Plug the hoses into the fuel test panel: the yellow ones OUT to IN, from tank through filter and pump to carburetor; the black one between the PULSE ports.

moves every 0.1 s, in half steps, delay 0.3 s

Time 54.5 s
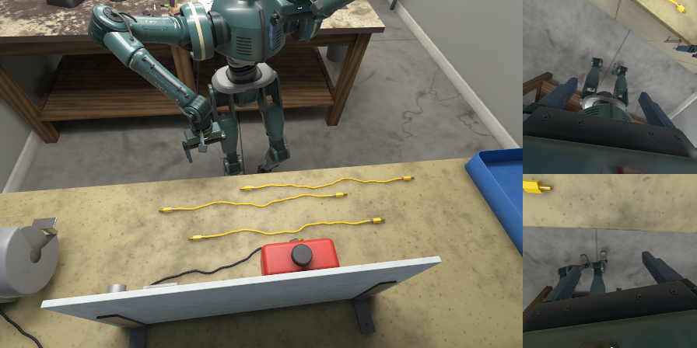C557 R459695396500600501408501461110e403600427 L526623455500600500408500461110e592584488

hold
B502501498
B507505493
B513511485
B520517477
B527521470
B533525464
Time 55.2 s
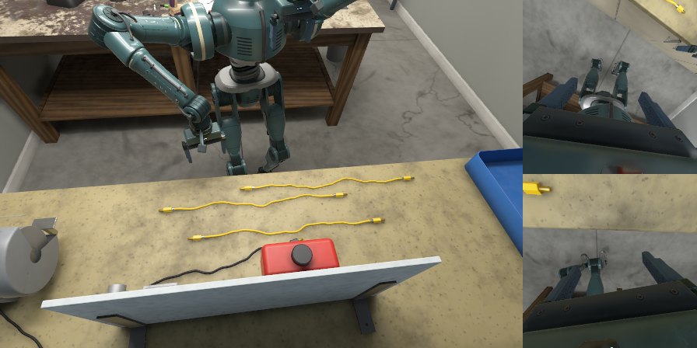C557 R459695396500600501407501463110e403600427 L527623453500600500407500462110e593584486

B537528459
B541531454
B544533451
B546535448
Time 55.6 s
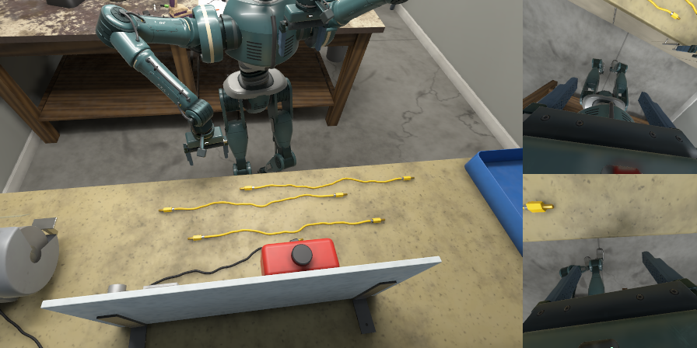C557 R461695392500600501404501472110e407600427 L534623442500600500404500471110e602584471

B547535448
B547535448
B545534450
B543532452
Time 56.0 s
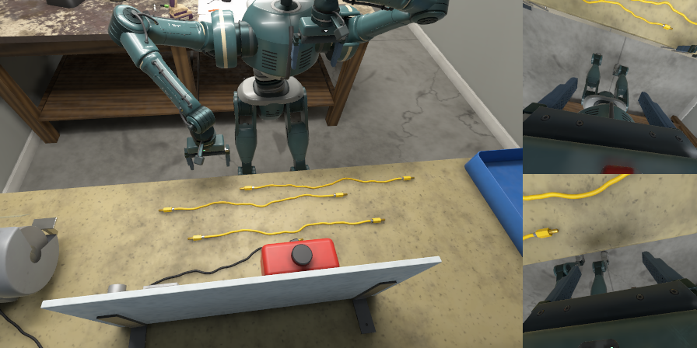C557 R463695384501600501401501488110e417600428 L543623422500600500401500487110e616584436

B539530456
B534527461
B529523467
B524518473
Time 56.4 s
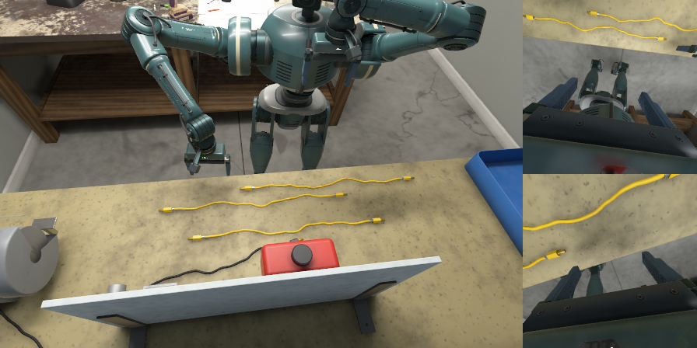C557 R464695377501600501400501502110e425600427 L549623403500600500400500502110e622584406

B518514480
B511508488
hold
hold
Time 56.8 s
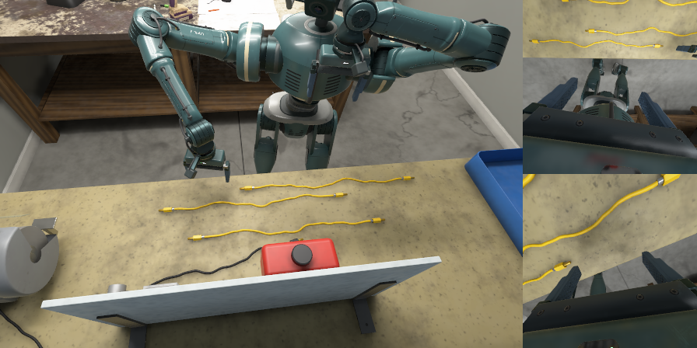C557 R464695373501600501400501510110e428600426 L550623392500600500400500509110e624584392

B500500500
hold
R496498499500502500500
R485494500499504502500
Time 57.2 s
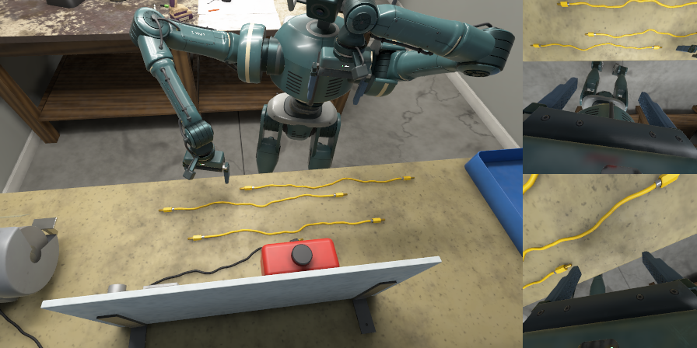C557 R463695372501600501401501511110e429600426 L550623391500600500401500511110e624584387

R475488501497506503500
R468484503497508505500
R459482504497510505500
R454480505496514507500
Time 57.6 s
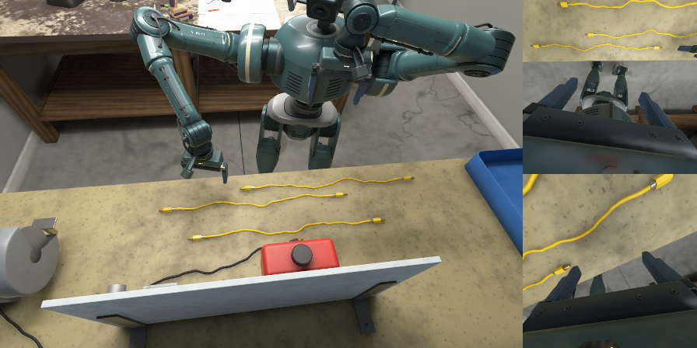C557 R462694372500600500401500513110e429600427 L550623390500600500401500511110e624584387

R448476507496516507500e490494536
R443474511496516507500e488494543
R440474516495518506500e485502548
R439474520495520506500
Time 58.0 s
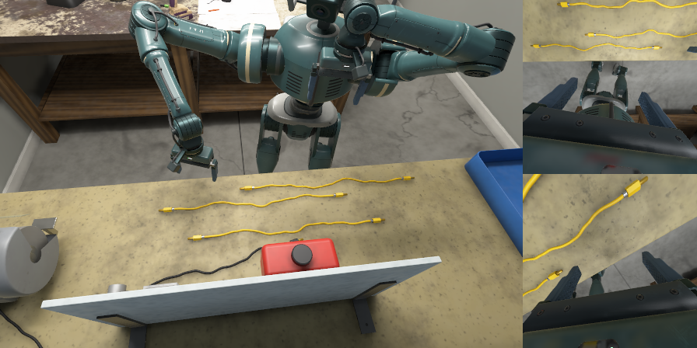C557 R453690373495600497402496522110e426600433 L550623390500600500401500511110e624584387

R440476522495522506500
R443480525497522503500
R447484526496522501500
R452488529496522501500
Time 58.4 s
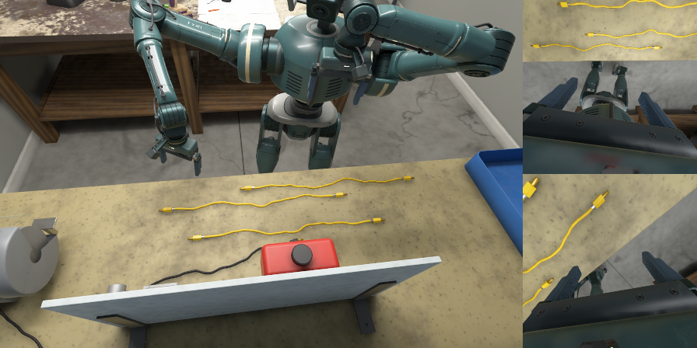C557 R440684377491599495407493535110e423600444 L550623390500600500401500511110e624584387

R458494529498522499500e484538546
R468498526497520497500e483550542
R475504522499518496500e485554534
R484506517499516496500e487554527
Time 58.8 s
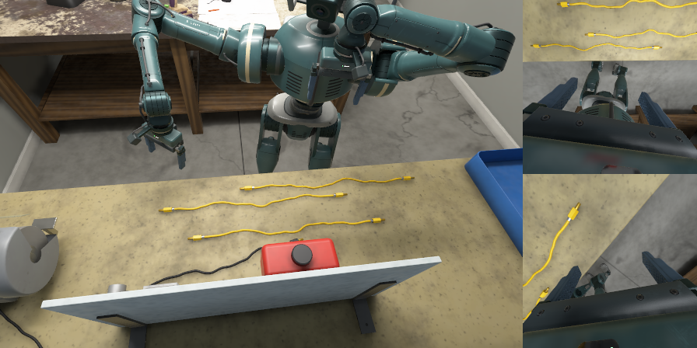C557 R430681382489599493414494550110e420605455 L550623390500600500401500511110e624584387

R491510511499512496500e489558518
R501512504500510494500e490560507
R508512498500508494500e491560498
R514510492501506496500e493558490
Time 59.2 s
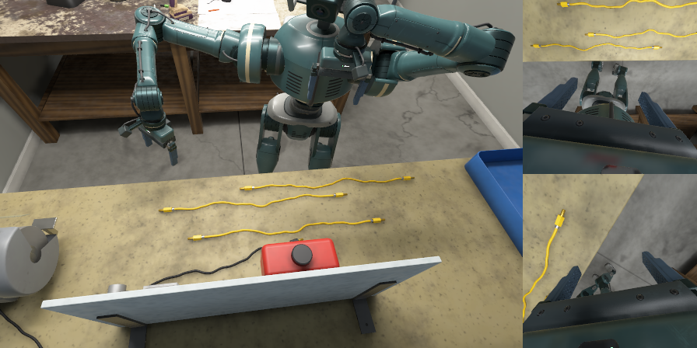C557 R425682386492599493420498561110e417616463 L550623390500600500401500511110e624584387

R520508484
R523504481499500498500
R526498476499498498500e499542467
R529494473500496500500e501532460
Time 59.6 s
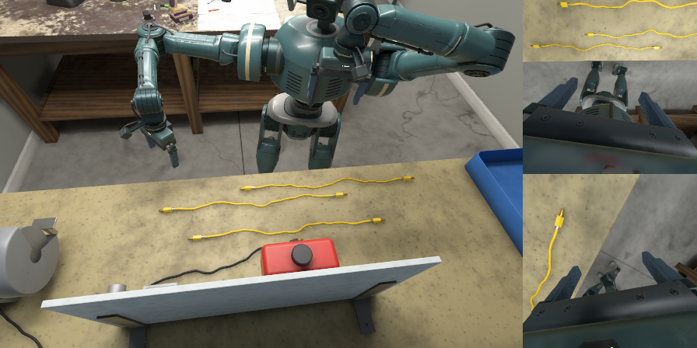C557 R428684385495600493424501564110e415632462 L551623390500600500401500511110e624584387

R530492468499494502500e503524453
R528488469499494504500e504520455
R528482469498494507500e505516455
R527478471498494507500e506508457
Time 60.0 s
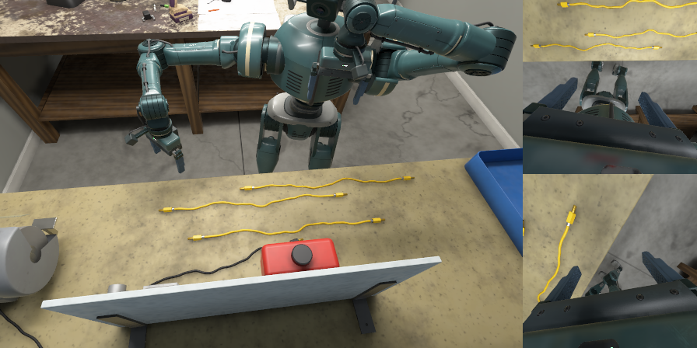C557 R434683379495600493422501562110e415639454 L550623390500600500401500511110e624584387

R526478474498494509500e507504458
R522478475498494509500e507502460
R520478475498494509500e508498462
R517478478498496509500e507494467
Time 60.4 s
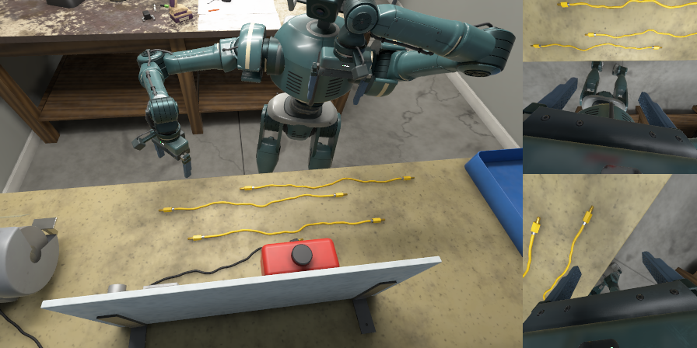C557 R439679373491599492419498559110e415641447 L550623390500600500401500511110e624584387

R516480483498496507500e507494473
R513482486498496507500e506496477
R507484490e504494484
R507490494499498504500e503496489
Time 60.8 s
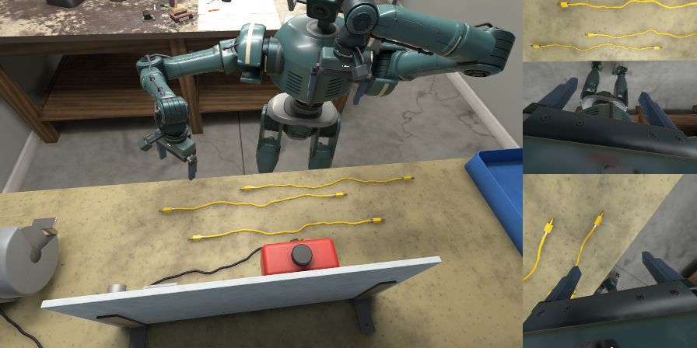C557 R443674368484598490417493556110e417641437 L550623390500600500401500511110e624584387

R503494497e502498493
R501498498e501500496
Re500500500
hold
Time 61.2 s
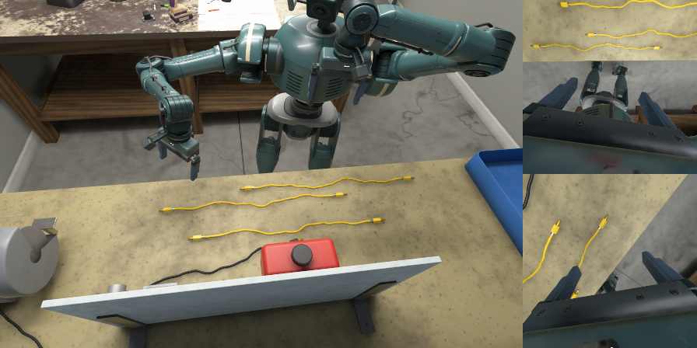C557 R445672366481598489417490555110e418640435 L550623390500600500401500511110e624584387

hold
R502502493498504501460 L510510491497492497460
R504502486497510503460 L518520482496482495460
R506504479495514506460 L528530473494472493460
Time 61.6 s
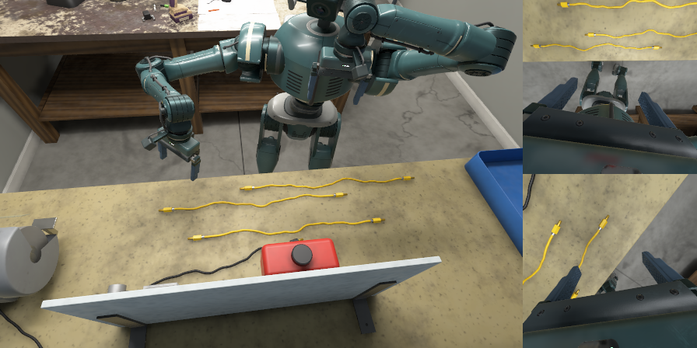C557 R444672366481598489417490555110e418640434 L550623390500600500401500511110e624583387

R509504472493516506460 L534538467491466490460
R508504471493516506460 L535540465490464488460
R508506471493516506460 L535538465491466490460
R509506472493516506460e514496469 L535538465491466490460
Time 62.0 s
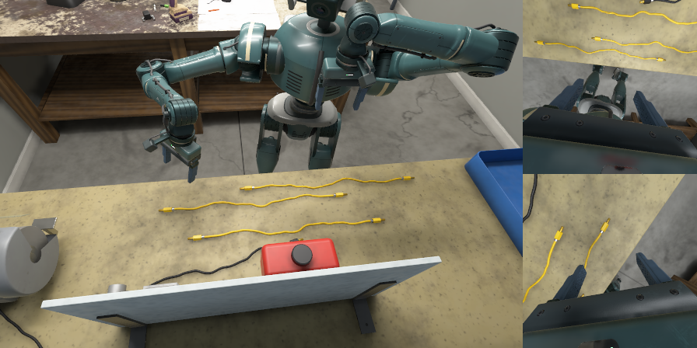C557 R446672362477597487423490562081e420641430 L556629385506600496400505492081e628584387

R508504471493518506463e509488474 L537540464491464490463
R506502471493518506500e512490471 L537540464488464489500e510502505
R508504471493516506500e516498470 L537540464488464489500e509500504
R508506471493516506500e516496470 L537540464491466490500e508504498
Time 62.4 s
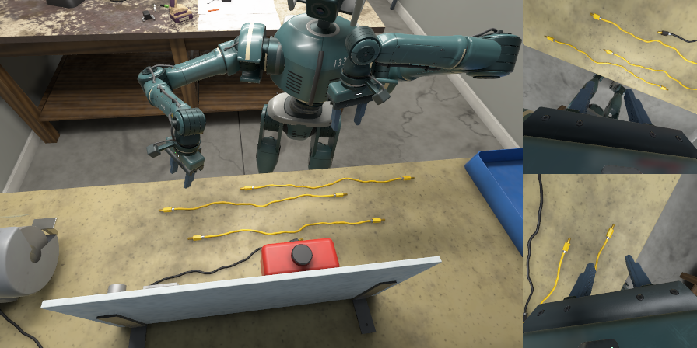C557 R447674357472595486430489571050e422642425 L562637378514599492405511470050e630586387

R510506470493516506500e515490473 L537542464491466490500
R510504470493516506500e518490470 L539542463491464490500
R508504471493516506500e520492469 L540542465491464490500
R508504471493518506500e519486472 L540542465491466490500
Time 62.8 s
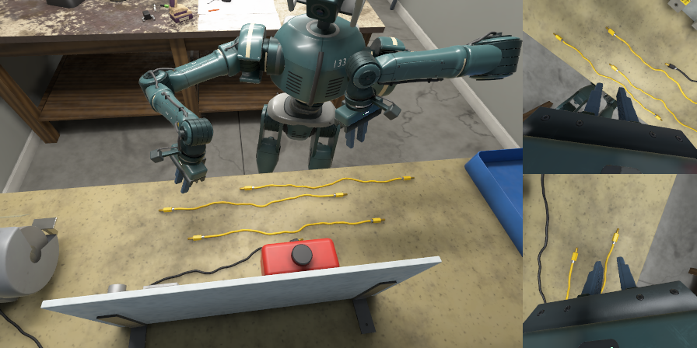C557 R449674350466593486440490579026e425640419 L570646371523597490417514445026e632587387

R509504468493518506500e522488469 L537542464490466488500
R509506468493516506500 L539544463490464488500
R510506470493516506500 L539544463491464490500
R508508471493516506500 L539544463489466491500
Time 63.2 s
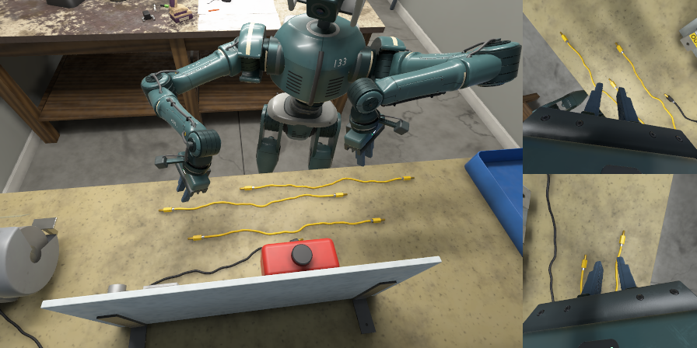C557 R451675344460591487451491587026e429638413 L579655363533594491436515425026e633589386

R508510471493516506500 L538546466489466491500
R508516471493518506500 L536550467491466490500
R509520472493518506500 L535554469491466490500
R509524474493516506500 L533556470490464488500
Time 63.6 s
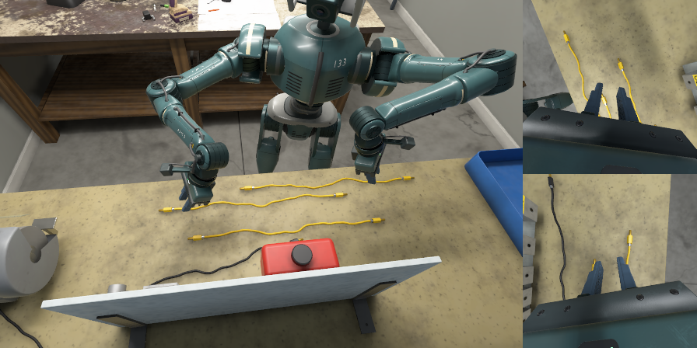C557 R452677337454588488463493592026e434638406 L587664355542590494459513410026e633593383

R507528475494516508500 L531560472490464488500e481524478
R506540477494516508500 L528568475491464490500
R505550480493516506500 L527574478489466491500
R504556486495514506500 L520576484491470490500e490558474
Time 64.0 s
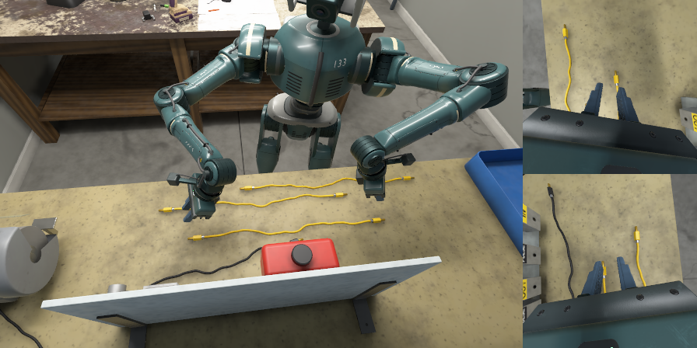C557 R454682331448585491477496597026e441640399 L596678348551586501488508401026e629600378

R504556491495512504500 L514570490493474492500e493562475
R501548496497508503500 L507556496494482495500
R499532498497506503500 L503534497495490497500
R500516500498502501500 L500516500
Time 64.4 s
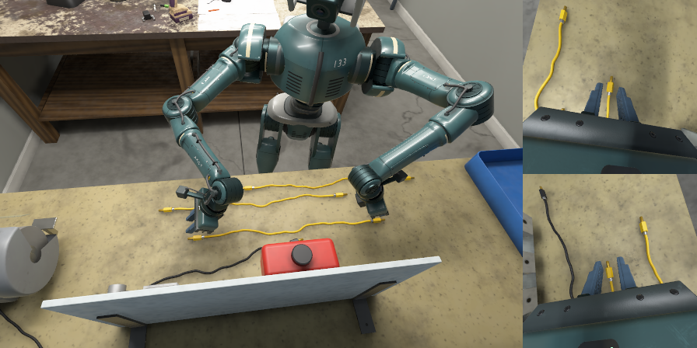C557 R455692328444582493486499599026e446644396 L600692344556583507509503400026e627607374

hold
hold
hold
hold
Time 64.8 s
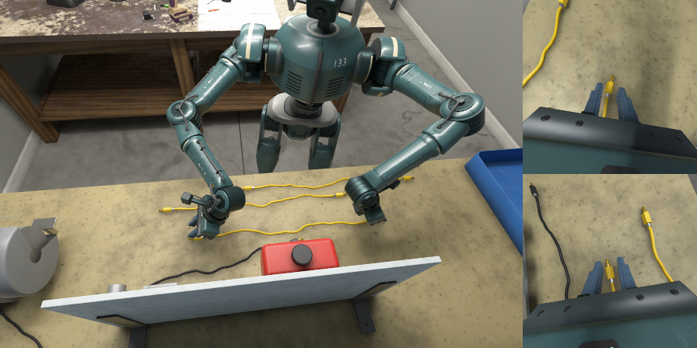C557 R455698327443582494490500599026e448648395 L600698344557582509516500401026e625614371

R511500495500498500500 L506512498
R522504491500496500500 L510524499502504499500e510524497
R524518491 L512530499502506499500e512530497
R517532493502496499500 L508530500e510528497
R507538496 L502528499
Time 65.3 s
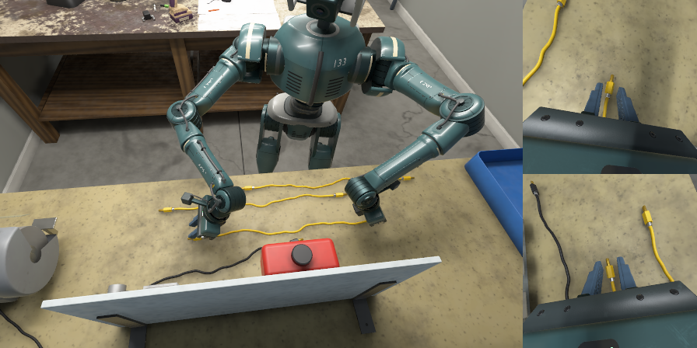C557 R457698326443582493489500599026e448648395 L601700344557582509516500401026e626615371

R500538500 L500526500500502500500
R500530500 L500522500
R500518500 L500516500
R500508500
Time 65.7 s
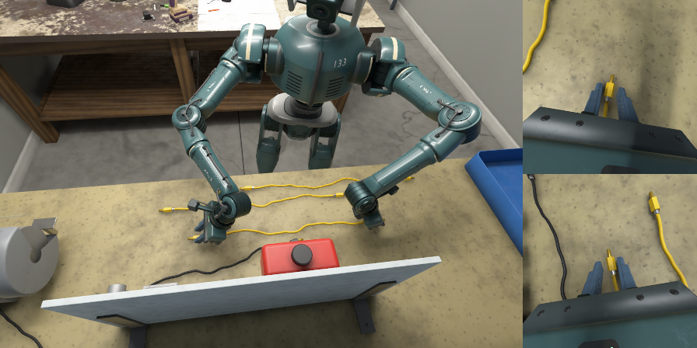C557 R459706325443582493487499599026e452652393 L602706344557582508513501401026e627621370

L500502500
hold
hold
R500500500500500500474 L500502500500500500474
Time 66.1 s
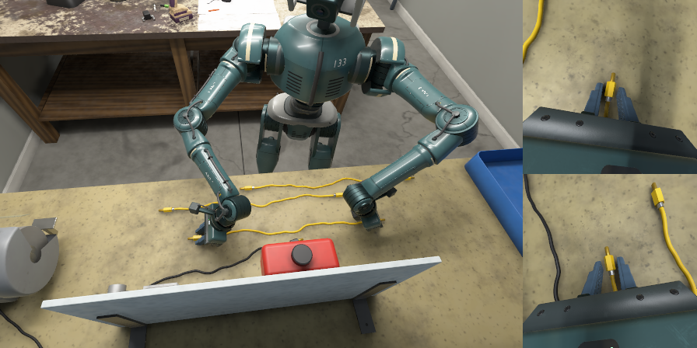C557 R459708325443582493487500599026e452653393 L603708344557582507512500401026e627622370

hold
hold
hold
hold
hold
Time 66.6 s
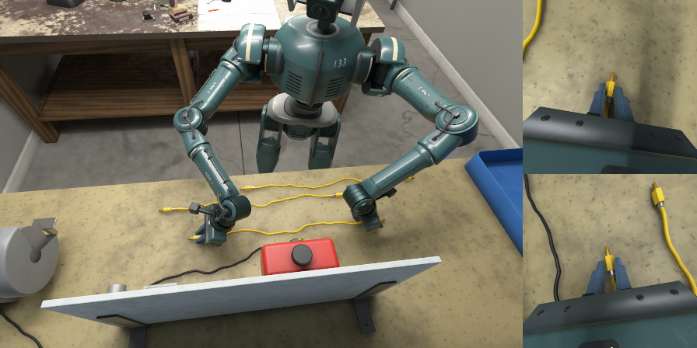C557 R459708325443582493487500599016e452653393 L603708343557582507512500401016e627622370

R502486499499498498500e494486500 L500488500
R502460499 L500462500501502502500
R502430499499490496500 L498430499499510502500
R504410501498480494500 L496408499497520505500
R506406500498472492500 L494404500496530507500
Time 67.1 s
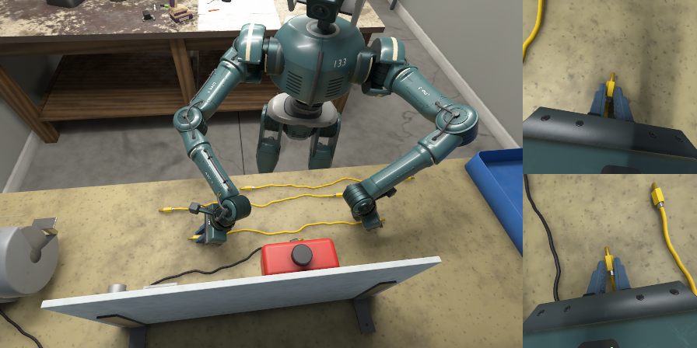C557 R460707325444582492486500599015e451652393 L603708343557582507512500401015e627622370

R511418501500468492500 L492418500496534507500
R513434500499464490500e465466523 L489434497496536507500
R516446499497464490500 L484446494496536509500
R523456500497464490500 L477454492495536510500
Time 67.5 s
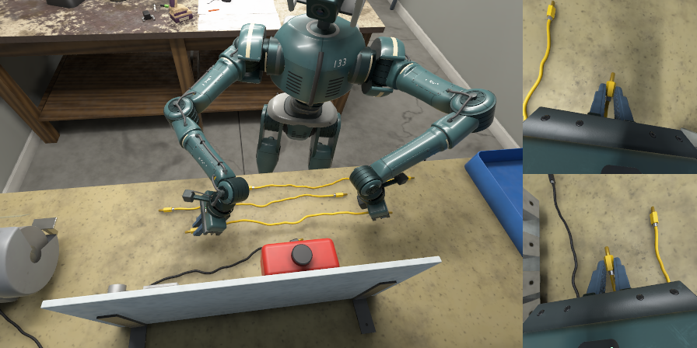C557 R461688325449584482471502596015e444643397 L601688343554584496495498400015e634609376

R533464499499464490500 L471464492495536510500
R541470498499464490500 L461472488496536509500
R548476501499464490500 L454476486496538509500e495484506
R554482501497464488500 L446482487495538510500
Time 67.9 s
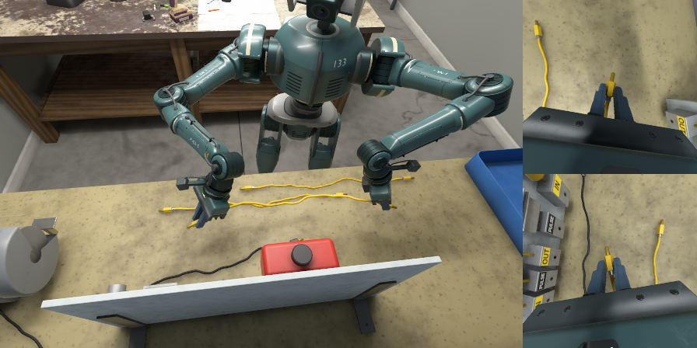C557 R464678325460587470449506586015e439639400 L598678342546587482473495404015e638605379

R560486499497464488500 L441486484495536510500
R565492500499464490500 L437490483496536509500
R571494500499464490500 L432494480496536509500
R575496501497464488500e510500491 L430496481495536510500
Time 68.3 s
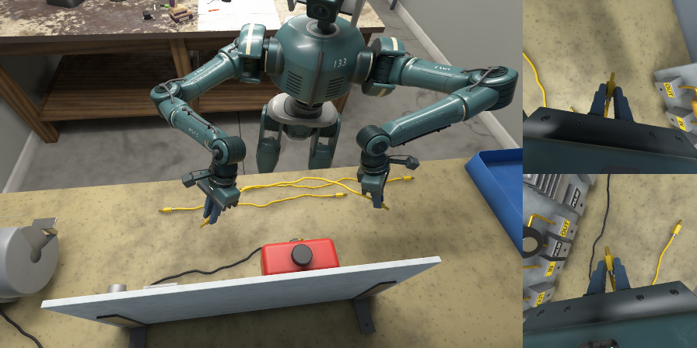C557 R474672325476589460429512569015e437638402 L588673340533589468448489415015e638602381

R577498500497464488500 L428498482495536510500
R577502500499464490500 L425502480495536510500
R579506498499464490500 L424506476495536510500
R578510496497464490500 L426510474495536510500
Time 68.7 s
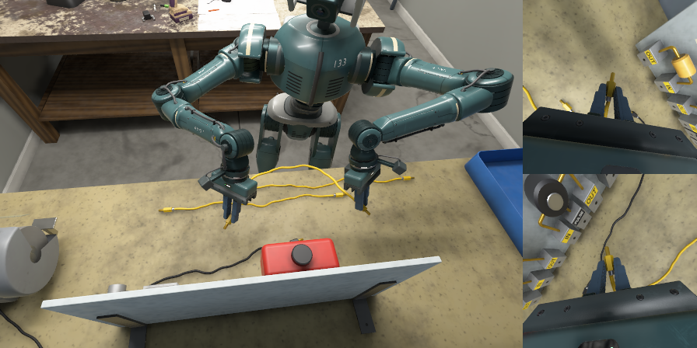C557 R491671325497589455413520545015e439639400 L572671336515589458426482435015e634603378

R577514494497464490500 L428514473495538510500e475516485
R571524486499464488500 L434524467495536510500
R568538476499464488500 L440538459496536509500
R558556462497468490500 L453556447496532509500
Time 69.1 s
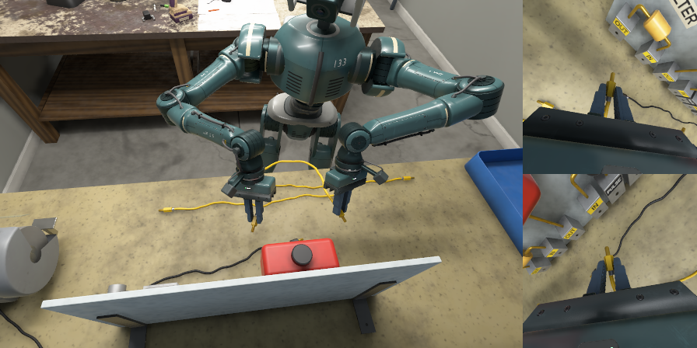C557 R506672325513588455406526523015e443641398 L558672332499588453415475454015e629605375

R541572446498476494500e542530479 L475572436496526507500
R524572439499484496500e544522479 L493572433497518505500
R515556437499490496500e548522480 L502558437499512502500
R510536449499494498500e543514483 L503536447499506502500
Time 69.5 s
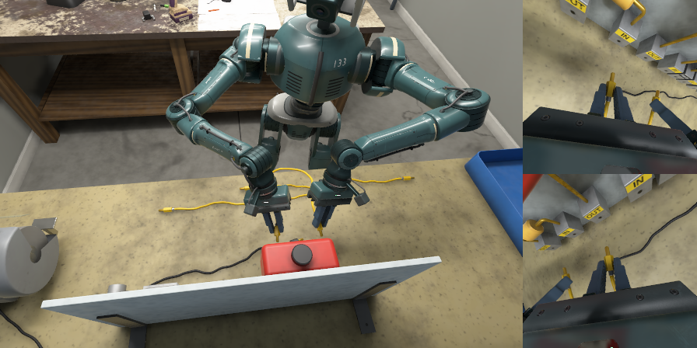C557 R521682318532586460406534496015e452648392 L544682322479586454407468481015e624616370

R504520463 L506518463
R502506479498500501500 L504506478
hold
R499498498
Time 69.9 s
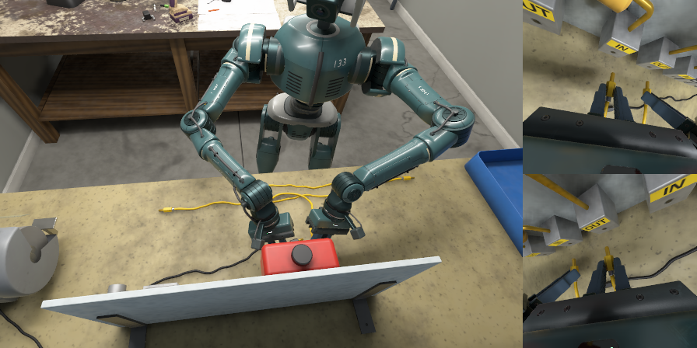C557 R524693306537585462407536489015e461651388 L544693309474585455407466489015e622623368

hold
hold
hold
R500502487 L507500488
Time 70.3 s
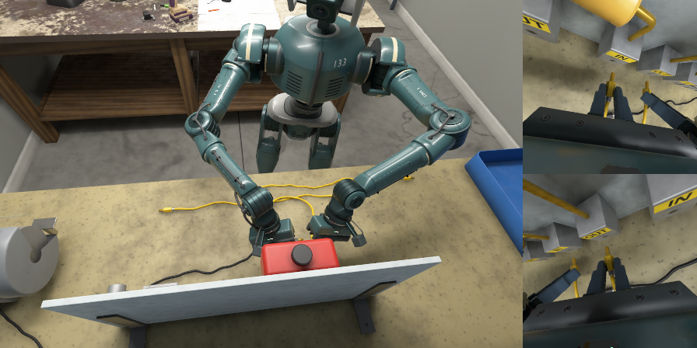C557 R524693304537585462407536489015e462651388 L545694307474585454407465489015e621624368

R500504477 L514502475
R501502477 L511502474
R501498481 L506500479
R501492489 L504492491
R496490495 L505490496498500499500
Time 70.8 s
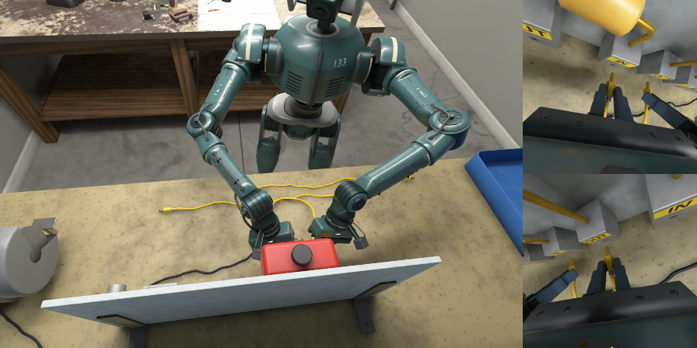C557 R524693301537585462407536489015e465651386 L546694304474585454407466489015e621625368

R498496494491504498500 L503494495491498498500
R500500492481508499500 L500500492483494499500
R502504491476510497500 L500504487476490497500
R502506491476508497500 L500506485474490497500
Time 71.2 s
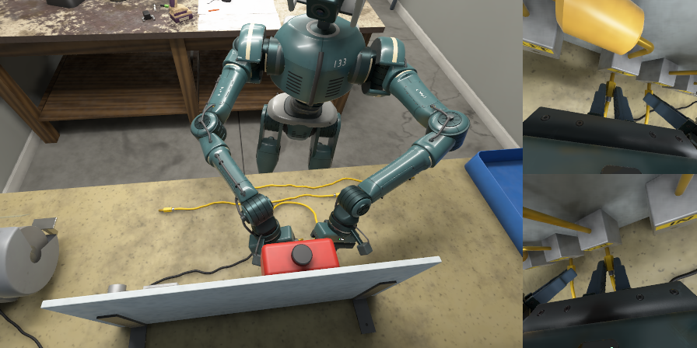C557 R524693300537585463407536489015e467650386 L547693302474585455407466489015e621625368

R502506493485506498500 L499504490483494499500
L500502494
R500502494
hold
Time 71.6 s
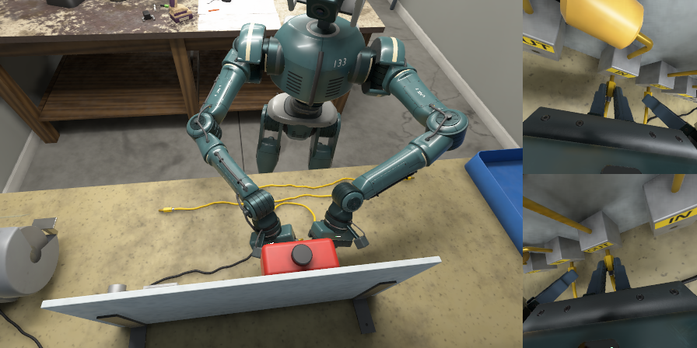C557 R525694299536577448407536489015e462654389 L546694301479577440407466489015e620625368

R500502492
R501502481498502499500
R500502471496502499500
R499500467494502500500
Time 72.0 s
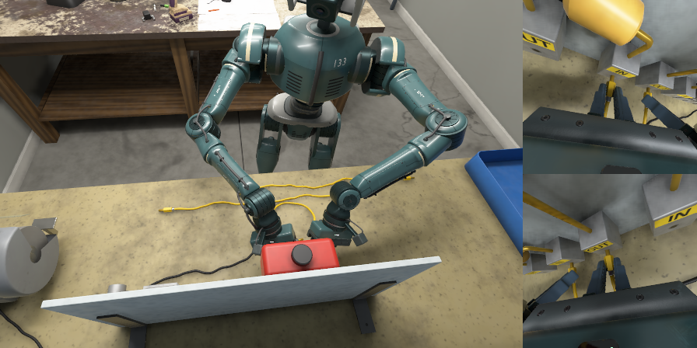C557 R525694299536577447407535489015e462654389 L546695301479577440407466489015e620625368

R498500463492504500500 L502500491
R497500461491504498500 L505500482498498501500
R496498466491504498500 L510500470496498499500
R497498474 L513500459493496498500
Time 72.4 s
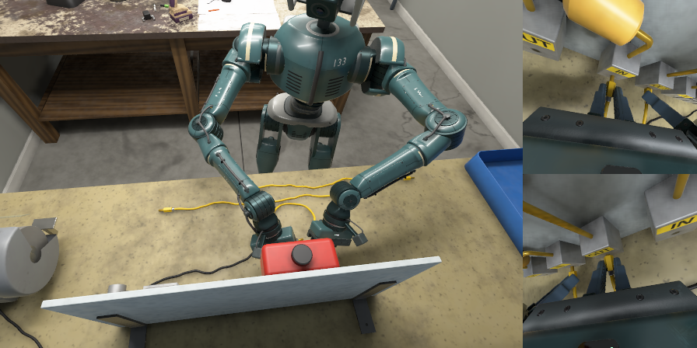C557 R525694296536576446407536488015e464654388 L546695301479577440407466489015e620625368

R497498484496504499500 L518500455491496498500
R498500494500502500500 L519500459491496498500
R499500504502502501500e490490501 L521500456
R500500506 L517500464494494500500
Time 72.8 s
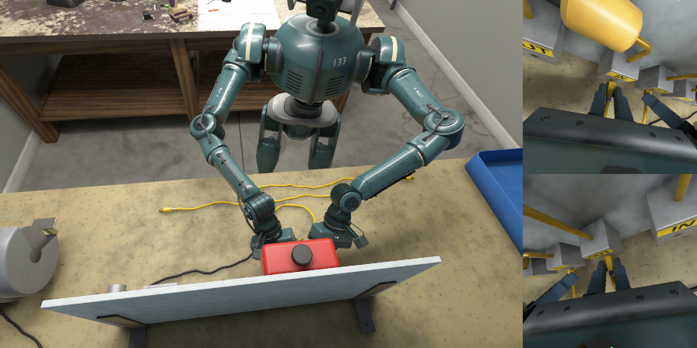C557 R525694296536576446407536488015e465655388 L547695299478577439407466490015e619626368

R500500506502500499500 L509498481498496499500
L503498495499496498500
L497500503502498499500
L495500506
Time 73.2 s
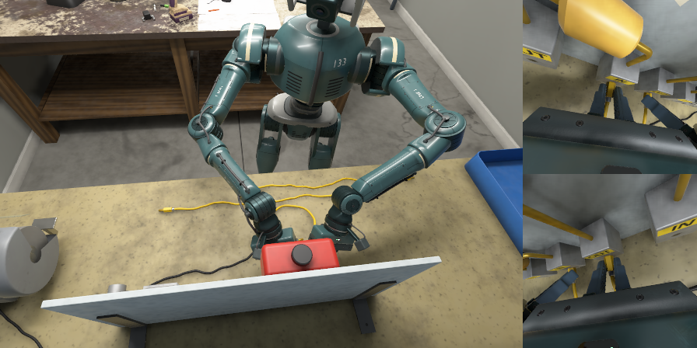C557 R525694296535576446407535489015e464654387 L547695298478576439407465490015e620626368

hold
hold
R499500504502500499511 L498500507500500500511
hold
R499500504 L499500504
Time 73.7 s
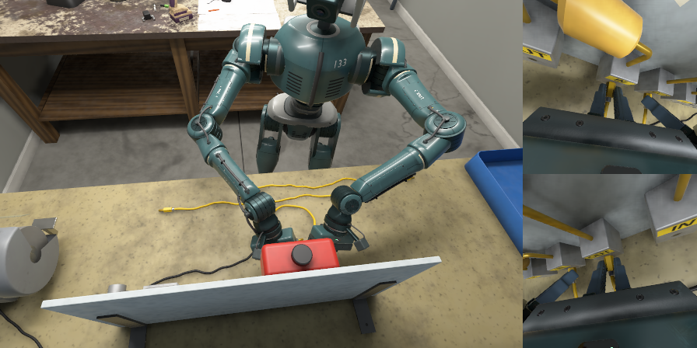C557 R525694296536576446407536489015e463654388 L547695298479577440407466489015e619626368

hold
R494492508501502502500 L505490509502500499500e505484503
R480470523501504502500 L512470528502496499500
R466452539503512503500 L529452548502486499500
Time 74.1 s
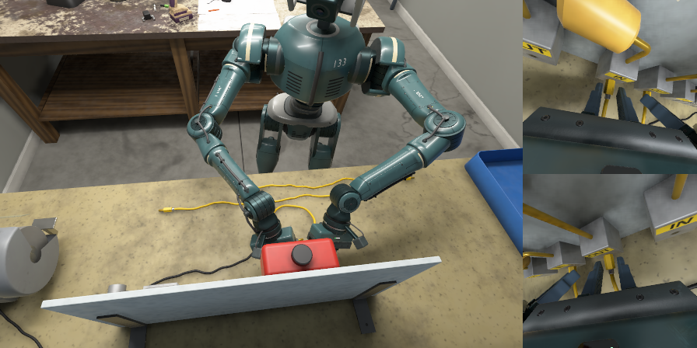C557 R525694296536577447407536489026e463654388 L546694299479577439407466489026e619625368

R453448553506524505500 L548448565505476496500
R453456560506534507500 L566456575507468494500
R460470564504538507500 L580470581508464493500
R470484567507538508500 L588484580508462493500
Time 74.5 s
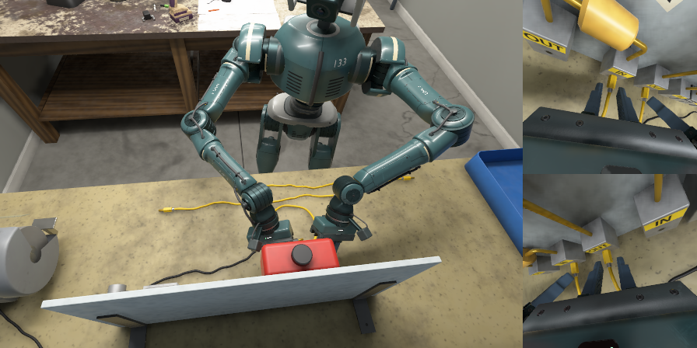C557 R520687302531578446406534496026e454650391 L551688306483578439408466482026e625618370

R474490568507538508500 L593490581508462493500e548472530
R475492566507538508500 L593492581508462493500
R476496567507540508500 L593494581508462493500
R478496569506538507500e499486498 L593496581508462493500
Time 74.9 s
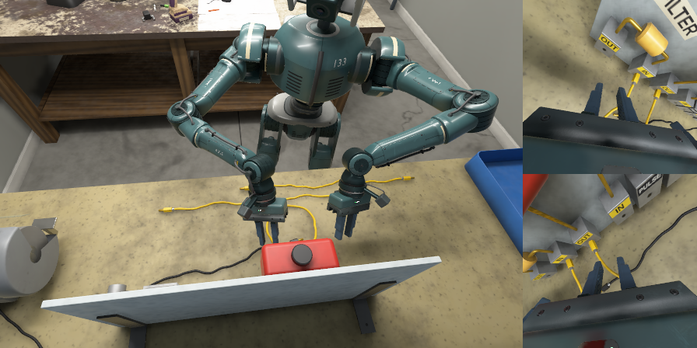C557 R513681314514581443406530519026e448648394 L566682320500581441413471460026e634613374

R481496570508538506500e499490498 L595496583508462493500
R479496571509538508500e503494497 L593496583508462493500
R481498570507538508500e510494493 L593498583510462493500
R483500570507538508500e506480492 L593500583510460493500
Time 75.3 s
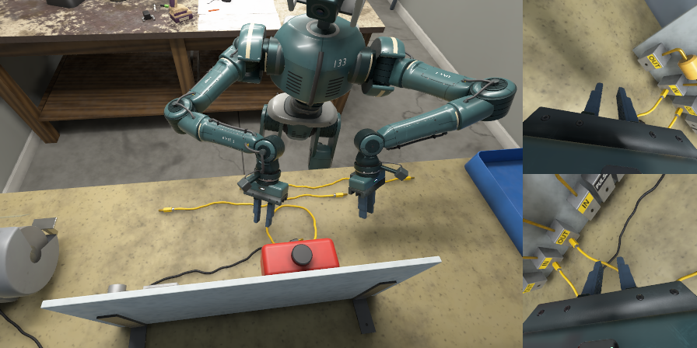C557 R508680329494583445414524545026e446646396 L585680337518583448426477437026e644609381

R483502570509540508500e507466490 L591504584508460493500
R482504568509540508500e507460490 L588506580508462493500
R484510565507538508500e513458488 L586510579508462493500
R486514565507538508500e513460488 L583514578508460493500
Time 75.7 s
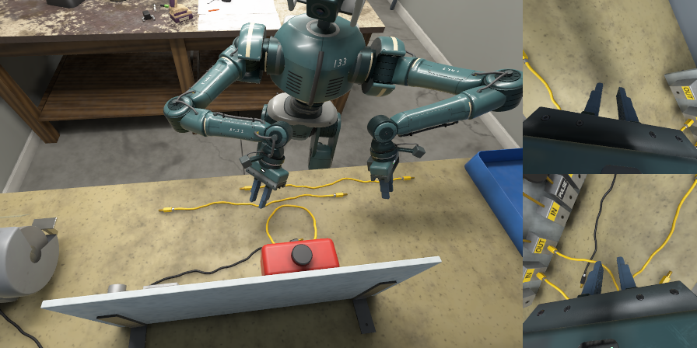C557 R503679345473585455431516571026e447641394 L607679356536585462448485416026e659609392

R485518563507540508500e513468488 L578518575508460493500
R486526560508540506500e516472491 L573526570510462493500
R487536554508538506500e518478491 L567538564508462493500
R488548545506536507500e520480490 L556548555508464493500
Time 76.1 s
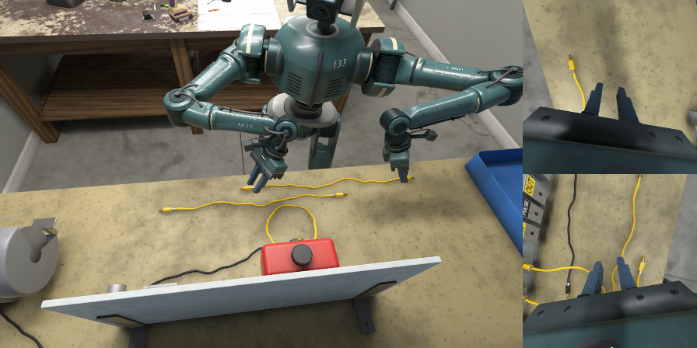C557 R500681358459585467450509586026e449635392 L623681371547585476469490405026e667614401

R492554536506534507500e523488487 L541554542507468494500
R494550523504526505500e523492487 L526548526505474496500e503524503
R498542513503516503500e520496490 L512540513503484497500e500520494
R499526504502508501500e511500495 L504526505502492499500
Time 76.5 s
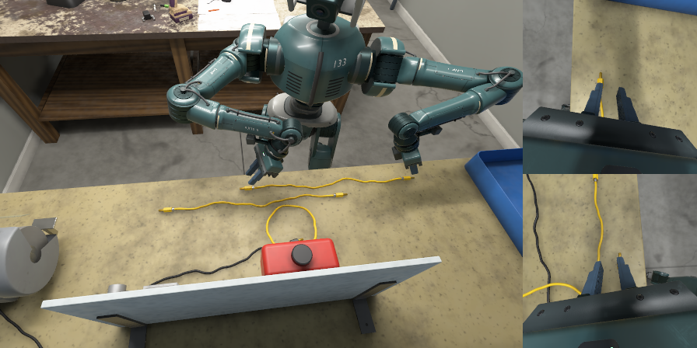C557 R497689370448584484476503597026e453630390 L637689384555584495495497400026e675623411

L500510500
R500502500
hold
hold
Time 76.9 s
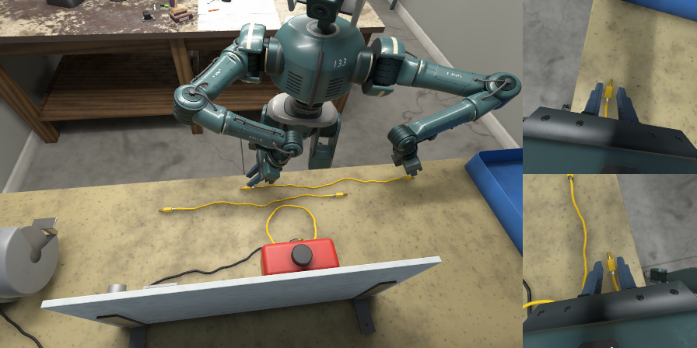C557 R496697373443582494489500599026e457629388 L641697388557582505509500400026e676627411

hold
R501514498e508494498 L497514497502498499500
R503530495e517492493 L498530492
R503540495e516504491 L498542494e489514478
R501542498498498501500 L499542496
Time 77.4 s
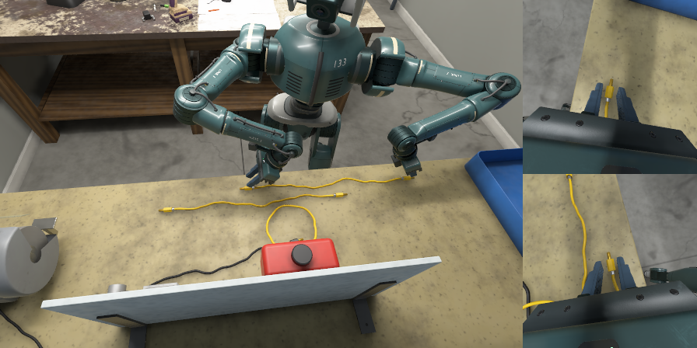C557 R496697373444582494489500599026e457629388 L641698388556582505509500400026e676627411

R500536500 L500536500500498500500
R499522498 L499522498
R500510500
hold
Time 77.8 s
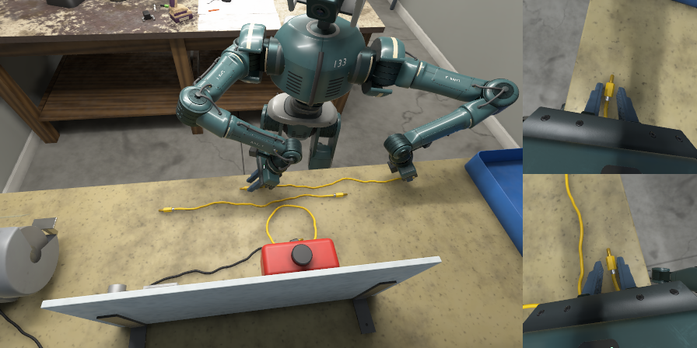C557 R497706372443582493489500599026e460631386 L640706387557582506510501401026e673630406

hold
R500500500500500500474 L500500500500500500474
hold
hold
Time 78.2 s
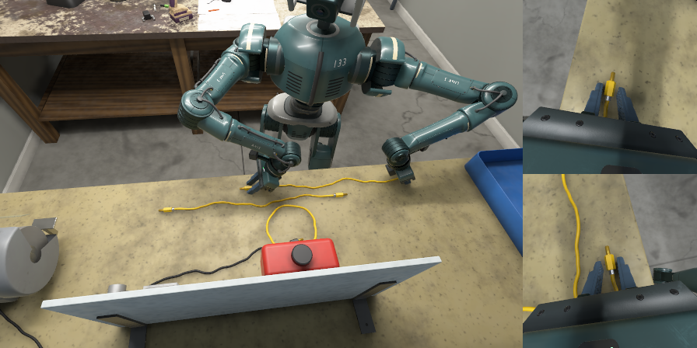C557 R497708372443582493489500599026e460632386 L640708387557582507511501401026e673630405

hold
hold
hold
R500486500 L500486500500502500500
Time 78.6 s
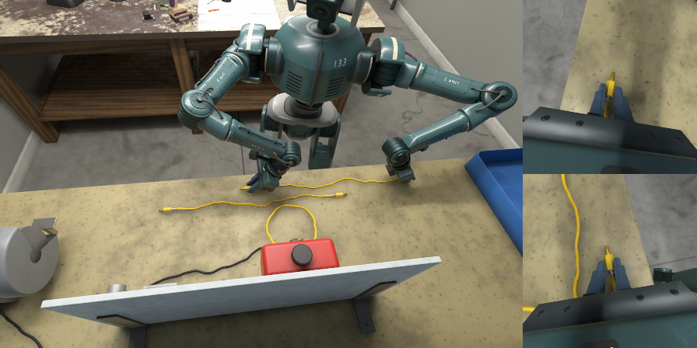C557 R497708372443582493489500599015e460632386 L640708387557582507511500401015e673630405

R499460498502498499500 L498462501500504500500
R498432494501490498500 L494432495500510500500
R495410491501480498500e480434518 L488410489501518502500
R494408485502472499500e483416522 L483408484503528503500
R492418481504468499500e483424526 L478418481503534503500
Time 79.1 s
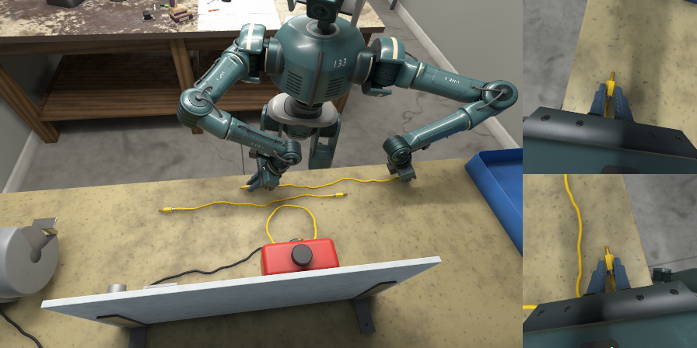C557 R497704372444582493488500599015e459630387 L640705386557582506509500400015e674629407

R492432479504464499500e475446528 L474432476502536501500
R493446477503462497500e471464529 L469446474502536501500
R493454471503462497500 L463454467503536503500
R494462466503464497500 L456462463503536503500
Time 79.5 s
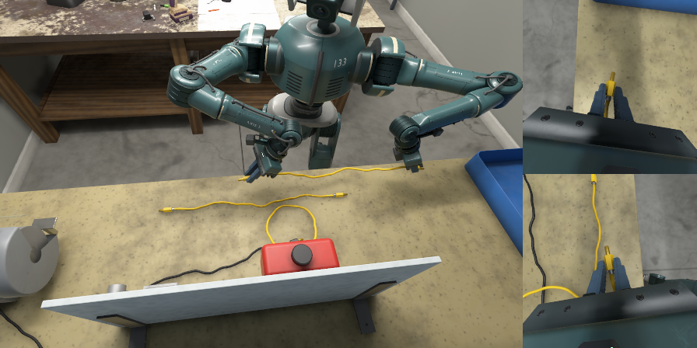C557 R495684368448583483467499594015e453612393 L636685383555584494488502401015e675623410

R497470461504464499500 L450470456503536503500
R498474457504462499500 L442476452503538503500
R497480453503462497500 L437482450504538505500
R500484450503462497500 L432486445502536506500
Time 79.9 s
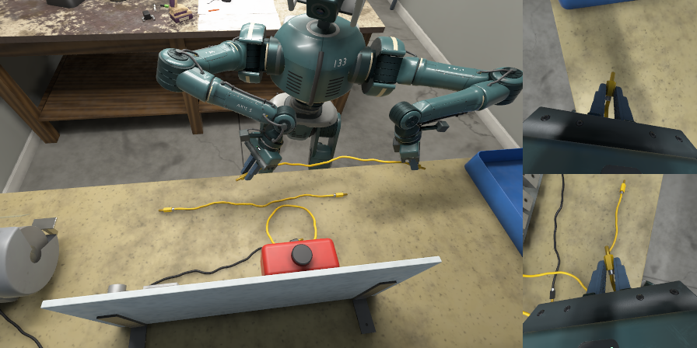C557 R494675362456585471442497581015e448608398 L627675376550585482462503408015e671617404

R499490448503464497500 L429490442501536504500
R501494446503464497500 L424494439501536504500
R500498444503462497500 L421498436504536505500
R502500443504462499500 L418500434504536505500
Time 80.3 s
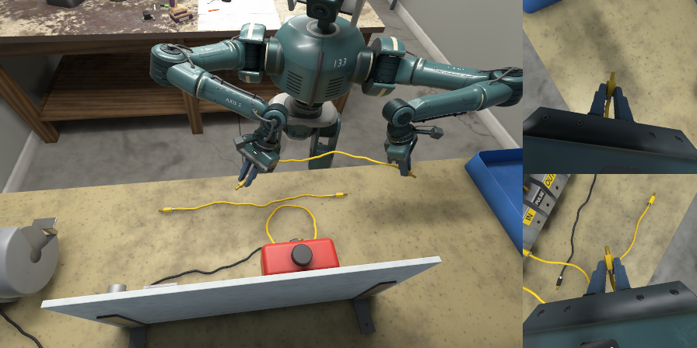C557 R494671353465586464424497565015e444608401 L615672366542586473441504419015e665613398

R503502441503464497500 L418504434501538504500
R505506440503464497500 L418506432501538504500e447494461
R505510438501462498500 L421510429502536506500e448498465
R506516436501462498500 L423516429502536506500
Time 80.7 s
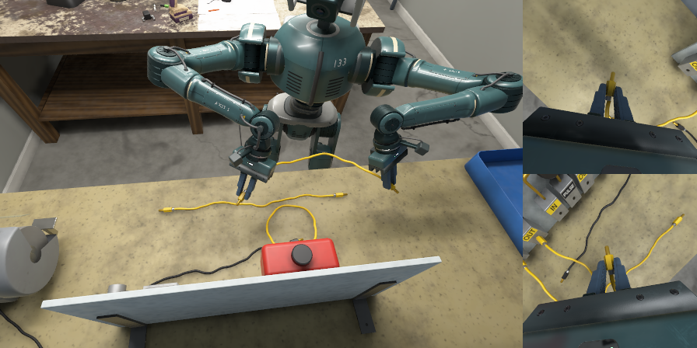C557 R494671341477588459409497542015e442611402 L598671353532588465422504438015e654610387

R509526433503464497500 L431528427502536506500
R511542432504464499500 L438542424501536504500
R515556431502468499500 L457558423501530504500
R518570432502476499500 L479572427501524504500
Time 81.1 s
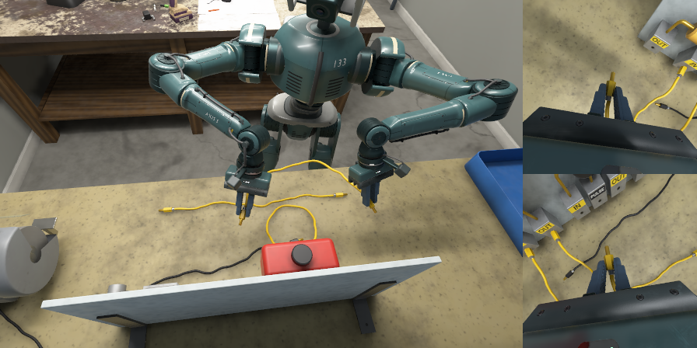C557 R495673328491589456401498516015e442615400 L581673339519590460408502461015e643610379

R517570437502484499500 L497572432501516502500
R516558439500488500500e550534465 L504558434501512502500
R512536449 L505536446
R508516464500496500500 L506520463500502500500
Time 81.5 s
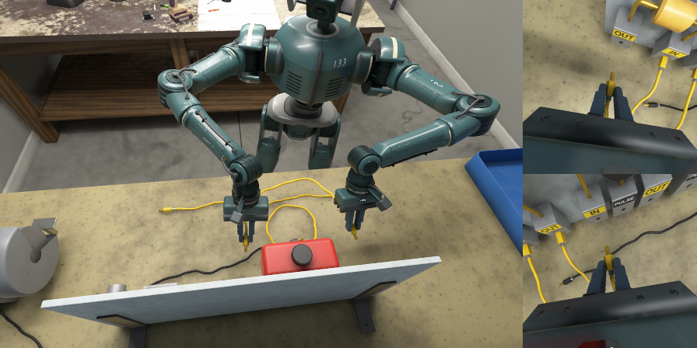C557 R498686312502591458400499493015e451626392 L571687321507591458401500484015e634620373

R505506482 L506508479
hold
L502500499
hold
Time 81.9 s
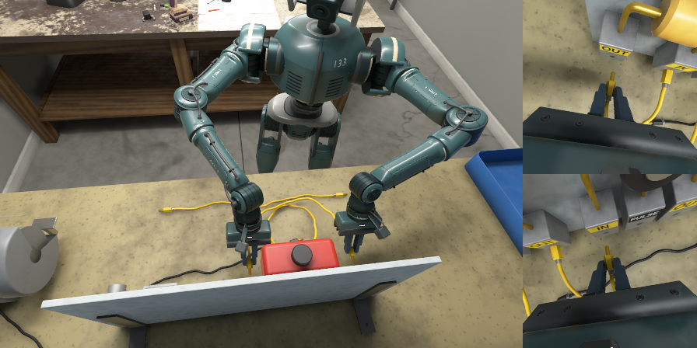C557 R500693302505591458401500488015e458630387 L571694311505591458401500488015e632624371

hold
L500500500
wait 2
R496504487 L507500488
R493506477 L512500478
R497504476 L512500476
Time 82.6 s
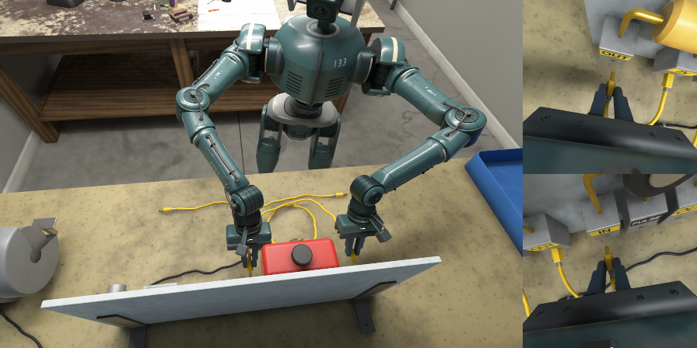C557 R501693302505591458401500488015e458630387 L572694311505591458401500488015e632624371

R503498480498500499500 L505496482
R501492489 L501490489
R501490496498500501500 L501488496498500501500
R500496494492502500500 L501496496489500499500
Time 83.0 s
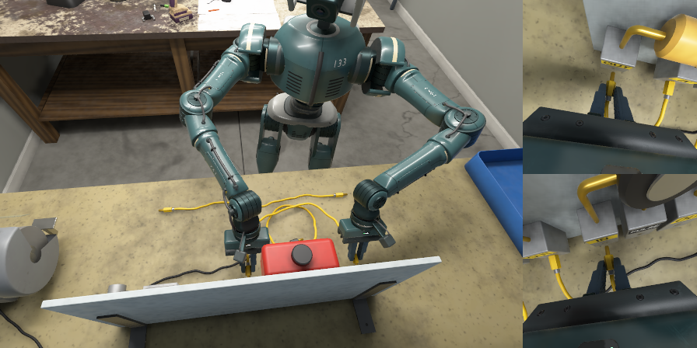C557 R500694297505591458401500488015e461632386 L574694306505591458401500488015e631625371

R500500492481502499500 L500500494480500497500
R500506492474500497500 L502504491476500497500
R499508490474500497500 L501508489476500497500
R500506492484500496500 L502506491483500499500
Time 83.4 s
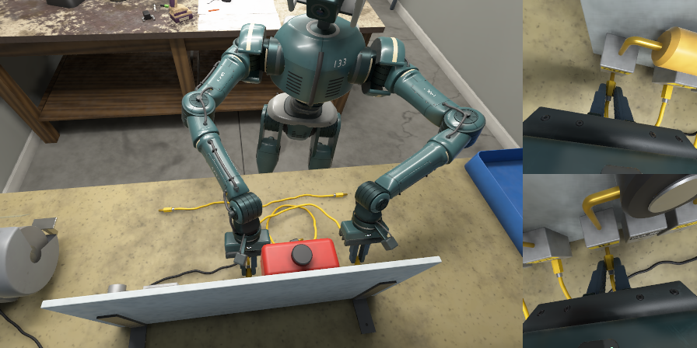C557 R500693296505589455401499489015e460632386 L574694305505589455401500488015e632625371

hold
hold
L501502496
L502502493
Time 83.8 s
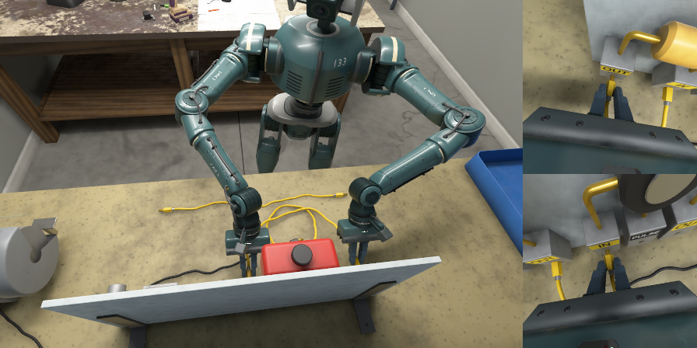C557 R500694296506582443401500488015e456633388 L574695305507582443401500488015e632626371

L506502484498500499500
L511502472496500499500
L513500467494500500500
R498502494 L517500464493498498500
R500502485498500501500 L518500461491498498500
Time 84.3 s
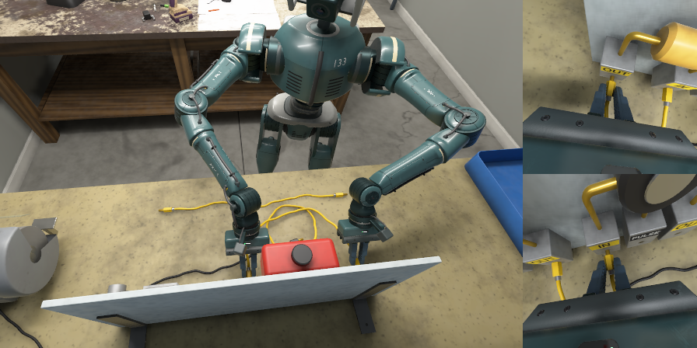C557 R500694295507582443401500488015e456633388 L574695303506582443401500489015e632626371

R501502475496500501500 L517498466
R503502466494500500500 L513500473493498498500
R502500464492502500500e516498491 L508500485498496499500
R500500465491502498500 L503500495499498498500e496490499
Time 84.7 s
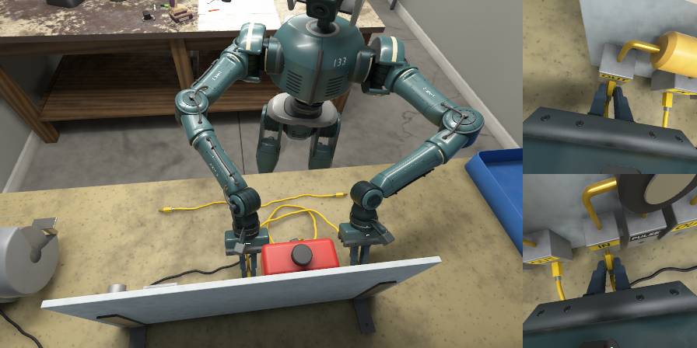C557 R500694295507582443401500488015e457633388 L574695302506581442401499489015e632626371

L497500505502498499500
R499500475494500500500 L496500507
R498500486496500501500
R498500494498502501500 L496500507504500499500
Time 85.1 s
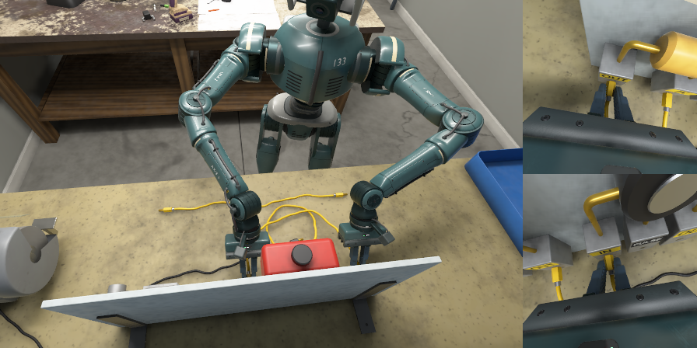C557 R501695293507581442401500488015e459633387 L574695302506581442401499489015e631625371

R499500502502502499500
R499500504
hold
hold
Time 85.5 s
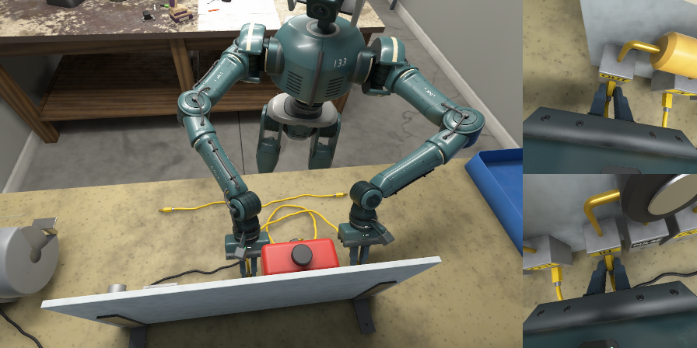C557 R500695293507582443401499488015e458633387 L574695302507582443401500488015e631625371

L501498502500500500500
hold
L499498502
hold
L501498502
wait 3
R498502507501500502511 L499498502500500500511
hold
R499500504502500499500
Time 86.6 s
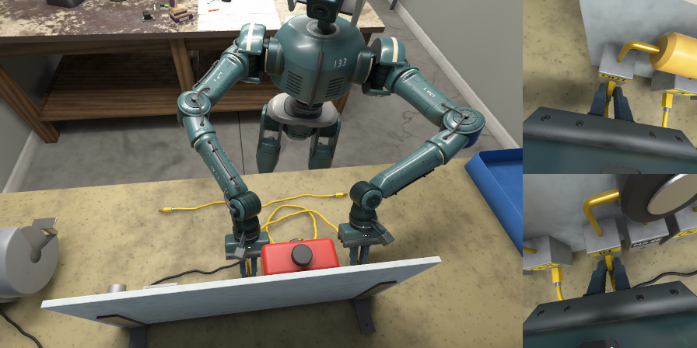C557 R501695293507582443401500488015e458633387 L574695302507582443401500488015e631625371

hold
hold
R498488509 L501490510
R493466525500502500500 L500470529502498501500
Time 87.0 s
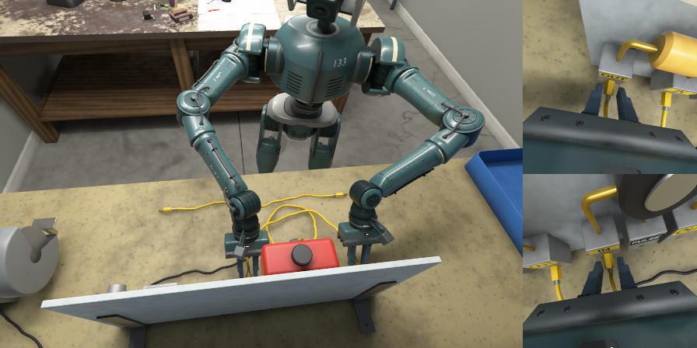C557 R500695294506582443401500488026e458633387 L574694302507582443401500488026e631625371

R486448544500510500500 L506450550502492501500
R480440558500516500500 L520440567500486500500
R483446570500522500500 L535448577500480500500
R493460577500528500500e467460529 L549462583500476500500
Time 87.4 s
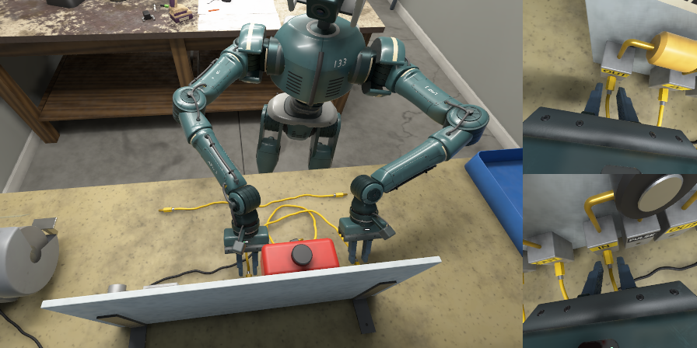C557 R499690297506582443401500490026e455631389 L574690306507582444401499487026e633623372

R505474580500532500500e481464520 L557474588500474500500
R509482581500532500500 L561480588500472500500
R510484583500532500500 L562484590502470499500
R512486584502532499500 L562488590501470498500
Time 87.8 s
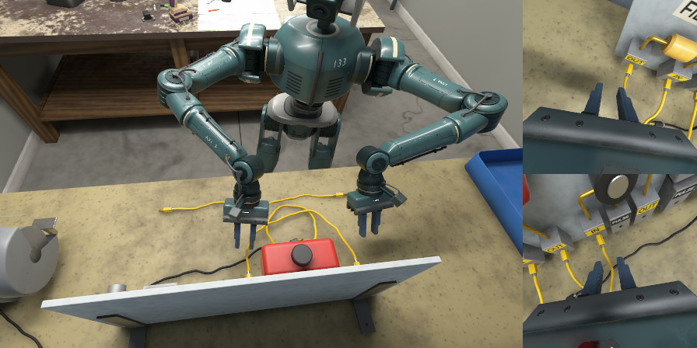C557 R497680312496582443400500507026e447622395 L582680322515582445404499473026e642617377

R514488583502534499500 L564490592501470498500e544490537
R514490583502536499500 L564490590502470499500
R514490583500536500500e519478492 L561488588500468500500
R515490579500536500500 L561490586500468500500
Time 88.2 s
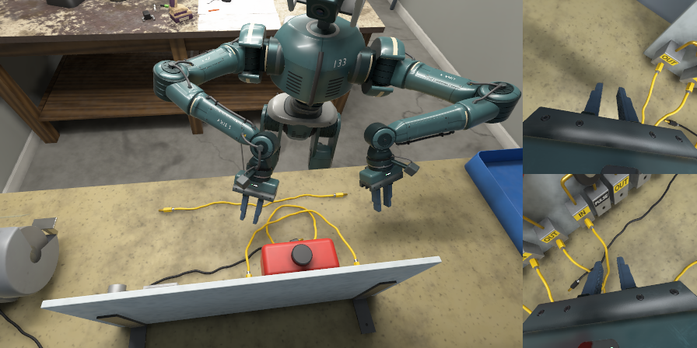C557 R499676332481582446406500533026e445617398 L597676344528582450413499451026e654614386

R512492569502534501500 L553492574502470499500
R510494555502530501500 L540494559502472499500
R506496534502524499500 L526496538502478499500
R501498518502516499500 L514498519500486500500
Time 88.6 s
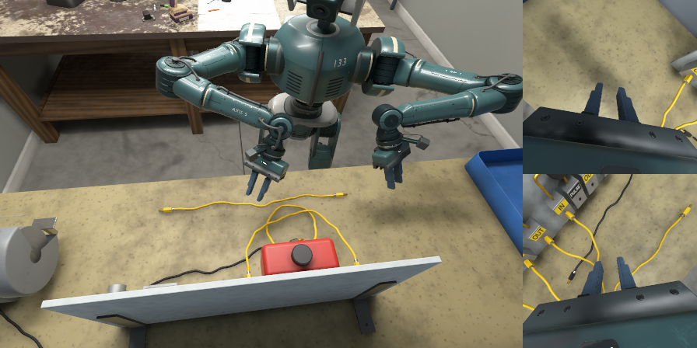C557 R502674348468582452417500556026e449614396 L610674361537582457426499433026e663615394

R500500506500508500500 L506500507500492500500
hold
hold
hold
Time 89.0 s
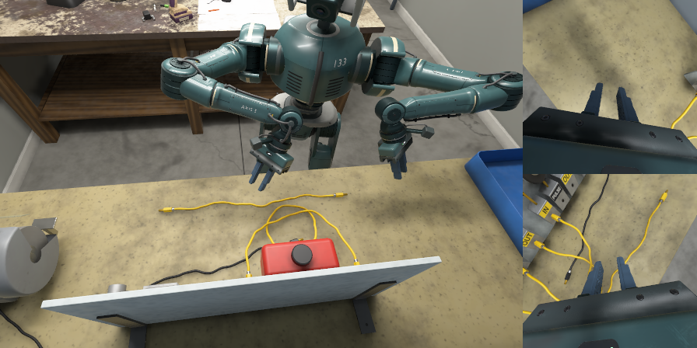C557 R503673353462582457425500566026e451613394 L614673366542582461433499425026e664615396

B500499500
B501496501
B501492502
B502488503
B502484503
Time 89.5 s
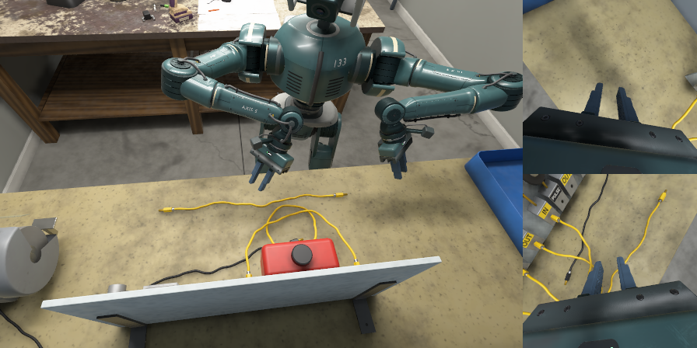C557 R502673353462582457425500566026e451613394 L613673366542582462434499425026e664615396

B503481504
B504478504
B505474505
B505471506
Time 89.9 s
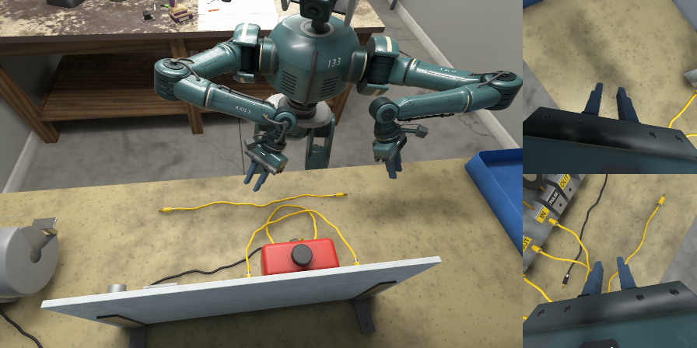C557 R497673352462582457424500565026e445613393 L608673367543582463435499424026e658615397

B505469507
B505467507
L500500500 B506464507
B506463507
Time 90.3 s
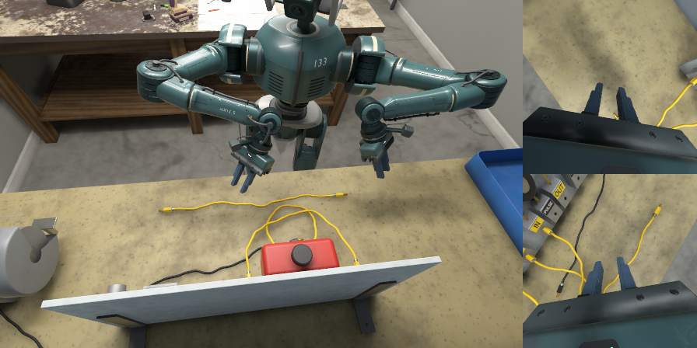C557 R488673351463582456423500564026e438613391 L599673367543582463436499423026e650615398

B506462507
B506461508
B507460508
B507460508
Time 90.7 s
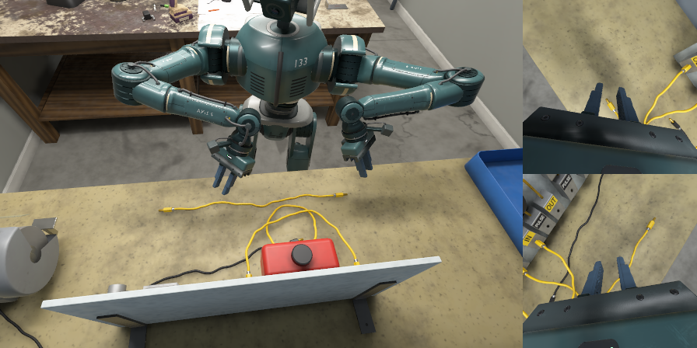C557 R475673349464582455422500563026e424613388 L585673367544582464437499422026e636615399

B506462508
B506463508
B506463507
B506464507
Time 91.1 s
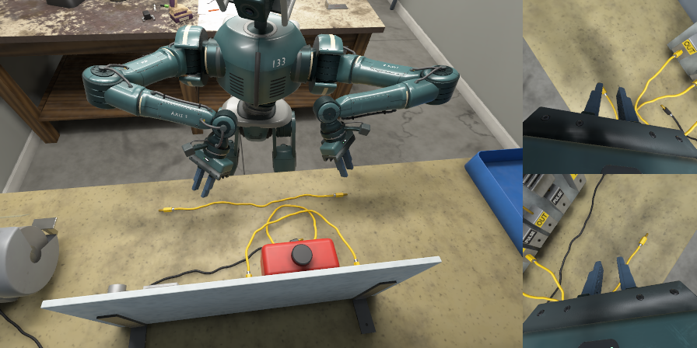C557 R459673346465582454420500561026e405613383 L568673367545582465440499420026e617615400

B505467507
B505470506
B505472506
B504475505
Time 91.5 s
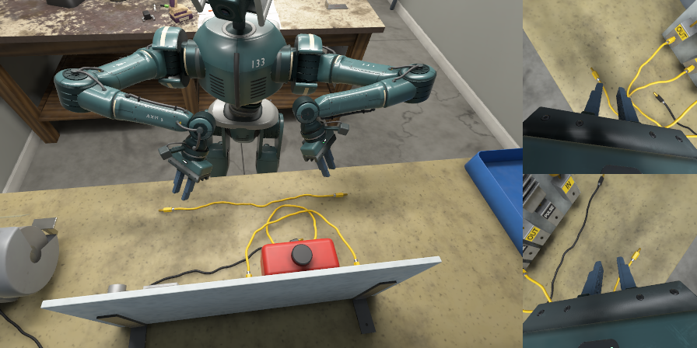C557 R447673343466582454419500559026e395613380 L557673367546582466441499419026e606615401

B503478504
B503481504
B503485503
B502489502
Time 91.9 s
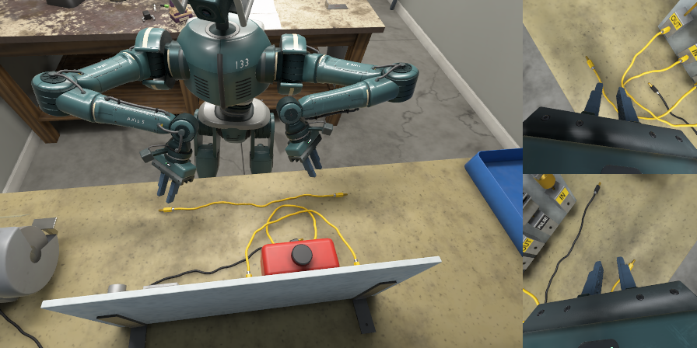C557 R437673341467582453418500558026e382613376 L546673366546582467443499418026e593615401

B501493501
hold
hold
hold
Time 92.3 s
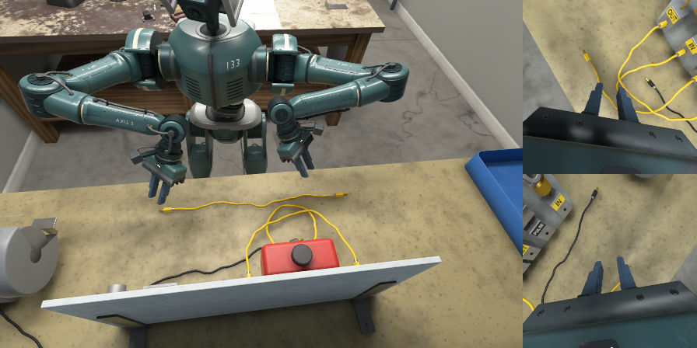C557 R433673340467582453418500557026e377613375 L541673366546582467443499418026e588615401

R501502502500510500500 L515502500500492500500
R498504507500520500500 L530504502500482500500
R499506511500528500500 L544506502500474500500
R500506513500534500500e531490491 L553506503500470500500
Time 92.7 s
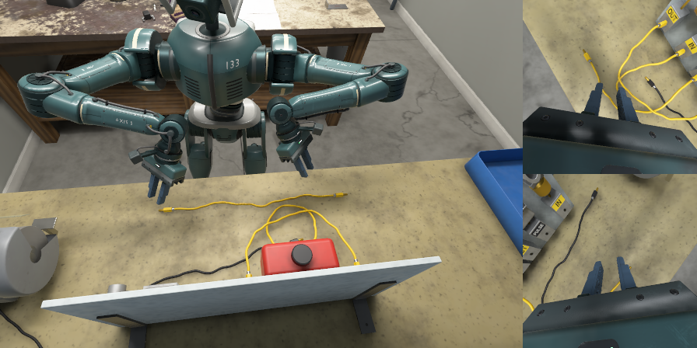C557 R433673340466582454419500559026e378613374 L542673366547582468445499417026e588615402

R500506515500536500500e536476494 L559506503500468500500
R500506515500538500500e536472496 L561506503500468500500
R500508515500538500500e534476496 L561506503502468499500
R500508515500538500500e535476498 L561508503502468499500
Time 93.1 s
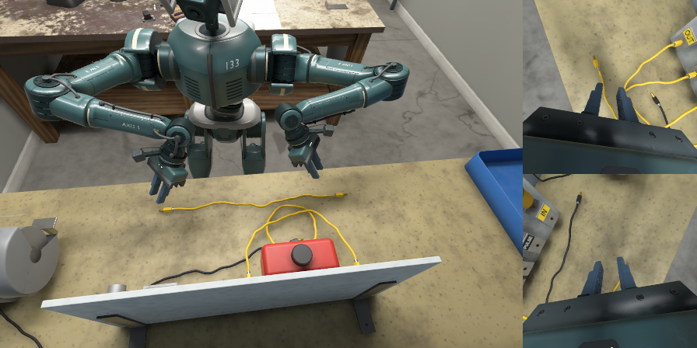C557 R432675343456582463435500576026e384611372 L553675366553582479463499407026e593619408

R500512515500536500500e535480498 L561514503500468500500
R500522515500536500500e527498494 L559522503499468498500
R500544515500536500500 L555542503499468498500
R500564513502534499500 L546564501500470500500
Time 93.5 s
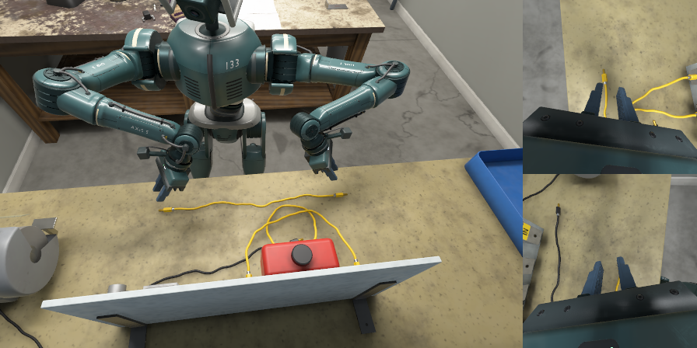C557 R432676345448582474456500590026e389608372 L564676367556582491483500401026e595621413

R501576510502528499500 L532576501500474500500
R502576506500520500500 L517576501500482500500
R501558502498512501500 L506556500500490500500
R498538501499506498500 L502536499
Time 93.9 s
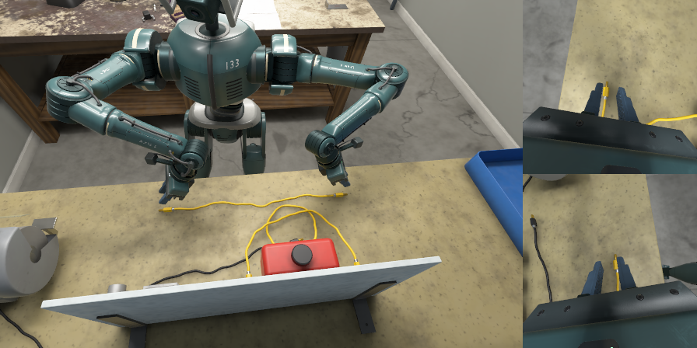C557 R432687348444582489480499598026e394611369 L575687367557582504507500400026e597626416

R500516500499502498500 L498516501
L499504502500500500500
hold
hold
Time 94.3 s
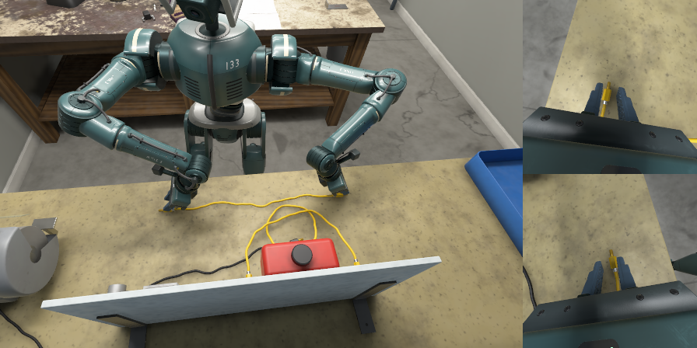C557 R432698349443582493488500599026e397620367 L577698367557582508513500401026e596629414

hold
R496514501500498500500 L493514498e494498487
R493530504e501508498 L487530498e489498478
R493542504500498500500 L489542497
R496542501500498500500 L493544498498502499500
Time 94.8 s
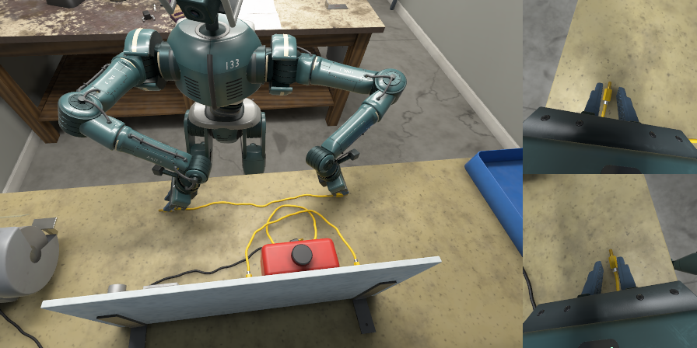C557 R433698349443582493488500599026e397620367 L577698367557582508513500401026e596629414

R500534500 L498536499
R500522500 L500522500
L500510500
hold
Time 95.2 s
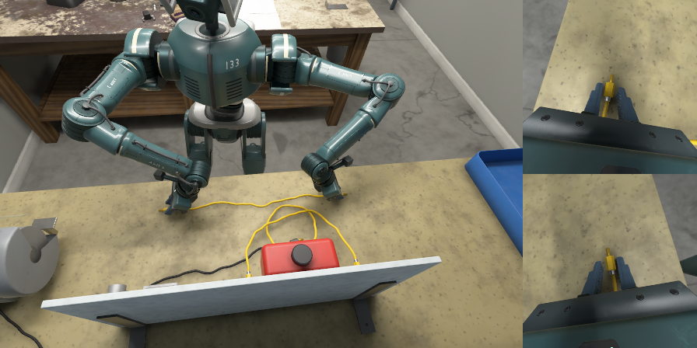C557 R431707350443582492487500599026e398624366 L575707367557582507512499401026e594630409

hold
R500500500500500500474 L500502500501500502474
hold
hold
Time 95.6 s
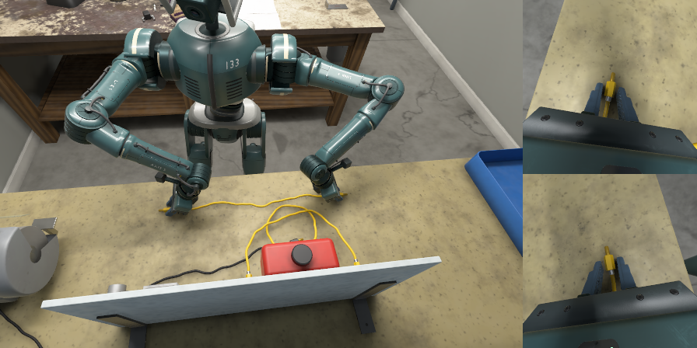C557 R431708350443582492487500599026e398625366 L575708367557582507512499401026e594631408

hold
hold
hold
R500486500500498500500 L500486500
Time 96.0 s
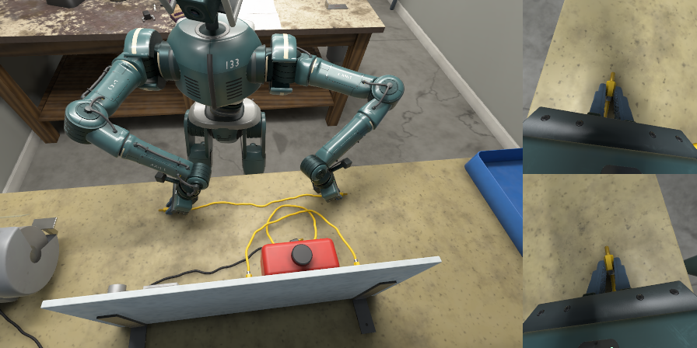C557 R431708350443582492487500599015e398625366 L575708367557582507512500401015e594631408

R501460502 L501460502
R500434515500494500500 L498434515500506500500
R497420534502486499500 L494420535502514499500
R492422544504478499500e470440519 L487420548502524501500
R488432543504470499500 L478432546503532503500
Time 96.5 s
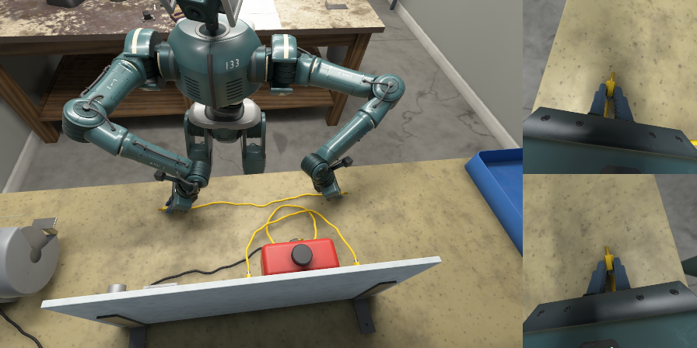C557 R431704350443582492486500599015e397623366 L575705367557582507512500401015e595630410

R484438532504464499500 L470438532503536503500
R482434518503462497500 L465436515505538503500
R482436501505464496500 L453436497505538503500
R483444486506464498500 L438444481503536503500e484460459
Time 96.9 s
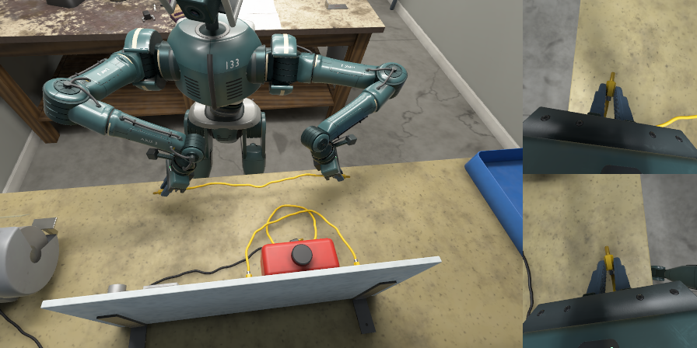C557 R430688358446583484470499596015e391611370 L572689376556583498496501400015e599629422

R486456473504462499500 L422456462503536503500
R489468462503464497500 L411468451503536503500
R491478457503466497500 L403480445503536503500
R493486454502468499500 L402488441503534503500
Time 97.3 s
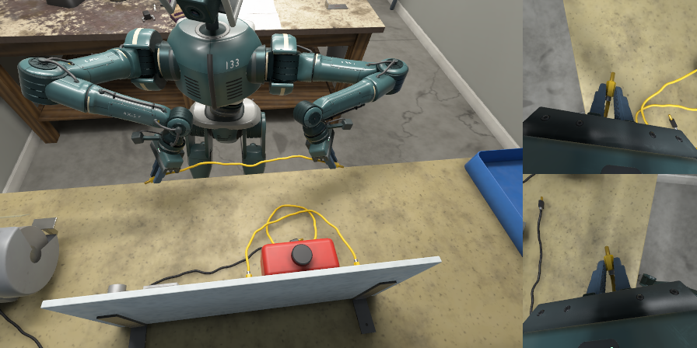C557 R426675359454585473445497584015e380604377 L562675376551584485469503405015e599625421

R495492454501470498500 L403492441504530505500e436464417
R497494453503470497500 L402494441502530506500e434468425
R497498453503470497500 L401496439501528504500e431476428
R497500453501472498500 L403500439501528504500e429484435
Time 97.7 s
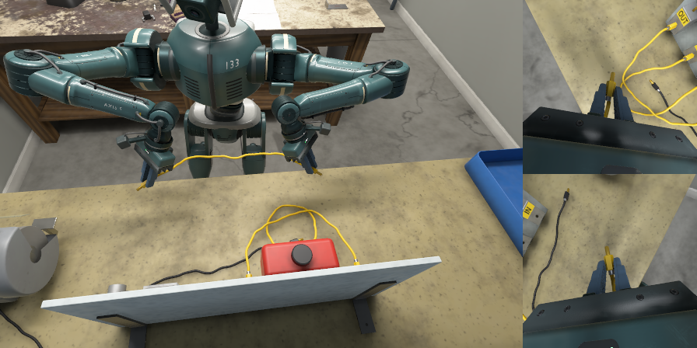C557 R424670350463586464426496567015e372603381 L542670365545586475445504417015e588614402

R499502452502474499500 L402502437501528504500
R499502452502474499500 L405504440501526504500
R499504452501474498500e489508505 L405506440501526504500
R498506451503474497500 L402506437501528504500
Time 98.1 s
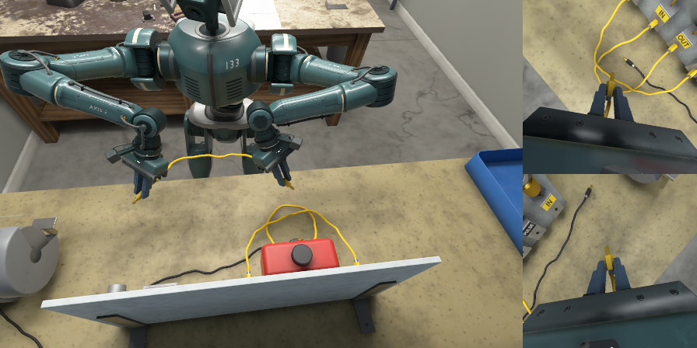C557 R424669340474587459413497549015e367605384 L520670352537587468429504430015e573609387

R500508450503474497500 L404508436501528504500
R502510449501472498500 L408510435501526504500
R501514448501472498500 L409514433501528504500
R503518445501472498500 L409518431501528504500
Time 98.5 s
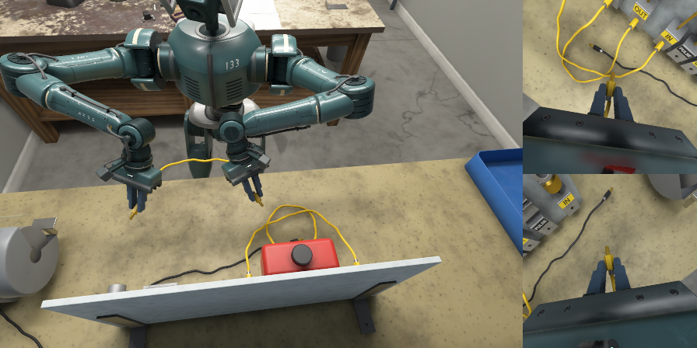C557 R423670328484589457405497530015e365608384 L497671338527589463415504447015e553610374

R505526444502472499500 L415528429501528504500
R508538441502472499500e515522481 L425538428501528504500
R512552436501474498500e524528474 L447554426501526504500
R516568435501478498500 L474570424501522502500
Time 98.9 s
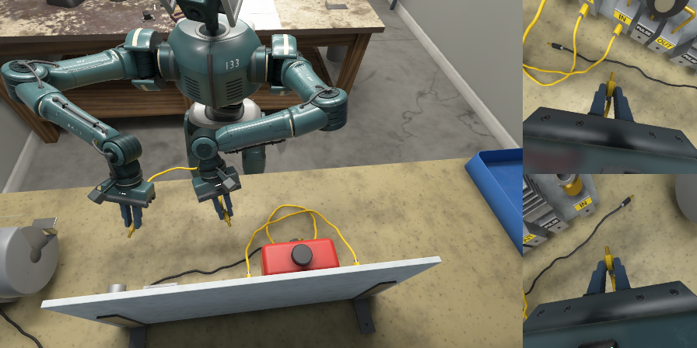C557 R424674317495590456400499509015e365613382 L477674324517590460406502465015e537614368

R518572434502484499500 L493574427501518502500
R517558437502490499500 L503558432501512502500
R514536448500494500500 L508538443500506500500
R508518464 L509520460
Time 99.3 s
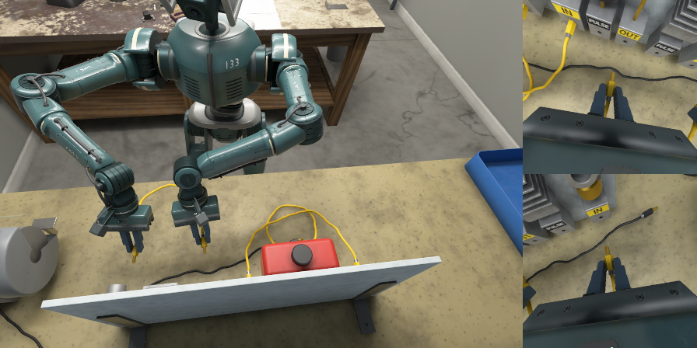C557 R426686304503590458400500491015e371621376 L467687309508591459401501483015e528625365

R504506478 L508508477498502501500
hold
L503500497
hold
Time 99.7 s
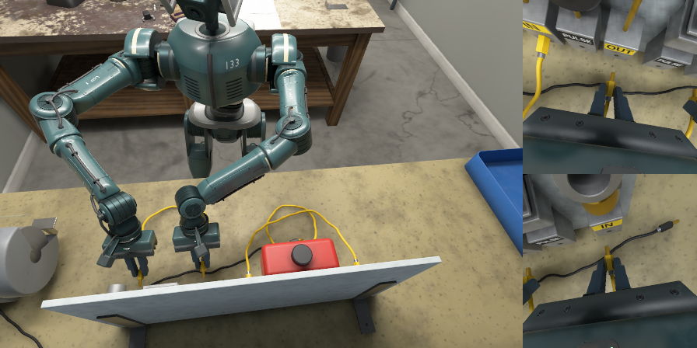C557 R428693294505591458401500488015e377626372 L467694299506591459401501487015e524629365

L500500500
hold
hold
R492502488 L502500485
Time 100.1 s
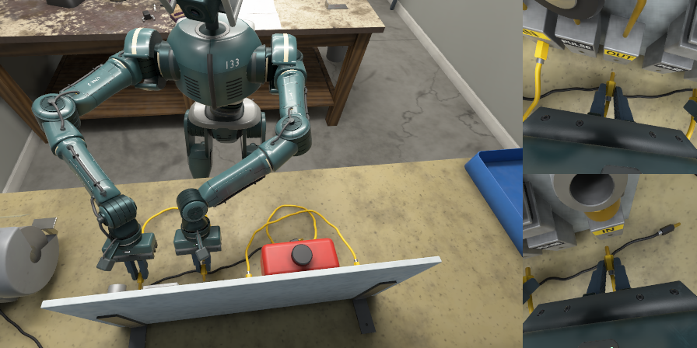C557 R429693293505591458401500488015e378626372 L468694298505591458401500488015e525630364

R484504475502498499500 L504500470500498500500
R488504474 L504500470
R496500480500500500500 L502498479
R503492489 L501492489
R501488496498500501500 L500488494498500501500
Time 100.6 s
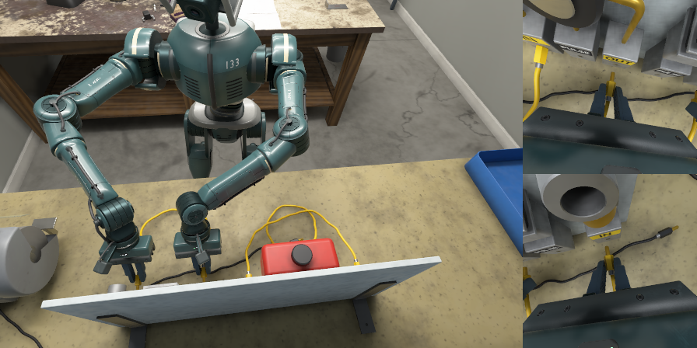C557 R427694290506591459401500487015e379628371 L468694294506591459401500487015e522631364

R500496494491500498500e493492504 L500494494491500498500
R500502494480500497500 L502502493482500497500
R500506492474500497500 L502506493474500497500
R500508492476500497500 L502508491476500497500
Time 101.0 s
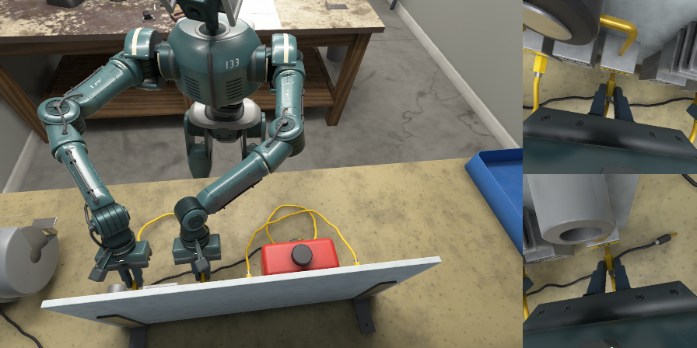C557 R427693288505591459401500487015e380628370 L468693292506591458401500487015e521631365

R500506492485500498500 L502506491485500498500
hold
hold
L506502479496500499500
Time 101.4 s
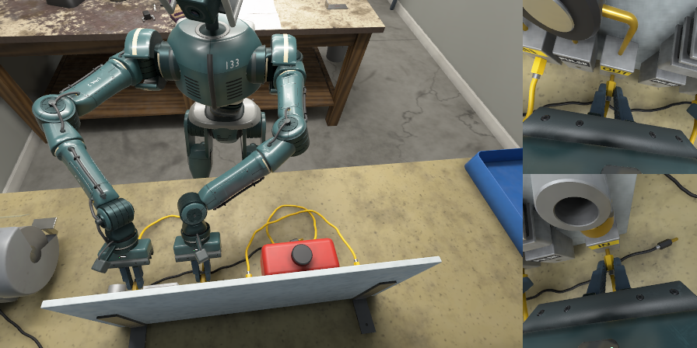C557 R427694287507583444401500487015e376628373 L468694291508583445401501487015e523630365

L511502468
L516502462494500500500
R500502492 L520500461491500498500
R501502481498500499500 L521500456
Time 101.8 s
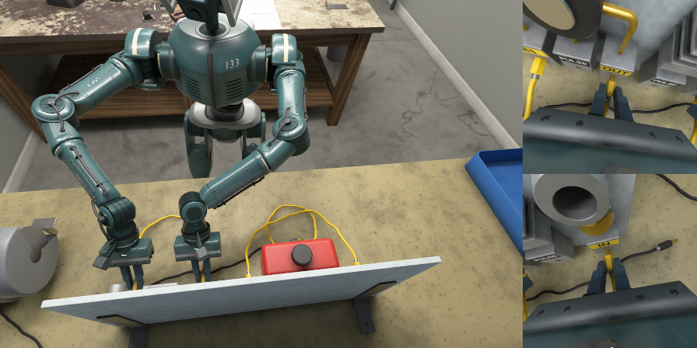C557 R427694287507582443401500487015e376628373 L468695291508582443401500487015e523631365

R502502470496500499500 L520500463
R501502462494502500500 L515500473
R501500460492502500500 L510500483496496499500
R499500461491500498500 L502502493500496500500
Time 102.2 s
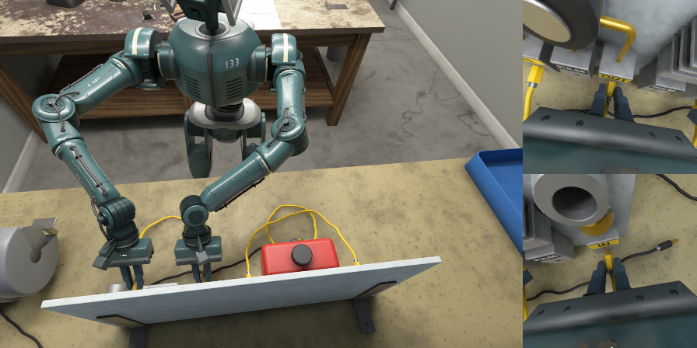C557 R427694287508582443401500487015e376628372 L469695288507582443401500489015e522632365

R499500461 L497502503502498499500
R500498471 L495502506
R498500486496502499500
R499500496498502501500 L497502505504498501500
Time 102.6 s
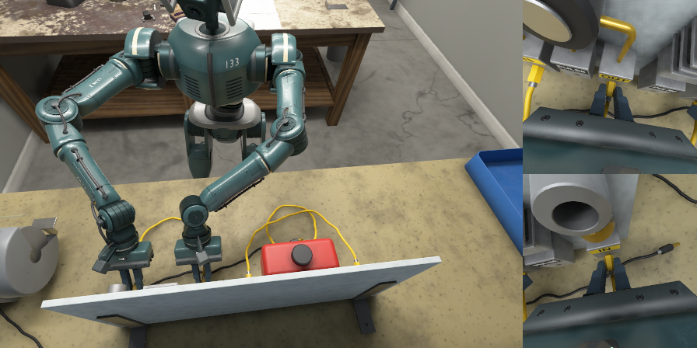C557 R427695284508582443401500486015e378629371 L469695288507582443401500488015e522631364

R499500504502502501500e502490499
R500500506
L499502504502500499500
hold
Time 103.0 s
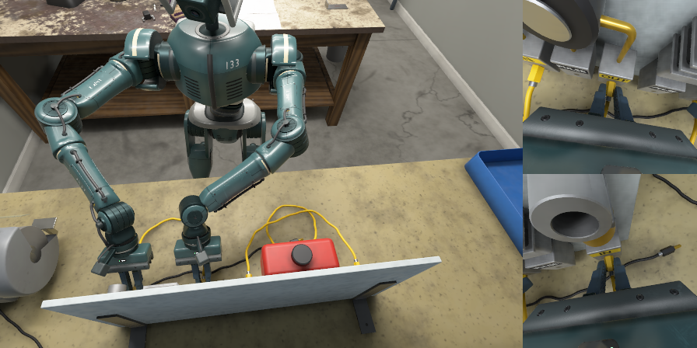C557 R427695284508582443401500487015e377629372 L469695288507582443401500488015e523631364

hold
R501498502500500500500 L501498502500500500500
hold
R499498502 L499498502
hold
R501498502 L501498502
hold
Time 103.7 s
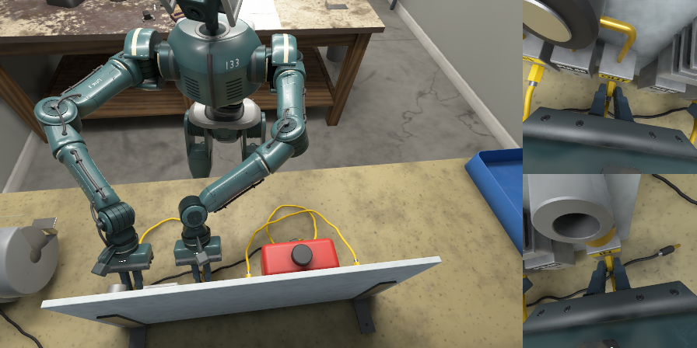C557 R427695284507582443401500487015e378628371 L469695288507582443401500487015e522631364

hold
hold
R501498502500500500524 L501498502500500500511
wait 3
L499502498
hold
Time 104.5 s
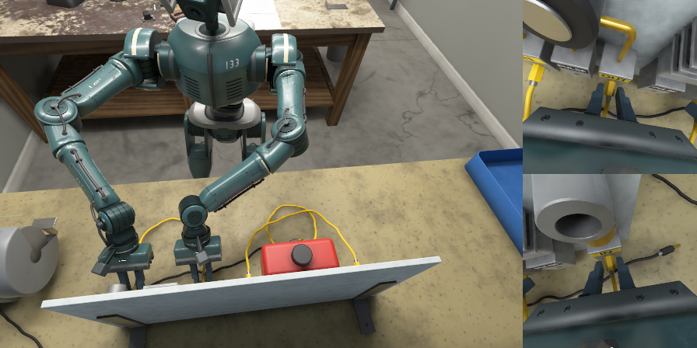C557 R427694284507582443401500487028e378628372 L469694289507582443401500487026e523631364

R497496505 L499496504
R492478521500502500500 L500478521502498499500
R484458538500506500500 L501456539502492499500
R472444548500514500500 L510442555500480500500
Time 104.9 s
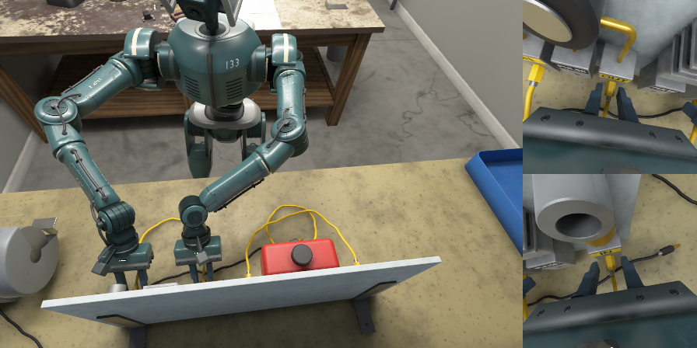C557 R427694284507582443401500487039e378628372 L469695289508582443401500487026e522631364

R462444549502520499500 L520444563500470500500
R457458540502526499500 L526460559500464500500
R456476527500528500500e478476519 L524474553500462500500
R456488521500528500500 L525486549500460500500
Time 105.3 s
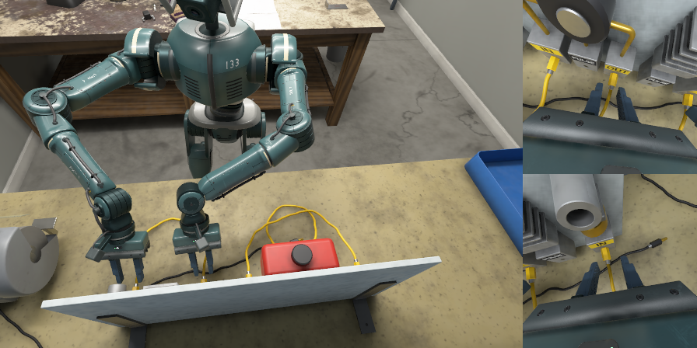C557 R424687291504582443400500492039e371623375 L469687296511582444402500481026e526625365

R456490519500528500500 L526490547502460499500
R457494517500528500500 L524492545502460499500
R456496515500528500500 L521492544500460500500
R458498512500528500500 L523496543500460500500
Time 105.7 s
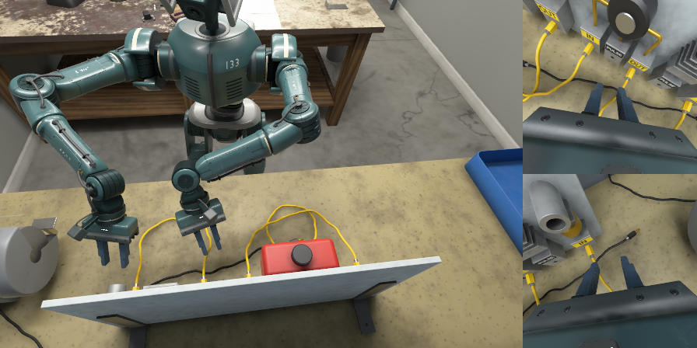C557 R414680298492582444401500514039e365618381 L476680309528582450412500452026e528618366

R461502509500528500500 L523500543502462499500
R463508502500530500500 L521504544502460499500
R464514492500530500500 L521506542500460500500
R467522479500528500500e522506483 L518512539500462500500e492492500
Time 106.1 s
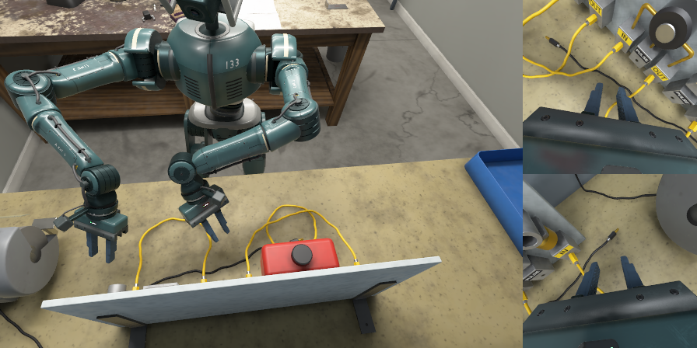C557 R404679301481582446406500534039e362618383 L481679318540582460430500429026e528618366

R472532462500528500500 L517520537500462500500e488490501
R481546443500526500500 L514530533499462498500e484496501
R487558429500524500500 L512538528502466499500e483502499
R495556424500518500500 L509538516502474499500
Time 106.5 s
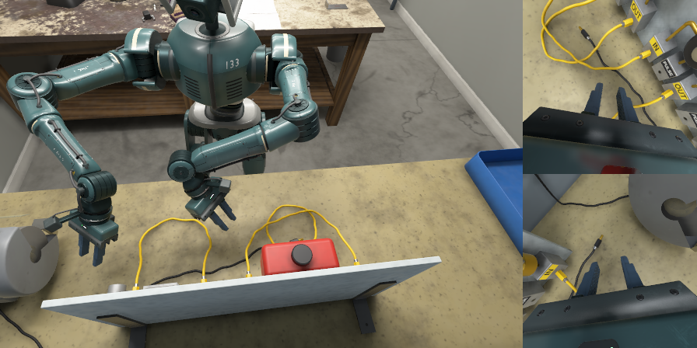C557 R397683298470582452416500554039e367619379 L485681327550582473453500412026e526617366

R501548431500512500500 L505534509500482500500
R504532451500506500500 L502524506500490500500
R506520469498502501500 L501514502500494500500
R502508487498500501500
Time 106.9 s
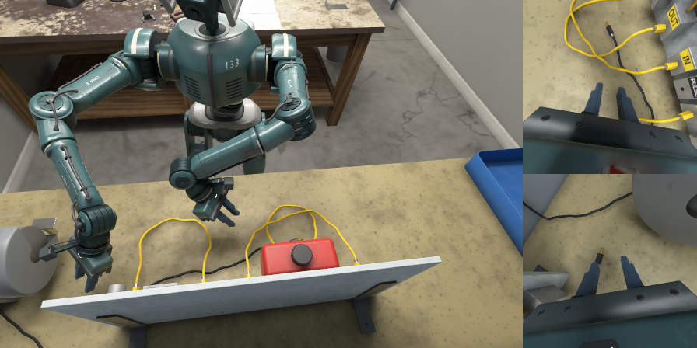C557 R395693286463582457425500566039e378627372 L487687331555582484473500404026e524618366

hold
hold
hold
hold
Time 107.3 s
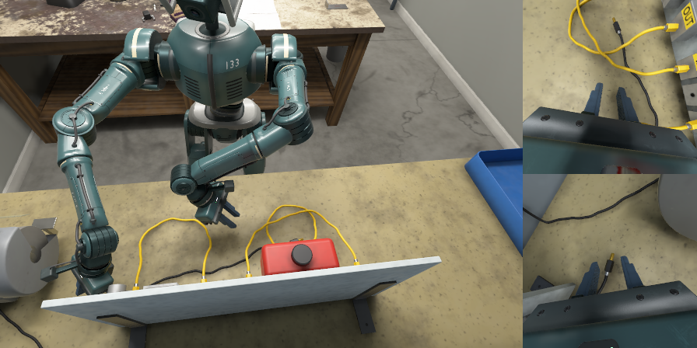C557 R395698278461582458427500568039e387633368 L488691332556582488478500402026e523620366

R501514498
R503530495
R505542494
R503542497500498500500
R500532500
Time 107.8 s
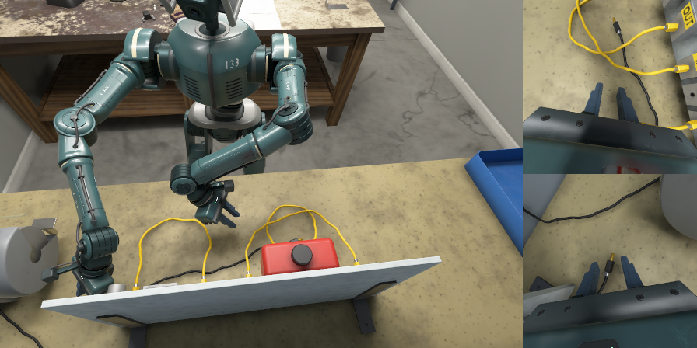C557 R395700278461582458427500568039e387633368 L488691332556582487478500402026e523620366

R500520500
R500508500
hold
hold
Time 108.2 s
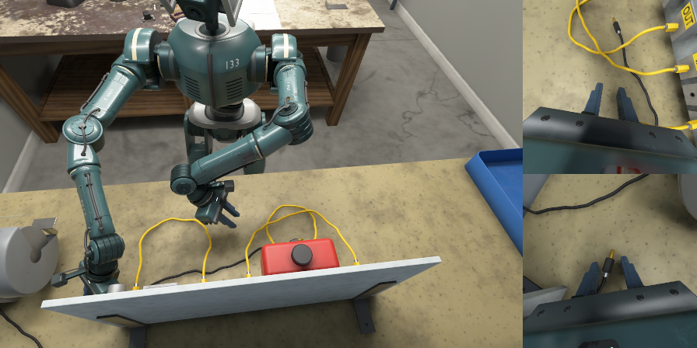C557 R396708277462582458426500567039e390639367 L488691332556582487478500402026e523620366

R500500500
R500500500500500500461
hold
hold
hold
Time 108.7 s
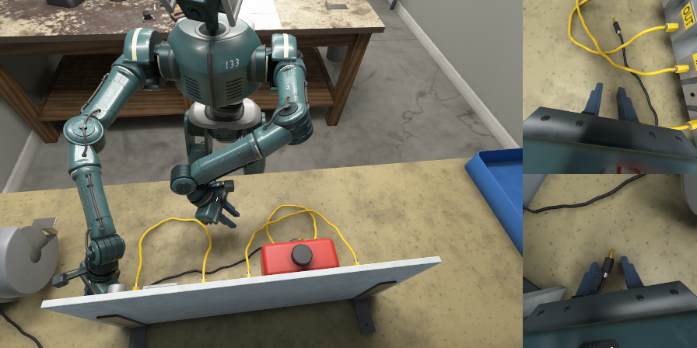C557 R396708277462582458426500567039e390639367 L488691332556582487478500402026e523620366

hold
hold
R498504501
R498494507
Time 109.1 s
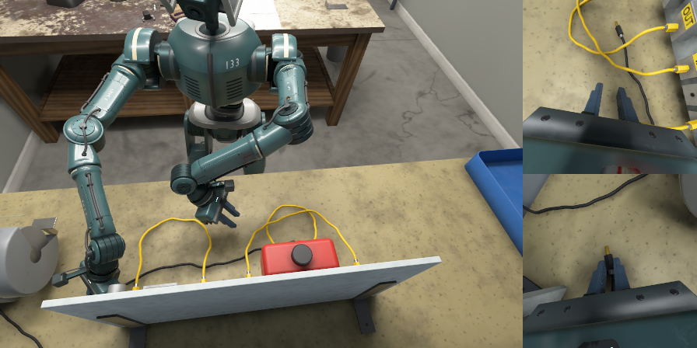C557 R396708277462582458426500567013e390639367 L488691332556582487478500402026e523620366

R494480521500504500500e476472503
R484470546500508500500 L498500499
R480470573502510499500
R475478586502512499500
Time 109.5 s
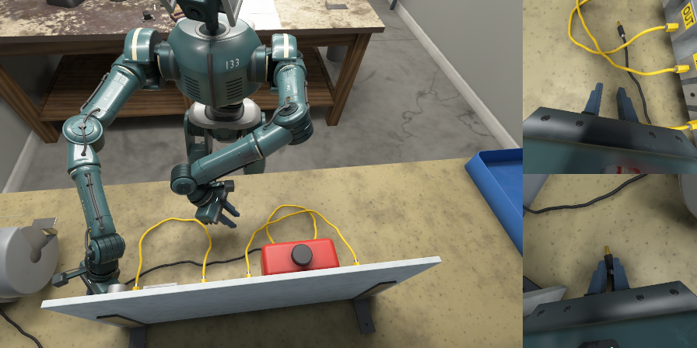C557 R396707278462582458426500567013e389639367 L488691332556582487478500402026e523620366

R474484589500512500500 L499500498
R473490591500512500500e434472538 L499500498
R473494591502514499500e444474537
R473496591502514501500 L498500499
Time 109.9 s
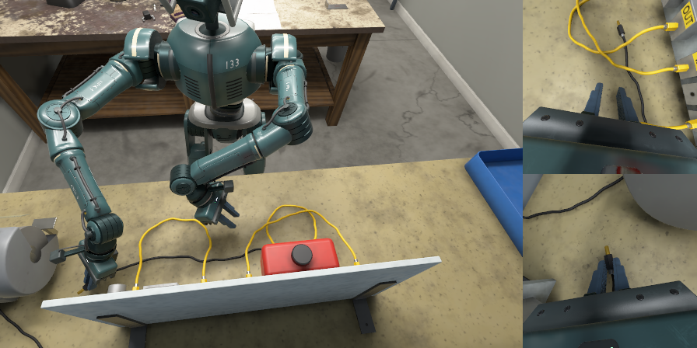C557 R392702291459582460431500572013e376630372 L487691332556582487478500402026e523620366

R473496591501514502500
R468496591500516500500 L498500499
R463496588502518499500e451494546 L498502499
R456498586502520499500e455494546 L498504499
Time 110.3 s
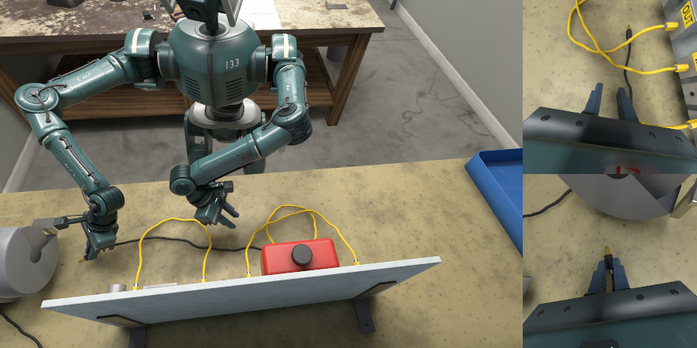C557 R387700311456582464438500578013e363625381 L487691332556582487478500402026e522620366

R452498585500522500500e454500551 L499506496
R447496582501526502500e457500552 L497506497
R441494578501528502500 L497508497
R435494571502530499500 L497510497
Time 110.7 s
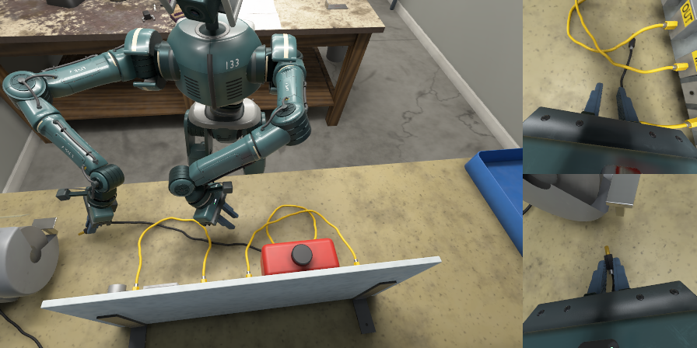C557 R379699330452582470448500585013e352624391 L487691331556582487478500402026e522621365

R428494567502534499500 L497510497
R424494562500536500500 L495512497
R426492553501534502500 L495514497
R433492541501532502500 L497512497
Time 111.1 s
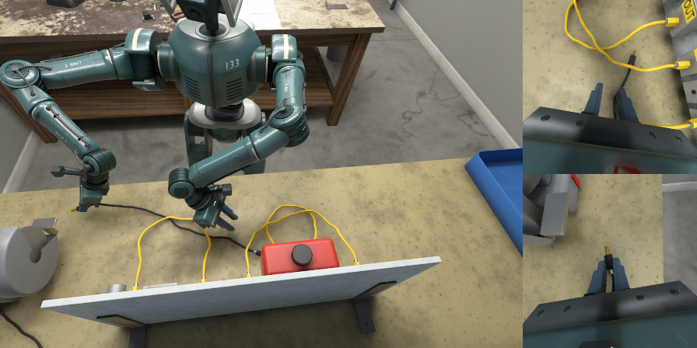C557 R365697348446582482469500595013e341626407 L486693330556582487478500402026e520622365

R443494531500528500500 L497510497
R458496521500520500500 L499508498
R474498512500512500500 L499506498
R489498505
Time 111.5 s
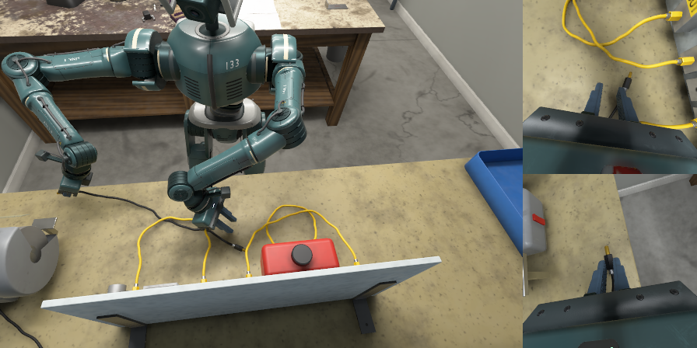C557 R352696358443582494490500599013e337628416 L485695330556582487478500403026e519624365

L500500500
hold
hold
hold
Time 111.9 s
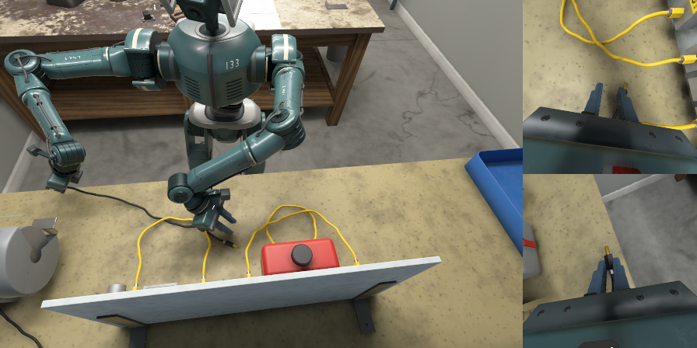C557 R345695361443582500501500600013e335629420 L485697330556582487478500403026e519625365

L493508475500510500500
L487520454500522500500
L487540456500524500500
L492554473498520501500
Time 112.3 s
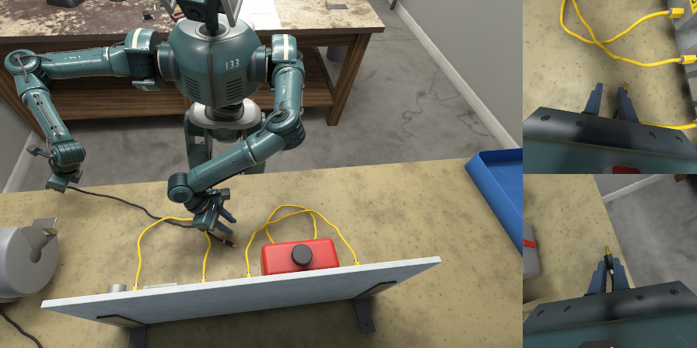C557 R345695361443582500500500600013e335629420 L485697329556582487477500403026e518625365

L497550488498512501500
L499534496
L500516500
L500504500
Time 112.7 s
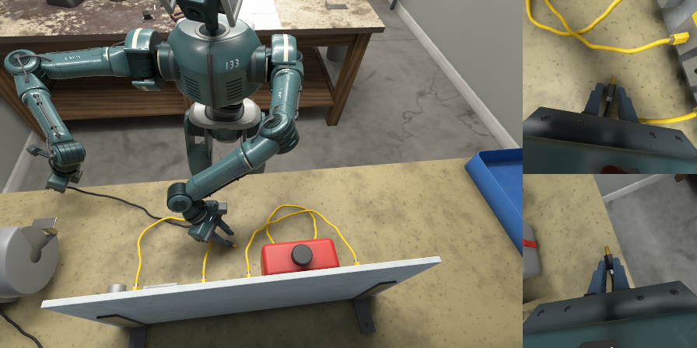C557 R345695361443582500500500600013e335629420 L483704322553582479464500407026e515630365

hold
hold
L500502500500500500474
hold
hold
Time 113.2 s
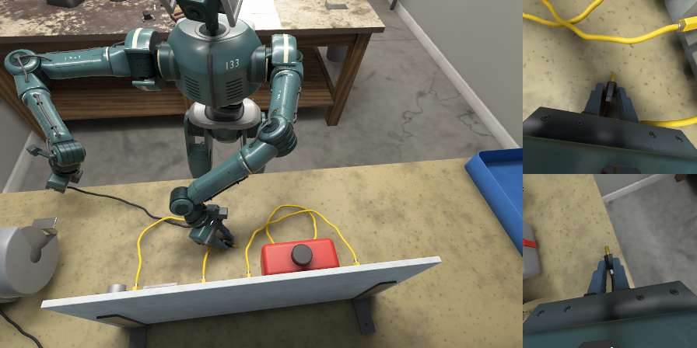C557 R345695361443582500500500600013e335629420 L482708321553582478462500408026e514632365

hold
hold
hold
R499498498 L501488502
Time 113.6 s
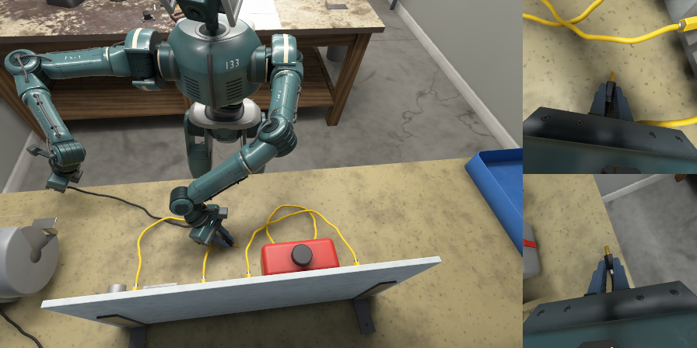C557 R345695361443582500500500600013e335629420 L482708321553582478462500408015e514632365

R498496499 L500462508
R496492499500498500500 L500440527500502500500
R492488502500494500500 L498432557500504500500
R490488501502490499500 L499442582500506500500
R489488499501488498500 L500460598502506501500
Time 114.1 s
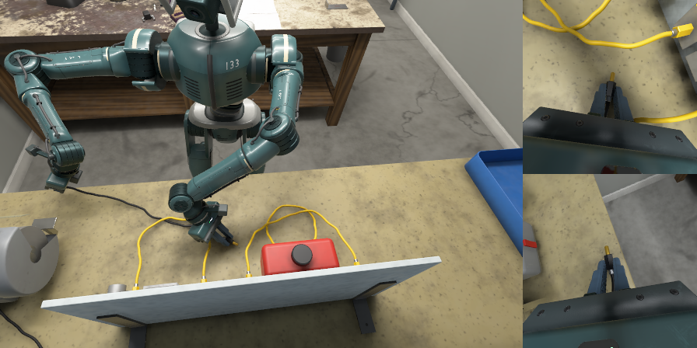C557 R345695361443582500500500600013e335629421 L482701324552582477461499408015e517627365

R489488499499488498500 L502476606502508501500
R490486501499486498500 L500480608502508501500
R494476502501480498500 L501474604502512501500
R502462501501472498500 L505464594502516501500e514456511
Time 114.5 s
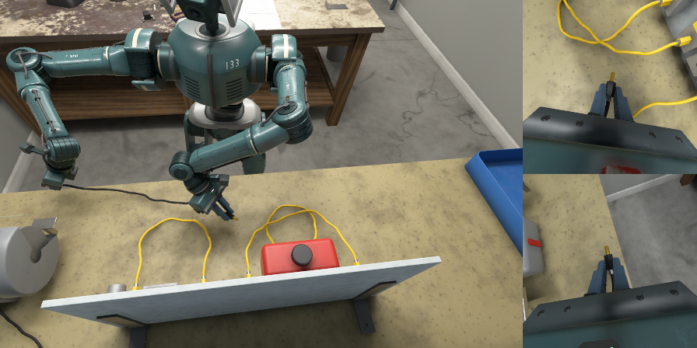C557 R343692361444583497493499600013e334630424 L482693340551583475457499410015e523619366

R513448502501468496500 L509450574502520501500e510432520
R524440503501464496500 L510440547503522503500e522428525
R537442498503464495500 L510442520503522503500
R552448487503462495500 L510448497503522503500
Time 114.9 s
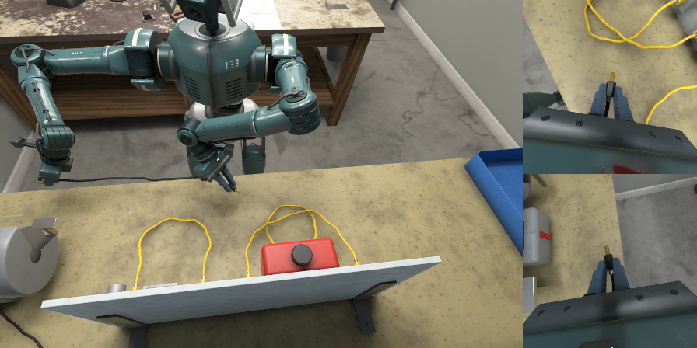C557 R343686361446584488476499597013e333631431 L483686361546584471448499415015e526613367

R570458475503462495500 L506460479501524504500
R584468467501462496500 L503470468502524506500
R593478462501464496500e513462444 L501480460501522504500
R600486458501464496500e520454434 L500484456501522504500
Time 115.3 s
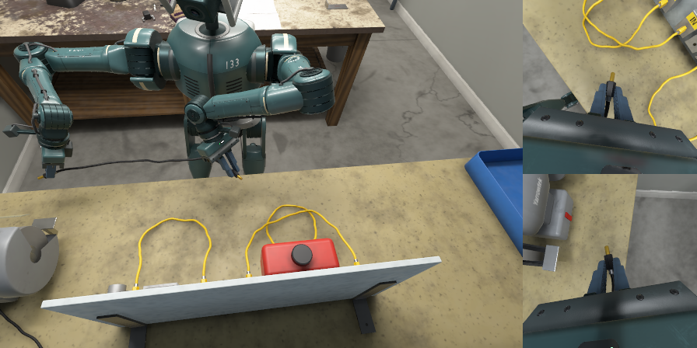C557 R354673359456586474448499585013e333631433 L485674363538585464433499426015e535600372

R603490453501466496500e528452425 L497490455501522504500
R605494453503468495500e532456424 L497494453501520504500
R605496453503468495500e536462425 L497498453501520504500
R603500453501468496500e541468427 L496500451501520504500
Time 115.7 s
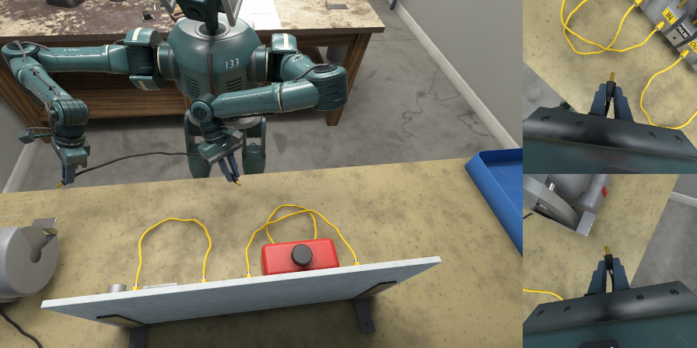C557 R374670350466587464427500569013e336622419 L485670354529587460421498438015e542600374

R603502453500470494500e548472428 L496502451501518504500e522524496
R602502451500472494500e553476430 L497504453501518504500
R602504449501470496500e557484431 L496506451501518504500
R602504451501470496500e558488435 L496506449501518504500
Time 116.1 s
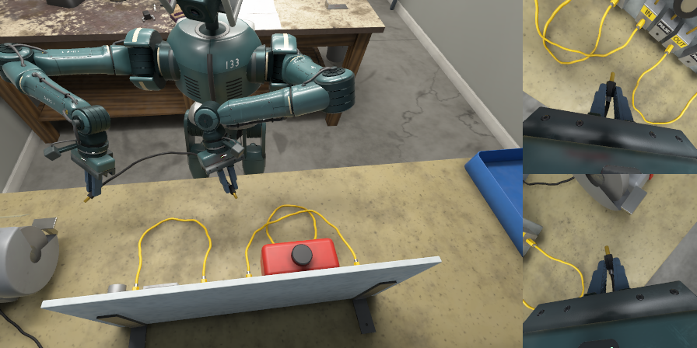C557 R397670340478589459414502551013e346614403 L484670344521588457413496450015e546603374

R602508449501470496500e561492438 L496508449501518504500
R600510450501470496500e561496445 L496512449501518504500
R597514449501470496500 L495516447501520504500
R597518447501470496500 L494518445501520504500
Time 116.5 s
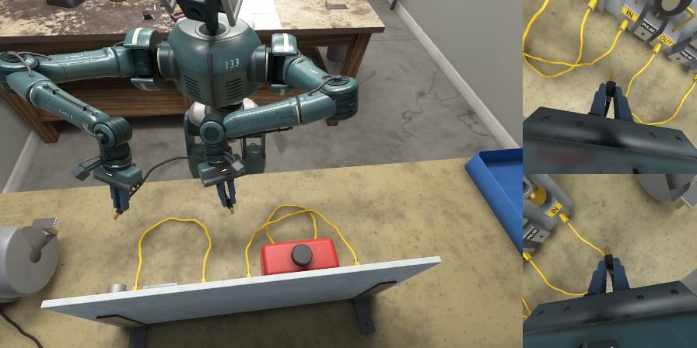C557 R416671330488590457406504533013e355611392 L483671335514589456408495460015e548606373

R590526444499470496500 L496528443501518504500
R584538440499470496500 L495538439501518504500
R567552437501472496500e558538462 L495554435501518504500
R544570435501476496500e547544469 L497570432501514504500
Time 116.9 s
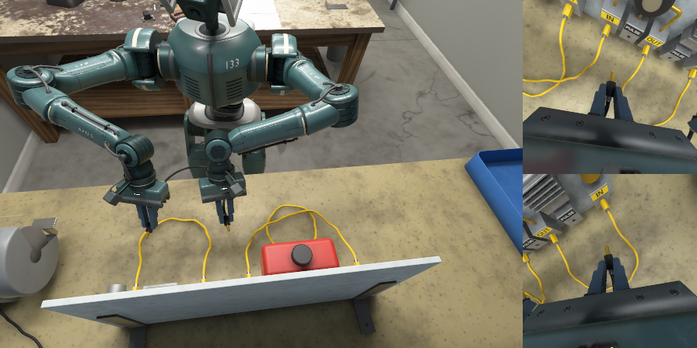C557 R439675318502590457401506509013e372614377 L482676322504590456403492475015e549613372

R523570435499482498500 L497570434501510502500
R512558436499488498500 L500556435501508502500
R507536446499494498500 L501536448
R501518462 L504518463
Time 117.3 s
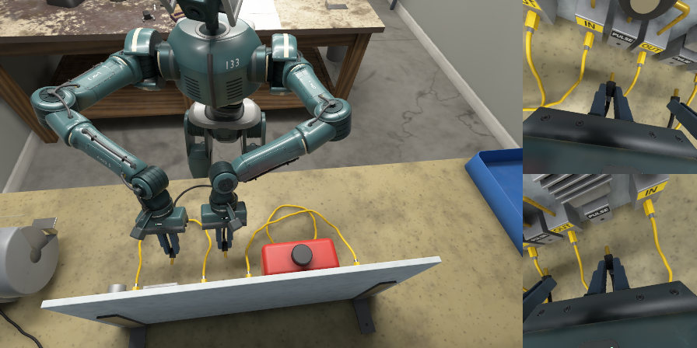C557 R450688304512590459401509491013e383623370 L481689308498590457401491486015e546622368

R500506479 L501504481
L500500492
R499500498 L499500498
hold
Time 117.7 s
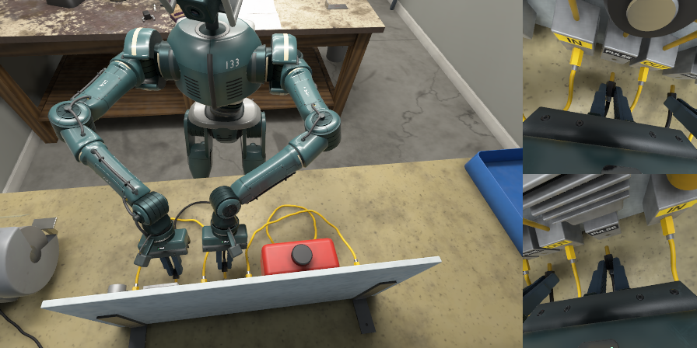C557 R451693295514590459401510489013e389628368 L482694299496590457401490488015e542627367

hold
hold
R493500492501498502500 L505500488498500499500
R489498482502498501500 L510500476496500499500
R492498479502498499500 L510502476496500499500
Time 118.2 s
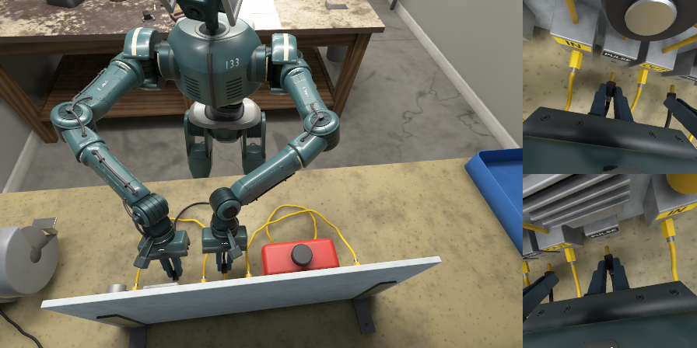C557 R451693295514590459401510489013e389628367 L482694299496590457401490488015e542627367

R499498482 L505498482
R501494489 L501492489
R500488494 L500488494498500501500
R500494492489502499500 L503494495491500498500
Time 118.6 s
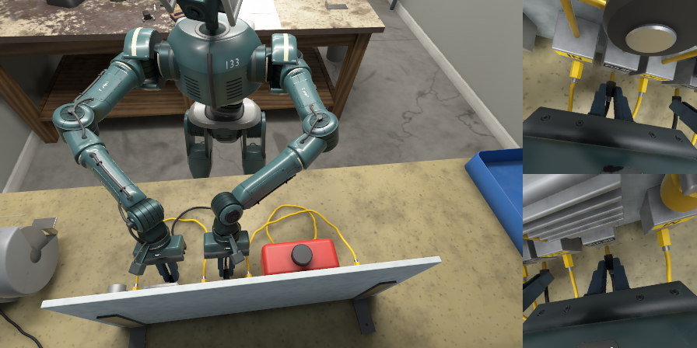C557 R449693292514591460401510487013e390629367 L483694295497589455401490488015e542628367

R500502492480504497500 L502500493480498497500
R500506492474504497500e481494506 L501506489476496497500
R500508492476502497500e485492504 L501508489474496497500
R500506492485502498500e492496502 L502508491485498498500
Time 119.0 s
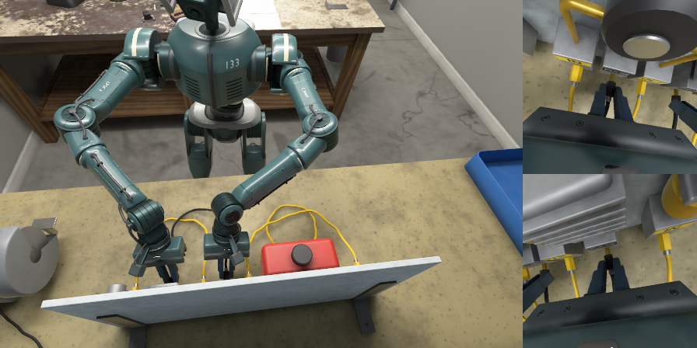C557 R450693290514589457401510487013e391629367 L483694294497588452401491488015e541628367

hold
hold
L505504482498500499500
L509504468496500499500
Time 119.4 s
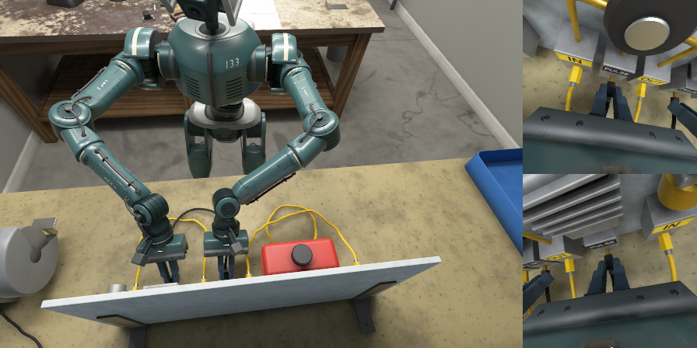C557 R450694290515582445401509488013e387628368 L483695293499580440401490488013e542628367

L514504463494500500500
R499502490 L518502461492498500500
R500502479498500499500 L521502456491498498500
R499502469496500499500
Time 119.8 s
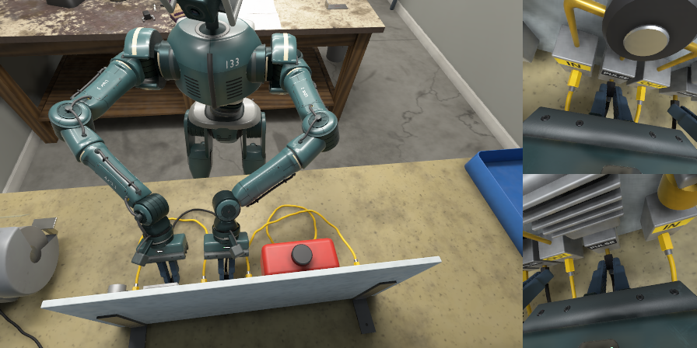C557 R450694290515582445401509487013e387628368 L483695291499580440401490489013e542628367

R498502459492502500500 L514502471495496497500
R496500459492504500500 L510502483498496499500
R496500457489502499500 L502504493499498498500
R494500458 L497504503502498499500
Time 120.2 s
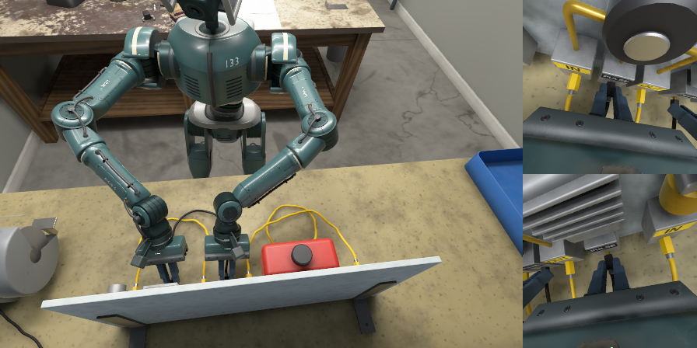C557 R450694289516582445401510487013e388629368 L484695290498579439401490489013e542629367

R494498473494502500500 L495504506
R495500483496502501500
R496500495498502501500
R499500504501502502500
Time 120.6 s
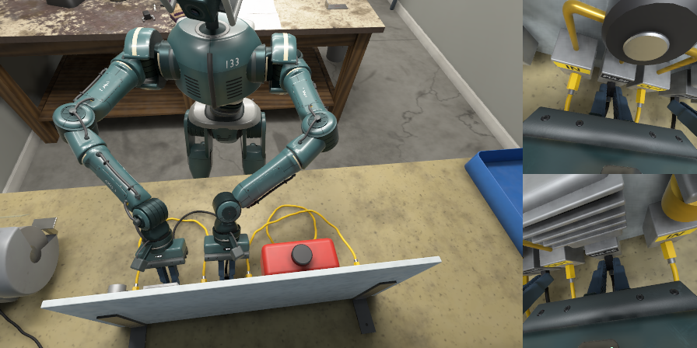C557 R451694287516582444401510487013e389630367 L484695290499580439401490488013e542629366

R500500506
hold
hold
R501498502500500500500
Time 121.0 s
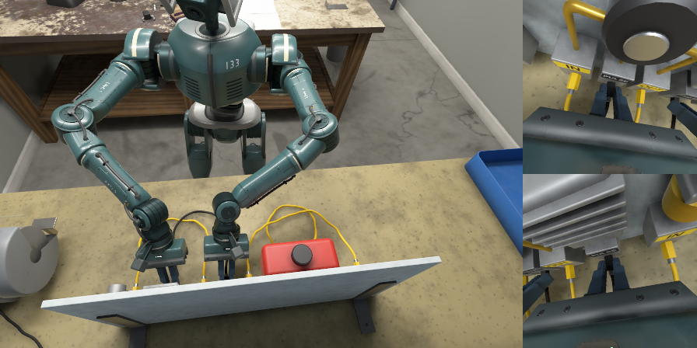C557 R451694287515582445401509487013e389630367 L484695290500580439401490488013e542628366

hold
R499498502
hold
R500500500
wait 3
R500500500500500500527 L497504505504502501527
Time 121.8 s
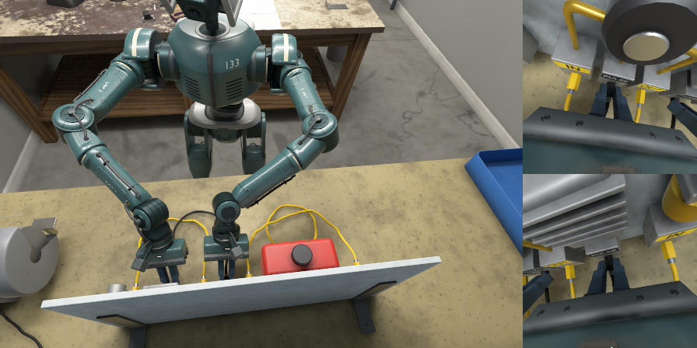C557 R451694287515582445401509487013e389630367 L484695290500580439401490488013e542628367

hold
hold
hold
hold
hold
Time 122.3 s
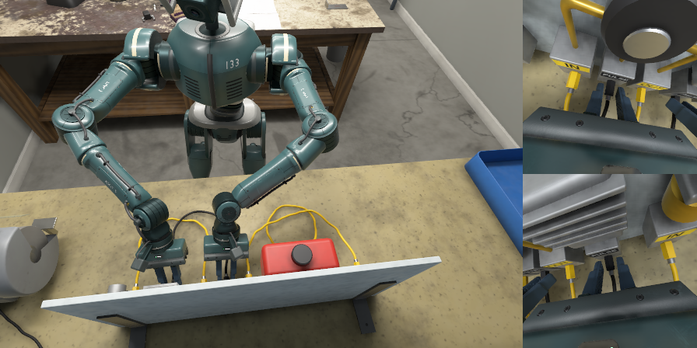C557 R451694287515582445401509487034e389630367 L483695291499580441401490488032e542628367

hold
R497488511502500499500 L498488509
R491470528 L499470523
R487446541 L499448540
R484432553 L503434553
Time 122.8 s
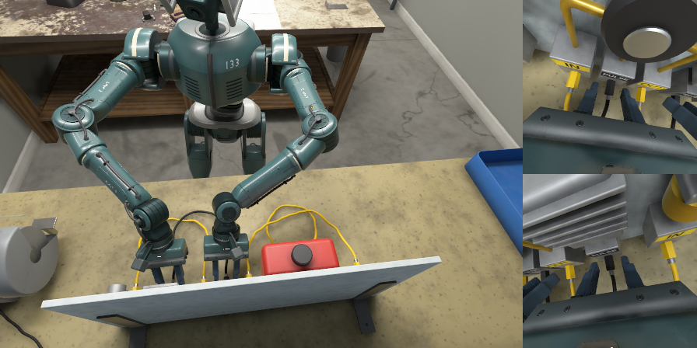C557 R451694287515582445401509487040e388629368 L483695291499581441401490488040e542628367

R480428558e450450527 L506428563
R472430562 L510430570
R469436565 L513436573
R468440568 L517440572
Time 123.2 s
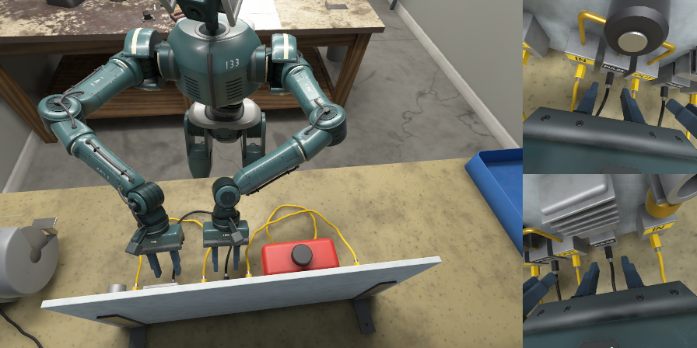C557 R448684295515582445401509487040e381624370 L483686298499581441401490488040e547622369

R467446564 L518444568
R469452557 L516452562
R476464545 L512464549499500498500
R483478528e481484520 L507476531
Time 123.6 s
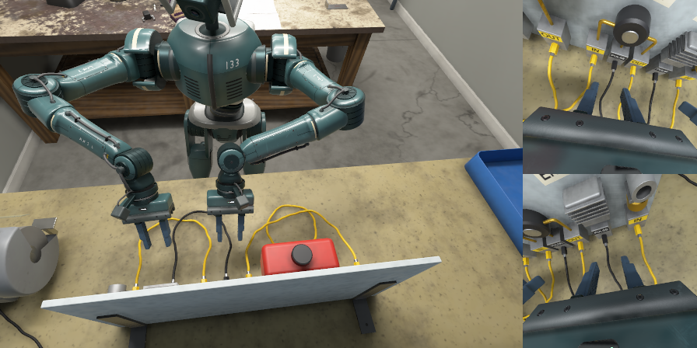C557 R441669310515582445401509487040e367614380 L487670315499580441401490488040e558611375

R492490515 L504488515
R497496505
hold
hold
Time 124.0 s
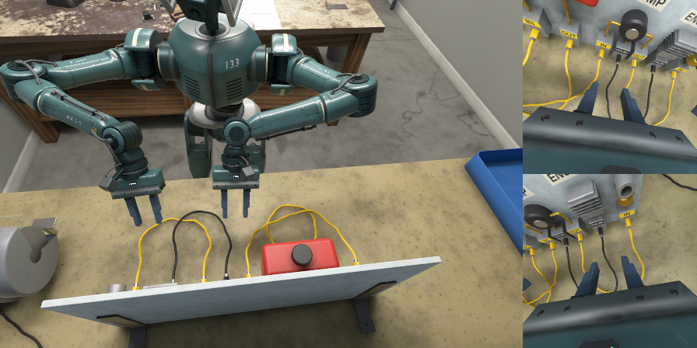C557 R437662319515582445401509487040e362611385 L489663324499580440401490488040e561608379

hold
hold
hold
hold
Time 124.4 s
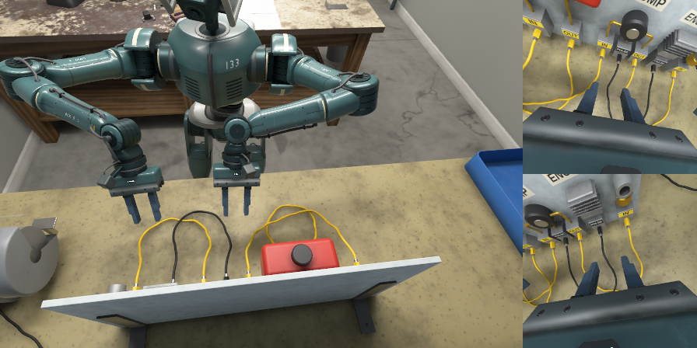C557 R436662319515582445401509487040e362611385 L489663324499580440401491488040e561608379

hold
hold
hold
hold
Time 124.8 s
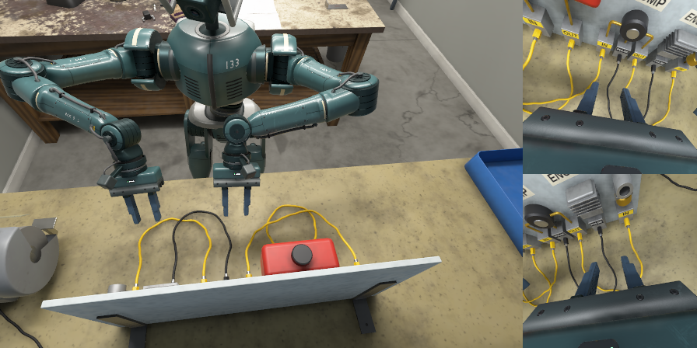C557 R436662319515582445401509487040e362611385 L489663324499580440401491488040e561608379

hold
hold
hold
hold
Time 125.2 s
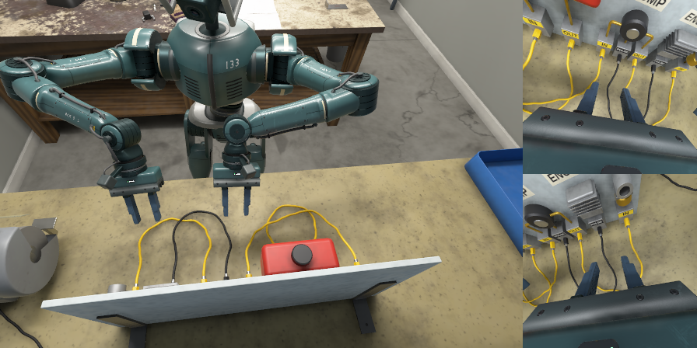C557 R436662319515582445401509487040e362611385 L489663324499580440401491488040e561608379

done
